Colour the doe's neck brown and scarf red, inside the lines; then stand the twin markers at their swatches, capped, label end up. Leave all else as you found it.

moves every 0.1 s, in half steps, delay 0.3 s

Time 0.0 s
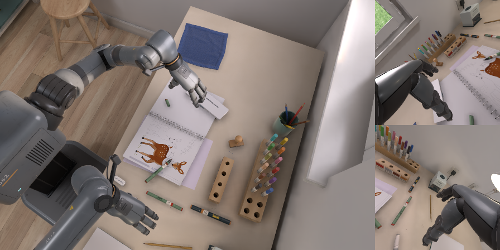C567 R472732277500600500584501446096t517487622i529606624m506607625r482607621e398692218 L508740380500600500416500554096t517513622i529394623m506393625r482393621e429751424

hold
Rm500498500
Rm500481499r501490501
Rm500456486r504458495
Ri500499500m500444464r505437468
Rm500458457r504448448
Rm500481468r501476454
Rr500496476
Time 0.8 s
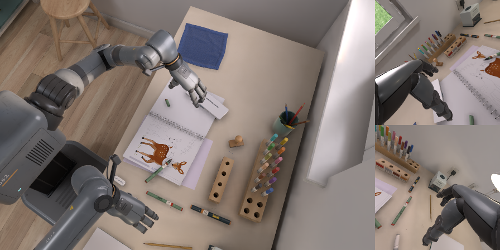C567 R472732277500600500584500446086t517487622i529606624m506574618r485579620e398692218 L508740380500600500416500554096t517513622i529394623m506393625r482393621e429751424

Rm500498493r500500492
Rm500500496
Rm500500497 Lm500502500
Lm500519499r501511501
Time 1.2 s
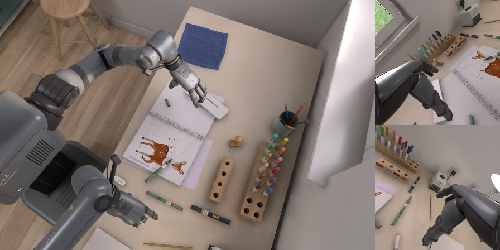C567 R472732277500600500584500446071t517487622i529605624m506544579r487540569e398692218 L508740380500600500416500554096t517513622i529394623m506393625r482393621e429751424

Lm500544486r504542495
Li500501500m500556464r505563468
Lm500542457r504552450
Lm500519468r501525456
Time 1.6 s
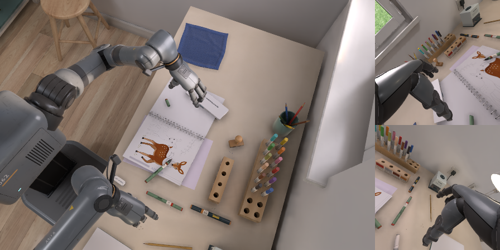C567 R472732277500600500584500446071t517487622i529605624m506544575r487540567e398692218 L508740380500600500416500554096t517513622i529394623m506405624r483400622e429751424

hold
Lm500502493r500501493
Lm500500496r500499495
Lm500500497 B499500505
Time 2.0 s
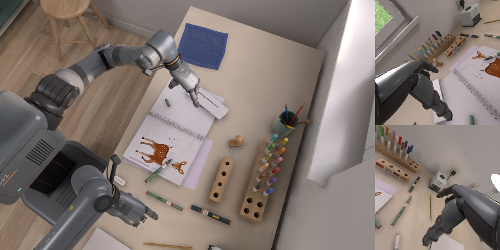C567 R472732277500600500584500446071t517487622i529605624m506544575r487540567e398692218 L508740380500600500416500554071t517513622i529395624m506456580r487460573e429751424

B496500517
L498500502 B491500535
R498498504 B488499552
L497498506 B485499563
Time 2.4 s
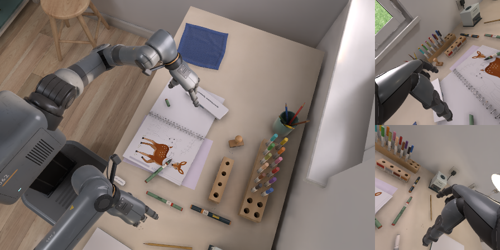C567 R472732278500600500584501447071t517487622i529605624m506544575r487540567e398692218 L507740381500600500415500553071t517513622i529395623m506456575r487460567e428751424

R498498504 B484499567
L498500500 B483499567
R500500500 B484499564
B486499555
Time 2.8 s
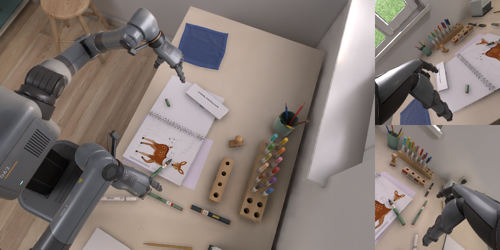C567 R473732299499600500592501461071t517487622i529605624m506544575r487540567e409692227 L492740407500600500408500539071t517513622i529395623m506456575r487459567e410751435

B489499542
R502500496 B493500527
R501500494 L503498496
L505500493
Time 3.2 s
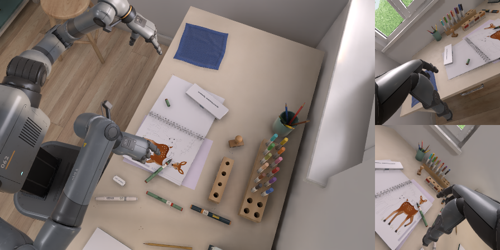C567 R471732324500600500598500478071t517487622i529605624m506544575r487540567e421692242 L468740433500600499402500521071t517513622i529395623m506456575r487459567e382752445

R502502496
hold
L498498502
hold
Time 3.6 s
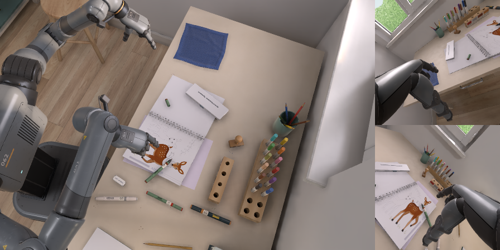C567 R470732327499600500598501481071t517487622i529605624m506544575r487540567e424692245 L465740436500600500402500518071t517513622i529395623m506456575r487459567e374752447

hold
hold
R504492498500506500500t500505502i499490502
R508484497500514500500t500511502i498484500
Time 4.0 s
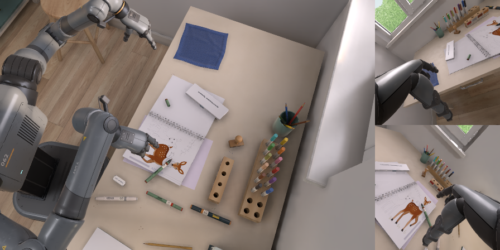C567 R470732327500600500598500481071t517487622i529605624m506544575r487540567e423692245 L465740436500600500402500518071t517513622i529395623m506456575r487459567e375751447

R511474495500522500500i499485498
R517466492500530500500t500510500i499489492
R519460490498534500500t500509496i499489486e500464530
R519460490498534500500t500510491i499489487e494454531
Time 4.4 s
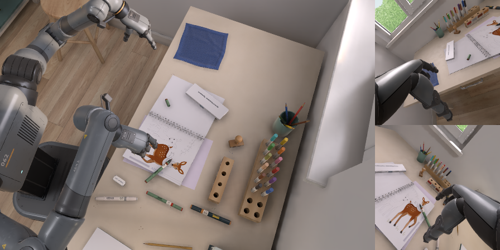C567 R471729327500600500597501474057t517494624i528592625m506544575r487540567e424691246 L465740436500600500402500518071t517513622i529395623m506456575r487459567e375751447

R519460490500534500500t500512485i499489492e492454533
R521468487500536500500t500511487i499494497e490456531
R521496487500534500500t500511492i500496500e494468531
R519528490498534500500t500505499i500497499e500484530 L502500498
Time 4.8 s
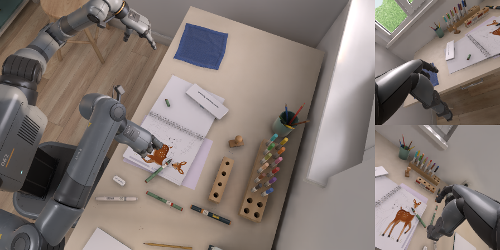C567 R475721325499600500587501451036t517508618i527577610m506544575r487540567e424683252 L465740436500600500402500518071t517513622i529395623m506456575r487459567e375751447

R519562490500534500500t501510498i499488496m500500498r500500498e504494530
R519586490500534498500t500503499i500499500m500500499r500500499e513514527
R519596490500534498500t500504498i500497500e521534524
R517598490500534500500t499499500i500505502m500500501r500500501
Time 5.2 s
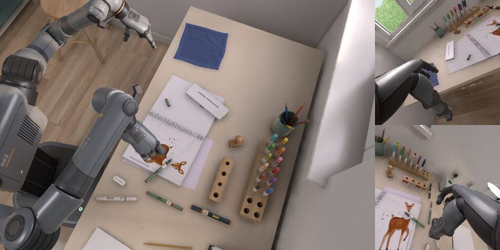C567 R479722322499600500571501429022t517519609i526571608m506544575r487540567e423677259 L465740436500600500402500518071t517513622i529395623m506456575r487459567e375751447

R515598490500532500500
R515598490500530498500t500499501
R511596493500524498500
R507590495500516500500
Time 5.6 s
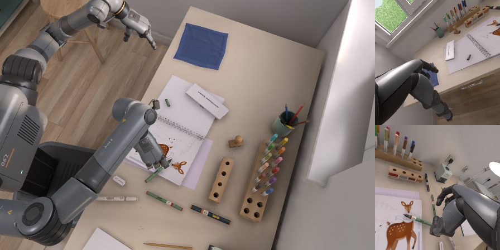C567 R483744320499600500550500413016t517523607i526568608m506544574r487540566e427683265 L465740436500600500402500518071t517513622i529395623m506456575r487459567e375751447

R504570498
R500546500
R498520500
R498506500
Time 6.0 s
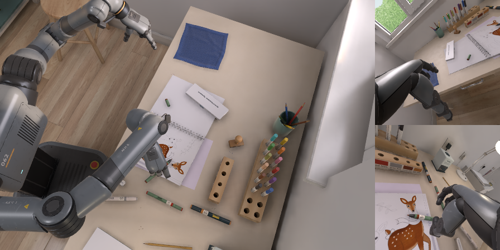C567 R486764319499600500535500406018t517522608i526570609m506544575r487540567e431694270 L465740436500600500402500518071t517513622i529395623m506456575r487459567e375751447

hold
hold
R506510503
R511524509
R514534512
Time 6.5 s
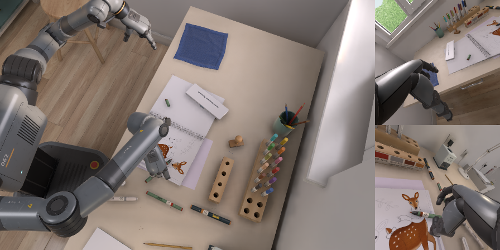C567 R486769319500600500535500406018t517522608i526570609m506544575r487540567e431697270 L465740436500600500402500518071t517513622i529395623m506456575r487459567e375751447

R514538512
R509532507
R502524502
R500516500
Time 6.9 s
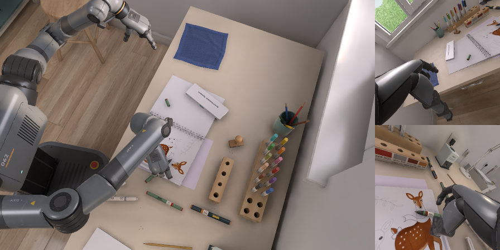C567 R488773320500600500535500406018t517522608i526570609m506544575r487540567e432701274 L465740436500600500402500518071t517513622i529395623m506456575r487459567e375751447

R500512500
hold
hold
R500508500500500500500
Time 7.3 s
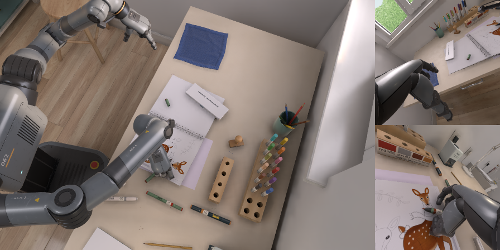C567 R489778321500600500535500406017t517523607i526570609m506544575r487540567e432704276 L465740436500600500402500518071t517513622i529395623m506456575r487459567e375751447

hold
Ri500501501
R500506500t500499501
R500504498
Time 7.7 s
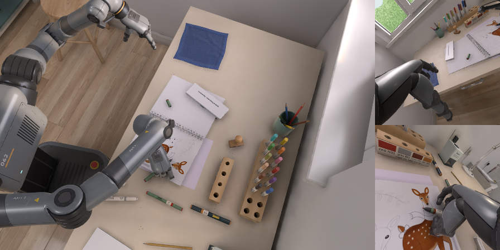C567 R489779321500600500535500406017t517523607i526570608m506544575r487540567e432704276 L465740436500600500402500518071t517513622i529395623m506456575r487459567e375751447

R500502498
L500500500
Rt500499501i500501501
hold
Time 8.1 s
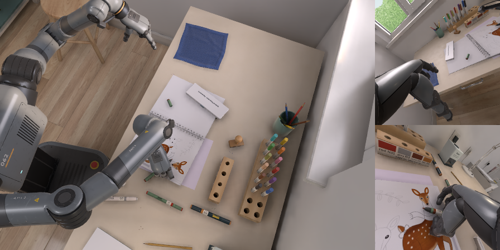C567 R489779321500600500535500406017t517523607i526570608m506544575r487540567e432704276 L465740436500600500402500518071t517513622i529395623m506456575r487459567e375751447

hold
Rt500504501i500496501
Rt500505500
Ri500495500
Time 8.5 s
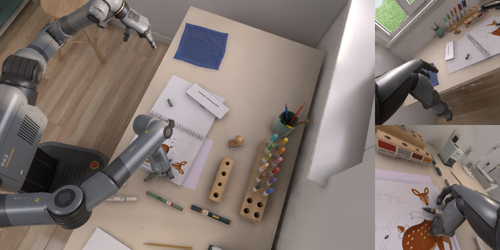C567 R489779321500600500535500406018t517523607i526570609m506544575r487540567e432704275 L465740436500600500402500518071t517513622i529395623m506456575r487459567e375751447

Ri500495500
Ri500495500
Rt500502500i500495500
Rt500502500i500495500
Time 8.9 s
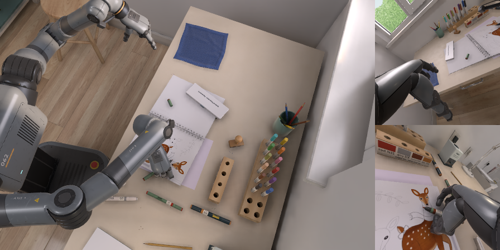C567 R489779321500600500535500406011t517527607i526565609m506544575r487540567e432704275 L465740436500600500402500518071t517513622i529395623m506456575r487459567e375751447

Rt500503500i500495500
Rt500503500i500496500
Rt500503500i500496500
Rt500501501i500496501
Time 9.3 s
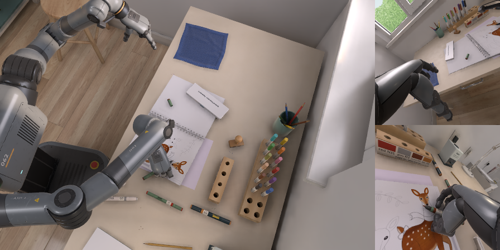C567 R489779321500600500535500406006t518529607i525559609m506544575r487540567e432704275 L465740436500600500402500518071t517513622i529395623m506456575r487459567e375751447

Rt500503499i500497498m500500499r500500499
Rt501509496i499492494m500500497r500500497
Rt502515493i499488491
Rm500500497r500500497
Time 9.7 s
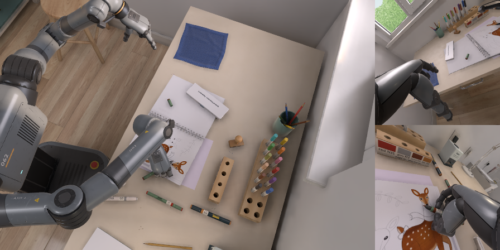C567 R489779321500600500535500406002t517531608i525556609m506544575r487540567e432704275 L465740436500600500402500518071t517513622i529395623m506456575r487459567e375751447

Rt503514494i499487493m500500497r500500497
Rm500500497r500500497
Rm500500497r500500497
Rt504514494m500500497r500500497
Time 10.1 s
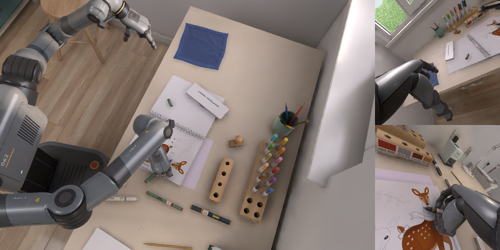C567 R489779321500600500535500406000t516533606i525555607m506544571r487540563e432704276 L465740436500600500402500518071t517513622i529395623m506456575r487459567e375751447

Ri499487492r500497498
hold
hold
hold
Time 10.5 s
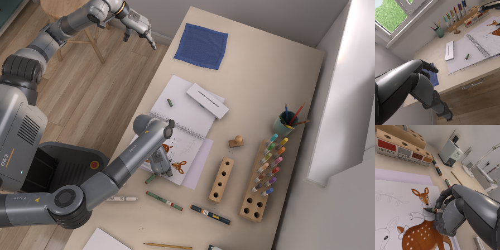C567 R489779321500600500535500406000t515533606i525554608m506544567r487540560e432704276 L465740436500600500402500518071t517513622i529395623m506456575r487459567e375751447

Rt505514494
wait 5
R500498500
R502492500
R502476500
R500460500498498500500
R502456500495492505500
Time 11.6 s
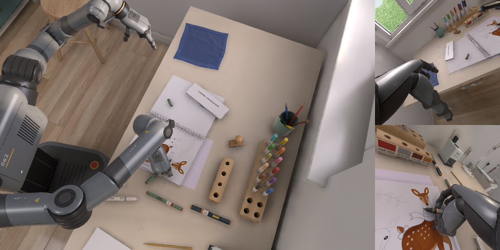C567 R489779321500600500535500406000t515533606i525554608m506544567r487537559e432704275 L465740436500600500402500518071t517513622i529395623m506456575r487459567e375751447

R504460498491486507500
R505474495487480510500
R507486495483476512500
R508494497481474512500
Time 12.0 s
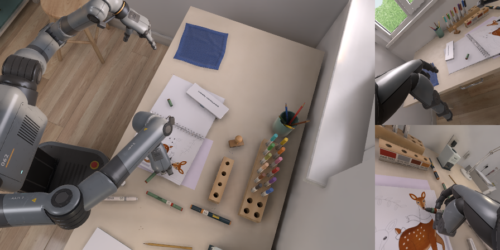C567 R489772321499600498538499407000t515533606i525554608m506544567r487537559e432700275 L465740436500600500402500518071t517513622i529395623m506456575r487459567e375751447

R508496497481472512500
R507494495481472512500
R505494495481472512500
R505496495481474512500
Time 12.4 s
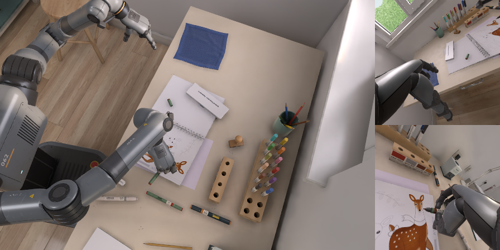C567 R491768320491599486554493416000t515533606i525554608m506544567r487537559e431697278 L465740436500600500402500518071t517513622i529395623m506456575r487459567e375751447

R507494495481474512500
R507494495482472514500
R505496495482472514500
R506496497483474512500
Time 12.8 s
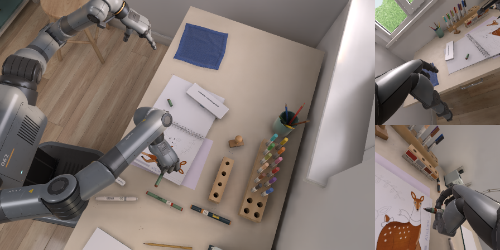C567 R492766318486594470571488431000t515533606i525554608m506544567r487537559e431696281 L465740436500600500402500518071t517513622i529395623m506456575r487459567e375751447

R506496497483474512500
R503500496483474512500
R503504496485476510500
R502510498489484507500
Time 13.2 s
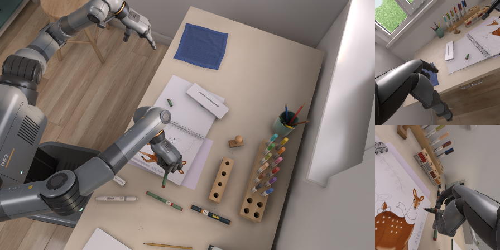C567 R493765317485587454585488449000t515533606i525554608m506544567r487537559e430695283 L465740436500600500402500518071t517513622i529395623m506456575r487459567e375751447

R502514500495492505500
R502510500498496502500
hold
hold
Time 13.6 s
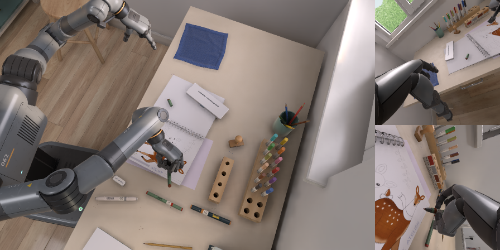C567 R494766316487580442593490465000t515533606i525554608m506544567r487537559e430694284 L465740436500600500402500518071t517513622i529395623m506456575r487459567e375751447

hold
R495508511
R492516519
R492520519
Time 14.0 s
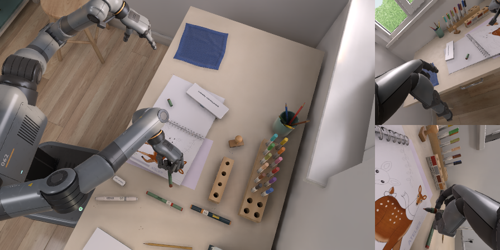C567 R494767316487580441594491467000t515533606i525554608m506544567r487537559e430695285 L465740436500600500402500518071t517513622i529395623m506456575r487459567e375751447

R497520510
R502518500
R505512489
R504508485
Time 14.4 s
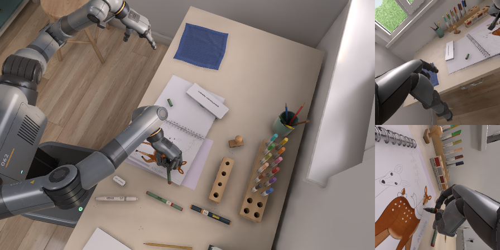C567 R493771319487580441594491467000t515533606i525554608m506544567r487537559e430697287 L465740436500600500402500518071t517513622i529395623m506456575r487459567e375751447

R503506488
R501504494
hold
hold
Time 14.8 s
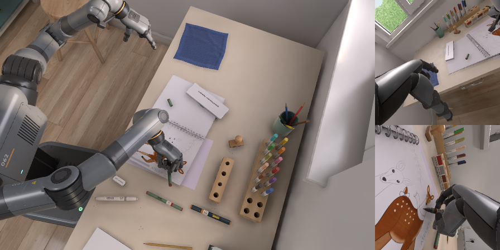C567 R494773317487580441594491467000t515533606i525554608m506544567r487537559e431699287 L465740436500600500402500518071t517513622i529395623m506456575r487459567e375751447

R500502498
R502504496
R502502496
hold
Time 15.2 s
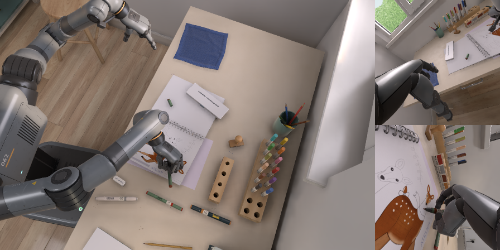C567 R494774316487580441594491467000t515533606i525554608m506544567r487537559e431699286 L465740436500600500402500518071t517513622i529395623m506456575r487459567e375751447

hold
hold
R500498498
R500498500
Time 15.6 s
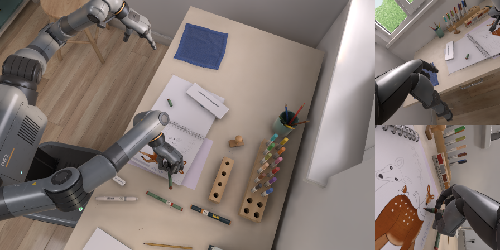C567 R494774316487580441594491467000t515533606i525554608m506544567r487537559e431699286 L465740436500600500402500518071t517513622i529395623m506456575r487459567e375751447

R500500502
R500500504
hold
R498500500
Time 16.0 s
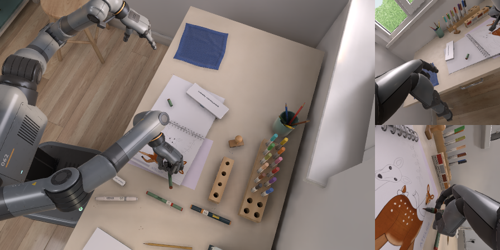C567 R494774316487580441594491467000t515533606i525554608m506544567r487537559e431699286 L465740436500600500402500518071t517513622i529395623m506456575r487459567e375751447

R498500496
R497500494
R497500494
R502500496
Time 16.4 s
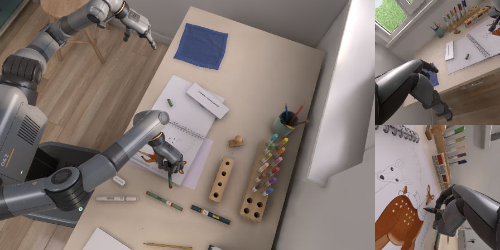C567 R494774316487580441594491467000t515533606i525554608m506544567r487537559e431699286 L465740436500600500402500518071t517513622i529395623m506456575r487459567e375751447

R506500501
R505500505
R501500508
R497500504
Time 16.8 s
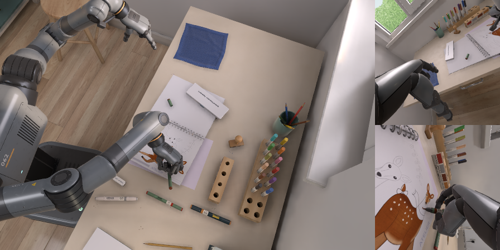C567 R494774315487580441594491467000t515533606i525554608m506544567r487537559e431699285 L465740436500600500402500518071t517513622i529395623m506456575r487459567e375751447

R494500499
R493500493
R495500491
R503500492
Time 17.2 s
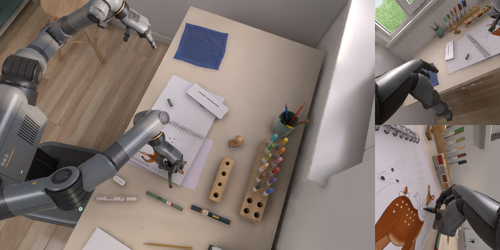C567 R494774316487580441594491467000t515533606i525554608m506544567r487537559e431699287 L465740436500600500402500518071t517513622i529395623m506456575r487459567e375751447

R510500497
R509500507
R505500511
R495500509
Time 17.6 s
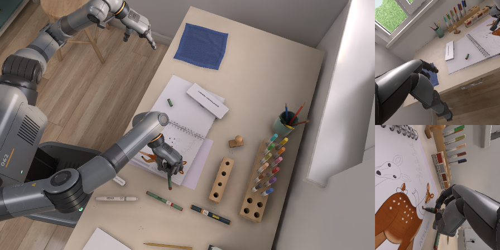C567 R494774315487580441594491467000t515533606i525554608m506544567r487537559e431698285 L465740436500600500402500518071t517513622i529395623m506456575r487459567e375751447

R490500503
R489498493
R492500485
R503500488
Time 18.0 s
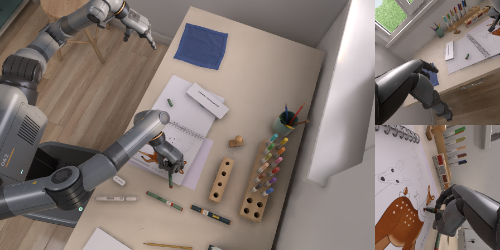C567 R494774317487580441594491467000t515533606i525554608m506544567r487537559e431699287 L465740436500600500402500518071t517513622i529395623m506456575r487459567e375751447

R512500497
R513500506
R508500515
R498500514
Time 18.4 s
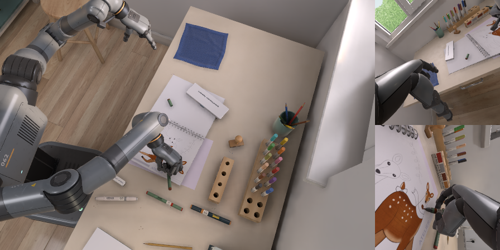C567 R494774315487580441594491467000t515533606i525554608m506544567r487537559e431698285 L465740436500600500402500518071t517513622i529395623m506456575r487459567e375751447

R487500506
R485500492
R490500481
R502500484
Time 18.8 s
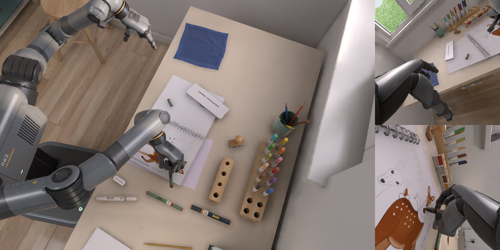C567 R495774317487580441594491467000t515533606i525554608m506544567r487537559e431700287 L465740436500600500402500518071t517513622i529395623m506456575r487459567e375751447

R513500492
R517500508
R512500519
R498500516
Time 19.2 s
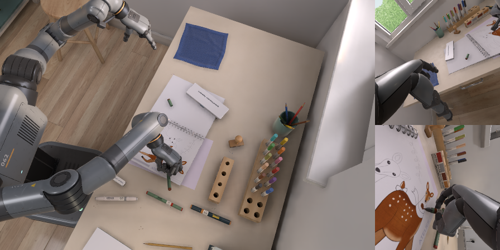C567 R494774314487580441594491467000t515533606i525554608m506544567r487537559e431698285 L465740436500600500402500518071t517513622i529395623m506456575r487459567e375751447

R485500510
R484498498
R486500488
R494500483
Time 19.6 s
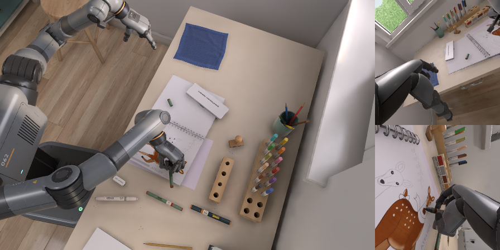C567 R495774317487580441594491467000t515533606i525554608m506544567r487537559e431700288 L465740436500600500402500518071t517513622i529395623m506456575r487459567e375751447

R500500484
R511500489
R516500498
R515500510
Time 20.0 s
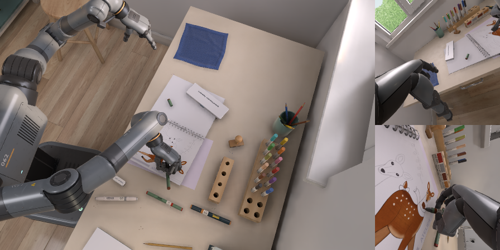C567 R493774315487580441594491467000t515533606i525554608m506544567r487537559e431698285 L465740436500600500402500518071t517513622i529395623m506456575r487459567e375751447

R510500517
R507500511
R505500505
R498500504
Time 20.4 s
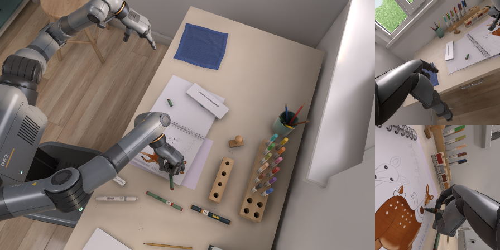C567 R496774315487580441594491467000t515533606i525554608m506544567r487537559e431699286 L465740436500600500402500518071t517513622i529395623m506456575r487459567e375751447

R491500507
R487500508
R486498504
R485500494
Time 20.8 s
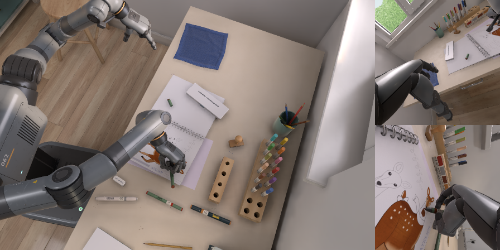C567 R496774317487580441594491467000t515533606i525554608m506544567r487537559e431700288 L465740436500600500402500518071t517513622i529395623m506456575r487459567e375751447

R486500484
R492500481
R500500482
R513500488
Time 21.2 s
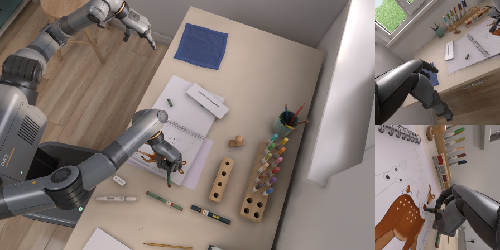C567 R493774317487580441594491467000t515533606i525554608m506544567r487537559e431699287 L465740436500600500402500518071t517513622i529395623m506456575r487459567e375751447

R522500495
R519500508
R512500517
R508500515
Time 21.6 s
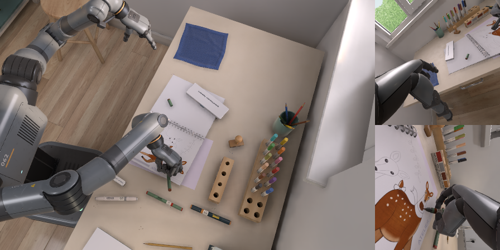C567 R494774314487580441594491467000t515533606i525554608m506544567r487537559e431698284 L465740436500600500402500518071t517513622i529395623m506456575r487459567e375751447

R507500509
R499500506
R489500507
R483500508
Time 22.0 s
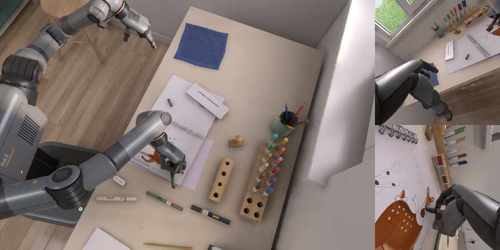C567 R497774316487580441594491467000t515533606i525554608m506544567r487537559e431700288 L465740436500600500402500518071t517513622i529395623m506456575r487459567e375751447

R483500506
R483500494
R486500482e503492477
R491500477e503494473
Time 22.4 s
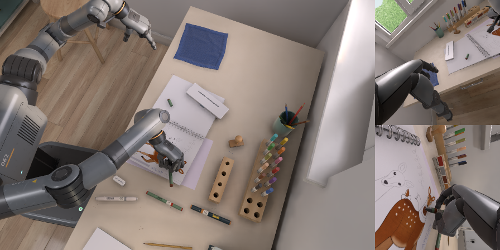C567 R495774318487580441594491467000t515533606i525554608m506544567r487537559e431700288 L465740436500600500402500518071t517513622i529395623m506456575r487459567e375751447

R498500480e502496482
R513500488e502504496
R524500495
R520500498
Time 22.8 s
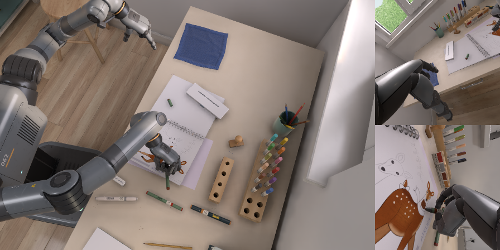C567 R492774315487580441594491467000t515533606i525554608m506544567r487537559e431698284 L465740436500600500402500518071t517513622i529395623m506456575r487459567e375751447

R510500497
R500500502
R499500508
R506500515
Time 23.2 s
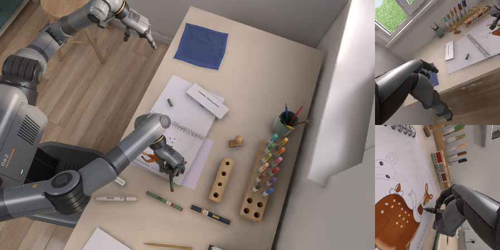C567 R496774313487580441594491467000t515533606i525554608m506544567r487537559e431699284 L465740436500600500402500518071t517513622i529395623m506456575r487459567e375751447

R510500519
R507500511
hold
R500500500
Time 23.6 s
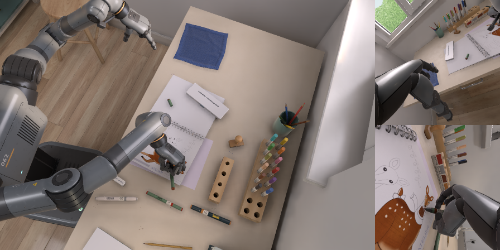C567 R497774316487580441594491467000t515533606i525554608m506544567r487537559e431700286 L465740436500600500402500518071t517513622i529395623m506456575r487459567e375751447

hold
R502500500
R506500497
R506500497
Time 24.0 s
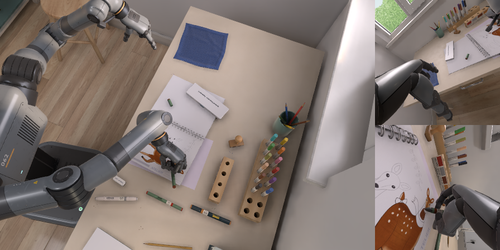C567 R497774317487580441594491467000t515533606i525554608m506544567r487537559e431701288 L465740436500600500402500518071t517513622i529395623m506456575r487459567e375751447

R496500502
R485500508
R479500513
R479500511
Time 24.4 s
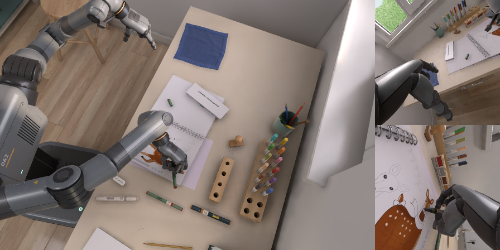C567 R498774316487580441594491467000t515533606i525554608m506544567r487537559e431701288 L465740436500600500402500518071t517513622i529395623m506456575r487459567e375751447

R479500496
R481498480
R489498473
R495500476
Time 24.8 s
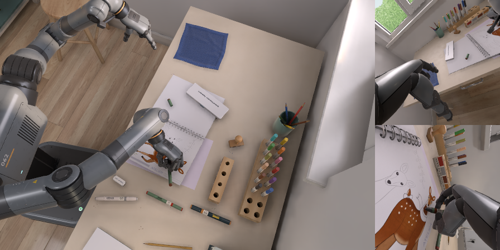C567 R494774318487580441594491467000t515533606i525554608m506544567r487537559e431700288 L465740436500600500402500518071t517513622i529395623m506456575r487459567e375751447

R510502487
R526500495
R526500497
R518500496
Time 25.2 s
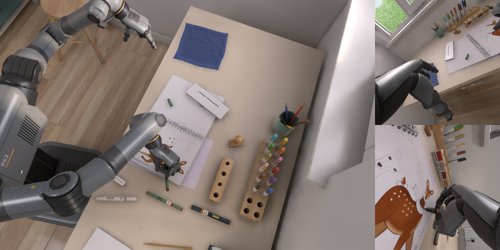C567 R492774314487580441594491467000t515533606i525554608m506544567r487537559e431697283 L465740436500600500402500518071t517513622i529395623m506456575r487459567e375751447

R504500502
R495500509
R500500516
R508500519
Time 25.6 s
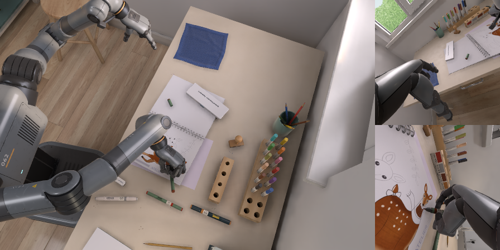C567 R497774313487580441594491467000t515533606i525554608m506544567r487537559e431699284 L465740436500600500402500518071t517513622i529395623m506456575r487459567e375751447

R518500512
R518500502
R500500502
R481500508
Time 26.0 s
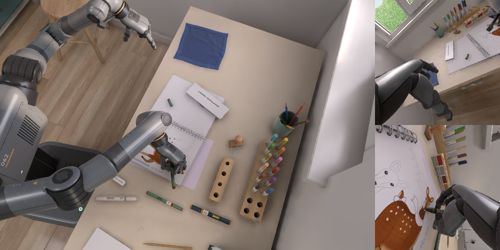C567 R497774316487580441594491467000t515533606i525554608m506544567r487537559e431700287 L465740436500600500402500518071t517513622i529395623m506456575r487459567e375751447

R476498515
R476500515
R478500503
R484500486
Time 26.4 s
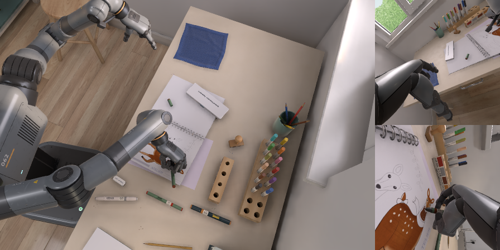C567 R496774317487580441594491467000t515533606i525554608m506544567r487537559e431701288 L465740436500600500402500518071t517513622i529395623m506456575r487459567e375751447

R489500479
R494498483
R497494492
R500490498
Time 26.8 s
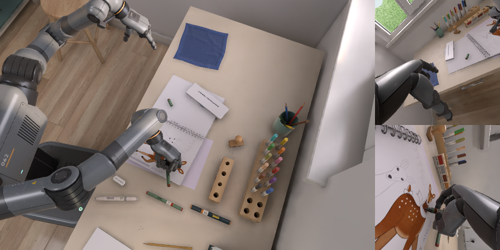C567 R492774317487580441594491467000t515533606i525554608m506544567r487537559e431699287 L465740436500600500402500518071t517513622i529395623m506456575r487459567e375751447

R500484500
R500480500
R500484500
hold
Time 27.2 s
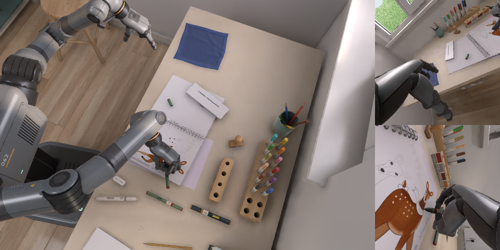C567 R492772315487580441594491467000t515533606i525554608m506544567r487537559e431697284 L465740436500600500402500518071t517513622i529395623m506456575r487459567e375751447

hold
hold
R500508502
R498516504
R500516502
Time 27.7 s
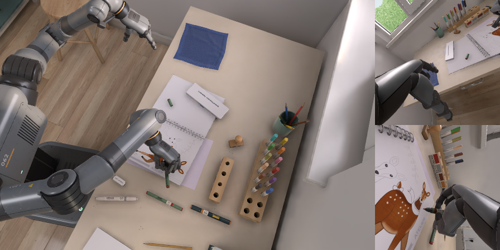C567 R492770316487580441594491467000t515533606i525554608m506544567r487537559e431695284 L465740436500600500402500518071t517513622i529395623m506456575r487459567e375751447

R500512502
R500508500
R500506500
R505504507
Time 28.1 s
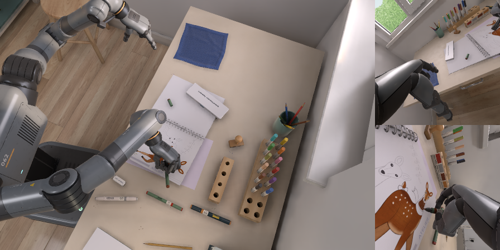C567 R492772316487580441594491467000t515533606i525554608m506544567r487537559e431697285 L465740436500600500402500518071t517513622i529395623m506456575r487459567e375751447

R510502513
R515500510
R519500504
R520500498
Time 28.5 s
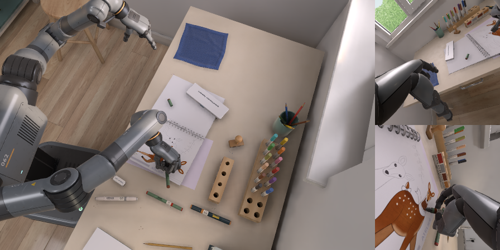C567 R492774317487580441594491467000t515533606i525554608m506544567r487537559e431698286 L465740436500600500402500518071t517513622i529395623m506456575r487459567e375751447

R517500492
R509500489
R503500488
R503500492
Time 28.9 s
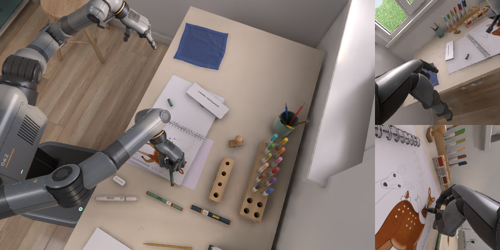C567 R496774318487580441594491467000t515533606i525554608m506544567r487537559e431701289 L465740436500600500402500518071t517513622i529395623m506456575r487459567e375751447

R506500499
R510500503
R510500503
hold
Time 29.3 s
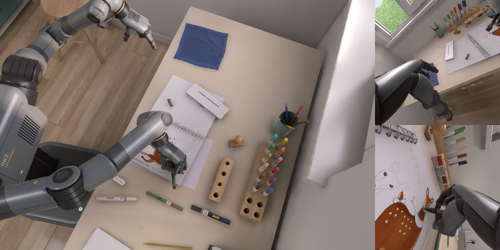C567 R498774316487580441594491467000t515533606i525554608m506544567r487537559e431700287 L465740436500600500402500518071t517513622i529395623m506456575r487459567e375751447

R500500498
R492500499
R488500499
R488500497
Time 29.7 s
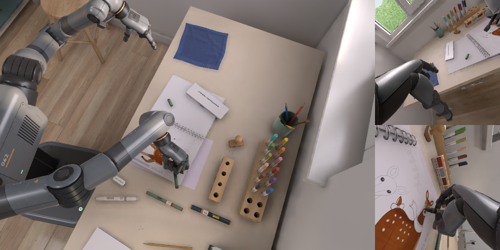C567 R499774316487580441594491467000t515533606i525554608m506544567r487537559e431702289 L465740436500600500402500518071t517513622i529395623m506456575r487459567e375751447

R491498495
R493498491
R493500489
R495500491
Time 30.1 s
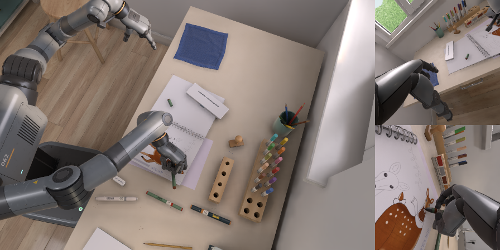C567 R497774316487580441594491467000t515533606i525554608m506544567r487537559e431700287 L465740436500600500402500518071t517513622i529395623m506456575r487459567e375751447

R499500492
R499500494
R495500495
R492500497
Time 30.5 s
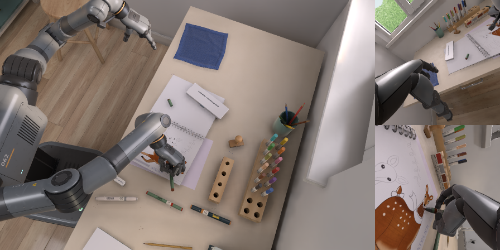C567 R496774314487580441594491467000t515533606i525554608m506544567r487537559e431699285 L465740436500600500402500518071t517513622i529395623m506456575r487459567e375751447

R490500499
R488500501
R488500501
R488500501
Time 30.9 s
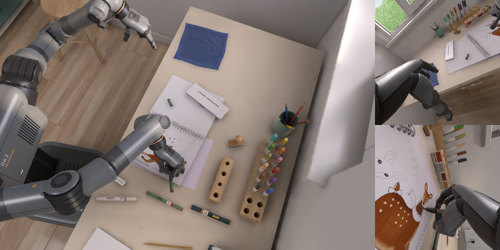C567 R495774313487580441594491467000t515533606i525554608m506544567r487537559e431698284 L465740436500600500402500518071t517513622i529395623m506456575r487459567e375751447

R488500501
R494500503
hold
R506500499
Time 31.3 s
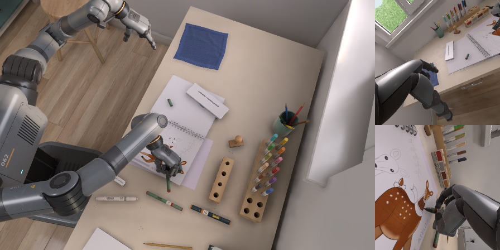C567 R493774313487580441594491467000t515533606i525554608m506544567r487537559e431697283 L465740436500600500402500518071t517513622i529395623m506456575r487459567e375751447

R512500497
R514500496
R514500498
R509500505
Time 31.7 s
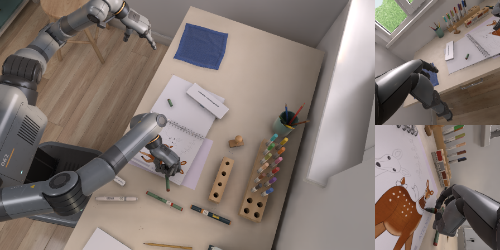C567 R492774314487580441594491467000t515533606i525554608m506544567r487537559e431697283 L465740436500600500402500518071t517513622i529395623m506456575r487459567e375751447

R505500507
R502500502
R503500492
R505500489
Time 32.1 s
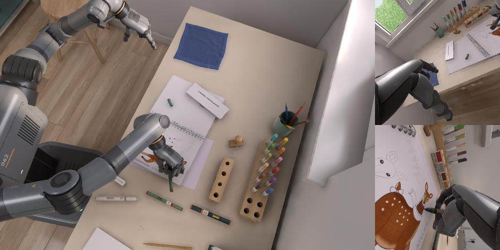C567 R495774313487580441594491467000t515533606i525554608m506544567r487537559e431698284 L465740436500600500402500518071t517513622i529395623m506456575r487459567e375751447

R507500495
R504500503
R501500512
R502500514
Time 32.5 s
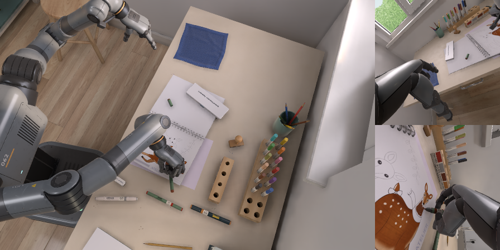C567 R496774313487580441594491467000t515533606i525554608m506544567r487537559e431699284 L465740436500600500402500518071t517513622i529395623m506456575r487459567e375751447

R508500513
R513500508
R519500504
R516500502
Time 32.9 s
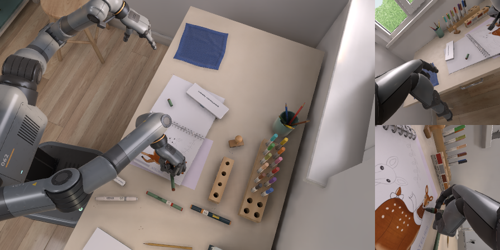C567 R497774315487580441594491467000t515533606i525554608m506544567r487537559e431699286 L465740436500600500402500518071t517513622i529395623m506456575r487459567e375751447

R508500501
R496500502
R485500506
R479500509
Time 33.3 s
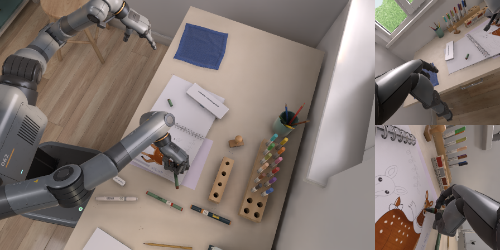C567 R500774316487580441594491467000t515533606i525554608m506544567r487537559e431702289 L465740436500600500402500518071t517513622i529395623m506456575r487459567e375751447

R477498513
R479498513
R481500510
R482500498
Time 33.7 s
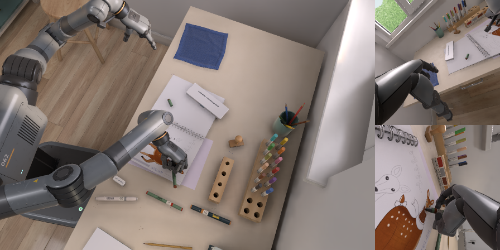C567 R498774317487580441594491467000t515533606i525554608m506544567r487537559e431701289 L465740436500600500402500518071t517513622i529395623m506456575r487459567e375751447

R484500486
R487500477
R491500475
R497500478
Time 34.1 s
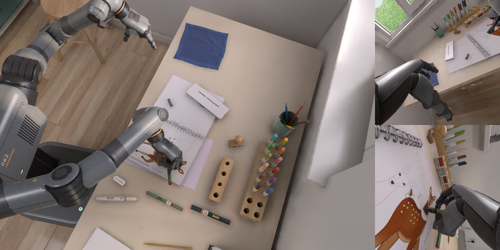C567 R493774319487580441594491467000t515533606i525554608m506544567r487537559e430699288 L465740436500600500402500518071t517513622i529395623m506456575r487459567e375751447

R504500483
R513500490
R520500496
R524500497
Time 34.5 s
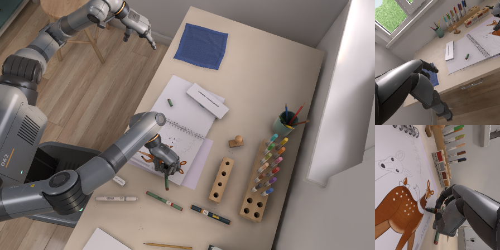C567 R491774314487580441594491467000t515533606i525554608m506544567r487537559e431697284 L465740436500600500402500518071t517513622i529395623m506456575r487459567e375751447

R524500495
R518500496
R510500497
R498500502
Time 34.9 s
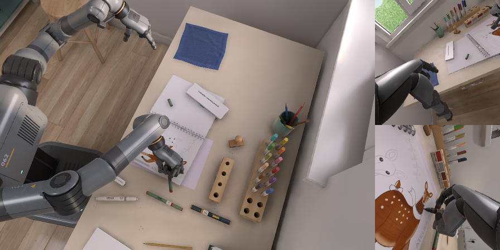C567 R495774313487580441594491467000t515533606i525554608m506544567r487537559e431698284 L465740436500600500402500518071t517513622i529395623m506456575r487459567e375751447

R491500507
R496500515
R504500520
R514500514
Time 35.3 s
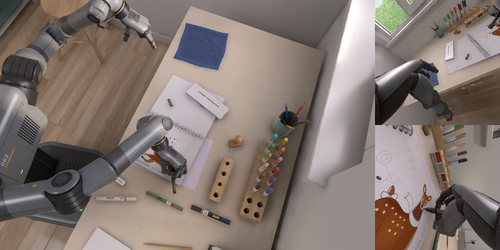C567 R497774312487580441594491467000t515533606i525554608m506544567r487537559e431699284 L465740436500600500402500518071t517513622i529395623m506456575r487459567e375751447

R519500506
R514500498
hold
hold
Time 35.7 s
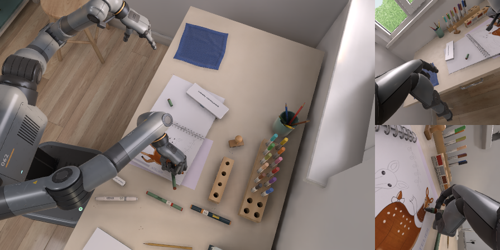C567 R498774315487580441594491467000t515533606i525554608m506544567r487537559e431700288 L465740436500600500402500518071t517513622i529395623m506456575r487459567e375751447

hold
R506500501
R508500503
R497500506
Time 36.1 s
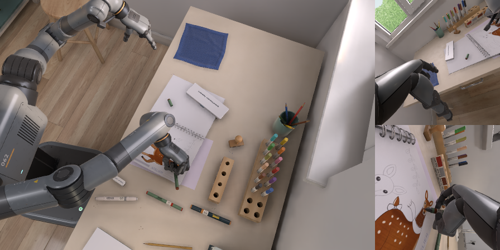C567 R500774315487580441594491467000t515533606i525554608m506544567r487537559e431701288 L465740436500600500402500518071t517513622i529395623m506456575r487459567e375751447

R485500508
R479500511
R477498513
R478498515
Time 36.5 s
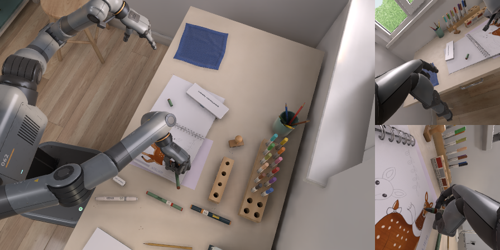C567 R501774316487580441594491467000t515533606i525554608m506544567r487537559e431702289 L465740436500600500402500518071t517513622i529395623m506456575r487459567e375751447

R479500513
R482500504e502498496
R487500494e502498486
R488500483e504494481
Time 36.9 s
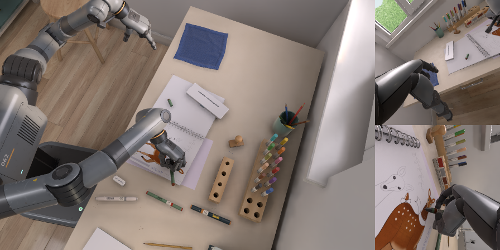C567 R496774319487580441594491467000t515533606i525554608m506544567r487537559e430700290 L465740436500600500402500518071t517513622i529395623m506456575r487459567e375751447

R486500482e504492479
R489500479
R495500478
R500500482
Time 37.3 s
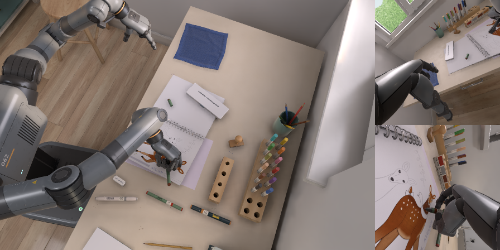C567 R492774318487580441594491467000t515533606i525554608m506544567r487537559e431699287 L465740436500600500402500518071t517513622i529395623m506456575r487459567e375751447

R503500488
R511500491
R517500494
R522500495
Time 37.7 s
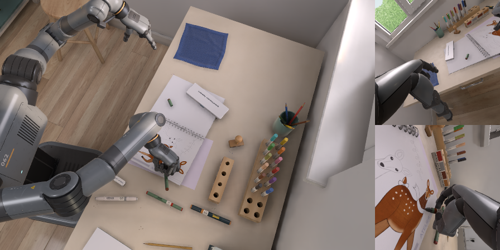C567 R491774314487580441594491467000t515533606i525554608m506544567r487537559e431697283 L465740436500600500402500518071t517513622i529395623m506456575r487459567e375751447

R524500495
R520500496
R518500496
R516500496
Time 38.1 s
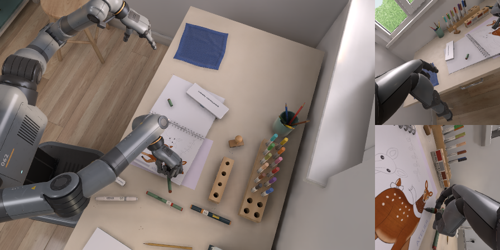C567 R494774312487580441594491467000t515533606i525554608m506544567r487537559e431698283 L465740436500600500402500518071t517513622i529395623m506456575r487459567e375751447

R512500497
R502500502
R491500507
R487500510
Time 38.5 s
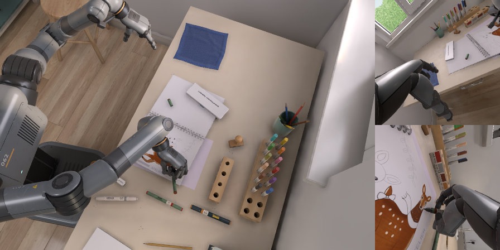C567 R499774311487580441594491467000t515533606i525554608m506544567r487537559e431700284 L465740436500600500402500518071t517513622i529395623m506456575r487459567e375751447

R489500509
R493500509
R497498508
R499494506
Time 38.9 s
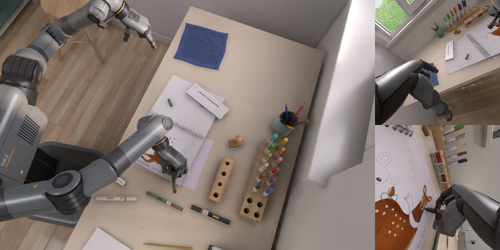C567 R498774312487580441594491467000t515533606i525554608m506544567r487537559e431700284 L465740436500600500402500518071t517513622i529395623m506456575r487459567e375751447

R500490502
R500482500
R500478498
R500486498
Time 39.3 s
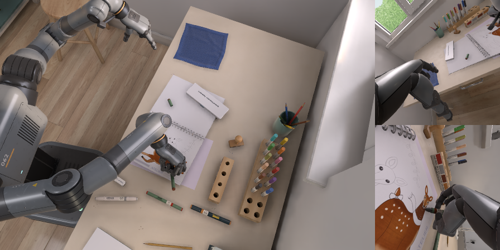C567 R497773314487580441594491467000t515533606i525554608m506544567r487537559e431700285 L465740436500600500402500518071t517513622i529395623m506456575r487459567e375751447

R500496500
hold
hold
R511506505
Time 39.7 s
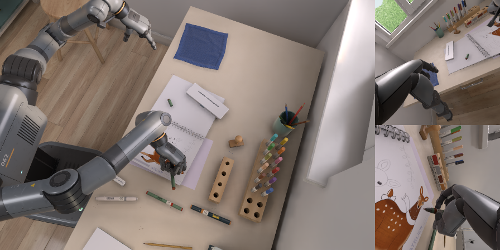C567 R497770314487580441594491467000t515533606i525554608m506544567r487537559e431697285 L465740436500600500402500518071t517513622i529395623m506456575r487459567e375751447

R521512508
R521514506
R513514505
R506510501
R500508500
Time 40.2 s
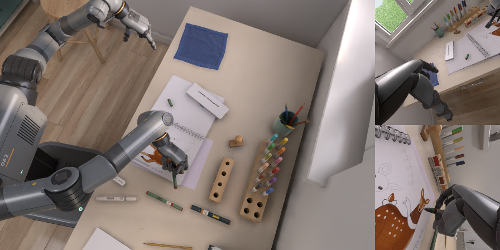C567 R499771315487580441594491467000t515533606i525554608m506544567r487537559e431700287 L465740436500600500402500518071t517513622i529395623m506456575r487459567e375751447

hold
R498502498
R494500501
R490500503
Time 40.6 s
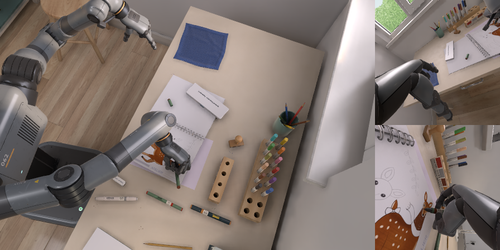C567 R501774316487580441594491467000t515533606i525554608m506544567r487537559e431702289 L465740436500600500402500518071t517513622i529395623m506456575r487459567e375751447

R488500503
R486500500
R485500496
R487500495
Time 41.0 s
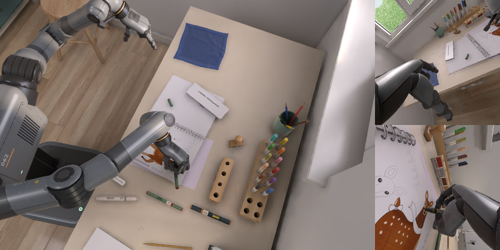C567 R500774316487580441594491467000t515533606i525554608m506544567r487537559e431702288 L465740436500600500402500518071t517513622i529395623m506456575r487459567e375751447

R489498493
R491498491
hold
R498500496
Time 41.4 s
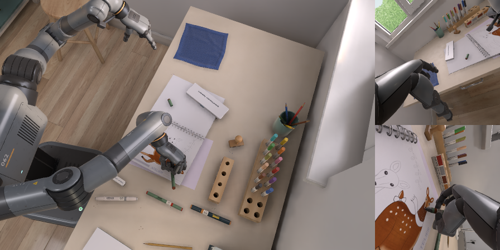C567 R497774316487580441594491467000t515533606i525554608m506544567r487537559e431700287 L465740436500600500402500518071t517513622i529395623m506456575r487459567e375751447

R502500498
R506500497
R507500493
R509500489
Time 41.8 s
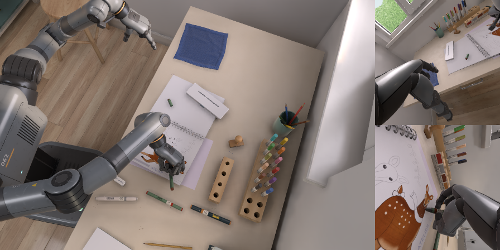C567 R496774314487580441594491467000t515533606i525554608m506544567r487537559e431699285 L465740436500600500402500518071t517513622i529395623m506456575r487459567e375751447

R513500488
R513500488
hold
R498500498
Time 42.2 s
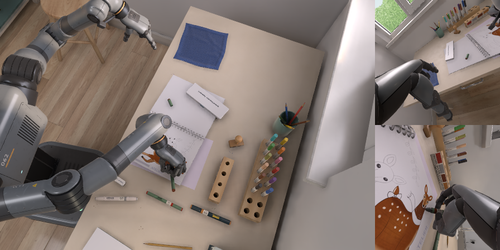C567 R497774313487580441594491467000t515533606i525554608m506544567r487537559e431699285 L465740436500600500402500518071t517513622i529395623m506456575r487459567e375751447

R489500505
R483500510
R479500511
R479500509
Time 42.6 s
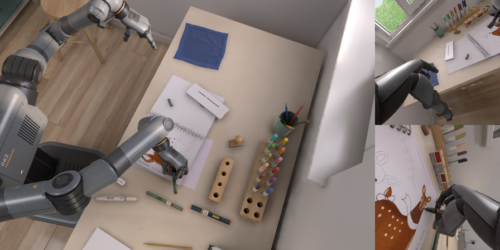C567 R498774312487580441594491467000t515533606i525554608m506544567r487537559e431700284 L465740436500600500402500518071t517513622i529395623m506456575r487459567e375751447

R483498506
R487500506
R493500505
R497500506
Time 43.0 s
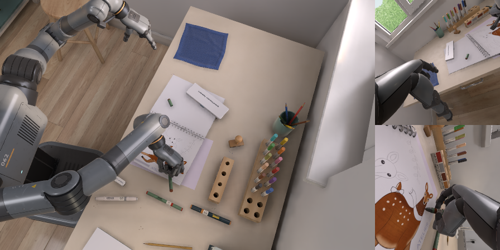C567 R494774314487580441594491467000t515533606i525554608m506544567r487537559e431698284 L465740436500600500402500518071t517513622i529395623m506456575r487459567e375751447

R496500502
R492500497
R494500501
R501500506
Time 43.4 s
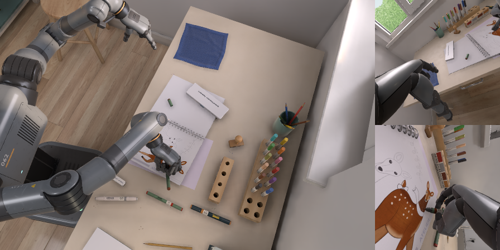C567 R493774315487580441594491467000t515533606i525554608m506544567r487537559e431698284 L465740436500600500402500518071t517513622i529395623m506456575r487459567e375751447

R506500513
R510500517
R512500515
R512500513
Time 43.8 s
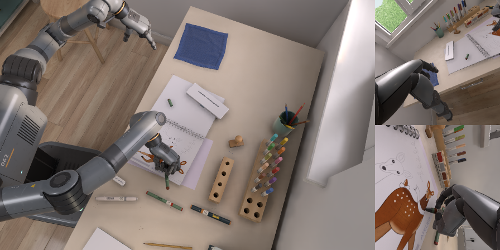C567 R492774315487580441594491467000t515533606i525554608m506544567r487537559e431698284 L465740436500600500402500518071t517513622i529395623m506456575r487459567e375751447

R507500509
R505500507
R502496504
R500492500
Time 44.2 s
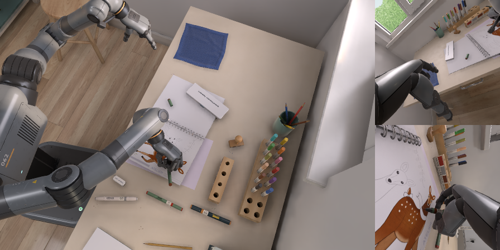C567 R494774319487580441594491467000t515533606i525554608m506544567r487537559e431700288 L465740436500600500402500518071t517513622i529395623m506456575r487459567e375751447

R501486492
R504484483
R508486479
R507490477
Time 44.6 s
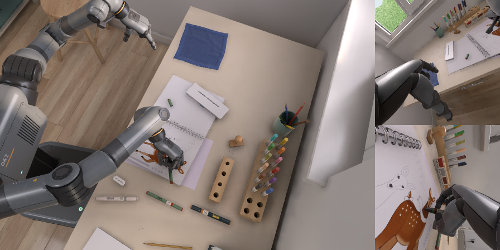C567 R495773320487580441594491467000t515533606i525554608m506544567r487537559e430700289 L465740436500600500402500518071t517513622i529395623m506456575r487459567e375751447

R506494485
hold
hold
R498500500
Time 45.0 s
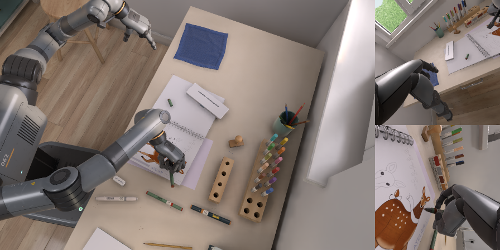C567 R496770316487580441594491467000t515533606i525554608m506544567r487537559e431697286 L465740436500600500402500518071t517513622i529395623m506456575r487459567e375751447

hold
R500496498
R497486494502502498500
R494476487503506496500
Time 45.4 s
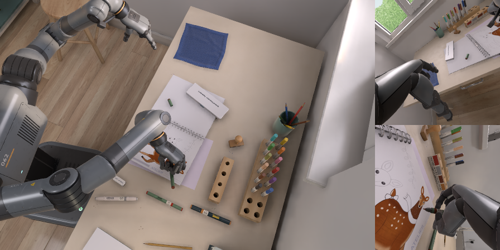C567 R496770315487580441594491467000t515533606i525554608m506544567r487537559e431697285 L465740436500600500402500518071t517513622i529395623m506456575r487459567e375751447

R489462473509514493500
R481454460513522490500
R476452451517526490500
R476454449517526488500
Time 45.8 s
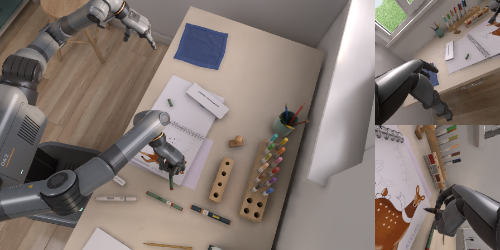C567 R495766313487581444592489463000t515533606i525554608m506544567r487537559e431695283 L465740436500600500402500518071t517513622i529395623m506456575r487459567e375751447

R475456447517528488500
R475462447519528488500
R475482447519528488500
R473504447517526488500
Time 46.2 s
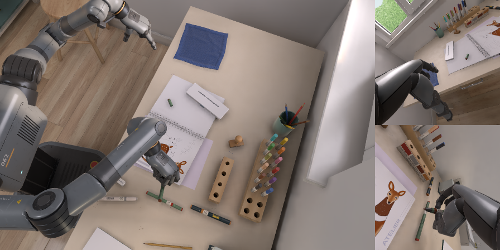C567 R490756303486589457583487445000t515533606i525554608m506544567r487537559e428686270 L465740436500600500402500518071t517513622i529395623m506456575r487459567e375751447

R473522447517526490500
R473534447519528490500
R471542447519528488500
R471542447519526488500
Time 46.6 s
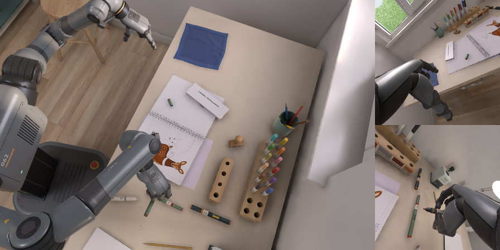C567 R484754292488595473568488428000t515533606i525554608m506544567r487537559e424682256 L465740436500600500402500518071t517513622i529395623m506456575r487459567e375751447

R473540447519526488500
R474542449517526488500
R477544457515522490500
R482546466511518493500
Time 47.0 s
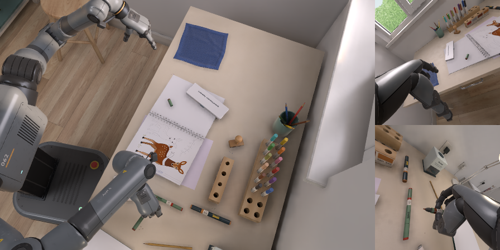C567 R478763281493599489551494414000t515533606i525554608m506544567r487537559e420685242 L465740436500600500402500518071t517513622i529395623m506456575r487459567e375751447

R490546481506510497500
R495544495502504500500
R498536498
R498526500
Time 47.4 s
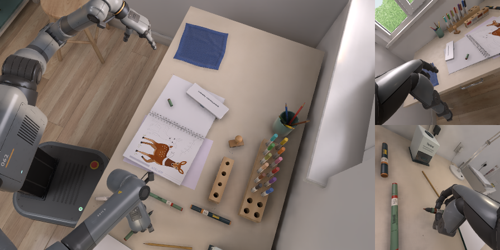C567 R474773272500600499536500407000t515533606i525554608m506544567r487537559e415689232 L465740436500600500402500518071t517513622i529395623m506456575r487459567e375751447

R500516500
R500508500
hold
R500500500
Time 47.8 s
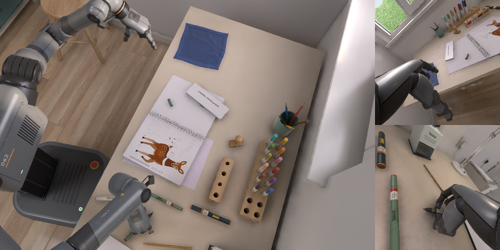C567 R474780272500600500536500407000t515533606i525554608m506544567r487537559e416693232 L465740436500600500402500518071t517513622i529395623m506456575r487459567e375751447

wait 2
Rt502507497i499493496
Rt499500500i500499500
Rt500499500i500501500
Rt501499500i500502500
Rt501498499i500502499
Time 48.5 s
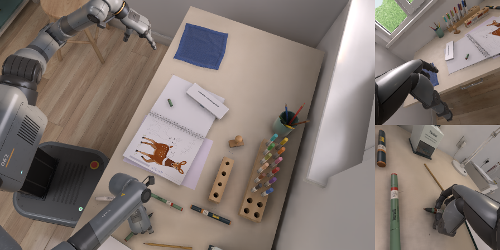C567 R474781272499600500536500407000t515533606i525554608m506544567r487537559e417694233 L465740436500600500402500518071t517513622i529395623m506456575r487459567e375751447

Rt501498499i500502499
Rt501491501i501511500m500500503r500501503
Rt501490502i501513501m500500505r500501504
Rt501494501m500500506r500502506
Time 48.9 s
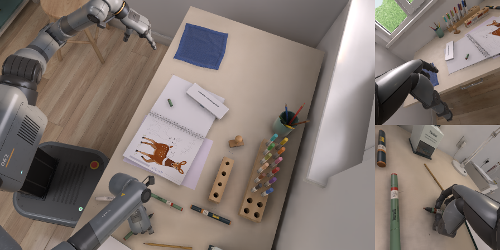C567 R474781272499600500536500407003t515531607i525557608m506544567r487537559e417694233 L465740436500600500402500518071t517513622i529395623m506456575r487459567e375751447

Rt501499500m500500505
Rr500502503
Rr500501502
Rm500500501
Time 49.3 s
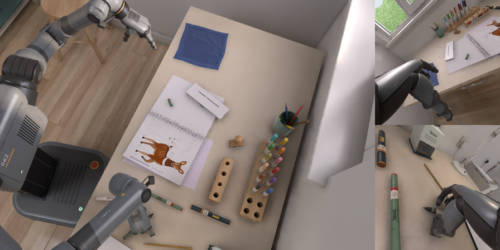C567 R474781272500600500536500407018t516522608i526569609m506544571r487538563e417694233 L465740436500600500402500518071t517513622i529395623m506456575r487459567e375751447

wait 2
R500496500
R500490500
R500476500
R500462502500502500500
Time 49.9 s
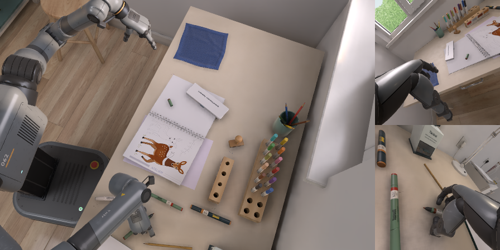C567 R474781272500600500536500407017t517523607i526570609m506544575r487540566e417694233 L465740436500600500402500518071t517513622i529395623m506456575r487459567e375751447

R507458507500508500500
R514462512500516500500
R519476520500526500500
R523492523500532500500
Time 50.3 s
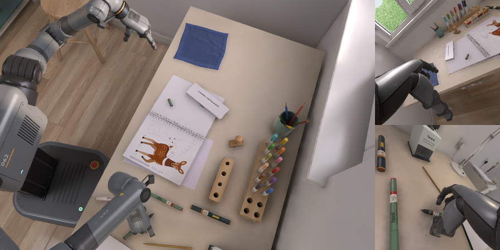C567 R474776272500600500535500406017t517523607i526570609m506544575r487540566e416692232 L465740436500600500402500518071t517513622i529395623m506456575r487459567e375751447

R525500525500534500500
R525500527500534498500
R525500527500534498500
R523500525500536500500
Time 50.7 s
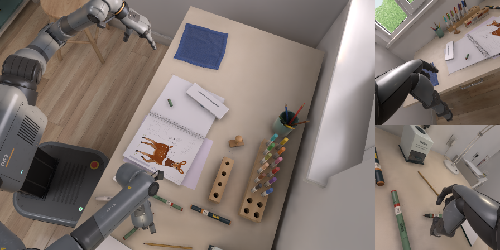C567 R478771276500600500518500402017t517523607i526570609m506544575r487540566e420692238 L465740436500600500402500518071t517513622i529395623m506456575r487459567e375751447

R523500525500536500500
R525500527500534500500e521514556
R525500527500532500500e517510558
R523498525500532498500e517518554
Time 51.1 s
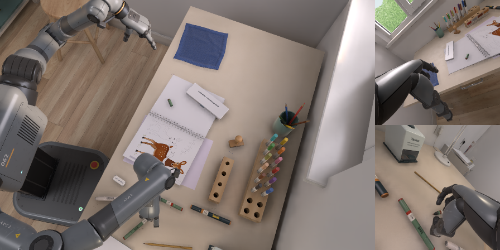C567 R483770282500600500491500400017t517523607i526570609m506544575r487540566e426696248 L465740436500600500402500518071t517513622i529395623m506456575r487459567e375751447

R516500518500524498500e513518541
R509502511500516500500
R505500505500508500500
hold
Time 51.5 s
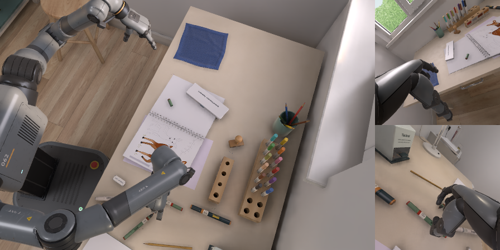C567 R489770288500600500465500406017t517523607i526570609m506544575r487540566e430700261 L465740436500600500402500518071t517513622i529395623m506456575r487459567e375751447

hold
hold
R505512495
R511524493500498500500
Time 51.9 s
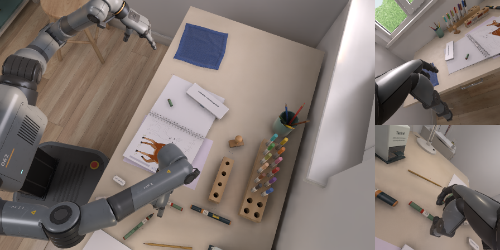C567 R490770290500600500458500409017t517523607i526570609m506544575r487540566e431702264 L465740436500600500402500518071t517513622i529395623m506456575r487459567e375751447

R515534492
R517538492500498500500
R511534495
R504524498
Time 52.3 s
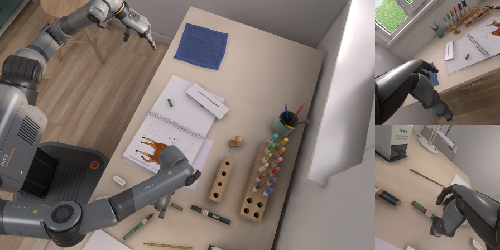C567 R492774289500600500459500409017t517523607i526570609m506544575r487540566e432704265 L465740436500600500402500518071t517513622i529395623m506456575r487459567e375751447

R500516500
R500510500
R500506500
hold
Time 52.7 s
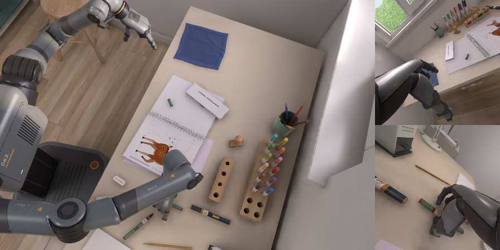C567 R494781288499600500460500408017t517523607i526570609m506544575r487540566e432708267 L465740436500600500402500518071t517513622i529395623m506456575r487459567e375751447

hold
Rt501504501i500496501
hold
Ri499495500
Rt500503500i500495500
Ri500495500
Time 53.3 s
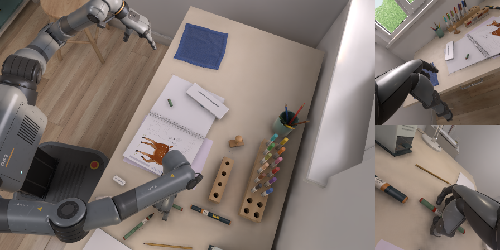C567 R494781288500600500460500409017t517523607i526570609m506544575r487540566e432709268 L465740436500600500402500518071t517513622i529395623m506456575r487459567e375751447

Ri500495500
R498504498t500502500i500495500
Rt500503500i500496500
Rt500503501i500496501
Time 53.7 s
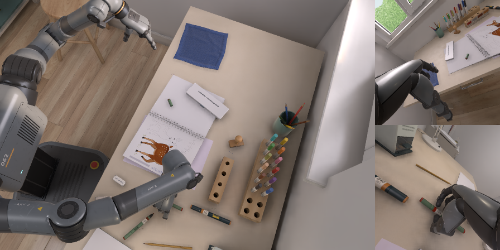C567 R494781288500600500460500408009t517528607i525563609m506544575r487540566e432709268 L465740436500600500402500518071t517513622i529395623m506456575r487459567e375751447

Rt500503501i500496501
Rt500499500i500501500
Rt501505498i500496497m500500498r500500499
Rt501511495i499491493m500500497r500500497
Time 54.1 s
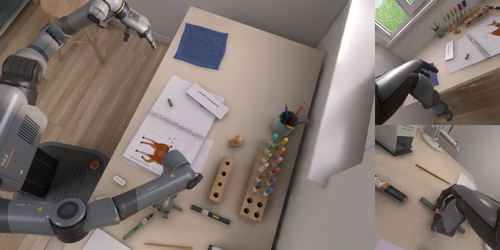C567 R494781288500600500460500408004t518530607i525558608m506544575r487540566e432709268 L465740436500600500402500518071t517513622i529395623m506456575r487459567e375751447

Rt502514494i499487492
Rm500500497r500500497
Rt503513495i499487494m500500497r500500497
Rm500500497r500500497
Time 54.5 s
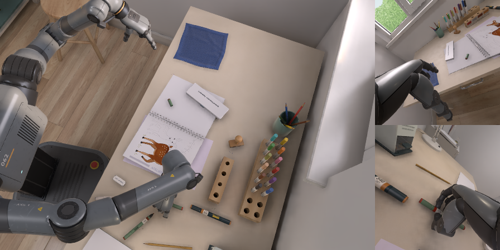C567 R494781288500600500460500408001t517532606i525556607m506544573r487540565e432709268 L465740436500600500402500518071t517513622i529395623m506456575r487459567e375751447

Rt504513495m500500497r500500497
Rm500500497r500500497
Ri499488492r500497499
hold
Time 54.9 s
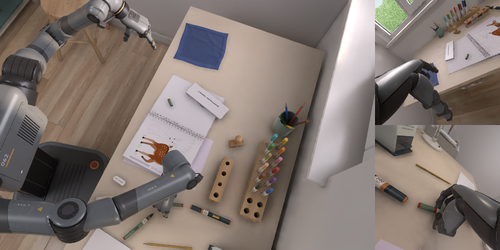C567 R494781288500600500460500409000t516533606i525554608m506544570r487540561e432709268 L465740436500600500402500518071t517513622i529395623m506456575r487459567e375751447

hold
hold
hold
hold
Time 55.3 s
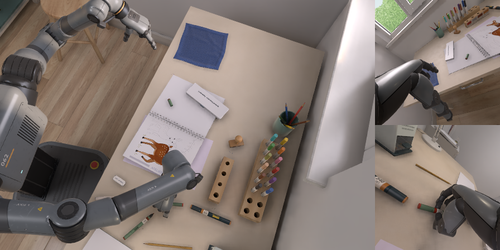C567 R494781288500600500460500409000t515533606i525554608m506544567r487537560e432709267 L465740436500600500402500518071t517513622i529395623m506456575r487459567e375751447

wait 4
R500498500 L510494487500504496500t500495502i499511502
R500492500 L520488469499510490500t500489502i499516500
R502472500 L534480450496518484500i499515498
R502454502504498498500 L544474434496524480500t500490500i499512491
R507444507509492495500 L549470426495526476500t500491496i499512485
R512442515517488494500 L551470423493526475500t500490491i499511487
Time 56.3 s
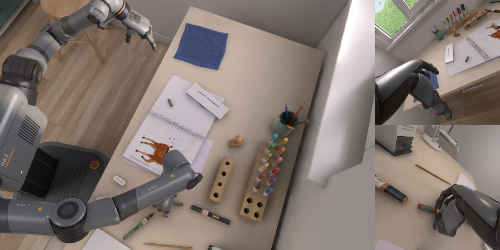C567 R494781288500600500460500408000t515533606i525554608m506544567r487537560e432708267 L467739433503600499402503522061t517508623i528405625m506456575r487459567e376752447

R517448520525486491500 L551470423493526475500t500488485i499510493
R519456524529482488500 L551472423495526474500t500489487i500503498
R521458524531482488500 L551472423495526474500t500489492i500505500
R521460524531482488500 L553470425493528475500t500495500
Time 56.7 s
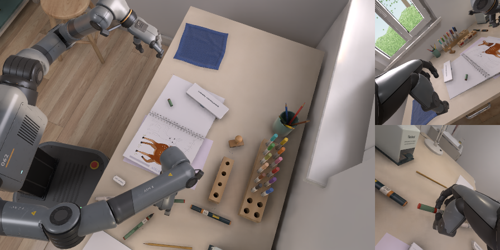C567 R495769290503600508465508407000t515533606i525554608m506544567r487537560e431701263 L478733417519598493410520539038t517494620i527423611m506456575r487459567e385752446

R521462526529480488500 L553470425493528475500t501491498i499513496m500500498r500500498
R521462526529482488500 L551472425493526475500t500497499i500501500m500500499r500501500
R521460524531482486500 L549474424493524475500t500496498i500503499r500500499
R521460524531482486500 L547474420493524473500t499500500i500495502m500500501r500500501
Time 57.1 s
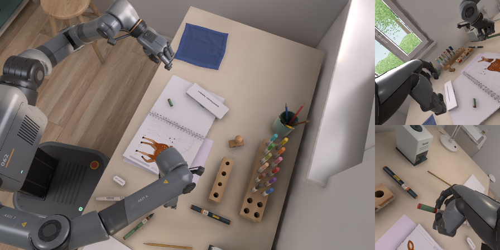C567 R500760296510595530479532407000t515533606i525554608m506544567r487537560e429697255 L490726400534593483425537555022t517481608i526429609m506456575r487459567e395751444

R521462526531482488500 L542474414492522471500
R521462526531480488500 L538476413492518469500t500501500
R523462523531480488500 L534476411492518467500
R523462523531482488500 L533476409492518469500
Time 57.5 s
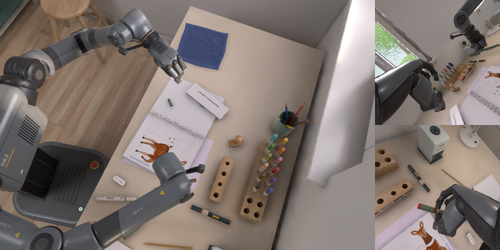C567 R505750302513584552497553415000t515533606i525554608m506544567r487537560e426696249 L501720382547584471446553565016t517477607i526433608m506456574r487460566e406751440

R521464526531482488500 L534478411490518469500
R521462528531482486500 L534478411490518469500
R523462525531482486500 L534478411490516469500
R523462527531482488500 L536478411492516469500
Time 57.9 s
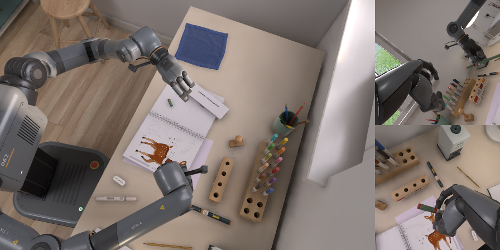C567 R510741308511569572514570430000t515533606i525554608m506544567r487537560e425699246 L510714362559570460469566568018t517477607i526430609m506456575r487460567e416753432

R523464527531482488500 L538484415492516471500
R523464527531482486500 L539492423493514477500
R523464527529482486500 L535502443496508486500
R521466528527482489500 L528506464497504492500
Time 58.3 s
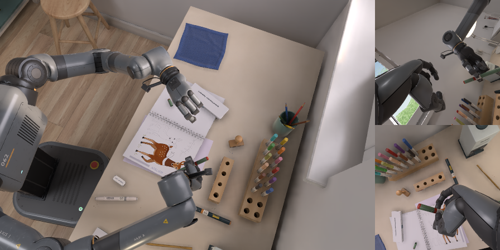C567 R515732315505550587530582451000t515533606i525554608m506544567r487537560e426703245 L517708341567552447495575566018t517477607i526430609m506456575r487460567e426755421

R517474522523486491500 L514504486
R512480517517492494500
R505490509508496497500 L498500502
hold
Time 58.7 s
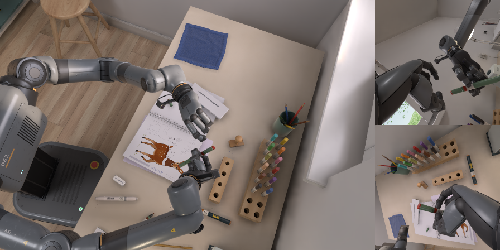C567 R520724321496530595544586475000t515533606i525554608m506544567r487537560e428708250 L525708328569541441509577564018t517477607i526430609m506456575r487460567e433754412

L498500498
R500500498 L500500498
hold
hold
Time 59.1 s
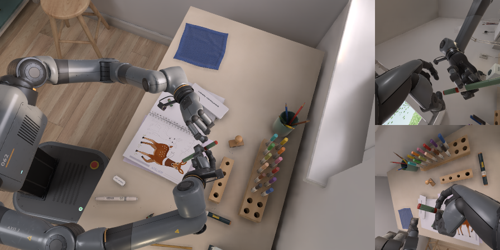C567 R521721323492523597547587483000t515533606i525554608m506544567r487537560e430709254 L525708328569541440509577563018t517477607i526430609m506456575r487460567e433754411

L504506498500500502500
L507512495498498504500
L511518493497498506500
L515520492497500506500
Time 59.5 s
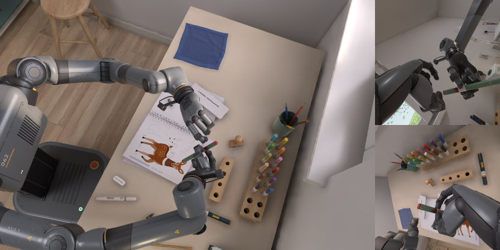C567 R521721323493523597547587483000t515533606i525554608m506544567r487537560e430709253 L526708327569541440509577563018t517477607i526430609m506456575r487460567e433754411

L515516490498500504500
L513512488
L511508489
L509506493
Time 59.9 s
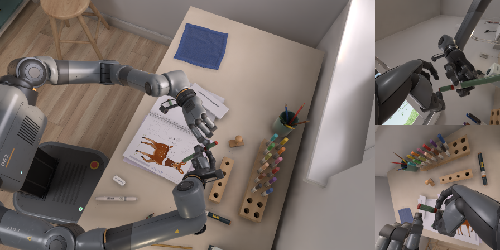C567 R521721323493523597547587483000t515533606i525554608m506544567r487537560e429709253 L528712326568543440505578562018t517477607i526430609m506456575r487460567e433755409

hold
L502500500
hold
hold
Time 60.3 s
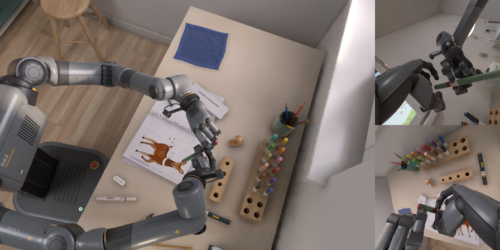C567 R521721323493523597547587483000t515533606i525554608m506544567r487537560e429709253 L531714323567543440505578562018t517477607i526430609m506456575r487460567e434755407

Lt500498500i500503500
Lt500495500i500505500
hold
Li500505500
Lt500498500i500505500
Li500505500
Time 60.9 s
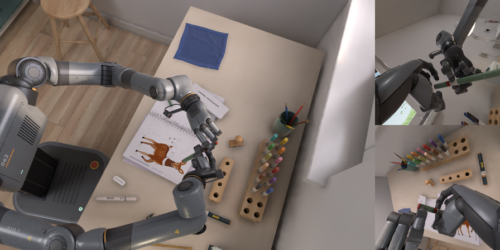C567 R521721323493523597547587483000t515533606i525554608m506544567r487537560e429709253 L531714323568543440504578562015t517476607i526433609m506456575r487460567e434755407

Lt500498500i500505500
Lt500497500i500505500
Lt500496500i500505500
Li500505500
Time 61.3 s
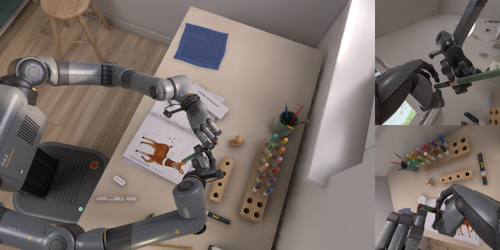C567 R521721323493523597547587483000t515533606i525554608m506544567r487537560e430709253 L531714323568543440504578562008t517472607i525439609m506456575r487460567e434755407

Lt500496500i500499500
Lt500498499i500503498
Lt501492496i499509494m500500498r500500498
Lt502486493i499516490m500500497r500500497
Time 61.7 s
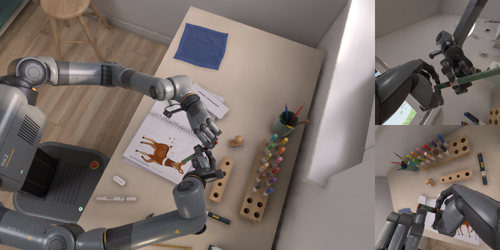C567 R521721323493523597547587483000t515533606i525554608m506544567r487537560e430709253 L531714323568543440504578562002t517469608i525444609m506456575r487460567e434755407

Lt503484492i499517489
Lt503483492i499518488m500500497r500500497
Lm500500497r500500497
Lt504483492m500500497
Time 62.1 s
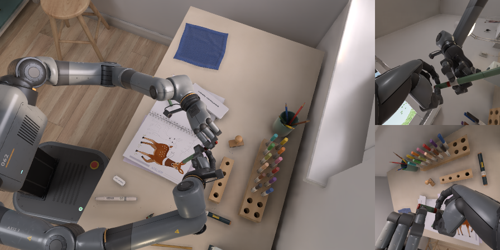C567 R521721323493523597547587483000t515533606i525554608m506544567r487537560e430709254 L531714323568543440504578562000t517467607i525444609m506456573r487460565e434755407

Lm500500497r500500497
hold
L502496502m500500497r500500497
L506492503
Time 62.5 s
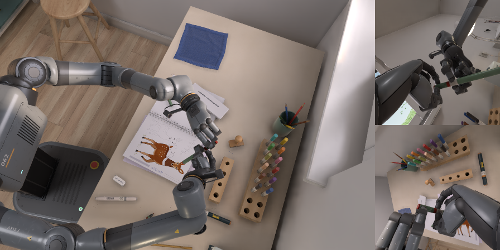C567 R521721323493523597547587483000t515533606i525554608m506544567r487537560e430709254 L531714323568543440504578562000t516466607i525445610m506456569r487460561e434755407

L511488505m500500497r500499498
L513484506
R498504500500500500500 L515480508
L515478508m500499499r500499499
R498502498 L513484505
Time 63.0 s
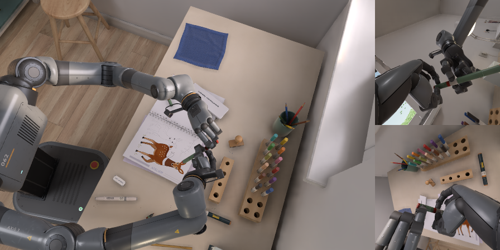C567 R522720323493523597547586483000t516533607i525554608m506544567r487537560e430709254 L532713324567544440504578562000t516467607i525445609m506456566r487459558e435754407

L510488503
L508490503
R500500500 L508490503
hold
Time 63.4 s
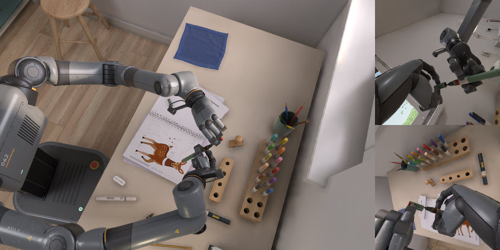C567 R521721323493523597547587483000t516533607i525554608m506544567r487537560e429709253 L535710325568543440504578562000t516467607i525445610m506455564r487458557e437751406

hold
hold
Li499518487r500503502
hold
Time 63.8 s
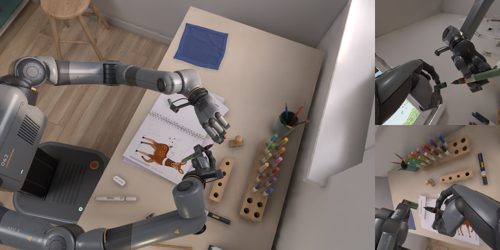C567 R521721323493523597547586483000t516533607i525554608m506544567r487537560e429709253 L537708325567543440505579562000t516467607i525445610m506455564r487458557e439749405

Lr500503502
Lr500502501
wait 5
L502496502
L504492503
R498504500494498499500 L511486509500500502500
R494508499488494497500 L516480516500498504500
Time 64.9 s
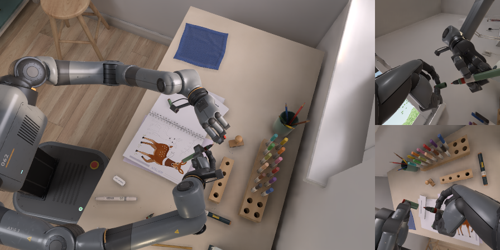C567 R521721323493523597547586483000t516533607i525554608m506544567r487537560e429709253 L536708325568543440505578562000t516467607i525446610m506455564r487462559e439749405

R490512499479490496500 L512482531505494511500
R486518500471488497500 L504492546508492519500
R484522500469486496500 L493504557511490523500
R484520500467484496500 L486516566513486527500
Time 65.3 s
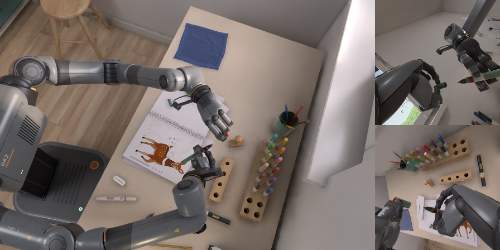C567 R521722323491527596548585480000t516533607i525554608m506544567r487537560e430708254 L539705327567544441503578562000t516467607i525446610m506455564r487462559e440747405

R484520500467484496500 L482520567516486528500
R484520500467484496500 L482520565516486528500
R482522498467484496500 L481520563514488531500
R484524498467486496500 L483518562514488531500
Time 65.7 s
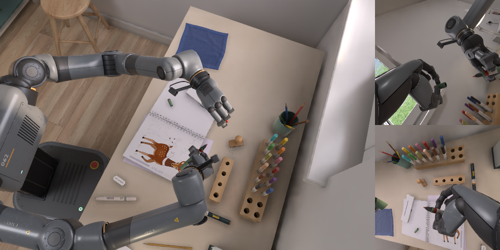C567 R517727322482548586553578467000t516533607i525554608m506544567r487537560e430704257 L538706340563560450485572568000t516467607i525446610m506455564r487462559e439742413

R484524498467486494500 L483518562516486528500
R484522500467484494500 L484520564516486528500
R484522500467484496500 L484520564514488529500
R484522502467486496500 L484520564514488529500
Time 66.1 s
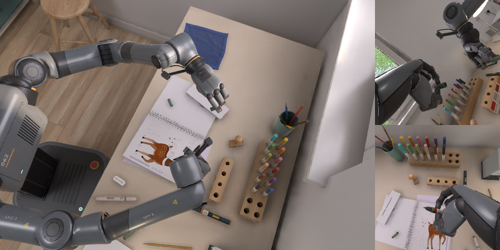C567 R513733321475568569560566456000t516533607i525554608m506544567r487537560e430700261 L534711355551578464463558572000t516467607i525446610m506455564r487462559e435738422

R482524502467486496500 L486520564516486530500
R482522502469484496500 L486520564516486530500
R482524502469484496500 L484520564516486528500
R482524502467484496500 L484522564514488529500
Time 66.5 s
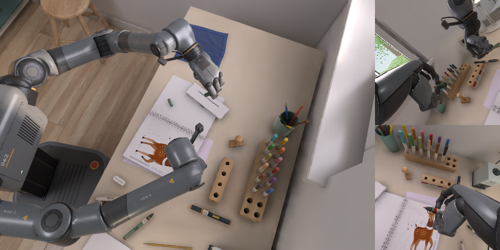C567 R510739321471584546568552448000t516533607i525554608m506544567r487537560e430696265 L530716369536590477445541573000t516467607i525446610m506455564r487462559e433732428

R482526502467486496500 L486520564514488529500
R482524502467486494500 L487518560513488527500
R482526502467484496500 L489514546511490521500
R482524502469484496500 L491510529508494515500
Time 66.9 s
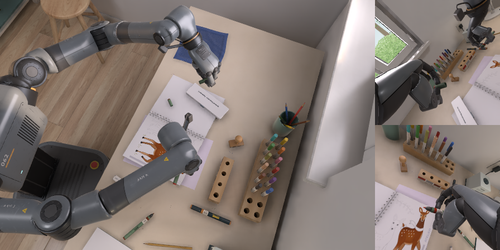C567 R506745320470593521576537446000t516533607i525554608m506544567r487537560e430693269 L526721384517598491431518570000t516467607i525446610m506455564r487462559e431727431

R480526502469486496500 L496504515
R480526500467486496500 L498502504502498502500
R482526502467484496500
R482528502467484494500
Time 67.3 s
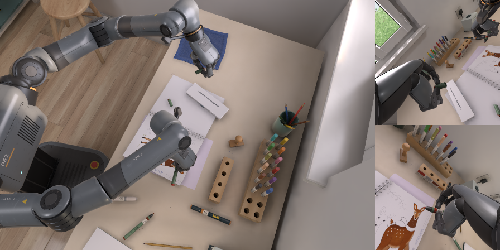C567 R502751320472596494583521448000t516533607i525554608m506544567r487537560e430692274 L523725395501600499425501566000t516467607i525446610m506455564r487462559e432723432

R480528502469484494500
R480528502469486496500
R482530502469486496500
R484532502471488497500
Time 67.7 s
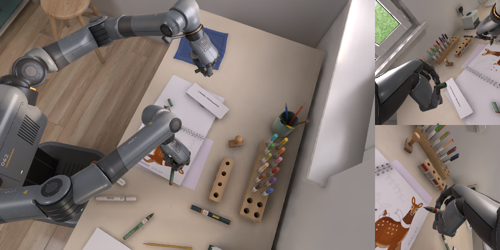C567 R498757319478592467589505454000t516533607i525554608m506544567r487537560e430691280 L523725396500600500424500565000t516467607i525446610m506455564r487462559e432722432

R488528501482492498500
R492526501490494499500
hold
R498504500
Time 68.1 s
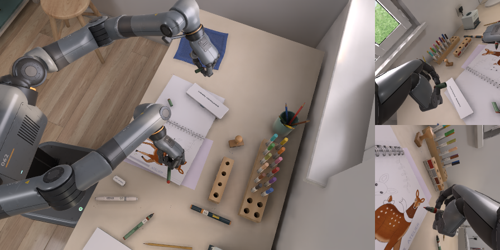C567 R495763319485582445593493464000t516533607i525554608m506544567r487537560e429692287 L523725396500600500424500565000t516467607i525446610m506455564r487462559e432722432

hold
hold
R501506510
R505512522
R506516534
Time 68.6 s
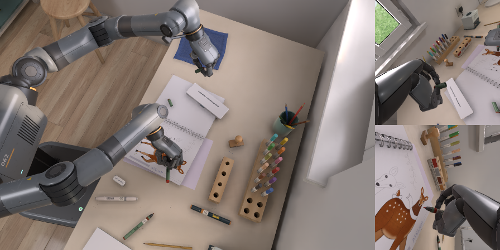C567 R494767319487580441594491467000t516533607i525554608m506544567r487537560e429694289 L523725396500600500424500565000t516467607i525446610m506455564r487462559e432722432

R507518537500500498500
R507516525
R507514509
R507512493e503514496
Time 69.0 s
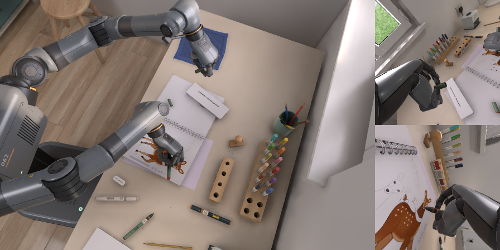C567 R495769323486580441594491466000t516533607i525554608m506544567r487537560e429697293 L523725396500600500424500565000t516467607i525446610m506455564r487462559e432722432

R506510487e506514483
R505506487e507508489
R503506490
hold
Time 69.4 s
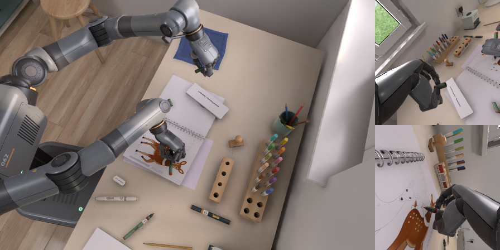C567 R496772326487580441594491467000t516533607i525554608m506544567r487537560e429702297 L523725396500600500424500565000t516467607i525446610m506455564r487462559e432722432

hold
hold
R502500504
hold
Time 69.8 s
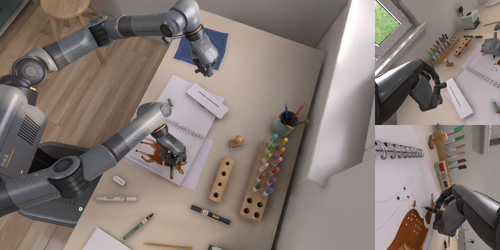C567 R497774324487580441594491467000t515533606i525554608m506544567r487537560e429703295 L523725396500600500424500565000t516467607i525446610m506455564r487462559e432722432

R496502498
R491500493
R495500493
R502500496
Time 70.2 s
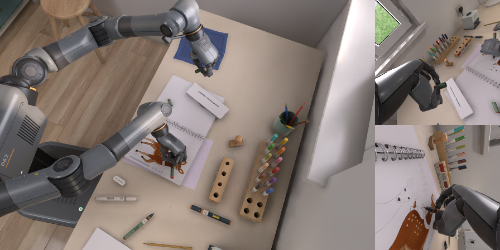C567 R497774324487580441594491467000t515533606i525554608m506544567r487537560e429703296 L523725396500600500424500565000t516467607i525446610m506455564r487462559e432722432

R508500503
R511500509
R501500508
R492500503
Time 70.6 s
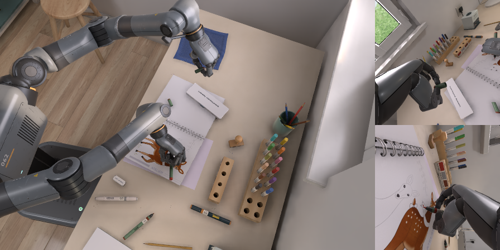C567 R497774323487580441594490467000t515533606i525554608m506544567r487537560e430702294 L523725396500600500424500565000t516467607i525446610m506455564r487462559e432722432

R489500495
R490498487
R488500485
R486500488
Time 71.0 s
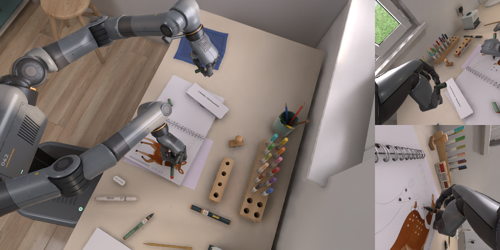C567 R497774325487580441594491467000t515533606i525554608m506544567r487537560e429703296 L523725396500600500424500565000t516467607i525446610m506455564r487462559e432722432

R500500496
R515500504
R518500512
R512500513
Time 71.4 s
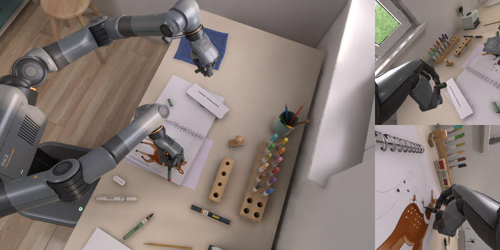C567 R495774322487580441594490467000t515533606i525554608m506544567r487537560e430701292 L523725396500600500424500565000t516467607i525446610m506455564r487462559e432722432

R498500500
R485500490
R480498486
R480500486
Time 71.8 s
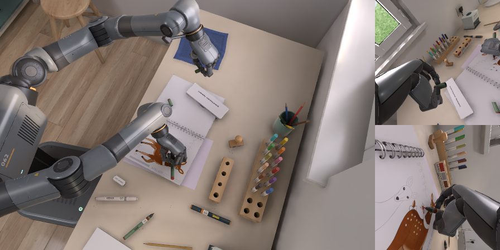C567 R497774324487580441594491467000t515533606i525554608m506544567r487537560e429703295 L523725396500600500424500565000t516467607i525446610m506455564r487462559e432722432

R483500490
R489500493
R491500495
R491500493
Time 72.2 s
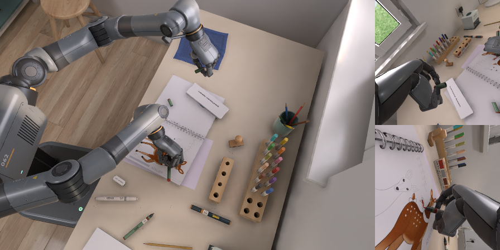C567 R494774322487580441594490467000t515533606i525554608m506544567r487537560e430700291 L523725396500600500424500565000t516467607i525446610m506455564r487462559e432722432

R487500490
R482500486
R483498480
R491498477
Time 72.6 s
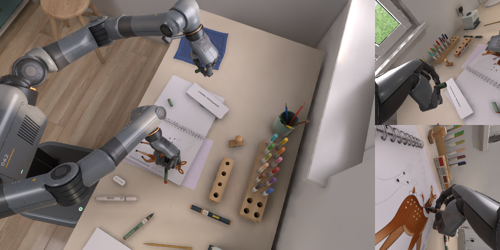C567 R492774320487580441594490467000t515533606i525554608m506544567r487537560e430699289 L523725396500600500424500565000t516467607i525446610m506455564r487462559e432722432

R498500480
R503500488
R502500502
R502500518
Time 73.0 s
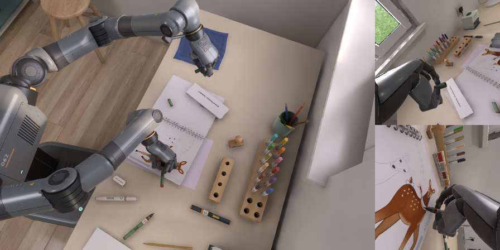C567 R489774316487580441594490467000t515533606i525554608m506544567r487537560e431696285 L523725396500600500424500565000t516467607i525446610m506455564r487462559e432722432

R507500525
R511500523
R503500512
R492500497
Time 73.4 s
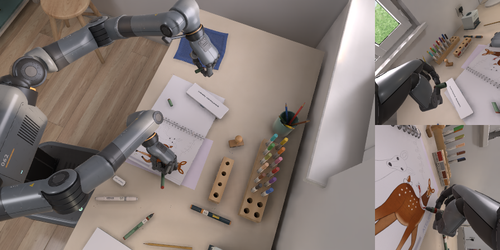C567 R489774316487580441594490467000t515533606i525554608m506544567r487537560e431696285 L523725396500600500424500565000t516467607i525446610m506455564r487462559e432722432

R486500486
R489500477
R495500478
R502500484
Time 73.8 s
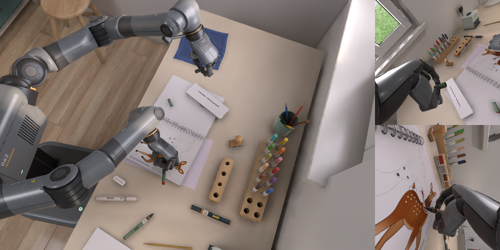C567 R490774319487580441594491467000t515533606i525554608m506544567r487537560e430697287 L523725396500600500424500565000t516467607i525446610m506455564r487462559e432722432

R505500489
R508500497
R503500508
R500500516
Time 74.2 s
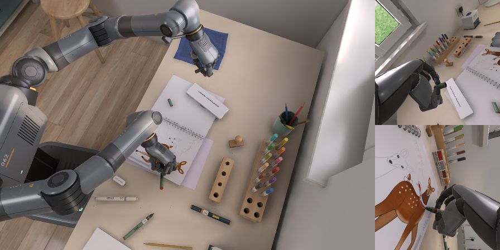C567 R488774315487580441594490467000t515533606i525554608m506544567r487537560e431696284 L523725396500600500424500565000t516467607i525446610m506455564r487462559e432722432

R505500522
R511500525
R515500522
R512500517
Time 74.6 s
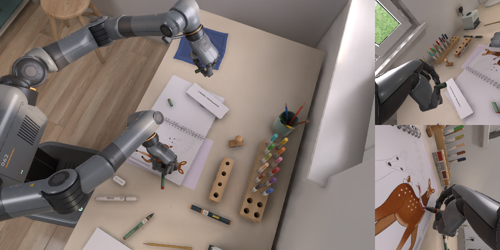C567 R489774316487580441594491467000t515533606i525554608m506544567r487537560e431696285 L523725396500600500424500565000t516467607i525446610m506455564r487462559e432722432

R498500502
R485498492
R489494491
R496490497
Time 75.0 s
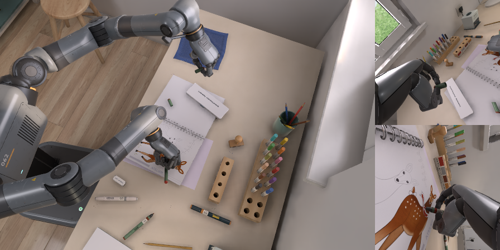C567 R492774321487580441594491466000t515533606i525554608m506544567r487537560e430699290 L523725396500600500424500565000t516467607i525446610m506455564r487462559e432722432

R500482500
R500478500
R500486498
hold
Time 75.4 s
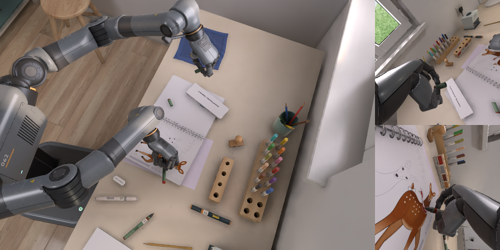C567 R490773319487580441594490467000t515533606i525554608m506544567r487537560e430697288 L523725396500600500424500565000t516467607i525446610m506455564r487462559e432722432

hold
hold
R502506502
R504514500
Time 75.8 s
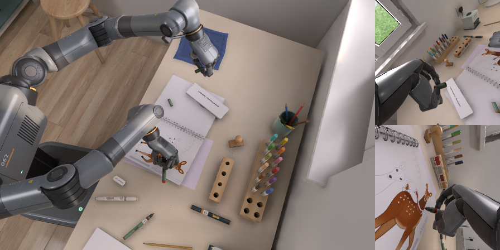C567 R490770319487580441594491467000t515533606i525554608m506544567r487537560e430695287 L523725396500600500424500565000t516467607i525446610m506455564r487462559e432722432

R504516500
R504514500
R500510500
R500506500
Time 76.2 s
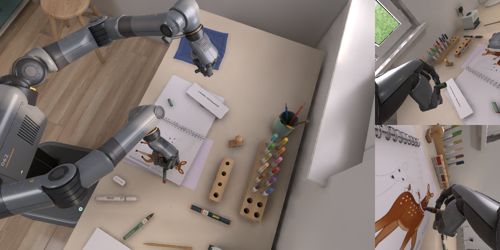C567 R491772319487580441594491467000t515533606i525554608m506544567r487537560e430696288 L523725396500600500424500565000t516467607i525446610m506455564r487462559e432722432

R502502502
R504500503
hold
R500500500
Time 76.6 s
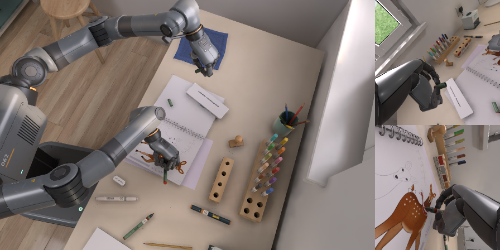C567 R491774319487580441594490467000t515533606i525554608m506544567r487537560e430698288 L523725396500600500424500565000t516467607i525446610m506455564r487462559e432722432

R496500497
R493500493
R495500493
R495500493
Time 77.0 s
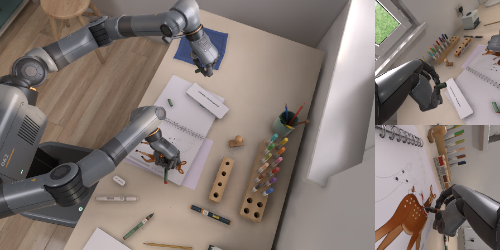C567 R491774320487580441594491467000t515533606i525554608m506544567r487537560e430698289 L523725396500600500424500565000t516467607i525446610m506455564r487462559e432722432

R495500493
R495500491
R495500489
R496498486
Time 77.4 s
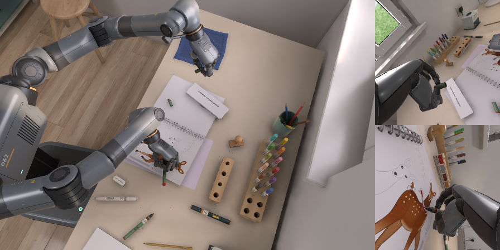C567 R490774318487580441594490467000t515533606i525554608m506544567r487537560e430697287 L523725396500600500424500565000t516467607i525446610m506455564r487462559e432722432

R498500484
R500500482
R503500488
R503500494
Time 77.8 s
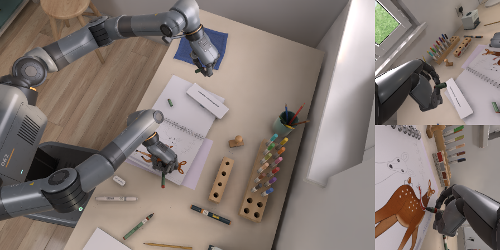C567 R489774316487580441594490467000t515533606i525554608m506544567r487537560e431696285 L523725396500600500424500565000t516467607i525446610m506455564r487462559e432722432

R496500500
R491500507
R496500515
R506500519
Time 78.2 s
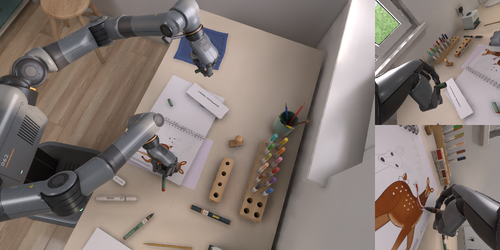C567 R490774313487580441594490467000t515533606i525554608m506544567r487537560e431695283 L523725396500600500424500565000t516467607i525446610m506455564r487462559e432722432

R513500523
R515500524
R512500519
R510500513
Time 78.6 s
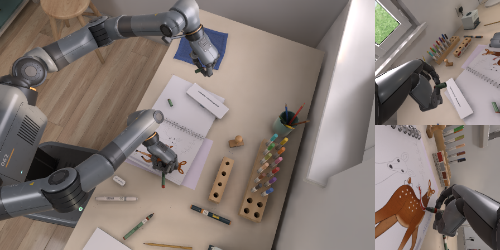C567 R490774317487580441594491467000t515533606i525554608m506544567r487537560e430696285 L523725396500600500424500565000t516467607i525446610m506455564r487462559e432722432

R513500508
R515500508
R513500506
R511500505
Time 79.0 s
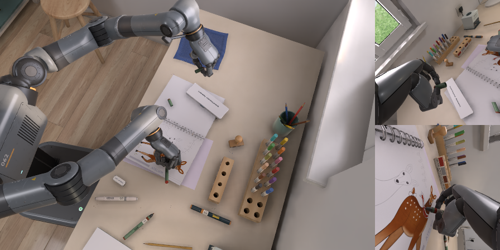C567 R492774321487580441594491467000t515533606i525554608m506544567r487537560e430699290 L523725396500600500424500565000t516467607i525446610m506455564r487462559e432722432

hold
R498500502
R500500502
R504500500
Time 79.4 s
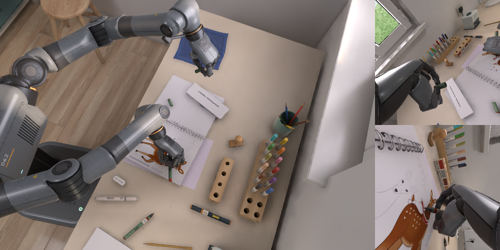C567 R495774322487580441594491467000t515533606i525554608m506544567r487537560e430701292 L523725396500600500424500565000t516467607i525446610m506455564r487462559e432722432

R506500499
R504500502
R505500505
R507500505
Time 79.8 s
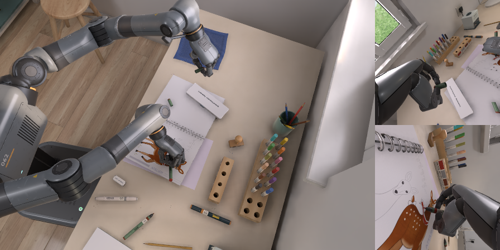C567 R496774322487580441594491467000t515533606i525554608m506544567r487537560e430701293 L523725396500600500424500565000t516467607i525446610m506455564r487462559e432722432

R507500507
R507500507
R505500507
hold
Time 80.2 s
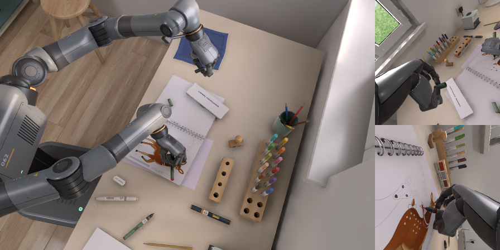C567 R497774323487580441594491467000t515533606i525554608m506544567r487537560e430702294 L523725396500600500424500565000t516467607i525446610m506455564r487462559e432722432

R502500502
R504500502e500508498
R502500502e503514496
R500500502e502510496
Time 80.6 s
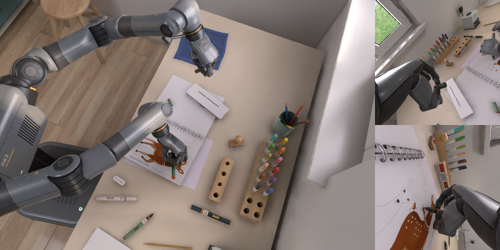C567 R498774324487580441594491467000t515533606i525554608m506544567r487537560e429703296 L523725396500600500424500565000t516467607i525446610m506455564r487462559e432722432

hold
R496500500
R492500499
R490498499
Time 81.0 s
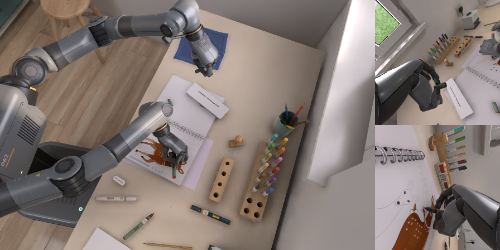C567 R499774325487580441594491467000t515533606i525554608m506544567r487537560e429705296 L523725396500600500424500565000t516467607i525446610m506455564r487462559e432722432

R494498501
hold
R495500495
R490500485
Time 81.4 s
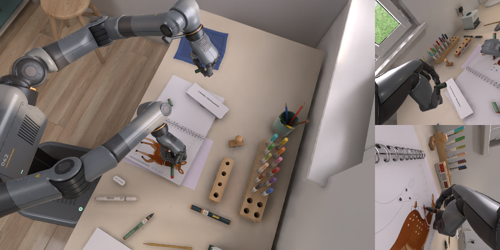C567 R497774325487580441594491467000t515533606i525554608m506544567r487537560e430705295 L523725396500600500424500565000t516467607i525446610m506455564r487462559e432722432

R488500481
R484500484
R478500489
R476500489
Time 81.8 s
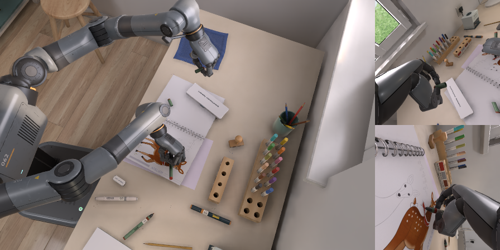C567 R496774323487580441594490467000t515533606i525554608m506544567r487537560e430703293 L523725396500600500424500565000t516467607i525446610m506455564r487462559e432722432

R478500487
R480500484
R483500480
R487500477
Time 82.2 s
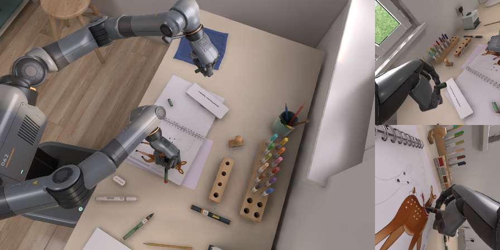C567 R491774320487580441594490467000t515533606i525554608m506544567r487537560e431701288 L523725396500600500424500565000t516467607i525446610m506455564r487462559e432722432

R495500476
R502500480
R508500487
R512500497
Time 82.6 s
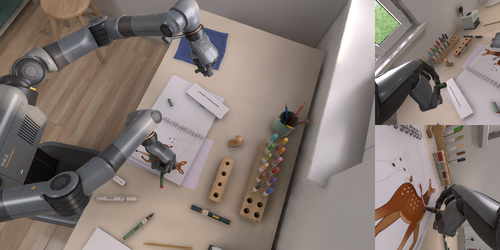C567 R488774316487580441594490467000t515533606i525554608m506544567r487537560e431698283 L523725396500600500424500565000t516467607i525446610m506455564r487462559e432722432

R507500509
R500500520
R503500526
R511498525
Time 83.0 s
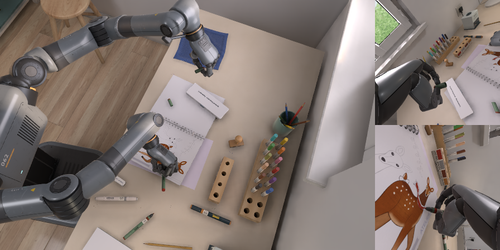C567 R490774314487580441594491467000t515533606i525554608m506544567r487537560e431698281 L523725396500600500424500565000t516467607i525446610m506455564r487462559e432722432

R515500520
R518500518
R522500513
R524500511
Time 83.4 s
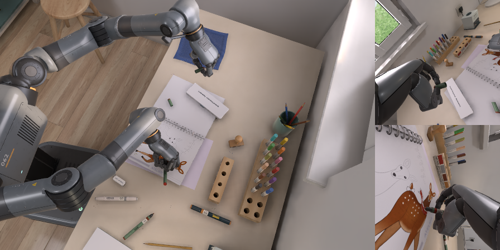C567 R491774319487580441594491466000t515533606i525554608m506544567r487537560e431700286 L523725396500600500424500565000t516467607i525446610m506455564r487462559e432722432

R521500510
R515500508
R507500505
hold
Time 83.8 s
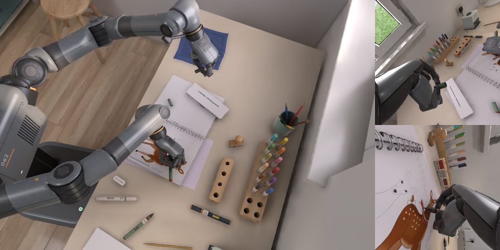C567 R496774322487580441594491466000t515533606i525554608m506544567r487537560e430703291 L523725396500600500424500565000t516467607i525446610m506455564r487462559e432722432

hold
R502500504
R507498509
R505496507
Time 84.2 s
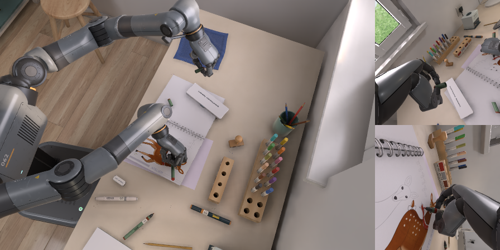C567 R497774323487580441594491467000t515533606i525554608m506544567r487537560e430704293 L523725396500600500424500565000t516467607i525446610m506455564r487462559e432722432

R500490502
R500482500
R500478500
R500486500
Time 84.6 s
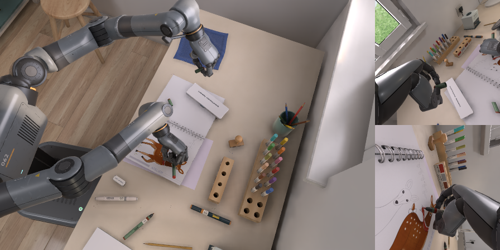C567 R498773324487580441594491467000t515533606i525554608m506544567r487537560e430705295 L523725396500600500424500565000t516467607i525446610m506455564r487462559e432722432

hold
hold
R498506496
R495514495
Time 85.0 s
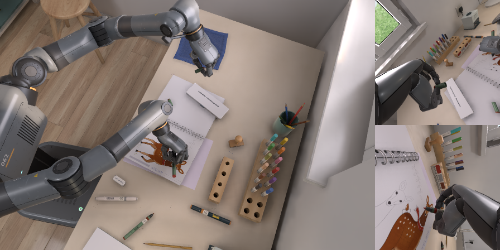C567 R499770324487580441594491467000t515533606i525554608m506544567r487537560e430703294 L523725396500600500424500565000t516467607i525446610m506455564r487462559e432722432

R497516494
R500514498
R498510500
R498506498
R491502495
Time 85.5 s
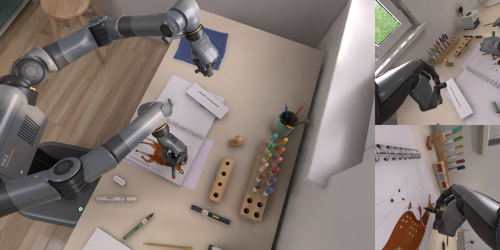C567 R498772323487580441594490467000t515533606i525554608m506544567r487537560e430703294 L523725396500600500424500565000t516467607i525446610m506455564r487462559e432722432

R485500492
R481500490
R480500486
R480500486
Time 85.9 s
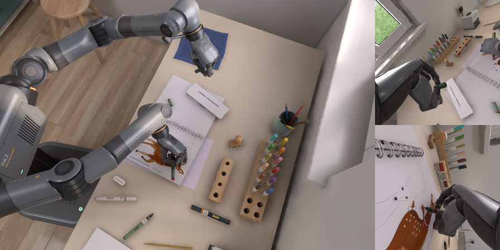C567 R497774323487580441594491467000t515533606i525554608m506544567r487537560e430704293 L523725396500600500424500565000t516467607i525446610m506455564r487462559e432722432

R480500486
R484500482
R485500476
R491498475
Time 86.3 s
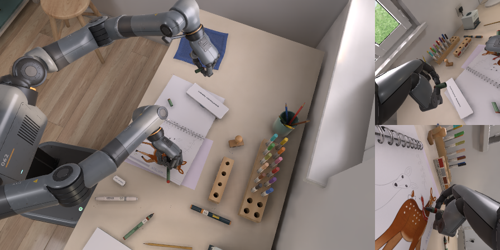C567 R493774320487580441594490467000t515533606i525554608m506544567r487537560e431701289 L523725396500600500424500565000t516467607i525446610m506455564r487462559e432722432

R495498478
R500500486
R501500490
R496500497
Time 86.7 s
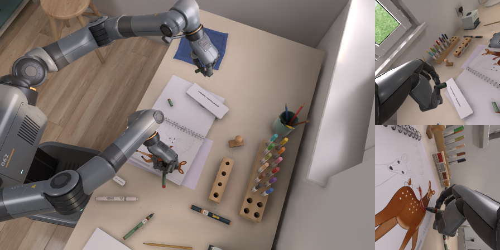C567 R490774316487580441594490467000t515533606i525554608m506544567r487537560e431698283 L523725396500600500424500565000t516467607i525446610m506455564r487462559e432722432

R492500501
R493500505
R497500506
R498500500
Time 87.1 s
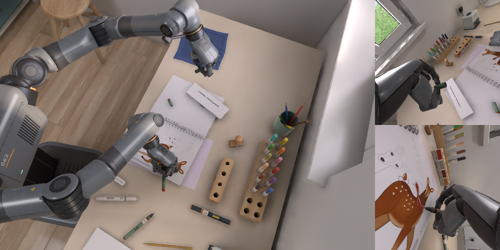C567 R489774313487580441594490467000t515533606i525554608m506544567r487537560e431697281 L523725396500600500424500565000t516467607i525446610m506455564r487462559e432722432

R499500492
R507500491
R514500496
R509500505
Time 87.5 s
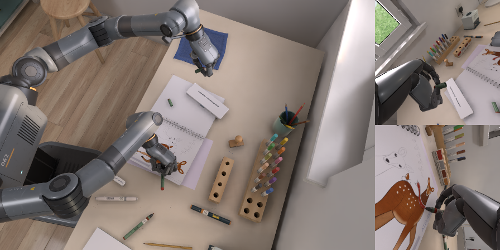C567 R489774314487580441594490467000t515533606i525554608m506544567r487537560e431697282 L523725396500600500424500565000t516467607i525446610m506455564r487462559e432722432

R501500510
R498500516
R500500520
R507498521
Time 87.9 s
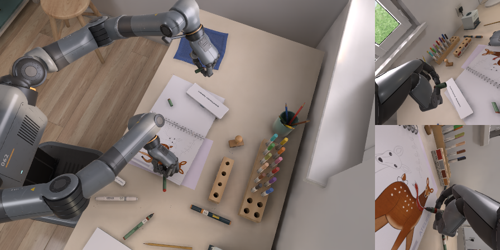C567 R490774313487580441594491466000t515533606i525554608m506544567r487537560e431698282 L523725396500600500424500565000t516467607i525446610m506455564r487462559e432722432

R511500521
R514500516
R514500512
R515500508
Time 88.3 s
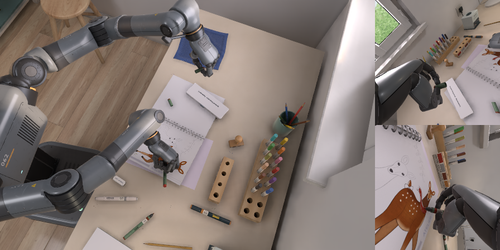C567 R491774318487580441594491467000t515533606i525554608m506544567r487537560e431699286 L523725396500600500424500565000t516467607i525446610m506455564r487462559e432722432

R517500508
R519500508
R517500508
R513500508
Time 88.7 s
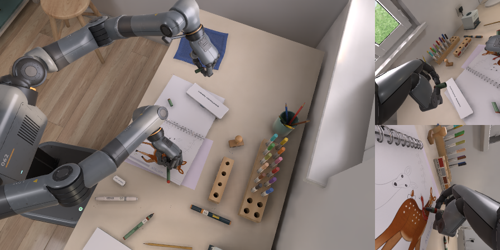C567 R494774321487580441594491467000t515533606i525554608m506544567r487537560e431701290 L523725396500600500424500565000t516467607i525446610m506455564r487462559e432722432

R509500511
R508500515e498518514
R504500516e497516510
R497500506e500506500
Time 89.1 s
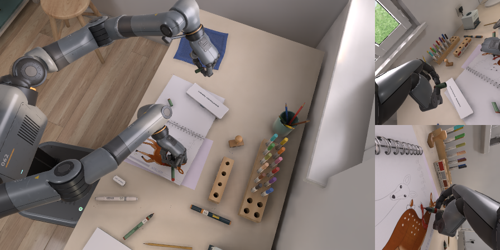C567 R498774323487580441594491467000t515533606i525554608m506544567r487537560e430704293 L523725396500600500424500565000t516467607i525446610m506455564r487462559e432722432

R490500499
R488500499
R492498503
R494500499
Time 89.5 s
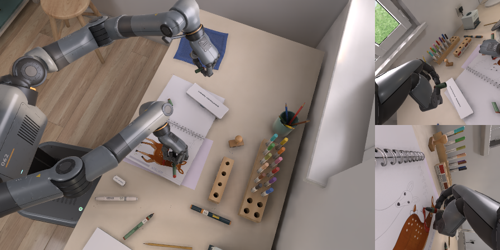C567 R498774325487580441594491467000t515533606i525554608m506544567r487537560e430706295 L523725396500600500424500565000t516467607i525446610m506455564r487462559e432722432

R495500489
R492500483
R486500484
R482500486
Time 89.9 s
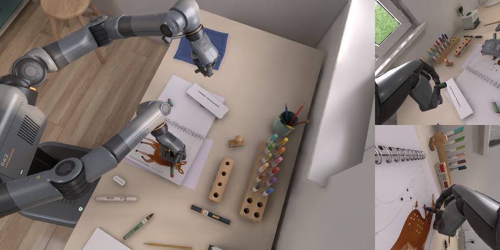C567 R496774325487580441594491467000t515533606i525554608m506544567r487537560e430705294 L523725396500600500424500565000t516467607i525446610m506455564r487462559e432722432

R482500488
R483500490
R483498490
R483498490
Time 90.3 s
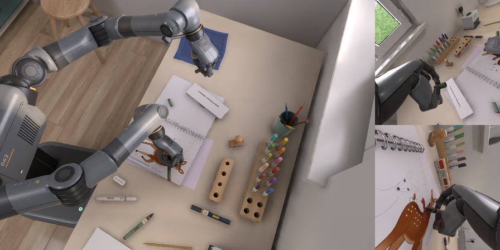C567 R494774322487580441594490467000t515533606i525554608m506544567r487537560e431703289 L523725396500600500424500565000t516467607i525446610m506455564r487462559e432722432

R486498488
R493496491
R500494496
R502490502
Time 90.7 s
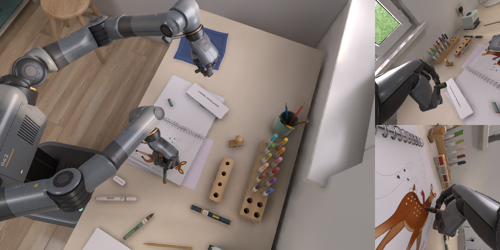C567 R490774320487580441594490467000t515533606i525554608m506544567r487537560e431701286 L523725396500600500424500565000t516467607i525446610m506455564r487462559e432722432

R503486506
R505484509
R509486509
R507492505
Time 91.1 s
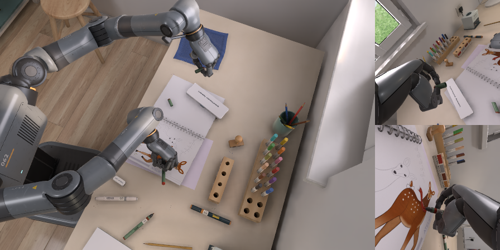C567 R489772319487580441594490467000t515533606i525554608m506544567r487537560e431700284 L523725396500600500424500565000t516467607i525446610m506455564r487462559e432722432

hold
hold
R511504507
R524506513
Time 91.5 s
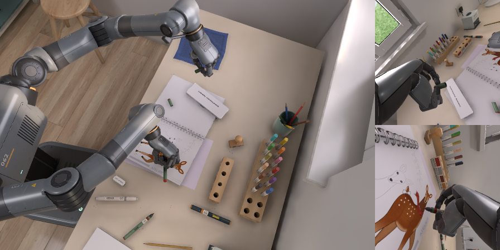C567 R491770320487580441594491467000t515533606i525554608m506544567r487537560e431699286 L523725396500600500424500565000t516467607i525446610m506455564r487462559e432722432

R530510516
R532510516
R522510511
R509510505
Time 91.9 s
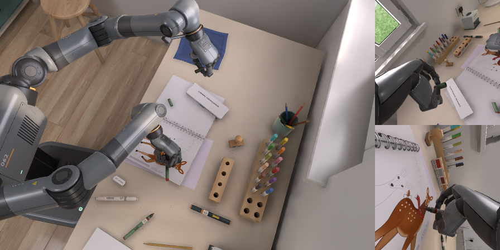C567 R493770322487580441594491466000t515533606i525554608m506544567r487537560e431701289 L523725396500600500424500565000t516467607i525446610m506455564r487462559e432722432

R502510502
R500508500
R498504496
R497500492
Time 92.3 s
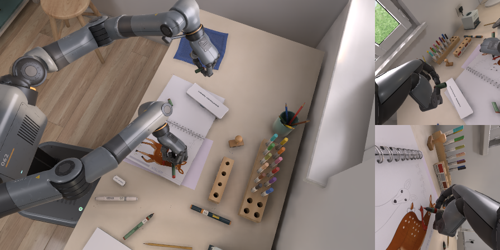C567 R498773324487580441594491466000t515533606i525554608m506544567r487537560e430705294 L523725396500600500424500565000t516467607i525446610m506455564r487462559e432722432

R495498491
R491500489
R487500492
R483500494
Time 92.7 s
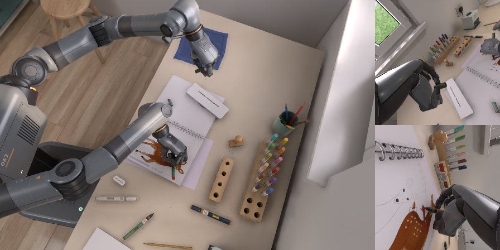C567 R498774324487580441594491467000t515533606i525554608m506544567r487537560e430705293 L523725396500600500424500565000t516467607i525446610m506455564r487462559e432722432

R481500496
R483498494
R487498495
R492500497
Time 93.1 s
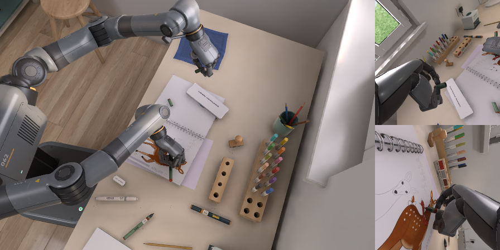C567 R495774322487580441594491467000t515533606i525554608m506544567r487537560e431703290 L523725396500600500424500565000t516467607i525446610m506455564r487462559e432722432

R498500496
R501500494
R503500494
R501500494
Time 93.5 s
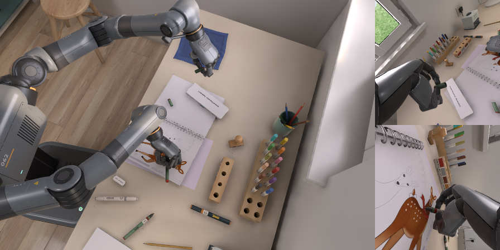C567 R492774321487580441594490467000t515533606i525554608m506544567r487537560e431702288 L523725396500600500424500565000t516467607i525446610m506455564r487462559e432722432

R499500494
R495500495
R493500493
R495498493
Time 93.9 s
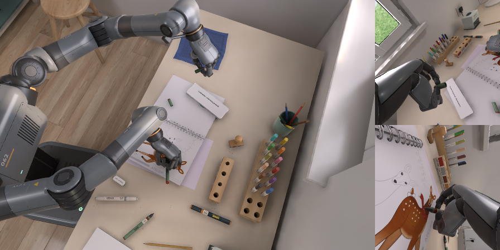C567 R493774320487580441594491467000t515533606i525554608m506544567r487537560e431702287 L523725396500600500424500565000t516467607i525446610m506455564r487462559e432722432

R495498493
R495500493
R495500491
R495500491
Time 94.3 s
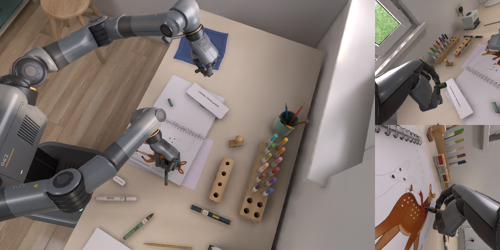C567 R492774318487580441594490467000t515533606i525554608m506544567r487537560e431701285 L523725396500600500424500565000t516467607i525446610m506455564r487462559e432722432

R491500493
R489500495
R492500501
R497498504
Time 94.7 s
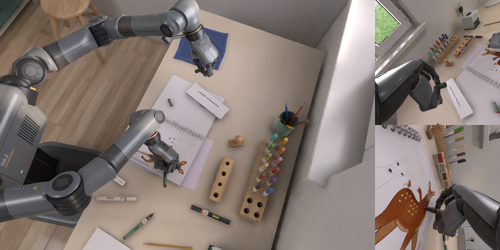C567 R491774316487580441594490467000t515533606i525554608m506544567r487537560e431700283 L523725396500600500424500565000t516467607i525446610m506455564r487462559e432722432

R499494506
R500490502
R500484500
R500480498
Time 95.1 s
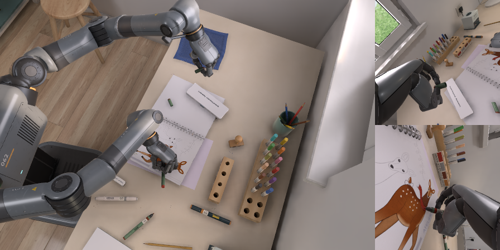C567 R489774316487580441594490467000t515533606i525554608m506544567r487537560e431699283 L523725396500600500424500565000t516467607i525446610m506455564r487462559e432722432

R498484500
hold
R500500500
hold
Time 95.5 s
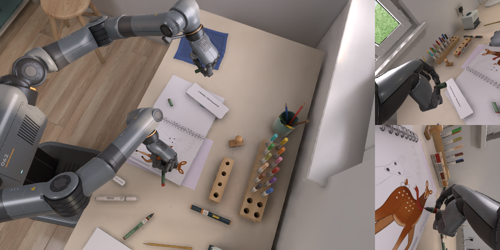C567 R489771317487580441594491467000t515533606i525554608m506544567r487537560e431698282 L523725396500600500424500565000t516467607i525446610m506455564r487462559e432722432

hold
hold
R500496500 L501496490497502494500
R500490500 L503490477495504489500
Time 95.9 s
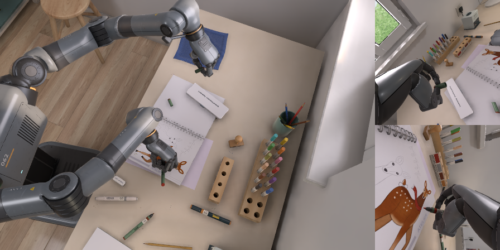C567 R489770317487580441594491467000t515533606i525554608m506544567r487537560e431697282 L523725396500600500424500565000t516467607i525446610m506455564r487462559e432722432

R500484500502500500500 L506486463492506481500
R502480500506502501500 L506480453489508473500
R510474499512506503500 L508480447486510469500
R516470500520510502500 L509478444484510470500
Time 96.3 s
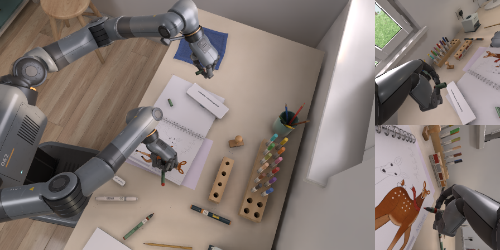C567 R489768317487580441594491467000t515533606i525554608m506544567r487537560e431697282 L524724392506600497426506566000t516467607i525446610m506455564r487462559e431723432

R520468500529512503500 L509480442484510470500
R522468499533512504500 L509480442486510469500
R524468499533512504500 L509480444486510469500
R522468499533514504500 L509480444484510470500
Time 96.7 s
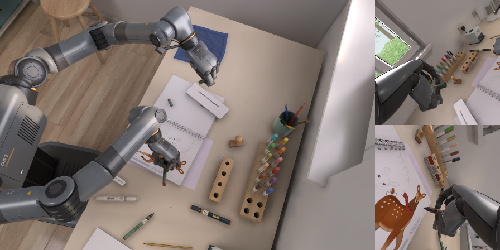C567 R491763318483586452592496461000t515533606i525554608m506544567r487537560e431694279 L526719380527595485434530569000t516467607i525446610m506455564r487462559e430729432

R522468499533514504500 L509482444484510470500
R522468499533514504500 L509480444486510469500
R522468499532514502500 L509480444486510469500
R522468499532514502500 L509480444486510469500
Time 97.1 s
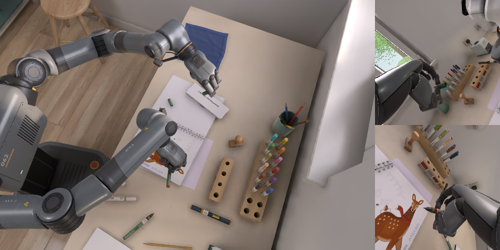C567 R496756318477595477588510453000t515533606i525554608m506544567r487537560e431694272 L529714367547584473449551569000t516467607i525446610m506455564r487462559e430736430

R522470499533512504500 L510482446486510469500
R522470499533512504500 L511482444484510468500
R522470499533514504500 L511484444484510470500
R522472499533514504500 L511484444486510469500
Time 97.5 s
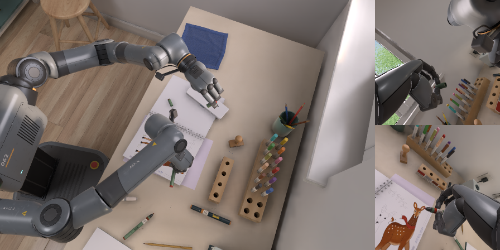C567 R501749319474597504582524448000t515533606i525554608m506544567r487537560e430694266 L532709355562568460468568566000t516467607i525446610m506455564r487462559e431743424

R520472502532514502500 L511482444486510469500
R520472502532514502500 L509482444484510470500
R520470500533514504500 L504492447487508473500
R520470500533514504500 L498504454489506477500
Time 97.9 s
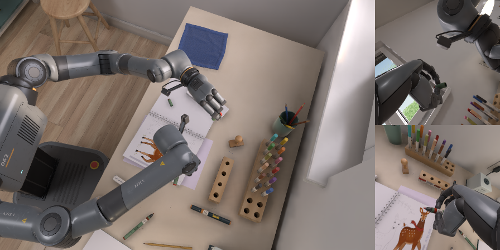C567 R506742320473591531576540448000t515533606i525554608m506544567r487537560e430696263 L534705342572547449491580560000t516467607i525446610m506455564r487462559e433749417

R520472502533512504500 L492512467494504487500
R520474502532512502500 L487518477497502494500
R521474504532514502500 L489512489
R520472502533514504500
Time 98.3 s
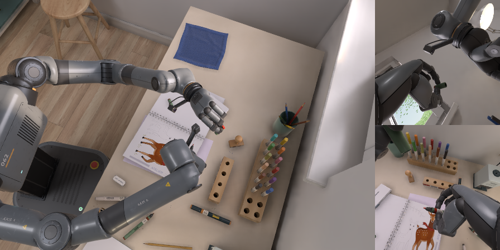C567 R511735321476580555569554452000t515533606i525554608m506544567r487537560e430699260 L535703330576528441509585552000t516467607i525446610m506455564r487462559e434753409

R518472502533514504500
R519474504532514502500
R521474504532514502500
R518476502531512504500
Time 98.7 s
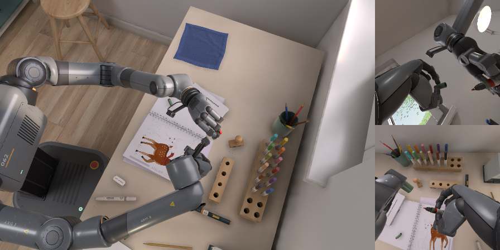C567 R515728322480563575564567461000t515533606i525554608m506544567r487537560e430702258 L533705328576526440511585551000t516467607i525446610m506455564r487462559e433756408

R514482502525508503500
R508488503516506502500
R504492502508504501500
hold
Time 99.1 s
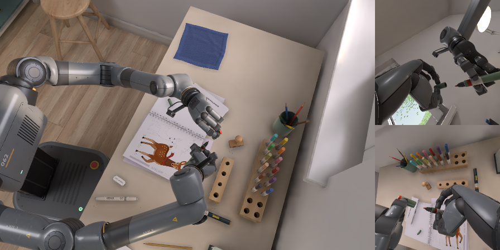C567 R520722323487543589559576472000t515533606i525554608m506544567r487537560e430706256 L533705328576526440511585551000t516467607i525446610m506455564r487462559e433756408

hold
hold
L498502498503502496500
L496504497507502491500
L496506497511502491500
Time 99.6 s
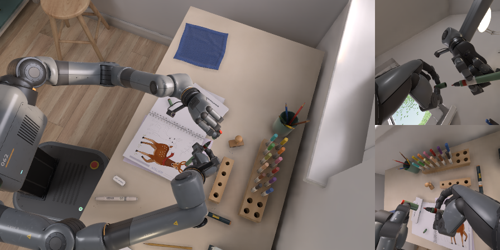C567 R521721323489538592558578475000t515533606i525554608m506544567r487537560e430707256 L533705329576526440511585551000t516467607i525446610m506455564r487462559e433756408

L496510497513502490500
L493512495509502491500
L491514493505502495500
L489514491
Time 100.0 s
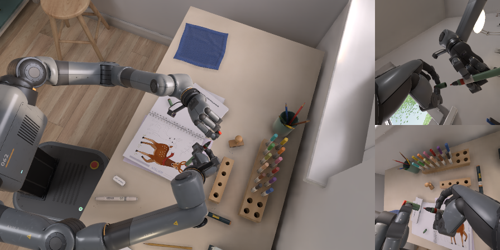C567 R521721323489538592558578475000t515533606i525554608m506544567r487537560e430707256 L533706328577525441516582555000t516467607i525446610m506455564r487462559e433755408

L489514493
L489512493
L491510493
L493510493
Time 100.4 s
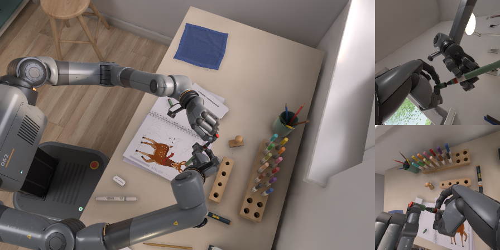C567 R521721323489538592558578475000t515533606i525554608m506544567r487537560e430707256 L531709327577525441520578559000t516467607i525446610m506455564r487462559e432757408

L493508495
hold
L498502498
hold
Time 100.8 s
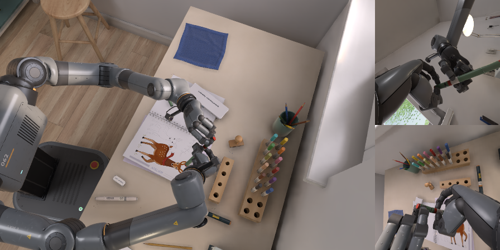C567 R521721323489538592558578475000t515533606i525554608m506544567r487537560e430707256 L529712325577525441520578559000t516467607i525446610m506455564r487462559e431758409

hold
Lt502491496i499510494
Lt501500500i500501500
Lt500501500i500499500
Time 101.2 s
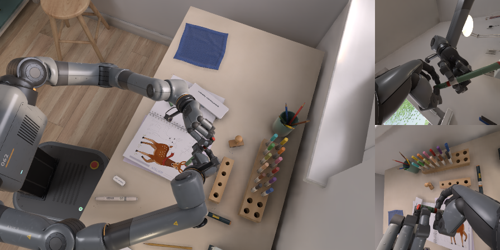C567 R521721323489538592558578475000t515534606i525554608m506544567r487537560e430708256 L529712325577525441520579559000t515466607i525446610m506455564r487462559e430759409

Lt500502500i500498500
Lt500502500i500498500
Lt500503500i500497500
Lt501509501i501490499m500501504r500499503
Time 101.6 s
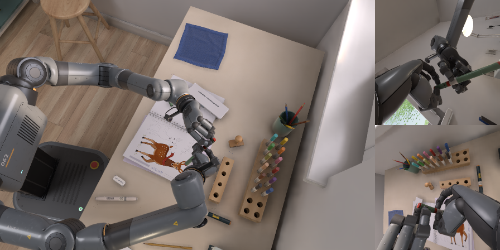C567 R521721323489538592558578475000t515534606i525554608m506544567r487537560e430708256 L529712325577525441520578559001t515468607i525445610m506455564r487462559e430759409

Lt502512500i501486499m500500506r500499505
Lt502509500i501489499m500500506
Lt502502500m500500506r500499504
Lt501498500m500501505r500499503
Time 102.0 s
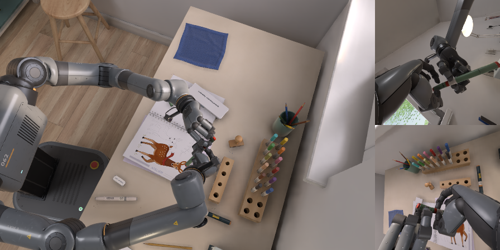C567 R521721323489538592558578475000t515534606i525554608m506544567r487537560e430707256 L529713325577525441520578559010t515474608i525438610m506456566r487462561e430759409

Lm500501504
hold
hold
hold
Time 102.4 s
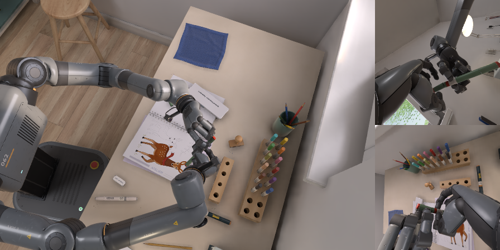C567 R521721323489538592558578475000t515534606i525554608m506544567r487537560e430707256 L529712325577525441520579559018t517478608i526430609m506456573r487460566e430759409

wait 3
L498500502
L496498502
L489496507
L480494515
R502500500500504498500 L481492524502498500500
R506504499502508496500 L494492531508494499500
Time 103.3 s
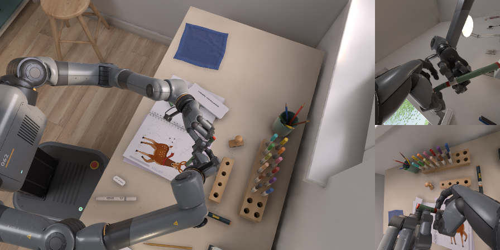C567 R521721323489538592558578475000t515534606i525554608m506544567r487537560e430707256 L528712325577525441520579559018t517477607i526430609m506457574r487460566e430759409

R514508496503516494500 L520496532514492500500
R525512493505526491500 L554504530521488504500
R529514492505530489500 L576512527525484503500
R531516490505532489500 L584518526526482501500
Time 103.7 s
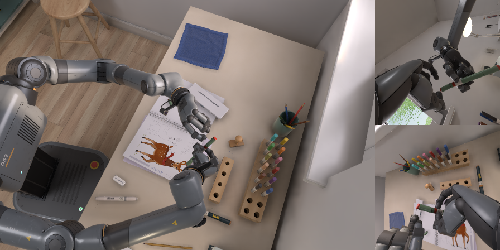C567 R522722323494538592558577473000t515534606i525554608m506544567r487537560e430708255 L526711331579527444518576563018t517477607i526430609m506457574r487460566e428759413

R529516492507534489500 L578532525524478497500
R530516494506534487500 L569548520519476492500
R530516494505532487500 L562564517516474486500
R532516494505532489500 L558568515514474484500
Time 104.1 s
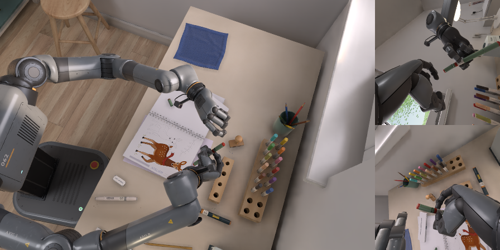C567 R530725321518534592556574462000t515534606i525554608m506544567r487537560e428710249 L543714338584537460509563577018t517477607i526430609m506457574r487460566e434750413

R532516496507534489500 L548564512512478486500
R532514496507534489500 L533546508509484489500
R530514494505532489500 L519526504505490493500
R530514494505534489500 L508512501
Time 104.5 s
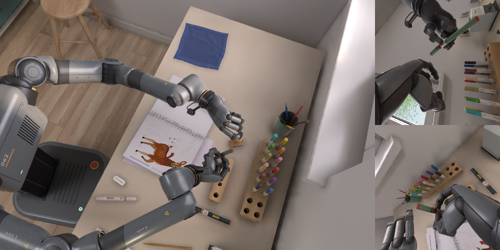C567 R538728320544527586551571451000t515534606i525554608m506544567r487537560e427711247 L557728342593532481499553585018t517477607i526430609m506457574r487460566e436751408

R532516496507534489500
R532516496506534487500
R532518496507534489500
R534516496507534489500
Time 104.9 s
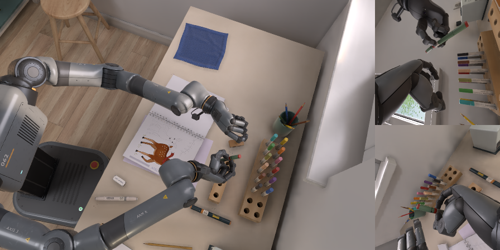C567 R545731318566519573544569442000t515534606i525554608m506544567r487537560e428708250 L561733343595529487496550586018t517477607i526430609m506457574r487460566e436754404

R530518498505530491500
R522522499503526492500
R512530503503520494500
R503536506
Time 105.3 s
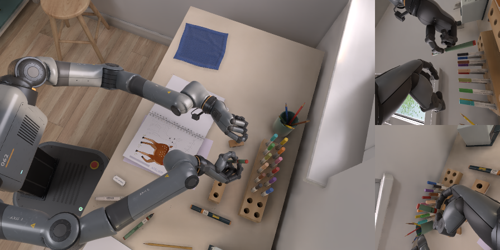C567 R553735317583509555535568436000t515534606i525554608m506544567r487537560e431707260 L561733343595529487496550586018t517477607i526430609m506457574r487460566e436754404

R498534504500504500500
R496526502
R496516502
hold
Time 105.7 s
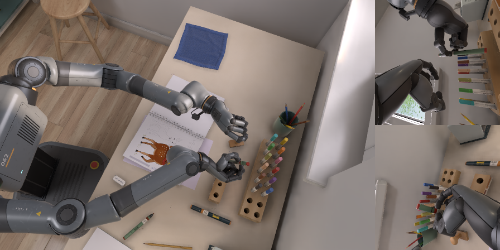C567 R556742317589505545530568433000t515534606i525554608m506544567r487537560e432709269 L561733343595529487496550586018t517477607i526430609m506457574r487460566e436754404

R498500502
hold
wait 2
R498506502
R497512504
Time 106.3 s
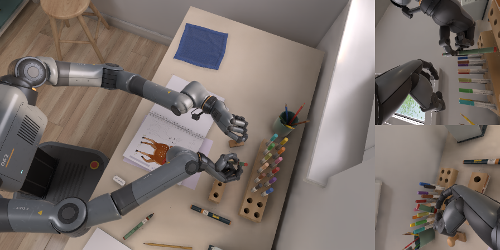C567 R555745317589506545529568433000t515534606i525554608m506544567r487537560e433711270 L561733343595529487496550586018t517477607i526430609m506457574r487460566e436754404

R497514504
R500514502
R503514496
R507512491
R509508489
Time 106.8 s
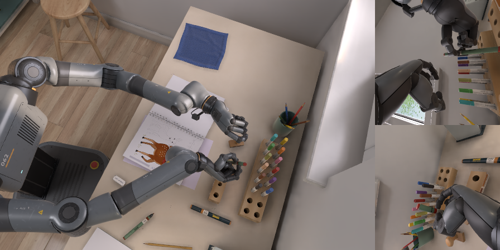C567 R555747318589506545529568433000t515534606i525554608m506544567r487537560e433712270 L561733343595529487496550586018t517477607i526430609m506457574r487460566e436754404

R505504491
hold
hold
hold
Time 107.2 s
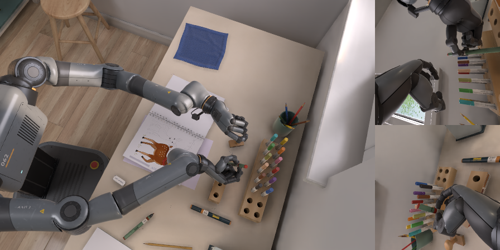C567 R556749317589506545529568433000t515533606i525554608m506544567r487537560e433714271 L561733343595529487496550586018t517477607i526430609m506457574r487460566e436754404

R500502502
R498504502498500498500
R495504507495500495500
R493504509493500493500
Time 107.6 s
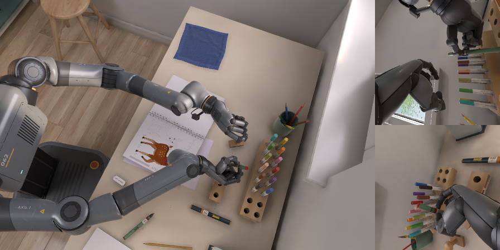C567 R557750316589506545529568433000t515533606i525554608m506544567r487537560e433714271 L560733343595529487496550586018t517477607i526430609m506457574r487460566e436754404

R491502511489500491500
R490504515485500490500
R490506515484500488500 L500500500
R488508520484498488500e502492516 L500500502
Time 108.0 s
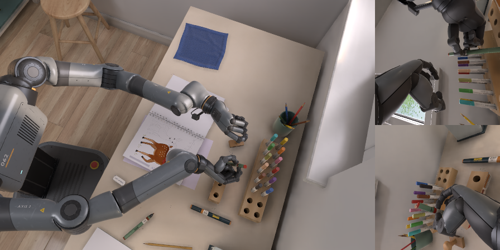C567 R556750317590504544532564430000t516533607i525554608m506544567r487537560e433714272 L560733343595529487496550586018t517477607i526430609m506457574r487460566e436754404

R488512518484500488500e498496520
R488514518484500488500e500502518
R490518515487500490500e500502520
R492520513487500490500e501502524
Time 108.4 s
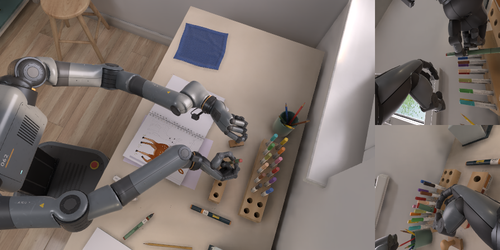C567 R553750320590501544538552423000t516533607i525554608m506544567r487537560e433712274 L560733343595529487496550586018t517477607i526430609m506457574r487460566e436754404

R493514509489500491500e499502522
R493512507493500493500e500502516 L498500498
R496506500496502497500
hold
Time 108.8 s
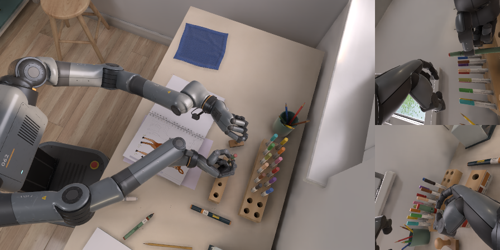C567 R551754324589499545541540418000t515534606i525554608m506544567r487537560e433712278 L561733343595529487496550586018t517477607i526430609m506457574r487460566e436754404

hold
hold
hold
Rt504510496i499491494
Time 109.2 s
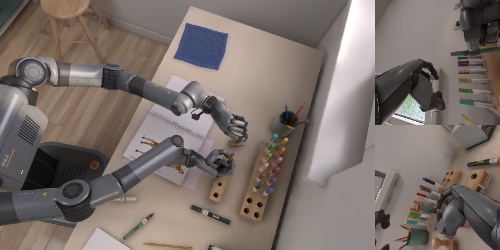C567 R551755324590498544542536417000t515534606i525554608m506544567r487537560e432713281 L560733343595529487496550586018t517477607i526430609m506457574r487460566e436754404

Rt502503499i500497498
Rt500499500i500501500
Rt500499500i500501500
Rt500498500i500501500
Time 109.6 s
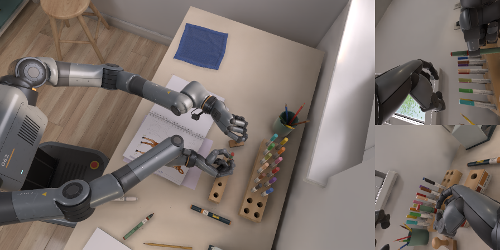C567 R551755324590498544541537417000t515533606i525554608m506544567r487537560e432713281 L560733343595529487496550586018t517477607i526430609m506457574r487460566e436754404

Rt500498500i500502500
Rt501494500i501507500m500500501r500500501
Rt502489501i501514500m500500504r500501504
Rt502492502i501512501m500500506
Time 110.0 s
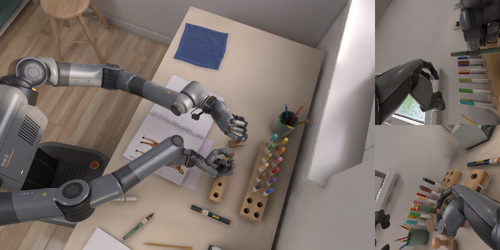C567 R551755324590498544541537417002t514531607i525556608m506544567r487537560e432713281 L560733343595529487496550586018t517477607i526430609m506457574r487460566e436754404

Rt502497501m500500506r500502504
R498498500m500500504r500502504
R494496497t501501499
R487494494m500500501
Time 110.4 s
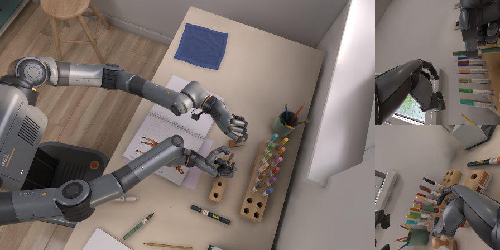C567 R551755324590498544541537417018t516522608i526569609m506544571r487538563e432713281 L560733343595529487496550586018t517477607i526430609m506457574r487460566e436754404

R481490492m500500501
R479484494496500498500e498468484
R482468504487500494500e498462504
R488452518476498489500e496462517
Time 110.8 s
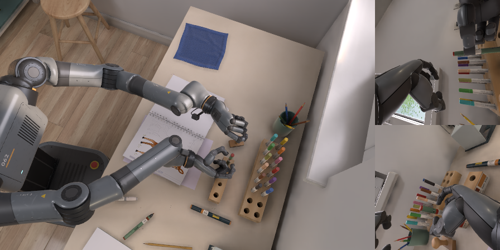C567 R549754323590498544541537417018t517523607i526570609m506544574r487540567e433711279 L560733343595529487496550586018t517477607i526430609m506457574r487460566e436754404

R491444525470498487500e495464523
R495444527470500487500e495472527
R503462524479502490500e497494527
R511484521487500494500
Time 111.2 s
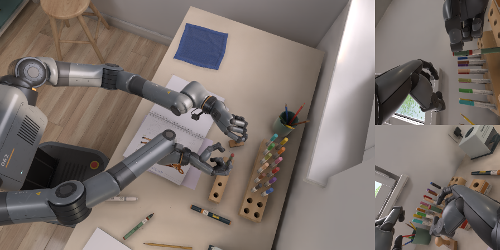C567 R545746325589499545544523413018t517523607i526570609m506544575r487540567e432704278 L560733343595529487496550586018t517477607i526430609m506457574r487460566e436754404

R516500512
R513510506
R506516503
R500518502e498508516
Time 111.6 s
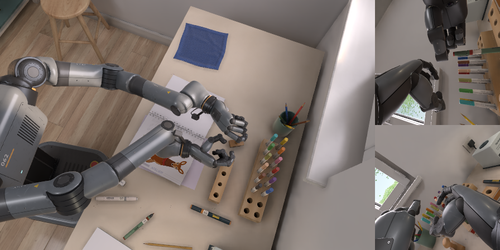C567 R547739330589500545545508411018t517523607i526570609m506544575r487540567e431701284 L560733343595529487496550586018t517477607i526430609m506457574r487460566e436754404

R500518500e498506516
R500518500e497508512
R500526498
R500534500
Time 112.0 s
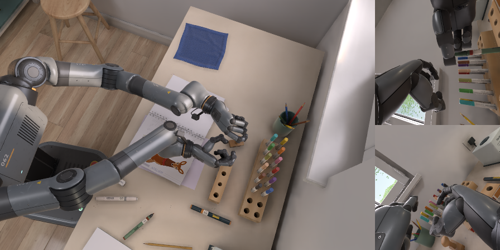C567 R548742330589500545545508411018t517523607i526570609m506544575r487540567e431704287 L560733343595529487496550586018t517477607i526430609m506457574r487460566e436754404

R500544500i500499500
R500552500
R502556502
R502562502
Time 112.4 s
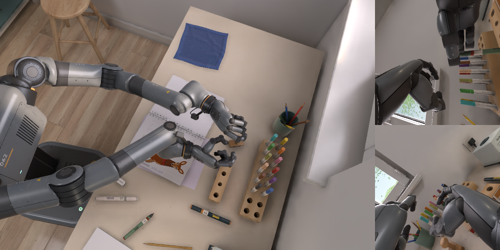C567 R548743330590498544544505411018t517523607i526571609m506544575r487540567e431706289 L559732343595529487496550586018t517477607i526430609m506457574r487460566e436754404

R502570504
R502578504
R500584504e497528512 L514512498
R514514498500500502500e502500500 L516516498
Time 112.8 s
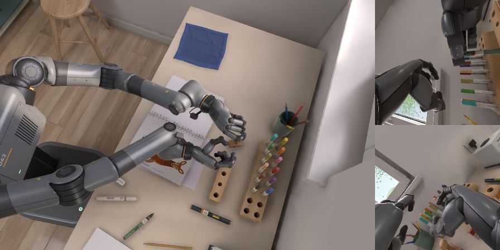C567 R548743329590497544544502410018t517523607i526570609m506544575r487540567e431708290 L559731343595528487496550586018t517477607i526430609m506457574r487460566e436754404

R516516500i500498499e503504494
Re498506500 L512512499
R496516500
hold
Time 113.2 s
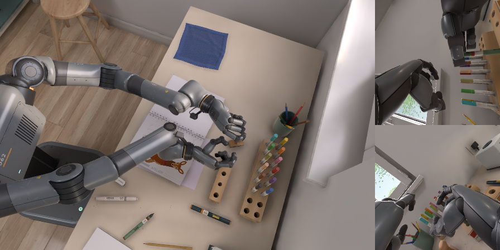C567 R550743329590498544544499410017t517523607i526570609m506544575r487540567e431709291 L560732343595529487496550586018t517477607i526430609m506457574r487460566e436754404

hold
R504516500
R500512502
hold
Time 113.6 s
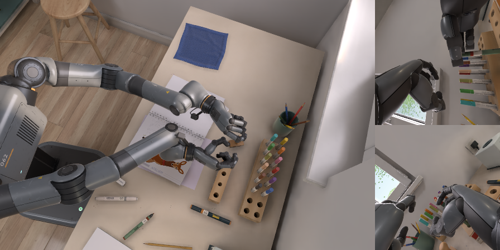C567 R550743328590497544544500410017t517523607i526570609m506544575r487540567e431709291 L560732343595529487496550586018t517477607i526430609m506457574r487460566e436755404

R500510500
R500508500
R500506500i500500499
Rm500501500
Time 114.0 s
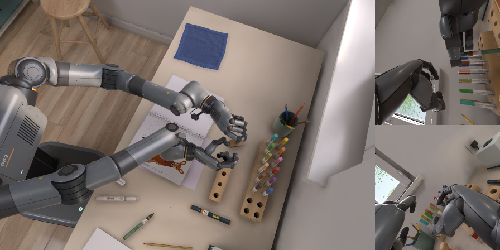C567 R550743329590498544544500410017t517523607i526570609m506544575r487540567e431708291 L560732343595529487496550586018t517477607i526430609m506457574r487460566e436754404

R500504500i500501500
R498500500502500502500
R495494505505500505500m500500501
R493488507507498507500
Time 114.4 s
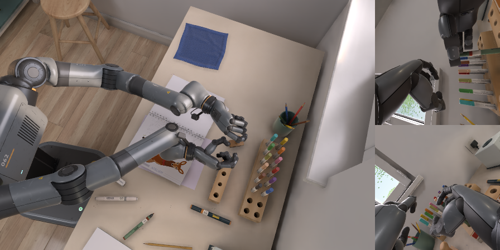C567 R550743329590498544544501410017t517523607i526570608m506544575r487540567e431708291 L560733343595529487496550586018t517477607i526430609m506457574r487460566e436754404

R491484507509498507500
R493486505
L500500500
Rm500500499
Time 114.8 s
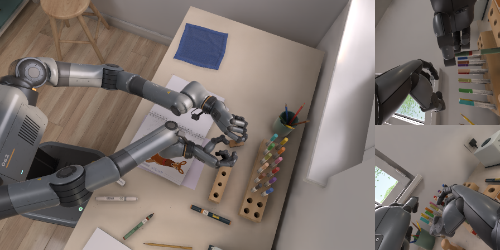C567 R549741330590500544544506411018t517523607i526570609m506544575r487540567e431704289 L560733343595529487496550586018t517477607i526430609m506457574r487460566e436754404

hold
Rt500499500i500501500
R498496498t500498500i500502500
R496494498
R489484493
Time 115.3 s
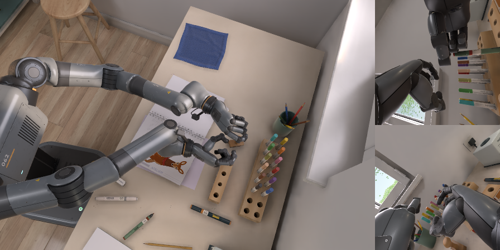C567 R548740330590500544544508411018t517523607i526570609m506544575r487540567e431702288 L560733343595529487496550586018t517477607i526430609m506457574r487460566e436754404

R476472489
R463456480500500502500
R451446476501500506500e482412466
R442456473499504512500e474410469
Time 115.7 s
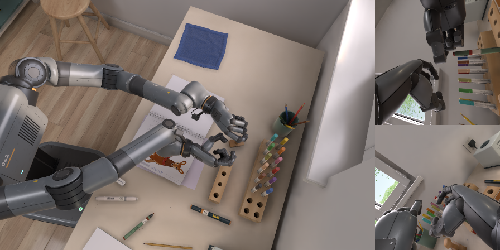C567 R546737329590500544544508411020t517521607i526572609m506544575r487540567e431700287 L560733343595529487496550586018t517477607i526430609m506457574r487460566e436754404

R441476475497508523500
R441494477495510529500
R441504477496510533500
R441508477496512535500
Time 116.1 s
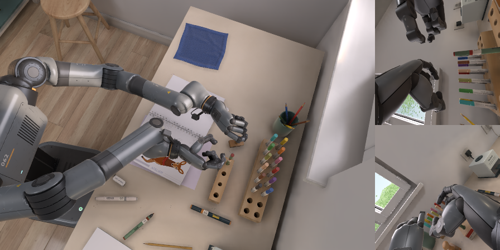C567 R535728324590506543542511410021t517521607i526572609m506544575r487540567e427683279 L560733343595529487496550586018t517477607i526430609m506457574r487460566e436754404

R441508479496512535500
R441510479496512537500
R441508479496510537500
R441510479496510535500
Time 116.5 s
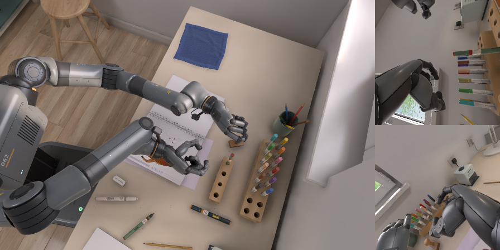C567 R522730319589529535531518406021t517521607i526572609m506544575r487540567e422672272 L560733343595529487496550586018t517477607i526430609m506457574r487460566e436754404

R443510479496512535500
R443512479496512537500
R443516479496512537500
R443520479496512535500
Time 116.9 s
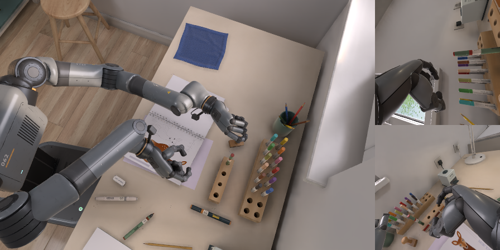C567 R508733314581552527518522404021t517521607i526572609m506544575r487540567e418667265 L560733343595529487496550586018t517477607i526430609m506457574r487460566e436754404

R443522479496510535500
R443524479496510537500
R445526476496512537500
R445526478496512537500
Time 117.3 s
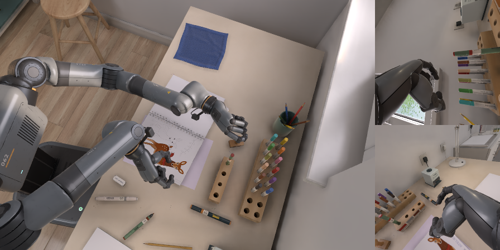C567 R495737309566572519503523403021t517521607i526572609m506544575r487540567e416666260 L560733343595529487496550586018t517477607i526430609m506457574r487460566e436754404

R443526479496512537500
R443526477496512535500
R445526476496510535500e503508494
R445528478496510535500
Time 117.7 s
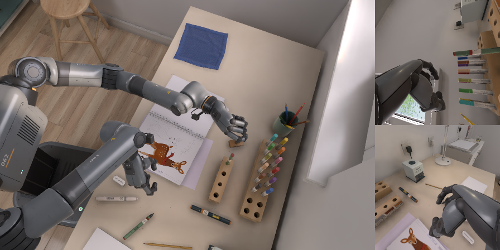C567 R482743304546588513490519402021t517521607i526572609m506544575r487540567e416667257 L560733343595529487496550586018t517477607i526430609m506457574r487460566e436754404

R445526478496512535500
R445526476496512535500
R445528476496510537500
R445528476496510535500
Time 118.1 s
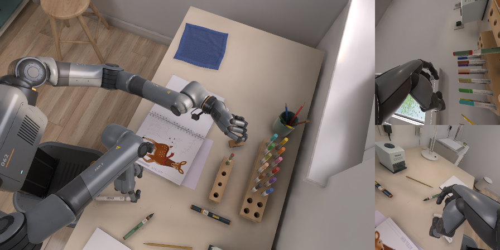C567 R468749299522597508477513403021t517521607i526572609m506544575r487540567e417669254 L560733343595529487496550586018t517477607i526430609m506457574r487460566e436754404

R447528478496512533500
R455540481495510529500
R466556486497506523500
R479558492500504514500
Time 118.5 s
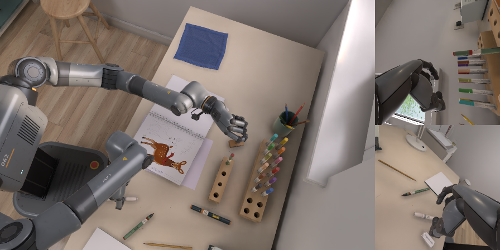C567 R455755294496600504467503406021t517521607i526572609m506544575r487540567e418674252 L560733343595529487496550586018t517477607i526430609m506457574r487460566e436754404

R492550499
R498532500500500500500
R500512500
R500502500
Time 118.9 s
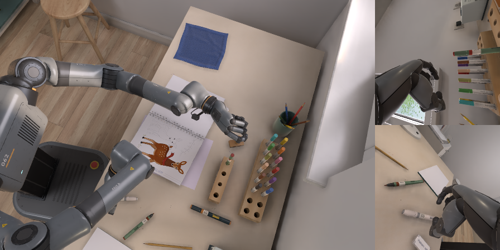C567 R448766292482598503463496407021t517521607i526572609m506544575r487540567e422681251 L560733343595529487496550586018t517477607i526430609m506457574r487460566e436754404

hold
hold
R504508500
R512518499500498500500
R516530498500496500500e510512513
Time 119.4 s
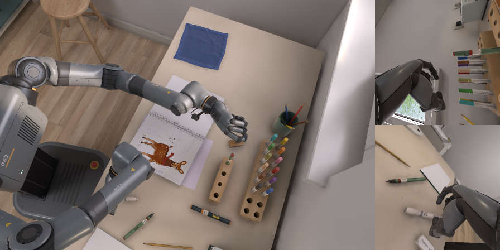C567 R448769292482598503463496407021t517521607i526572609m506544575r487540567e423683251 L560733343595529487496550586018t517477607i526430609m506457574r487460566e436754404

R518538498e512516515
R516534498500498500500
R508526499
R502520500
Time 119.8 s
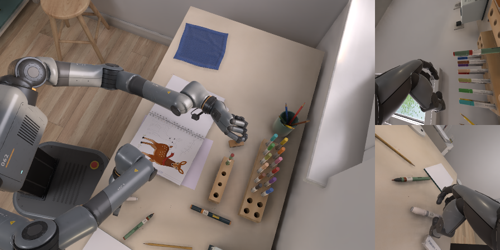C567 R451774292482598503465496407021t517521607i526572609m506544575r487540567e424685253 L560733343595529487496550586018t517477607i526430609m506457574r487460566e436754404

R500514500
R498508500
hold
hold
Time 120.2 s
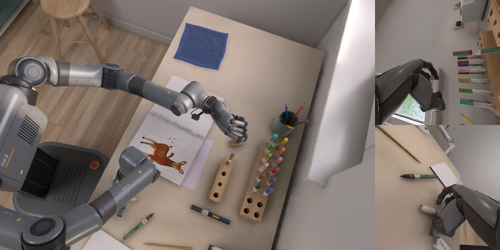C567 R453780291482598503465496406021t517521607i526572609m506544575r487540567e426689254 L560733343595529487496550586018t517477607i526430609m506457574r487460566e436754404

R500500500
hold
Ri500500501
R500504500
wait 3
Rt500505500i500495500
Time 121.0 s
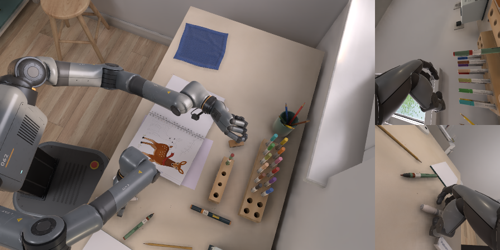C567 R453781291482598503465496406020t517521607i526572609m506544575r487540567e427689255 L560733343595529487496550586018t517477607i526430609m506457574r487460566e436754404

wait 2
Ri500496500
Ri499496501
Rt500502501i500496501
Rt500503501i500496501
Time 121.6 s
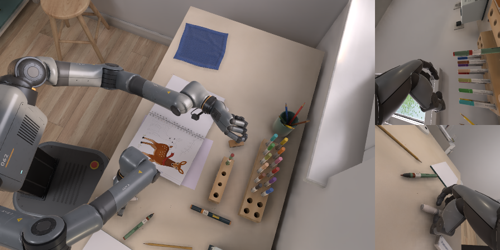C567 R453781291482598503465496406014t517525607i526567608m506544575r487540567e427690255 L560733343595529487496550586018t517477607i526430609m506457574r487460566e436754404

Rt500503500i500495500
Rt500503500i499495500
Rt500503500i499495500
Rt500503500i499496500
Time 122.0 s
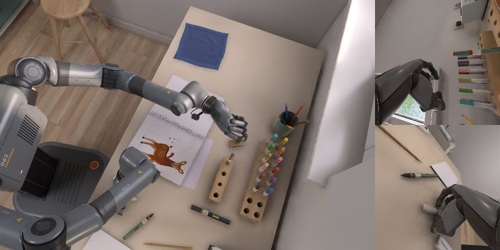C567 R453781291482598503465496406010t517527607i525563609m506544575r487540567e427689255 L560733343595529487496550586018t517477607i526430609m506457574r487460566e436754404

Rt500499500i500500501
Rt501505498i500495497m500499499r500500499
Rt502511496i499490494m500500497r500500497
Rt502515494i499487492
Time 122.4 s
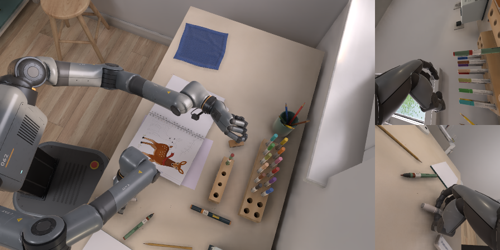C567 R453781291482598503465496406004t517530607i525558609m506544575r487540567e427689255 L560733343595529487496550586018t517477607i526430609m506457574r487460566e436754404

Rt502513494m500500497r500500497
Rt503515494i499486492m500500497r500500497
Rm500500497r500500497
Rt504514495m500500497r500500497
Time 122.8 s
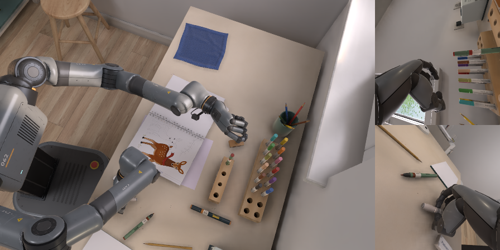C567 R453781291482598503465496406002t517532606i525556608m506544572r487540564e427690255 L560733343595529487496550586018t517477607i526430609m506457574r487460566e436754404

Rm500500497r500500497
Rm500500497r500498498
hold
Rr500498500
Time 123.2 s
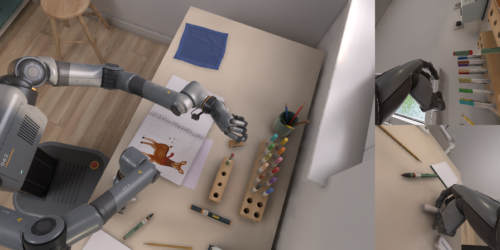C567 R453781291482598503465496406001t516533606i525556608m506544569r487540561e427690255 L560733343595529487496550586018t517477607i526430609m506457574r487460566e436754404

hold
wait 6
R500500500 L507508489497502504500
R500492500 L515518476493504511500
R502476500 L525528461488506520500
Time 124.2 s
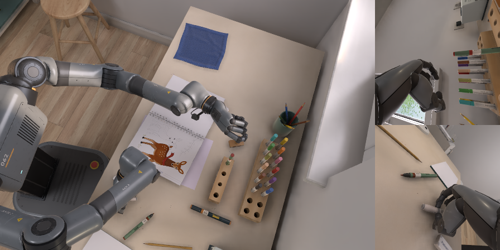C567 R453781291482598503465496406001t516533606i525556608m506544566r487538559e427690255 L560733343595529487496550586018t517477607i526430609m506457574r487460566e436754404

R506458499502500498500 L530534452485506524500
R522450501505500489500 L525528457486506520500
R539448505508500483500 L518520470492504513500
R556456509513498476500 L508510487497502508500
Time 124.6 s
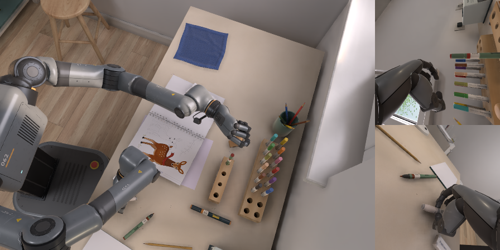C567 R453779291482598503465496406001t516533607i525556608m506544566r487538559e426688254 L564737338592536483494554584018t517477607i526430609m506457574r487460566e439751401

R570466510514498470500
R574470509516498468500 L500500500500500500500
R573470507516500468500 L500500500
R573470507516500468500e489486493
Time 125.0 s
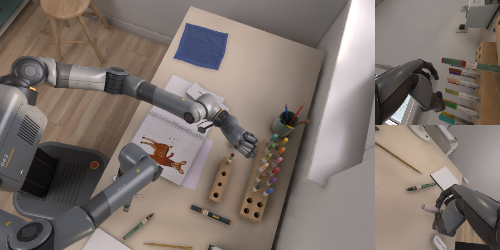C567 R461768293494599509466507406001t516533607i525556608m506544566r487538559e423682251 L567742330587545477490559580018t517477607i526430609m506457574r487460566e443746395

R576470509516498466500
R574470509516498466500
R574472509516498468500
R574474509516498468500
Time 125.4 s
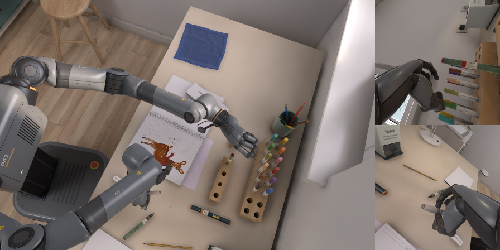C567 R479761295518596521470525408001t516533607i525556608m506544566r487538559e421680250 L567742330587545477490559580018t517477607i526430609m506457574r487460566e443747395

R574474509516500468500
R574474509516500468500
R574474509516498466500
R574474509516498466500
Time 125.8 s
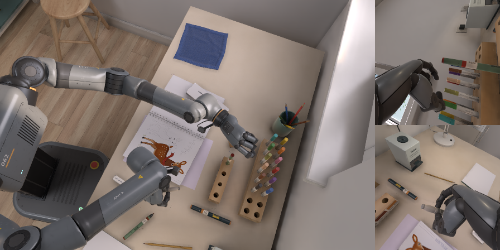C567 R496755297541586532480542412001t516533607i525556608m506544566r487538559e420679248 L567742331587545477490559580018t517477607i526430609m506457574r487460566e443747395

R574474509518500468500
R574476511518500468500e509510507
R574476511516498468500
R576476511516498468500
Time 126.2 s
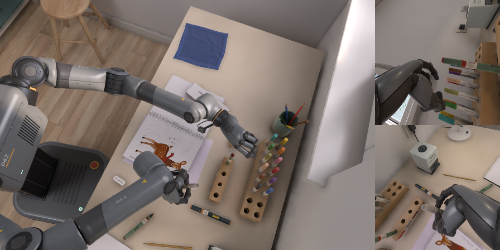C567 R513748299560569541493556417001t516533607i525556608m506544566r487538559e421681247 L567742331587545477490559580018t517477607i526430609m506457574r487460566e443747395

R576476511516498468500
R576478511516500466500
R574478511516500468500
R562488513515498472500
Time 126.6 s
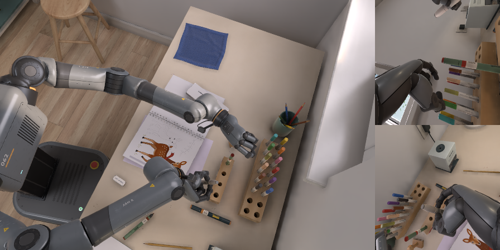C567 R531741301574547549509566425001t516533607i525556608m506544566r487538559e423685250 L567742331587545477490559580018t517477607i526430609m506457574r487460566e443746395

R550500512511498476500
R527518511508500485500
R507532511
R499532508
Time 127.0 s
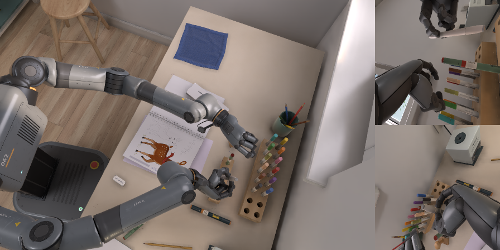C567 R547736303581523554525569433001t516533607i525556608m506544566r487538559e427691254 L567742331587545478490559580018t517477607i526430609m506457574r487460566e443746395

R497522504
R498512502
hold
hold
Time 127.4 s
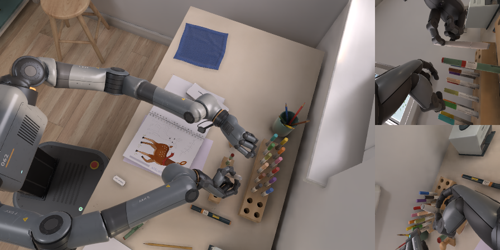C567 R551741306582515555530570435001t516533607i525556608m506544566r487538559e429696258 L567742331587545477490559580018t517477607i526430609m506457574r487460566e443746395

hold
R497504504502500500500
R497510508504500500500
R499514506
R500514502502502500500
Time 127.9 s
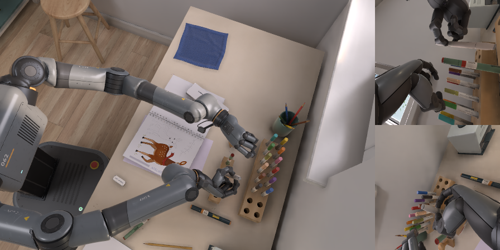C567 R551742306583515554530570435001t516533607i525556608m506544566r487538559e429696258 L567742331587545477490559580018t517477607i526430609m506457574r487460566e443746395

R503512496
R505508489
R505506487
R505504491
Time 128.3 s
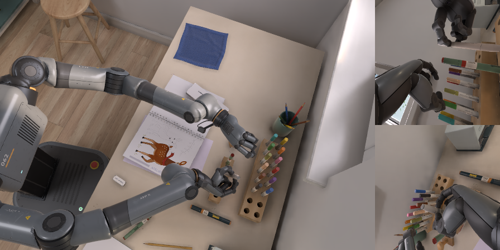C567 R550745307583514554530571436001t516533607i525556608m506544566r487538559e430697259 L567742331587545477490559580018t517477607i526430609m506457574r487460566e443746395

hold
hold
hold
R498502500
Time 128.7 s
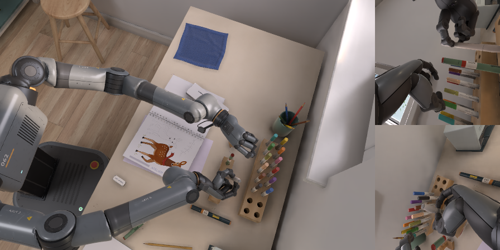C567 R552746305583514554530571436001t516533607i525556608m506544566r487538559e430699259 L567742331587545477490559580018t517477607i526430609m506457574r487460566e443746395

R496504502498500500500
R497504506494500497500
R495504511491498495500
R492502515487498494500
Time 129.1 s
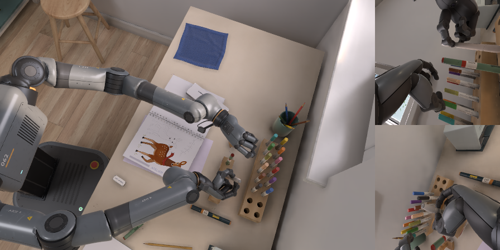C567 R551747305583514554530571436001t516533607i525556608m506544566r487538559e430699259 L567742331587545477490559580018t517477607i526430609m506457574r487460566e443746395

R490500517483500492500e499476528
R490500517483502490500
R490500517483500490500
R492502517483500490500
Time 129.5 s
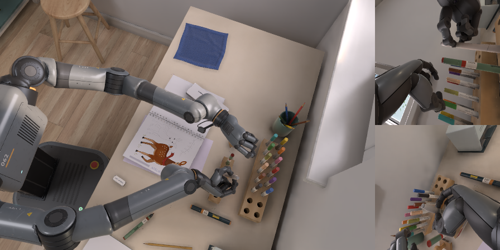C567 R550748308583515554533565431001t516533607i525556608m506544566r487538559e430697261 L567742331587545477490559580018t517477607i526430609m506457574r487460566e443746395

R490506517483500490500
R490512515483500492500
R492518515485500494500
R495516511489500493500
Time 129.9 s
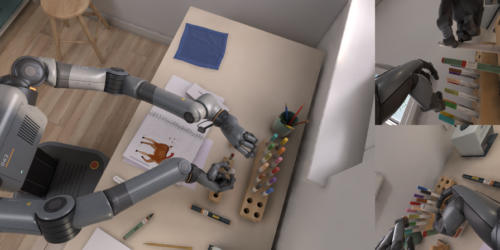C567 R548748311584515551537552423001t516533607i525556608m506544566r487538559e430694267 L567742331587545477490559580018t517477607i526430609m506457574r487460566e443746395

R495512509491500495500
R497506504
R498502502
hold
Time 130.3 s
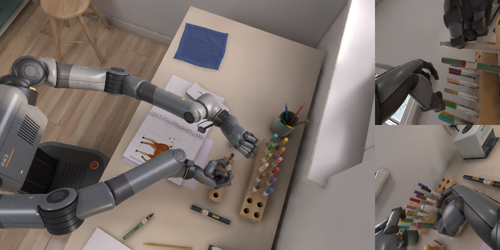C567 R547751314585516550540542418001t516533607i525556608m506544566r487538559e431694272 L567742331587545477490559580018t517477607i526430609m506457574r487460566e443746395

hold
Rt503510496i499489494 L492492513497500506500
Rt501504499i500496498 L481484528492500513500
Rt500499500i500501500 L467476546489500522500
R498498500t500499500 L459470561485500528500
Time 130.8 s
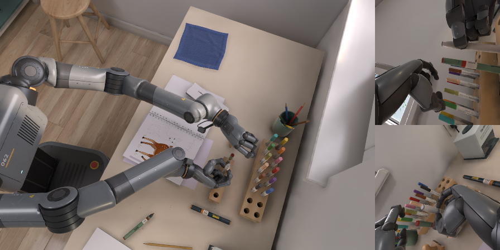C567 R547752314585517550540540418001t516533607i525556608m506544566r487538559e431695273 L567742331587545477490559580018t517477607i526430609m506457574r487460566e443746395

R496498498t500498500i500502500 L454464568484498530500
R491496495t500498499i500502499 L454464568482498532500
R487492492t501494500i501507500m500500501r500500501 L454464570482500534500
R480488488t501489502i501513500m500500505r500501504 L454466570482500534500
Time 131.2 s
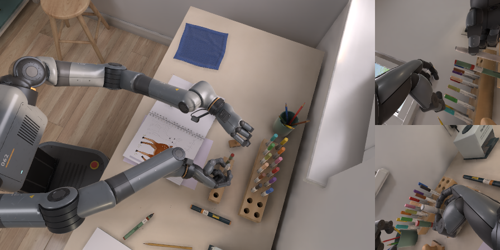C567 R546752314585517550540541418003t515531607i525558609m506544566r487538559e431695273 L561738340579556473480563575018t517477607i526430609m506457574r487460566e440749403

R467476480t502492502i501511500m500500506r500501505 L452466570482500534500
R456464473498500502500t502496500m500500506e478442468 L454464570482500532500
R448464466493498507500t501500499i500501500m500500504r500502504 L454464570482500532500
R441476463488498516500m500500503 L454466570484500532500
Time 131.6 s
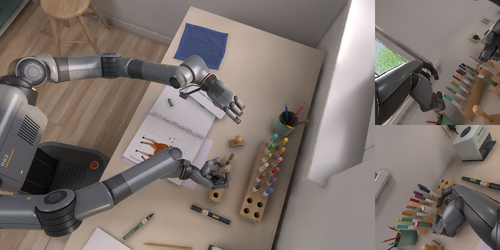C567 R544751313585517550540540418013t516525607i526565609m506544567r487538560e430691270 L550731356563570466463566566018t517477607i526430609m506457574r487460566e435748414

R441492463483496522500 L454468570484500534500
R443504463479494527500 L456468570482500534500
R443510463477494529500 L456472566484496532500
R443510465475492529500 L457480558487494530500
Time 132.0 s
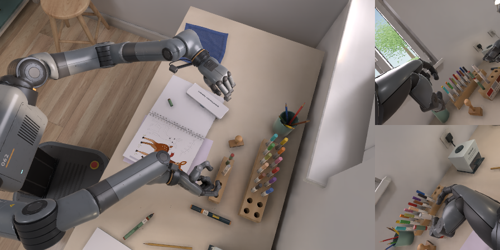C567 R532744306584524549538539416020t517521607i526571609m506544574r487540566e424678262 L540723371545578456447563557018t517477607i526430609m506457574r487460566e431745424

R443510465475492529500 L461496541493486525500
R445510462476494531500 L465514524500476520500
R445510464478494531500 L467526510504472518500
R445510464477494529500 L468532504508470515500e458514523
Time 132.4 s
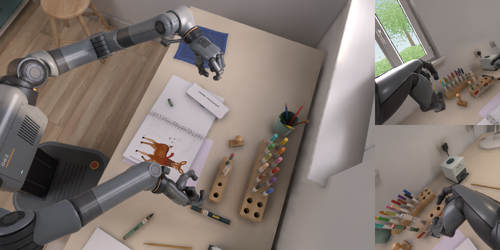C567 R519747298574548547535532412019t517521607i526571609m506544574r487540566e417670255 L529717385527581448431554548018t517477607i526430609m506457574r487460566e426741431

R445512464477494529500 L468536502508468515500
R448512466477494529500 L468534504508468515500
R448512466477494529500 L468534504508468515500
R446512466475492529500e487504473 L468536504508468515500
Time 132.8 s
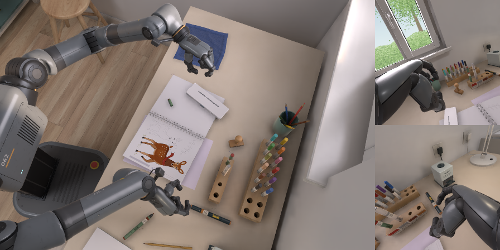C567 R506750290559571540533524409019t517521607i526571609m506544574r487540566e411665250 L522722389526586455416543533018t517477607i526430609m506457574r487460566e417743438

R446512466475492529500e489506473 L468536504508468517500
R447512464477494529500 L470534502508468517500
R448512466477496529500 L470534504510468515500
R448512468477496529500 L470534506510466515500
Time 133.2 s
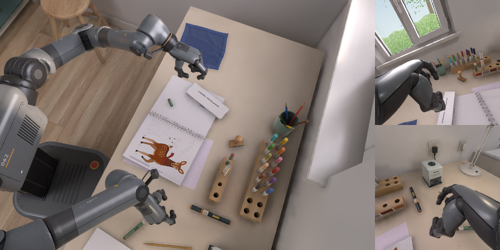C567 R493753282539588528533515407019t517521607i526571609m506544574r487540566e407664245 L514730391525591467406531513018t517477607i526430609m506457574r487460566e410744442

R448514468477494529500 L470536504508466515500
R450518468479494527500e503510488 L470534504508468515500
R461536475482496520500e513520490 L470534504508468517500
R472554483488496516500 L470534504508468517500
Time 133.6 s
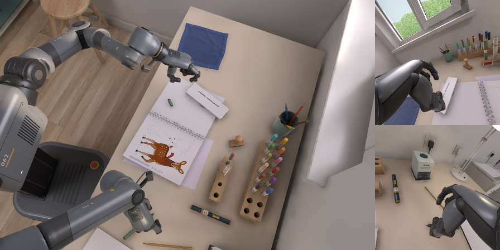C567 R481756275517598513534507406019t517521607i526571609m506544574r487540566e406663243 L508738392521595479403520489018t517477607i526430609m506457574r487460566e407743444

R487554492 L470536506508468515500
R496542498 L470536506508468515500
R498524500 L470534504508468517500
R500508500500500500500 L472538503508470515500
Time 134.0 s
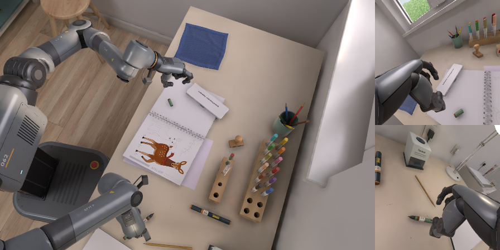C567 R471764269500600501538501407019t517521607i526571609m506544574r487540566e408666242 L501746393514598489406509466018t517477607i526430609m506457574r487460566e408741444

L478552505507476511500
L484562504505484509500
L492558503503492506500
L498546500
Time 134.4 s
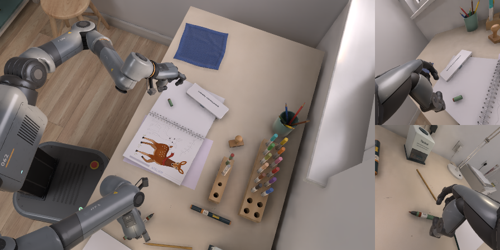C567 R470770268500600500538500407019t517521607i526571609m506544574r487540566e411669243 L494754395504600497417502444018t517477607i526430609m506457574r487460566e411742442

L500526498
hold
hold
hold
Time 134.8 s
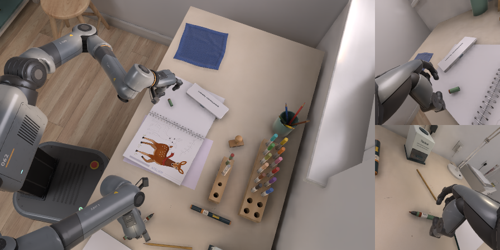C567 R470770268499600500538500407019t517521607i526571609m506544574r487540566e411669243 L492767396500600500421500438018t517477607i526430609m506457574r487460566e409745442

hold
R505512505500504500500 L502512496
R511524511500506500500 L505526489
R514534514500508500500 L510538485e507508493
R514536516500510500500 L510542483e507508491
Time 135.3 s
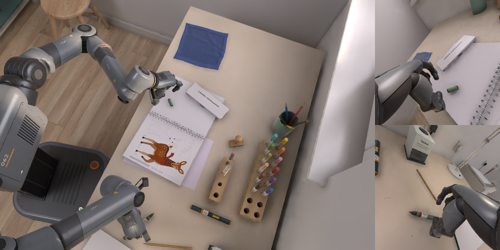C567 R471770268500600500537500407019t517521607i526571609m506544574r487540566e411669243 L492768395500600500421500438018t517477607i526430609m506457574r487460566e409745441

R509532511 L505534487
R502522504 L501524494
R498516500 L500518498
R500512498 L500512500500498500500
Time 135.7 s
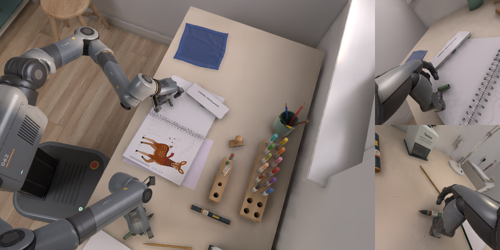C567 R474778272499600500531500405019t517521607i526571609m506544574r487540566e416674247 L493776392500600501421500438018t517477607i526430609m506457574r487460566e410747440

hold
R500502500
hold
Ri500501501
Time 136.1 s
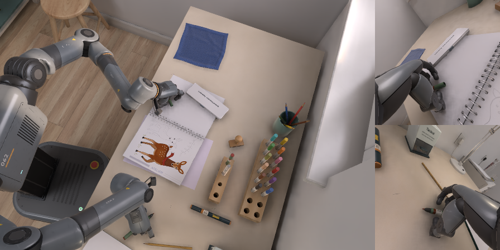C567 R474781272499600500531500405019t517521607i526570608m506544574r487540566e419676248 L494780392500600500422500438018t517477607i526430609m506457574r487460566e410749439

hold
R500504500 L500504500
R500506500i500501501
Ri500502501 L500504500
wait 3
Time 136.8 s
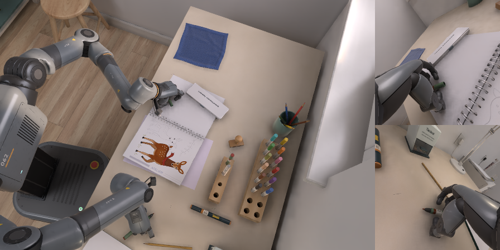C567 R474781272500600500531500405019t517521607i526570608m506544574r487540566e419676248 L494780392500600501422500438018t517477607i526430609m506457574r487460566e410749439

Rt500500501i500502502
hold
Rt501500501 L500502500
L500504500
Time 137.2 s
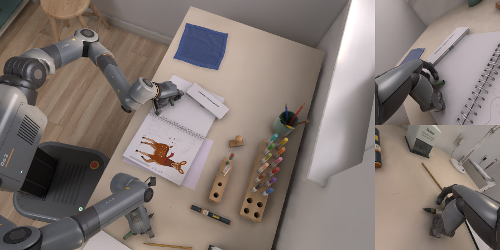C567 R474781272500600500531500405019t517522607i526571608m506544574r487540566e419676248 L494780392500600500422500438018t517477607i526430609m506457574r487460566e410749439

L502506500
hold
Lt500501501
hold
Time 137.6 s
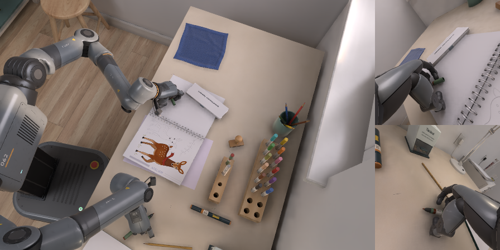C567 R474781272500600500531500405019t517522608i526571609m506544574r487540566e419676248 L493780392500600500422500438017t517477607i526430609m506457574r487460566e409749439

Rt500499501i500502502
hold
Rt500500501i500501501 Lt500500501i500501500
Rt500505500i500495500 Lt500496501i500505500
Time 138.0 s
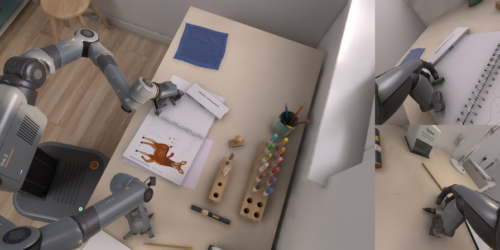C567 R474781272500600500531500405019t518522608i526571609m506544574r487540566e419676248 L494780392500600500422500438018t517478607i526430609m506457574r487460566e409749439

hold
L500506500t500496500i500505500
Ri500495500 Lt500497500i499505500
L500506502500500500500i499505500
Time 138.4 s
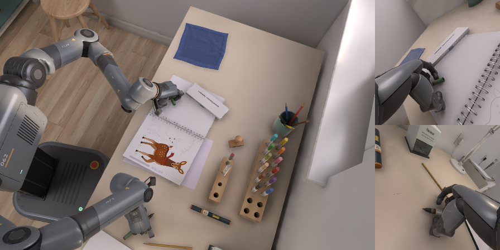C567 R474781272500600500531500405018t518523608i526570609m506544574r487540566e419676248 L494780392500600500422500438017t517477607i526431609m506457574r487460566e410749439

Rt500502500i500496500 Lt500498500i500505500
Rt500503500i500496500 L502504500t500497501i500505500
Ri500496500 Lt500496501i500505500
Rt500503501i500496501 Li500505500
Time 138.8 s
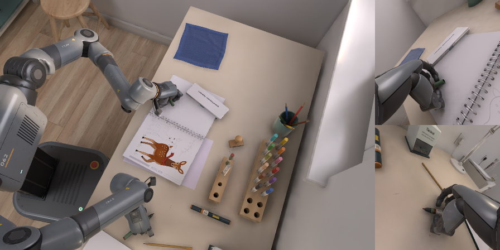C567 R474781272500600500531500405010t517527607i525564608m506544574r487540566e419677248 L493780392500600500422500438010t517473607i525438609m506457574r487460566e409749439

Rt500503501i500496501 Lt500496500i499505500
Rt500503501i500496501 Lt500501500i500501499
Rt500503500i500495500 Lt501495498i500506496m500500499r500499499
Rt500502499i500497498 Lt501489495i499511493m500500497r500500497
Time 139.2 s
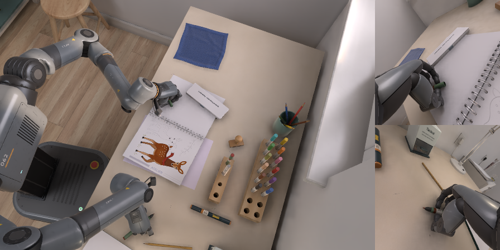C567 R474781272500600500531500405005t518530607i525559608m506544574r487540566e419677248 L493780392500600500422500438003t517470607i525444609m506457574r487460566e409749439

Rt501508496i499492495m500500497r500500497 Lt502485493i499513491
Rt502514493i499488491 Lt502486494i499512492m500500497r500500497
Rt502514494m500500497r500500497 Lt503485494i499513492m500500497r500500497
Rt503515494i499487493m500500497r500500497 Lm500500497r500500497
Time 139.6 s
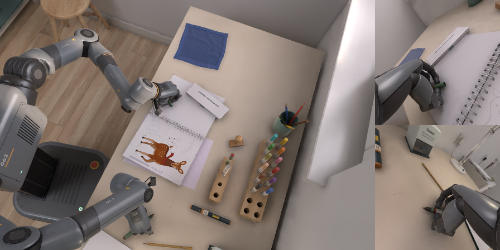C567 R474781272500600500531500405002t517531607i525556609m506544574r487540566e419676248 L493781392500600500422500438001t517469607i525446608m506456573r487460565e409749439

Rm500500497r500500497 Li499514492m500500497r500500497
Rm500500497r500500497 Lm500500497r500500497
Rm500500497r500500497
Rm500500497r500497499 Lt505486494m500500497r500499498
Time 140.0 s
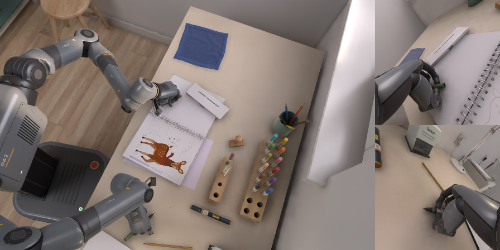C567 R474782272500600500531500405000t516533606i525555607m506544571r487540563e419677248 L494781392500600500422500438000t515467606i525446608m506456569r487460561e409749439

hold
hold
Lm500499498r500499499
hold
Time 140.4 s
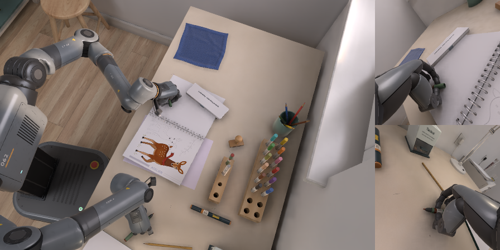C567 R474781272500600500531500405000t516533606i525555608m506544567r487540559e419677248 L494780392500600500422500438000t515467606i524447608m506456566r487460558e409749439

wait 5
Lt505486494i499514490r500503501
hold
Lr500503502
Lr500502502
hold
hold
hold
hold
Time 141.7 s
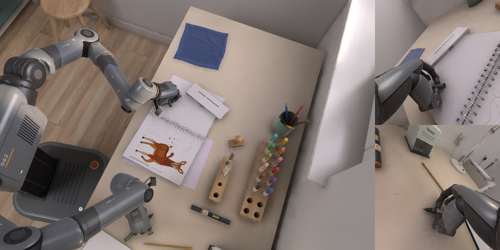C567 R474781272500600500531500405000t516533606i525555608m506544566r487537560e419677248 L494780392500600500422500438000t515467606i525447608m506455563r487462559e409749439

hold
R500500500 L500500500
R500492500 L500494500
R500474502 L500474500
R502456504502498500500 L502454498502502498500
R508446513510494503500 L503442488505508491500
R515444526519490504500 L505440477508514485500
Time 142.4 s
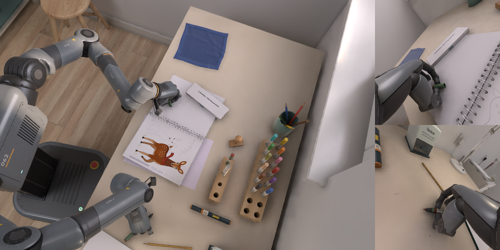C567 R474781272499600500531500405000t516534606i525555608m506544566r487537560e418676248 L494780392500600500422500438000t515467606i525447608m506455563r487462560e409749439

R522450536525486505500 L508446469512518480500e515478504
R527458543529482507500 L512452464513522476500
R530462545529480509500 L512454464513522476500
R528462545531480506500e496510482 L512456462513522476500
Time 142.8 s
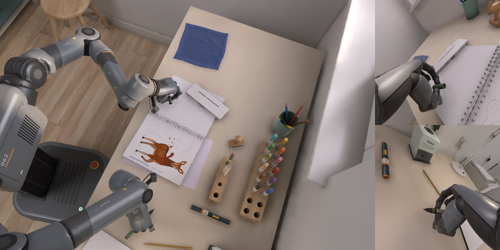C567 R476770275498600508535508407000t516534606i525555608m506544566r487537560e414672244 L494769389506600503419507442000t515467606i525447608m506455563r487462560e412746439

R528464545531480506500 L511458460513524474500
R528464545531480506500 L512458462513524474500
R528464545531482506500 L512456464513522474500
R528464545531482506500 L512456464513522474500
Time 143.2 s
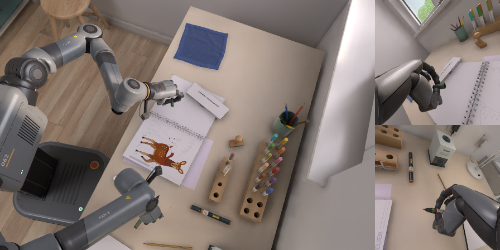C567 R481761286490595529547530417000t516534606i525555608m506544566r487537560e411674239 L498758381525596511413527458000t515467606i525447608m506455563r487462560e415742439

R528466547531480506500 L512458464513524474500
R530464549531480508500 L510458465515524476500e504482503
R530464547531482508500 L510460465515524476500e504482503
R528466547531482506500 L512458464513524474500e502486504
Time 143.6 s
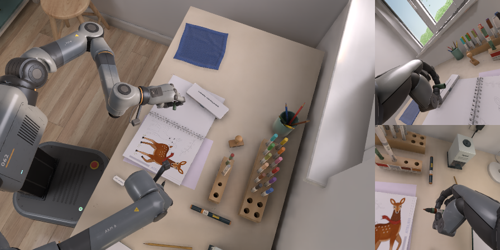C567 R487752296480586548557550434000t516534606i525555608m506544566r487537560e413679237 L501748373546588514415548477000t515467606i525447608m506455563r487462560e417740439

R528466547531482506500 L512458464513522474500e504490502
R528464549531482506500 L512458464513522474500e504488502
R528466549531480506500 L514458466513524474500
R528466549531480506500 L514460466513524476500
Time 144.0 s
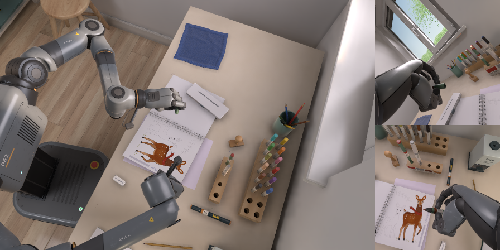C567 R493744307467571562562566457000t516534606i525555608m506544566r487537560e418686239 L504738365564576514424565499000t515467606i525447608m506455563r487462560e418736440

R528468549531482506500 L512460466513524476500
R528468547529484507500 L512458468513524474500
R521474538523488505500 L512458468513524474500
R513482525517492504500 L514458468513524474500
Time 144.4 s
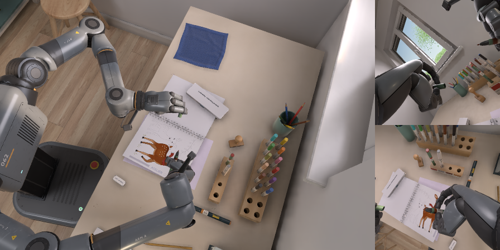C567 R499735318454554571563576484000t516534606i525555608m506544566r487537560e425695247 L507728357579561509439577518000t515467606i525447608m506455563r487462560e419734440

R507490511508496501500 L514458466513524474500e508490497
L512460464513522476500e510490497
L510470463511520478500
L506482463510518481500
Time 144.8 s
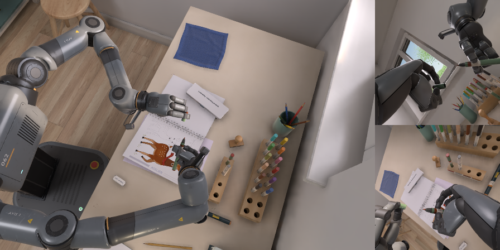C567 R504729327445539574561579504000t516534606i525555608m506544566r487537560e431702261 L511718350590544499460584536000t515467606i524447608m506455563r487462560e420732440

L500500468506512487500
L495512476501506494500
L494510487
L498504496500502500500
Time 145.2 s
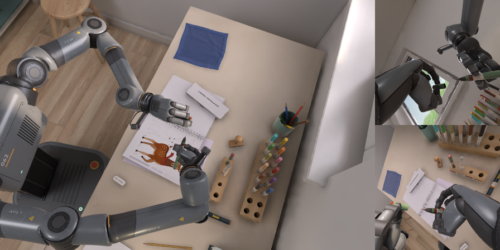C567 R504728327444538574561579505000t516534606i525555608m506544566r487537560e431702262 L513711341595528488481585549000t515467606i525447608m506455563r487462560e422733438

hold
hold
hold
hold
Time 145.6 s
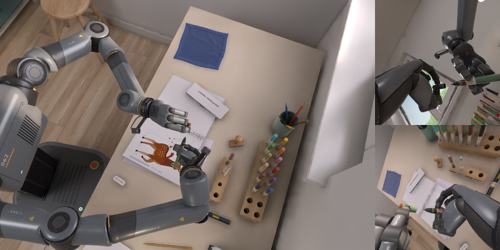C567 R504728327445538574561579505000t516534606i525555608m506544566r487537560e431702262 L512713338595526486484585550000t515467606i524447608m506455563r487462560e423736436

L498504496502496496500
L497508490501494492500
L496510486499494492500
L496514486499496494500
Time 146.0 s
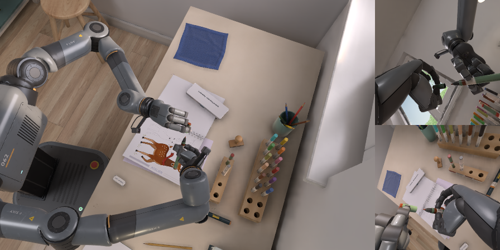C567 R504728327445538574561579505000t516534606i525555608m506544566r487537560e431702262 L512713338596526486485585550000t515467606i524447608m506455563r487462560e423735436

L495516489
L495514491
L497514488
L497514488e505502493
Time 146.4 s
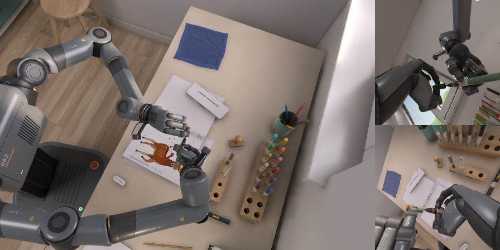C567 R504728327445538574561579505000t516534606i525555608m506544566r487537560e431702262 L512716335597521489487586550000t515467606i525447608m506455563r487462560e425740433

L495512491
L497506494
R498500500 L498504496
hold
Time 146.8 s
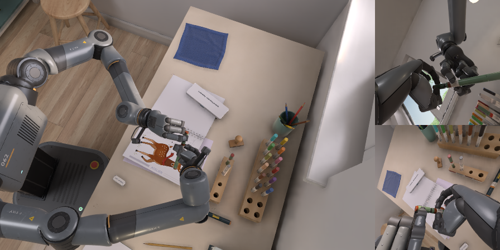C567 R504728327445538574561579505000t516534606i525555608m506544566r487537560e431702262 L511719333597521489487586550000t515467606i524447608m506455563r487462560e425742432

hold
hold
Lt502493497i499508495
Lt501500500i500501500
Lt500501500i500499500
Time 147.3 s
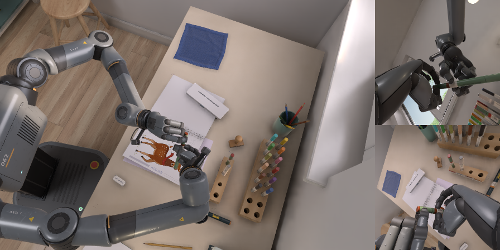C567 R504728327445538574561579505000t516534606i525555608m506544566r487537560e431702261 L510720332597521489487586549000t515467606i525447609m506455563r487462560e425742431

Lt500501500i500498500
Lt500502499i500498499
Lt500503499i500498499
Lt501509501i501488500m500501504r500499503
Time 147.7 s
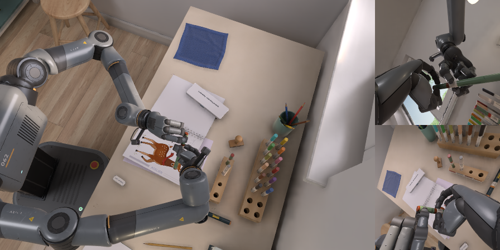C567 R504728327445538574561579505000t516534606i525555608m506544566r487537560e431702261 L510720332597521489487586550002t515469607i525445609m506455563r487462560e425742431

Lt502511502i501486500m500500506r500499504
Lt502507501m500500506r500499504
Lt502501500m500500506r500498504
Lt501498500m500500505
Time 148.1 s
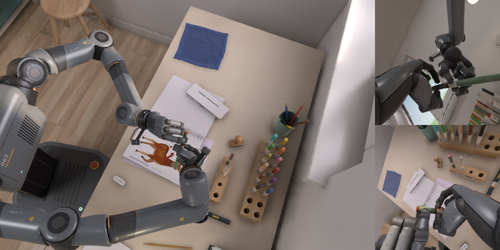C567 R504728327445538574561579505000t516534606i525555608m506544566r487537560e431702261 L510720332597521489487586550011t515475607i525438609m506456565r487462561e425742431

Lm500500504r500499502
L498500500m500500503
L494498501r500500501
L484496502
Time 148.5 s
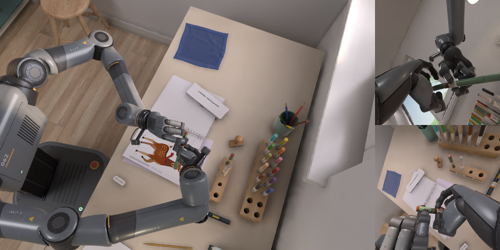C567 R504728327445538574561579505000t516534606i525555608m506544566r487537560e431702261 L510720332597521489487586550019t517478607i526430609m506456573r487460566e425742431

L470494502
L460490503
L460490505
R502500498502502500500 L472494503
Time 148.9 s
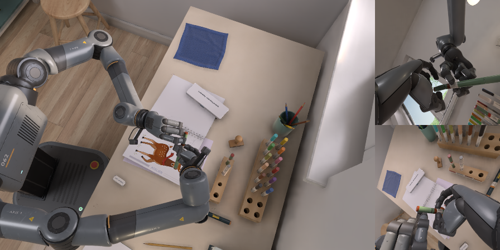C567 R504728327445538574561579505000t516534606i525555608m506544566r487537560e431702261 L508719332597521489487586550018t517478607i526430609m506456575r487460567e425742432

R507502495502508498500 L488496501
R513504490504516498500
R516504486508526497500
R518504484509530495500
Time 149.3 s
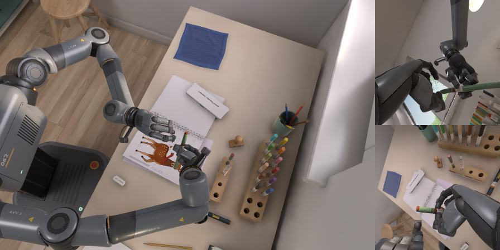C567 R504728327446538575561579505000t516534606i525555608m506544566r487537560e431702261 L501718333597521489487586550018t517478607i526430609m506456575r487460567e422742434

R520504483511532495500 L498500498
R520504485511534495500
R522504485509534495500
R520504483509534495500e481492460 L506504499502496502500
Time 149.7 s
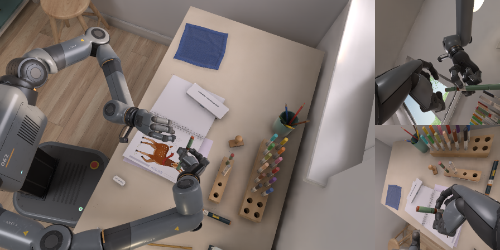C567 R509729324462535586564577497000t516534606i525555608m506544566r487537560e428702251 L501718333597521489487586550018t517478607i526430609m506456575r487460567e422741435

R520506485511534495500 L520510500505494505500
R520506485511534493500 L538518499507488509500e522496483
R520506485509532495500 L558528499512482513500e533496472
R522506485509532495500 L570534500514478514500e540500461
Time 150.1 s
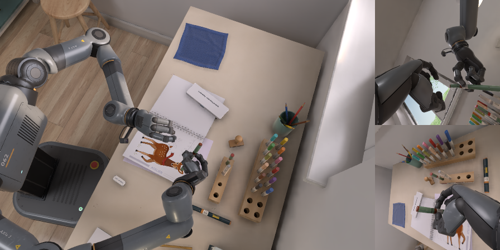C567 R515730321488528595564575486000t516534606i525555608m506544566r487537560e424702241 L502719333597522491485585550018t517478607i526430609m506456575r487460567e422742434

R522506485509534495500 L577538501516476516500
R522504485509532495500 L578538499516476516500
R528506484509532495500 L578538499516476518500
R542510479509530495500 L576538499514476518500
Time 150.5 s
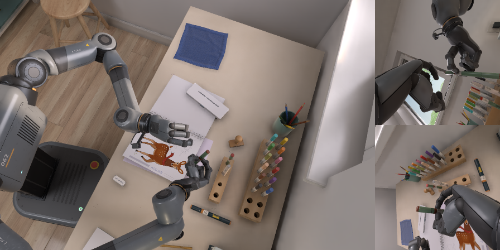C567 R520731318513521597563574476000t516534606i525555608m506544566r487537560e420702235 L515725333595531507470578554018t517478607i526430609m506456575r487460567e429741428

R559512469507526495500 L574538499514478516500e537492443
R574516461508524497500 L566532500514482514500
R582516458508524497500 L548522500509486511500
R576518463506522497500 L526514499505492505500
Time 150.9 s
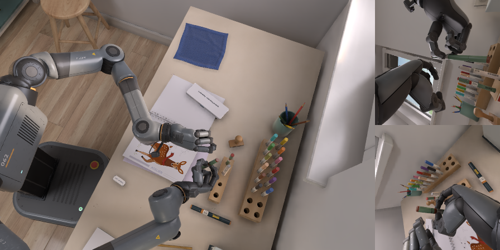C567 R529733313536513592559574467000t516534606i525555608m506544566r487537560e419700234 L532734334587541528450567556018t517478607i526430609m506456575r487460567e437742416

R561522468504518498500 L508504501
R538528479504512498500 L500500502
R513534492502506498500 L500500500500500500500
R498534500 L500500500
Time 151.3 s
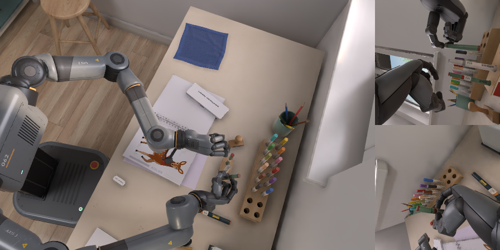C567 R547736304551508586554574461000t516534606i525555608m506544566r487537560e424708241 L541739334581545538441559555018t517478607i526430609m506456575r487460567e442741407

R494526503500502500500
R496516500
R498506500
hold
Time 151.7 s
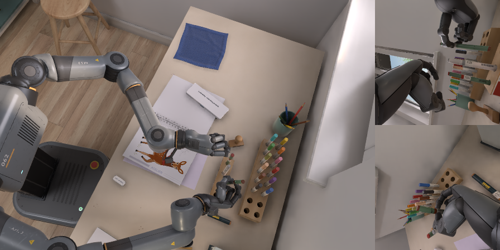C567 R550743302554506584554574460000t516534606i525555608m506544566r487537560e426714244 L541739334581545538441559555018t517478607i526430609m506456575r487460567e442741407

hold
hold
hold
R500498502
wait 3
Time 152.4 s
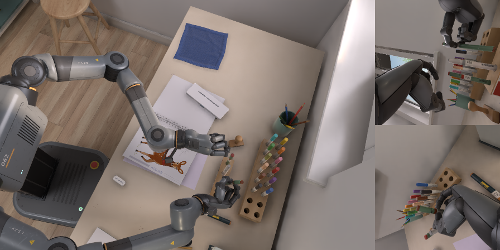C567 R549745302555506583553574460000t516534606i525555608m506544566r487537560e426715244 L541739334581545538441559555018t517478607i526430609m506456575r487460567e442741407

R494504503
R490508503
R494510503498498500500
R498510500
R506510499
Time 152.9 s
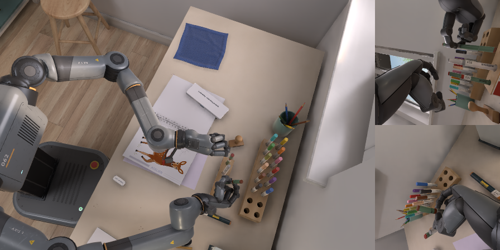C567 R549745303555506583553574460000t516534606i525555608m506544566r487537560e426714244 L541739334581545538441559555018t517478607i526430609m506456575r487460567e442741407

R512508497
R512508497
R508504497
R504502500
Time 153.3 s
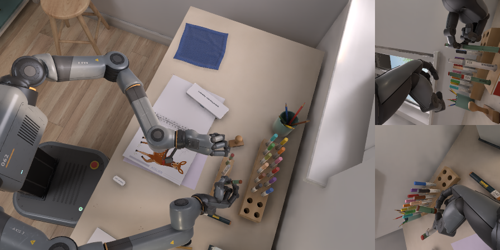C567 R549748303554507584553574460000t516534606i525555608m506544566r487537560e426716244 L541739334581545538441559555018t517478607i526430609m506456575r487460567e442741407

hold
hold
R498502498
R496504500500500498500
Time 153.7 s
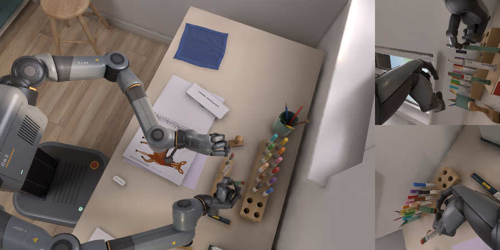C567 R551749302554507584553574460000t516534606i525555608m506544566r487537560e427718246 L541739334581545538441559555018t517478607i526430609m506456575r487460567e442741407

R492506503497500494500
R488504503497500488500
R484500504494500485500
R483500506494500483500
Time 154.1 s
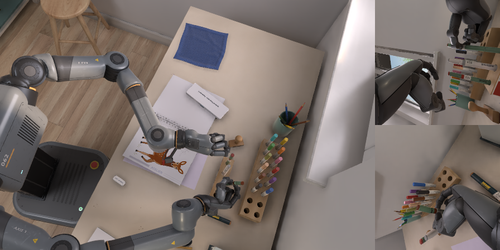C567 R550749302554507584554574459000t516534606i525555608m506544566r487537560e427718246 L541739334581545538441559555018t517478607i526430609m506456575r487460567e442741407

R483502508494500483500
R483504508494500481500
R483504508494500481500
R483506508494500483500
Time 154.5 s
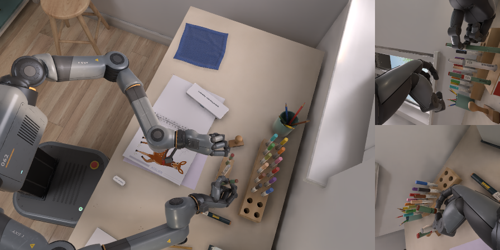C567 R547749303555504583562565456000t516534606i525555608m506544566r487537560e425718242 L541739334581545538441560555018t517478607i526430609m506456575r487460567e442741407

R485512506494500483500
R485516506494498485500
R489516505495498489500
R492512503497500490500
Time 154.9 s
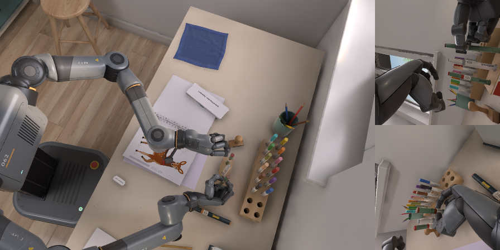C567 R543751305556501583570553452000t515534606i525555608m506544566r487537560e423719239 L541739334581545538441559555018t517478607i526430609m506456575r487460567e442741407

R494506503
hold
hold
R500500500500500500500
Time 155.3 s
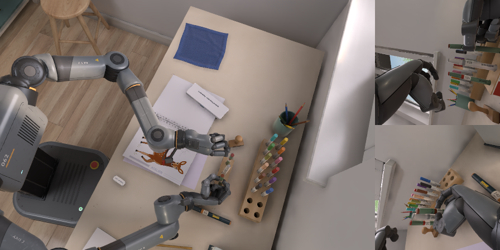C567 R541754306555499583575545451000t515534606i525555608m506544566r487537560e422724238 L541739334581545538441559555018t517478607i526430609m506456575r487460567e442741407

hold
hold
Rt503510495i499490494
Rt501504499i500496499
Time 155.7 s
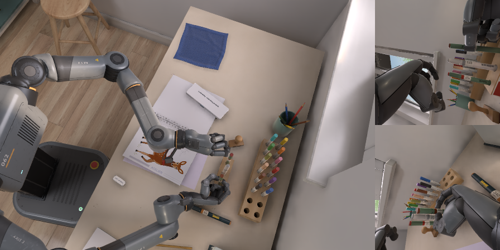C567 R541754306555499583575545451000t515534606i525555608m506544566r487537560e421725238 L541739334581545538441559555018t517478607i526430609m506456575r487460567e442741407

Rt500499500i500501500
Rt500499500
Rt500498499i500502499
Rt501498499i500502499
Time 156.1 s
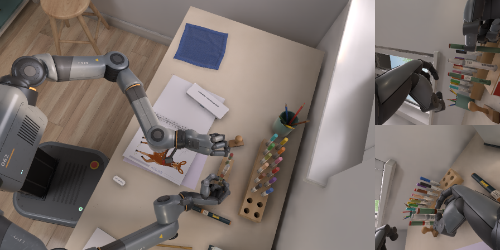C567 R541754306555499583575545451000t515533607i525555609m506544566r487537560e421725238 L541739334581545538441559555018t517478607i526430609m506456575r487460567e442741407

Rt501494501i501507500m500500501r500500501
Rt501489501i501514500m500500505r500501504
Rt501492501i501515500m500500506
Rt502496500i501508500m500500506r500502504
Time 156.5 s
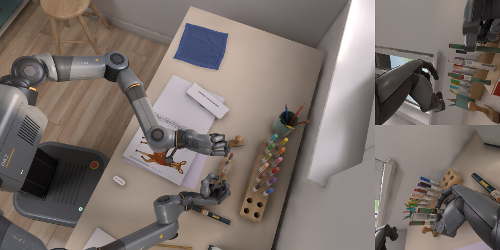C567 R541754306555499583575545451004t515531606i525558608m506544566r487537560e421725238 L541739334581545538441559555018t517478607i526430609m506456575r487460567e442741407

Ri500501500m500500504r500502504
R495496495m500500503
R490492487
R488488481498500498500t500500501
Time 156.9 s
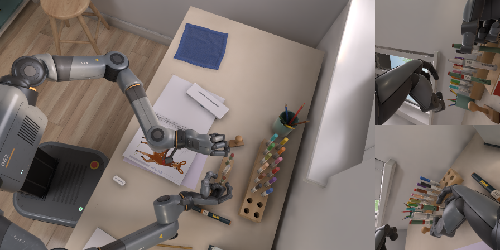C567 R541754306555499583575545451019t517522607i526572608m506544572r487539564e421725238 L541739334581545538441559555018t517478607i526430609m506456575r487460567e442741407

R484482484495500495500e487486477
R483470496490500485500e492478483
R483460508485500476500e499466492
R484450514482498472500e502464496
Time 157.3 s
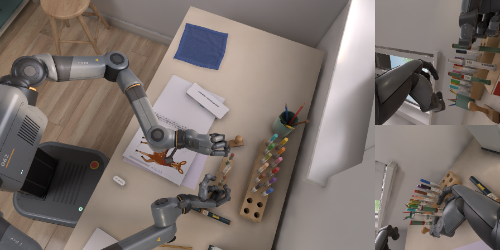C567 R539752303555500583575543450018t517522607i526571608m506544575r487540567e420723235 L541739334581545538441559555018t517478607i526430609m506456575r487460567e442741407

R484450516480498470500
R488460518483500474500
R496472519487500479500
R503492522493500489500
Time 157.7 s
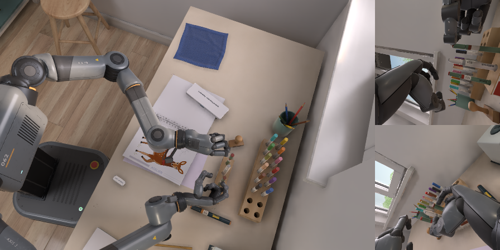C567 R536743304555500583581523446018t517522608i526571608m506544575r487540567e419716233 L541739334581545538441560555018t517478607i526430609m506456575r487460567e442741407

R508506519
R508514513
R502518504
R500518500
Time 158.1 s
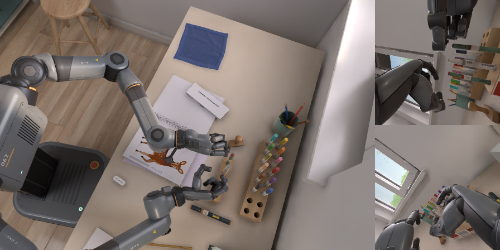C567 R535739309555500583583508445018t517522608i526571608m506544575r487540567e420713234 L541739334581545538441559555018t517478607i526430609m506456575r487460567e442741407

R500518498
R500524500i500499501
R502532500
R502540500 L502502500
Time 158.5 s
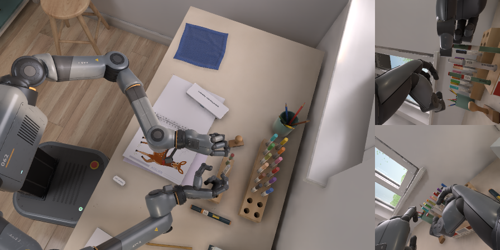C567 R536742310555500583583508445018t517522608i526571608m506544575r487540567e422716236 L541739334581545538441559555018t517478607i526430609m506456575r487460567e442741407

R502548500
R502554502
R502560500
R502568500
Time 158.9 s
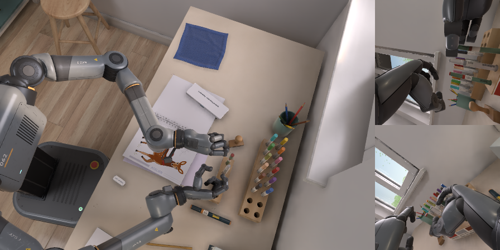C567 R536743309556499583583505444018t517522608i526570609m506544575r487540567e422718237 L540738334581544538442560555018t517478607i526430609m506456575r487460567e442741407

R502576502
R504582502
R504582502i500499500
R508502501
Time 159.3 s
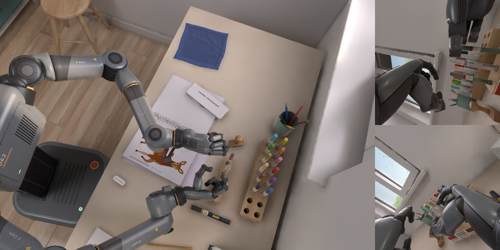C567 R536743309556498583583502444018t517522608i526570609m506544575r487540567e422719238 L539737334581544538442560555018t517478607i526430609m506456575r487460567e442741407

R492444503
R486422504
R494432503i500501500
R502462500
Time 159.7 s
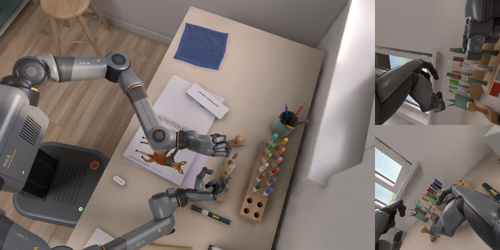C567 R537751309555500583583508445018t517522608i526570609m506544575r487540567e422722239 L541739334581545538441559555018t517478607i526430609m506456575r487460567e442741407

hold
hold
hold
hold
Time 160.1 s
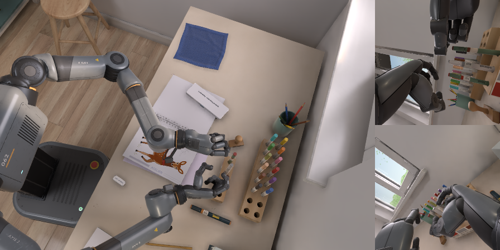C567 R536739309555501583583508445018t517523608i526570609m506544575r487540567e421715235 L541739334581545538441559555018t517478607i526430609m506456575r487460567e442741407

R510502501
R518502502
R516506502
R510510501
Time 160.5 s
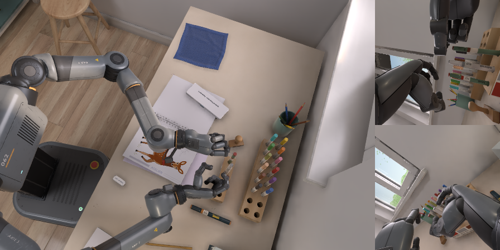C567 R536739310555500583583508445018t517523608i526570609m506544575r487540567e421715235 L541739334581545538441559555018t517478607i526430609m506456575r487460567e442741407

R506512501
R502514500
R500518500
R500520500
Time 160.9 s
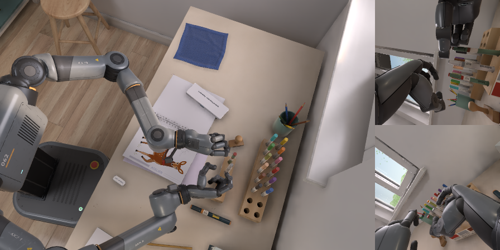C567 R539741310555500583583508445018t517523608i526570609m506544575r487540567e423717238 L541739334581545538441559555018t517478607i526430609m506456575r487460567e442741407

R502528500
R502536500
R502544498i500499499
R502550498
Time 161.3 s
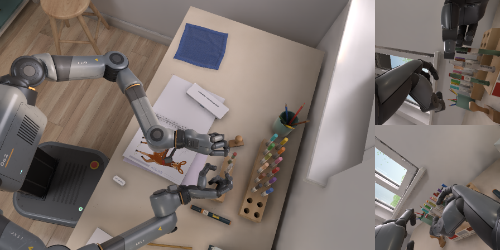C567 R539742310556499583583507445018t517523608i526571609m506544575r487540567e423719239 L540738334581545538441560555018t517478607i526430609m506456575r487460567e442741407

R502556500
R502562500
R502570500
R502578498i500499500
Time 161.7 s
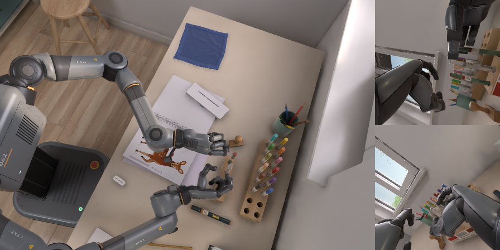C567 R540743310556498583583504444018t517522608i526570609m506544575r487540567e423721240 L539738334581544538442560555018t517478607i526430609m506456575r487460567e442741407

R504584498
hold
R514514498500500502500
L516514498
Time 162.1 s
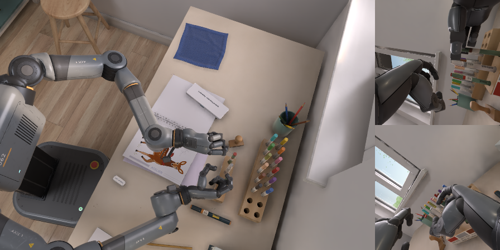C567 R540743310556497583583501444018t517522608i526571609m506544575r487540567e424722241 L539737334581544538442560555018t517478607i526430609m506456575r487460567e442741407

hold
R498516500
hold
hold
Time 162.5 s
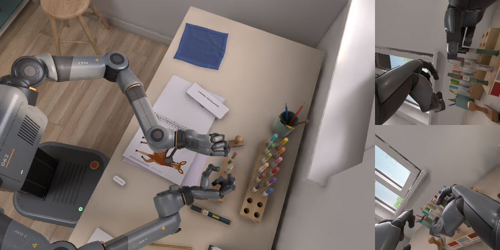C567 R542743309556498583583499444018t517522608i526570609m506544575r487540567e424722242 L541739334581545538441559555018t517478607i526430609m506456575r487460567e442741407

R502514500
R500512500
R500510500i500501500
R500508500
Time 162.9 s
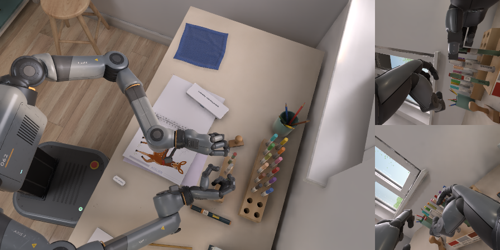C567 R542743309556497583583500444018t517522608i526570609m506544575r487540567e424722242 L540739334581545538441560555018t517478607i526430609m506456575r487460567e442741407

hold
R500506500m500500501
R500504498
R500502498
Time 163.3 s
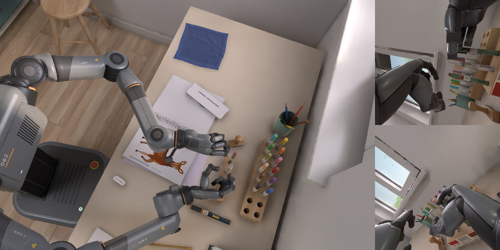C567 R542743309556497583583501444018t517522608i526570609m506544575r487540567e424722241 L540739334581545538441560555018t517478607i526430609m506456575r487460567e442741407

R496498498501500506500
R492492499503500508500
R490486501503498510500
R488484501501498510500m500500499
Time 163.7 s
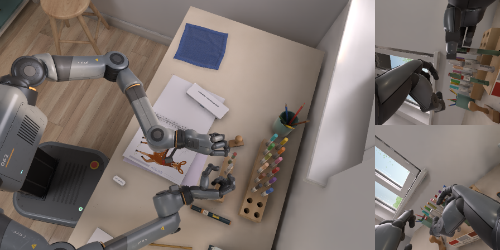C567 R542742309556498583583502444018t517523608i526570609m506544575r487540567e424721241 L540739334581545538441560555018t517478607i526430609m506456575r487460567e442741407

R492488501
hold
hold
hold
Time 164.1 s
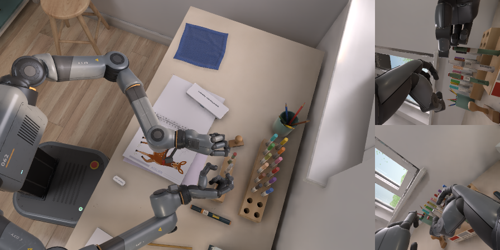C567 R539740310556501583583508445018t517522608i526571609m506544575r487540567e423718238 L541739334581545538441560555018t517478607i526430609m506456575r487460567e442741407

R498496496t500499499
R495492493
R488480481t500499500
R479470472500498500500
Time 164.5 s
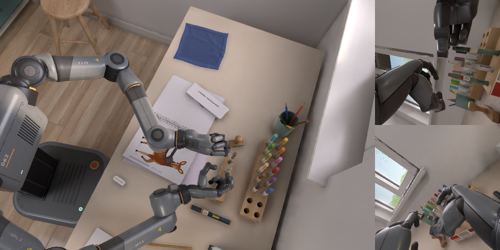C567 R539740310555501583583508445018t517522608i526571609m506544575r487540567e422717238 L541739334581545538441559555018t517478607i526430609m506456575r487460567e442741407

R472470471494496501500
R472480481486492500500
R474498505476488499500
R479514527469484498500
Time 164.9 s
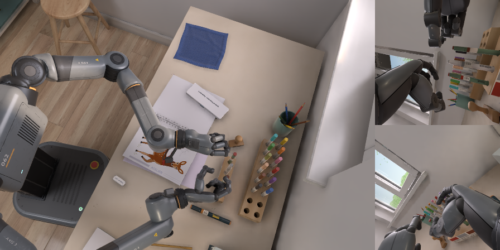C567 R536735305555501584583508445019t517522608i526571609m506544575r487540567e420714233 L541739334581545538441559555018t517478607i526430609m506456575r487460567e442741407

R482522532468482498500
R484524530466484498500
R483526524466484498500
R483526522466484498500
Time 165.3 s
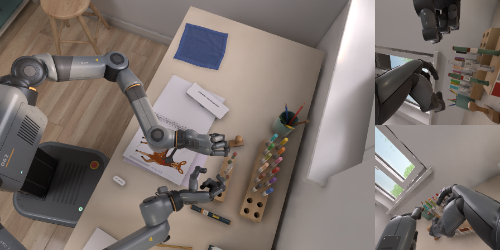C567 R530736307547517587588498453019t517522608i526571609m506544575r487540567e417709229 L541739334581545538441559555018t517478607i526430609m506456575r487460567e442741407

R484528518466486498500
R484526516465486496500
R483526512466486498500
R483528506466486498500
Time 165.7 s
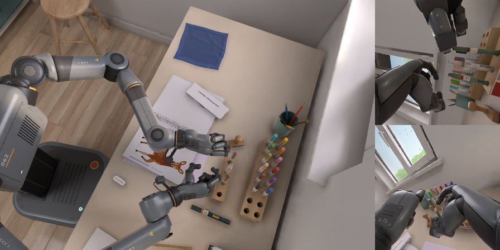C567 R527743313537539584593486466019t517522608i526571609m506544575r487540567e418706231 L541739334581545538441559555018t517478607i526430609m506456575r487460567e442741407

R484528504465486496500
R486528500463486496500
R488526497464486498500
R489526493464488498500
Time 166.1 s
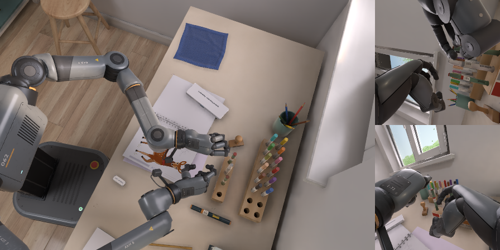C567 R523750315530560574595477481019t517522608i526571609m506544575r487540567e419703233 L541739334581545538441559555018t517478607i526430609m506456575r487460567e442741407

R490526487465488496500
R490522485465488496500
R492524481464490498500
R493520479463490496500
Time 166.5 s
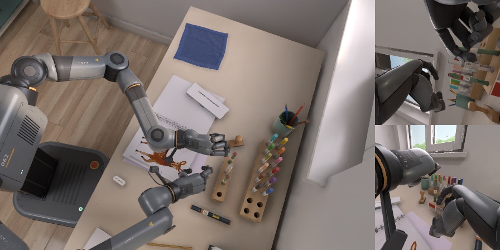C567 R520756313524578558596472498019t517522608i526571609m506544575r487540567e419700234 L541739334581545538441559555018t517478607i526430609m506456575r487460567e442741407

R495518476463490496500
R495516474464490498500
R496514468464490498500
R500512466463490496500
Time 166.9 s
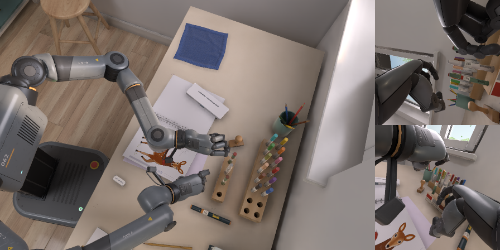C567 R518762308522590536595471513019t517522608i526571609m506544575r487540567e420695236 L541739334581545538441559555018t517478607i526430609m506456575r487460567e442741407

R502510464463492496500
R501508462463492496500
R501502462463492496500
R501500460463494496500e500472518
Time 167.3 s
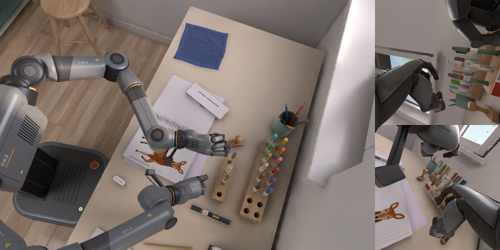C567 R518765300522597511593475528019t517522608i526571609m506544575r487540567e420692238 L541739334581545538441559555018t517478607i526430609m506456575r487460567e442741407

R505496457463494496500e500470520
R507496455463494496500
R509508461468496498500
R514522468476496499500
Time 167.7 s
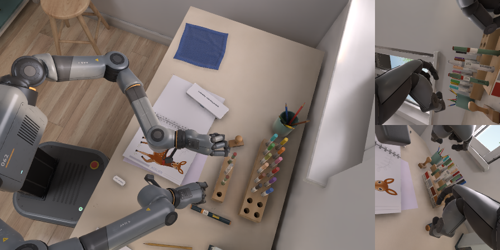C567 R518766290525596485590482539019t517522608i526571609m506544575r487540567e420687241 L541739334581545538441559555018t517478607i526430609m506456575r487460567e442741407

R518530480484498498500
R515532492
R508520499
R502506500
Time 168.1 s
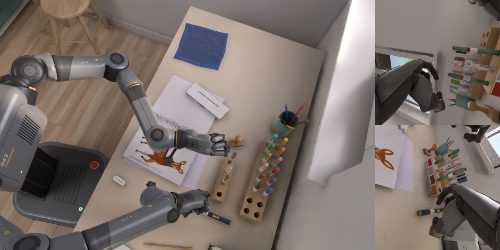C567 R521768281527590466589490545019t517522608i526571609m506544575r487540567e421684245 L541739334581545538441559555018t517478607i526430609m506456575r487460567e442741407

hold
hold
R502510502500496500500
R504522503500490500500
R503530506500490500500
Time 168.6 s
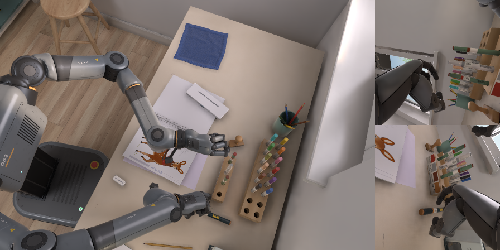C567 R522772281527589465589491545019t517522608i526571609m506544575r487540567e423687247 L541739334581545538441559555018t517478607i526430609m506456575r487460567e442741407

R503530506500490500500
R502526504
R500520502
R498514500
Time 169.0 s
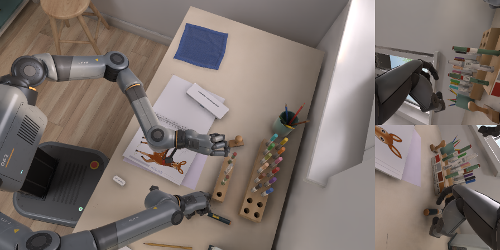C567 R523777282529589466586491550019t517522608i526571609m506544575r487540567e424690246 L541739334581545538441559555018t517478607i526430609m506456575r487460567e442741407

R498514500
Ri500501501
hold
hold
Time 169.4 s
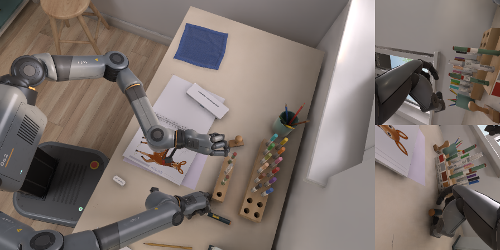C567 R524780282530589467585490552019t517522607i526571608m506544575r487540567e425693247 L540739334581545538441560555018t517478607i526430609m506456575r487460567e442741407

R500508498
R500504498t502500501
hold
Rt502499501i500502502
R498504500
hold
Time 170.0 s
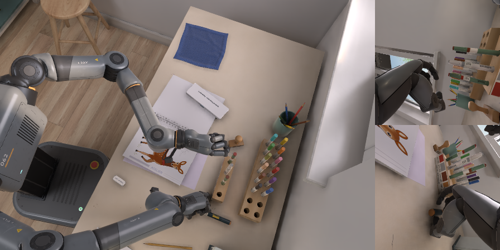C567 R524780282530589467585490552019t517522607i526570608m506544575r487540567e425693247 L540739334581545538441560555018t517478607i526430609m506456575r487460567e442741407

hold
Rt500503500i500498500
Rt500505500i500495500
hold
Ri500495500
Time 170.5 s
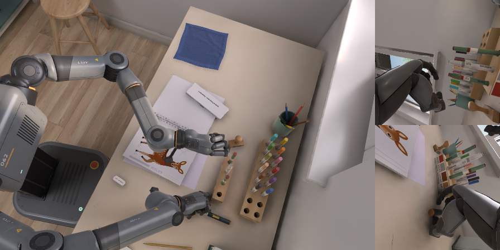C567 R524779282530589467585490552019t518522608i526571609m506544575r487540567e425693247 L540739334581545538441560555018t517478607i526430609m506456575r487460567e442741407

Ri500495500
Rt500501500i500495500
R500504498t500502500i500495500
Rt500503500i500495500
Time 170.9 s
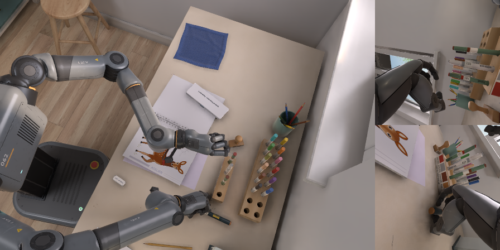C567 R524779282530589467585490552012t518526608i526566609m506544575r487540567e425693247 L541739334581545538441560555018t517478607i526430609m506456575r487460567e442741407

Rt500504500i500496500
Rt500501499i500498499
Rt501507496i500493496m500500498r500500498
Rt501513494i499488493m500500497r500500497
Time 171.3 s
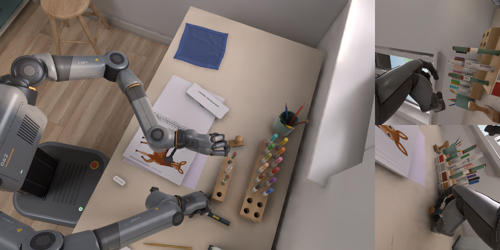C567 R524779282530589467585491552007t518528608i525560609m506544575r487540567e425693247 L540739334581545538441560555018t517478607i526430609m506456575r487460567e442741407

Rt502514494i499488493m500500497
Rt502513496i499486493m500500497r500500497
Rm500500497r500500497
Ri499485492m500500497
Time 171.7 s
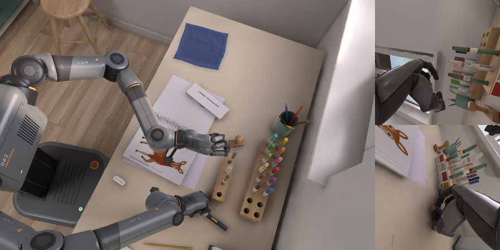C567 R524780282530589467585491552003t517532605i525559608m506544572r487540564e425693247 L541739334581545538441559555018t517478607i526430609m506456575r487460567e442741407

Rt502512496m500500497r500500497
Rr500497498
Rm500500498
hold
hold
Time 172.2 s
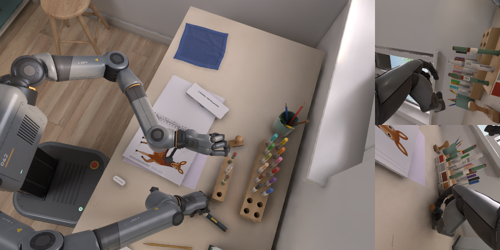C567 R524779282530589467585490552002t517532606i525558609m506544568r487540561e425693247 L540739334581545538441560555018t517478607i526430609m506456575r487460567e442741407

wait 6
R500500498 L502498498500506500500
R500494498 L505496495500512500500
R500476498 L511494493500522500500
R502456500502502500500 L515492492500528500500
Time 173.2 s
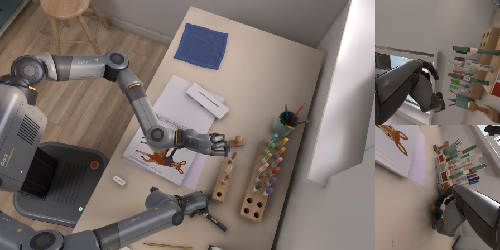C567 R524779282530589467585490552002t517532606i525558609m506544566r487537560e425693247 L540739334581545538441560555018t517478607i526430609m506456575r487460567e442741407

R504446500508508501500 L515490492500532500500
R506444499514514502500 L515488492500534500500
R510452501519520504500 L517488490500534500500
R514460500523524503500 L515490490500532500500
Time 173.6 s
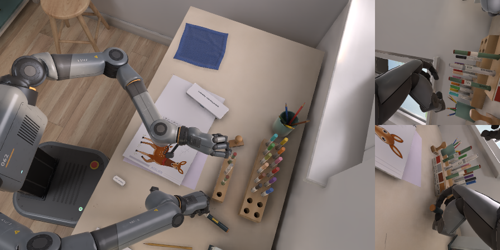C567 R524775282530590467585490551002t516532606i525558609m506544566r487537560e423691245 L543738332586545526450559563018t517477607i526430609m506456575r487460567e441739411

R514464500525526503500 L513492494500524500500
R512464499525526505500 L507496495498516500500
R512464501525526505500 L503496496498510500500
R512466501525526503500
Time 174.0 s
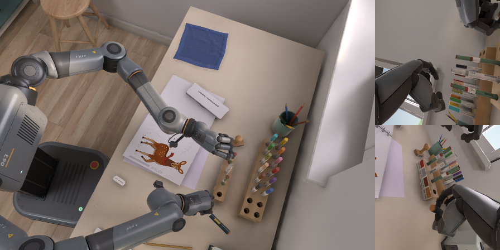C567 R526764282524594476592486537002t516532606i525558609m506544566r487537560e422688243 L547735329590544504467559574018t517477607i526430609m506456575r487460567e440736415

R512464501525524503500
R512464499525526503500
R512466499525526503500 L498500500
R512464501525526503500
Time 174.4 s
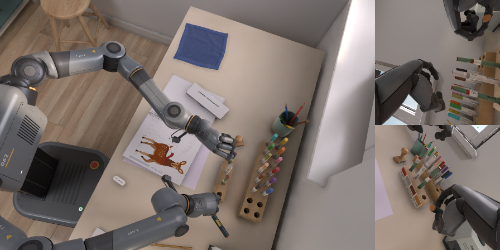C567 R528757283517598491598484515002t516532606i525558609m506544566r487537560e421688243 L548735328589545496473560576018t517478607i526430609m506456575r487460567e440736415

R512466501525526503500
R512466501525526503500
R510466501525526505500
R510464501525524503500
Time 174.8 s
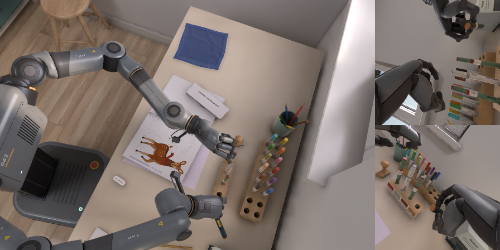C567 R531749283515599507599486492002t516532606i525558609m506544566r487537560e421687243 L548735328589545496473560576018t517478607i526430609m506456575r487460567e440736415

R510466501525524503500
R512466499525526503500
R512466499525526503500e501490510
R510466501525526503500
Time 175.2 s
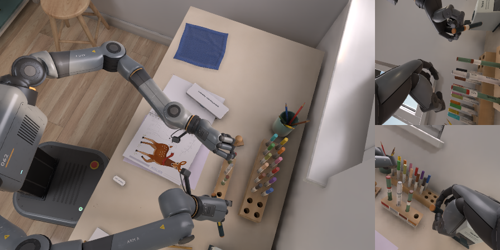C567 R533741284515596523595492471002t516532606i525558609m506544566r487537560e422687244 L548735328589545496473560576018t517478607i526430609m506456575r487460567e440736415

R508466501525526505500
R510466501525526505500
R510466499525526503500
R510468501525524503500
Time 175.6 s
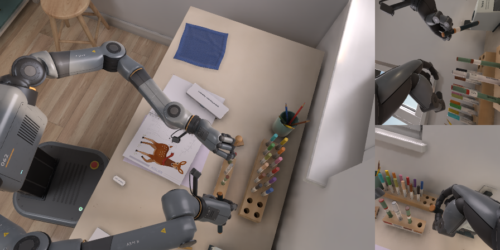C567 R536733285518591538588502452002t516532606i525558609m506544566r487537560e422685246 L548735328589545496473560576018t517478607i526430609m506456575r487460567e440736415

R510472501525524503500
R510480501525526503500
R512492499525526503500
R514502496525526503500
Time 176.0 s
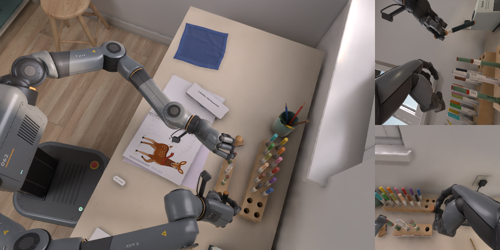C567 R538726285524582551577516438002t516532606i525558609m506544566r487537560e422685247 L548735328589545496473560576018t517478607i526430609m506456575r487460567e440736415

R514510498525526503500
R514512498525526503500
R512514499525526503500
R512512499524526501500
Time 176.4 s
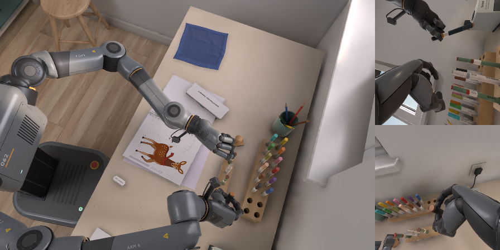C567 R541723285533572560563530429002t516532606i525558609m506544566r487537560e423686249 L548735328589545496473560576018t517478607i526430609m506456575r487460567e440736415

R514510498524526501500
R514512498525526503500
R514512500525526503500
R512512499525526503500
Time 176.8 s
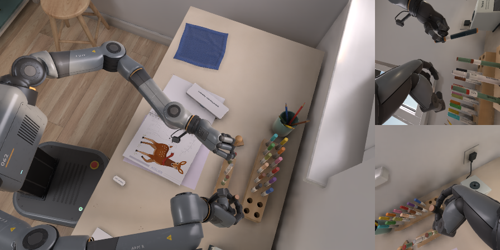C567 R544725285545561565548546425002t516532606i525558609m506544566r487537560e425689249 L548735328589545496473560576018t517478607i526430609m506456575r487460567e440736415

R508516501520522502500
R506522503516518502500
R501530506510510501500
R497536506504504500500
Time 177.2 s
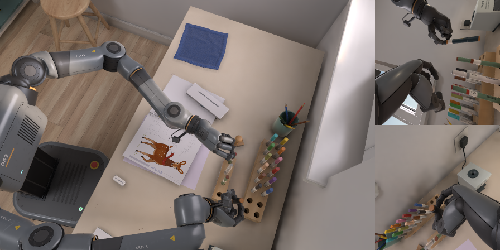C567 R548728285557549566532561427002t516532606i525558609m506544566r487537560e426692251 L548735328589545496473560576018t517478607i526430609m506456575r487460567e440736415

R495530505
R494522503
hold
hold
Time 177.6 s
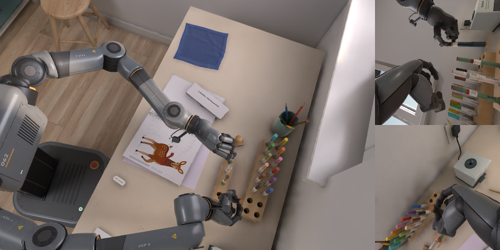C567 R549734286562544565525567430002t516532606i525558609m506544566r487537560e427694251 L548735328589545496473560576018t517478607i526430609m506456575r487460567e440736415

R500500500
hold
hold
hold
hold
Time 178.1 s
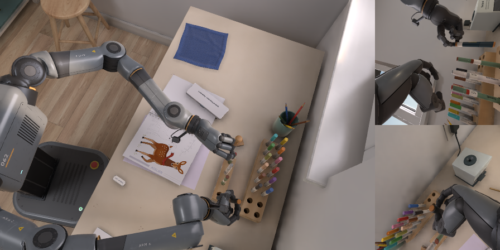C567 R548737286562544565525567430002t516532606i525558609m506544566r487537560e426694250 L548735328589545496473560576018t517478607i526430609m506456575r487460567e440736415

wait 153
R500500502502500500500
R499504506504502500500
R497508510508504497500
R497512510510504497500
R497514508510502497500
R504512502506502497500
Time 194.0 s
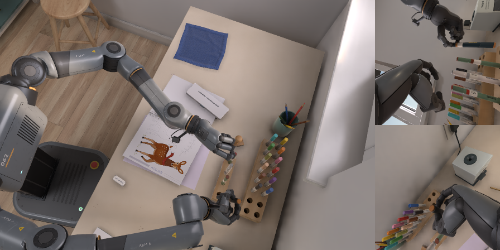C567 R548737287563543565525568431002t516532606i525558609m506544566r487537560e427695250 L548735328589545496473560576018t517477607i526430609m506456575r487460567e440736415

R509510493
R509508491
R507506493
hold
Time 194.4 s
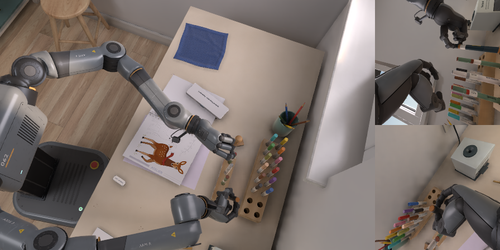C567 R548740288565538566525571434002t516532606i525558609m506544566r487537560e426696249 L548735328589545496473560576018t517478607i526430609m506456575r487460567e440736415

hold
R500498498
hold
hold
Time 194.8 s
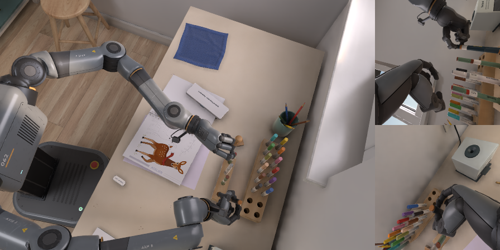C567 R550741287565538566525571435002t516532606i525558609m506544566r487537560e427699250 L548735328589545496473560576018t517478607i526430609m506456575r487460567e440736415

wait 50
R498502502
R496504502498500498500
R495504505498500496500
R493502507495500495500
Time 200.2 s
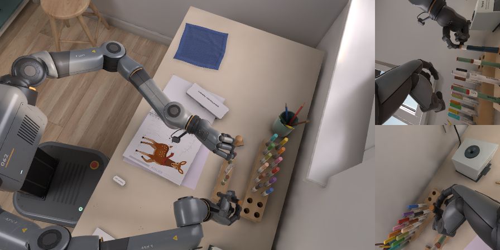C567 R550741287565538566525571435002t516532606i525558609m506544566r487537560e427698250 L548735328589545496473560576018t517478607i526430609m506456575r487460567e440736415

R491502511491500493500
R488500516489500491500e495466509
R486498518487500490500
R486500516487500490500
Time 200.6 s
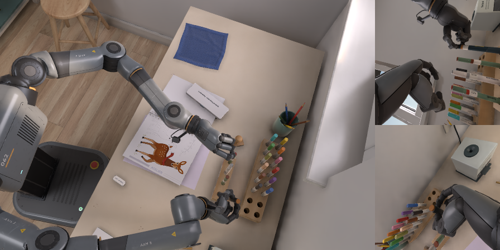C567 R549742288567538564527569432002t516532606i525558609m506544566r487537560e427697249 L548735328589545496473560576018t517478607i526430609m506456575r487460567e440736415

R486502516487500490500
R486504516486498488500
R484508518487500490500
R486510516487500490500e498472531
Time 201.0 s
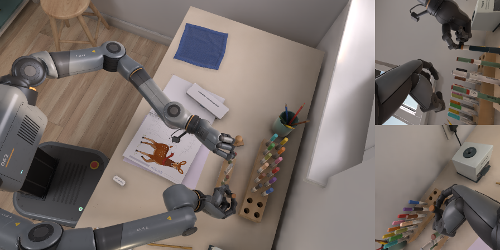C567 R546742291570538561532559426002t516532606i525558609m506544566r487537560e425689251 L548735328589545496473560576018t517478607i526430609m506456575r487460567e440737415

R488514516489500489500e499480528
R489514511491500491500e501486528
R491512509491500495500e501490524
R495508507493500495500e502496516
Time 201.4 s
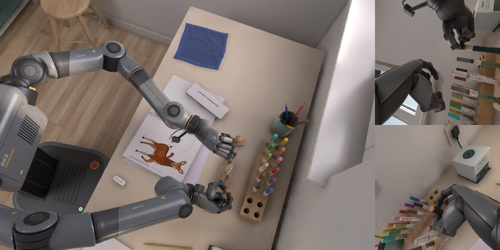C567 R543744295573538557537548421002t515532606i525558609m506544566r487537560e424682257 L548735329589545496473560576018t517478607i526430609m506456575r487460567e440737415

R497506504
hold
hold
hold
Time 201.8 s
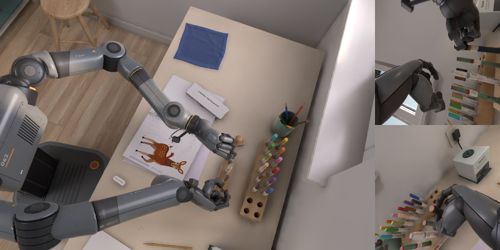C567 R542747297574538555540542418002t515532606i525558609m506544566r487537560e425680262 L548735328589545496473560576018t517478607i526430609m506456575r487460567e440736415

Rt503509497i499489494 L489492495
Rt501503499i500496498 L474486487
R498498500t500499500i500501500 L457474477
Rt500499500 L444466471e502466516
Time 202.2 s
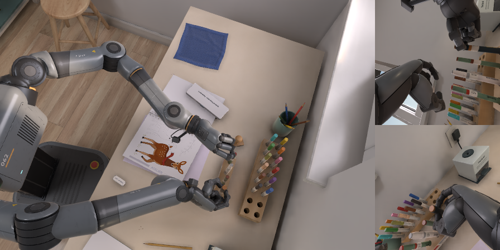C567 R542747296575538555539542418002t515532606i525558609m506544566r487537560e425680262 L548735328589545496473560576018t517478607i526430609m506456575r487460567e440737415

R498496498t500498500i500502500 L435464466
R494494497t500498500i500502500e497498488 L438466467
R489492493t501494501i501507499m500500501r500500501e494496481 L452474474
R487488490t501489501i501512499m500500505r500501504e491492477 L470482482
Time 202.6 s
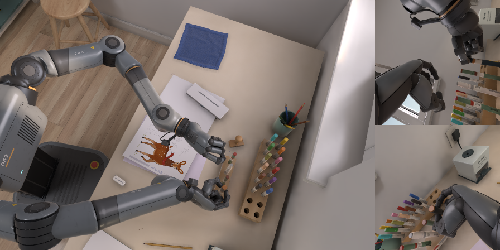C567 R542747296575538555539542418004t515531607i525560609m506544566r487537560e425680262 L537728323590544496473560576018t517478607i526430609m506456575r487460567e440732418

R480476482t501489502i501512500m500500506r500502505e484486464 L485490492
R469462480t502494500m500500506r500502505e474476455
R455444477m500500504
R443434479r500501502
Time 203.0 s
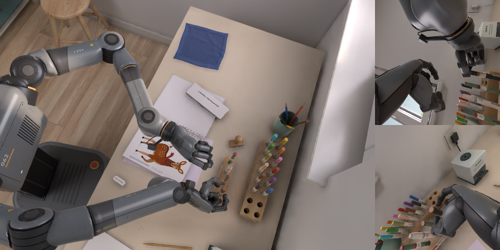C567 R539744295575538555539542418017t516522608i526569609m506544569r487538562e423678258 L528723318589545496473560576018t517478607i526430609m506456575r487460567e441728419

R436432486
R435438494
R447454498
R464470500
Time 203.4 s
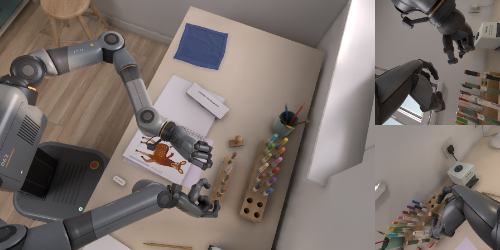C567 R528732290575538555539542418024t517519607i526574609m506544574r487540566e415670249 L528723318589545496473560576018t517478607i526430609m506456575r487460567e441728419

R482486500
hold
hold
hold
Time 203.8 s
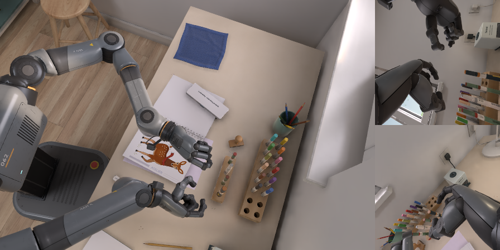C567 R518722289575538555539542418024t517519607i526574609m506544574r487540566e405662243 L528723318589545496473560576018t517478607i526430609m506456575r487460567e441728419

hold
hold
hold
hold
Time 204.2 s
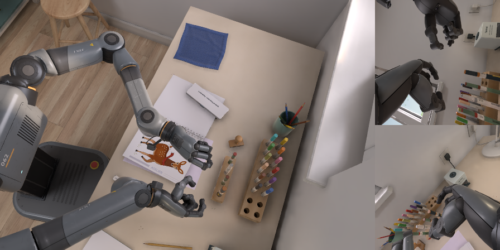C567 R518723289575538555539542418024t517519607i526574609m506544574r487540566e404662243 L528723318589545496473560576018t517478607i526430609m506456575r487460567e441728419

hold
hold
hold
hold
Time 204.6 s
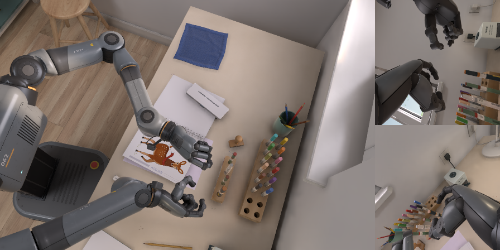C567 R518723289575538555539542418024t517519607i526574609m506544574r487540566e404662243 L528723318589545496473560576018t517478607i526430609m506456575r487460567e441728419

hold
hold
hold
hold
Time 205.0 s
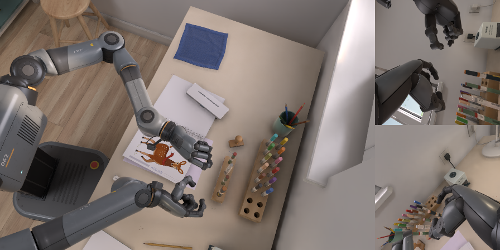C567 R518723289575538555539542418024t517519607i526574609m506544574r487540566e404662243 L528723318589545496473560576018t517478607i526430609m506456575r487460567e441728419

done
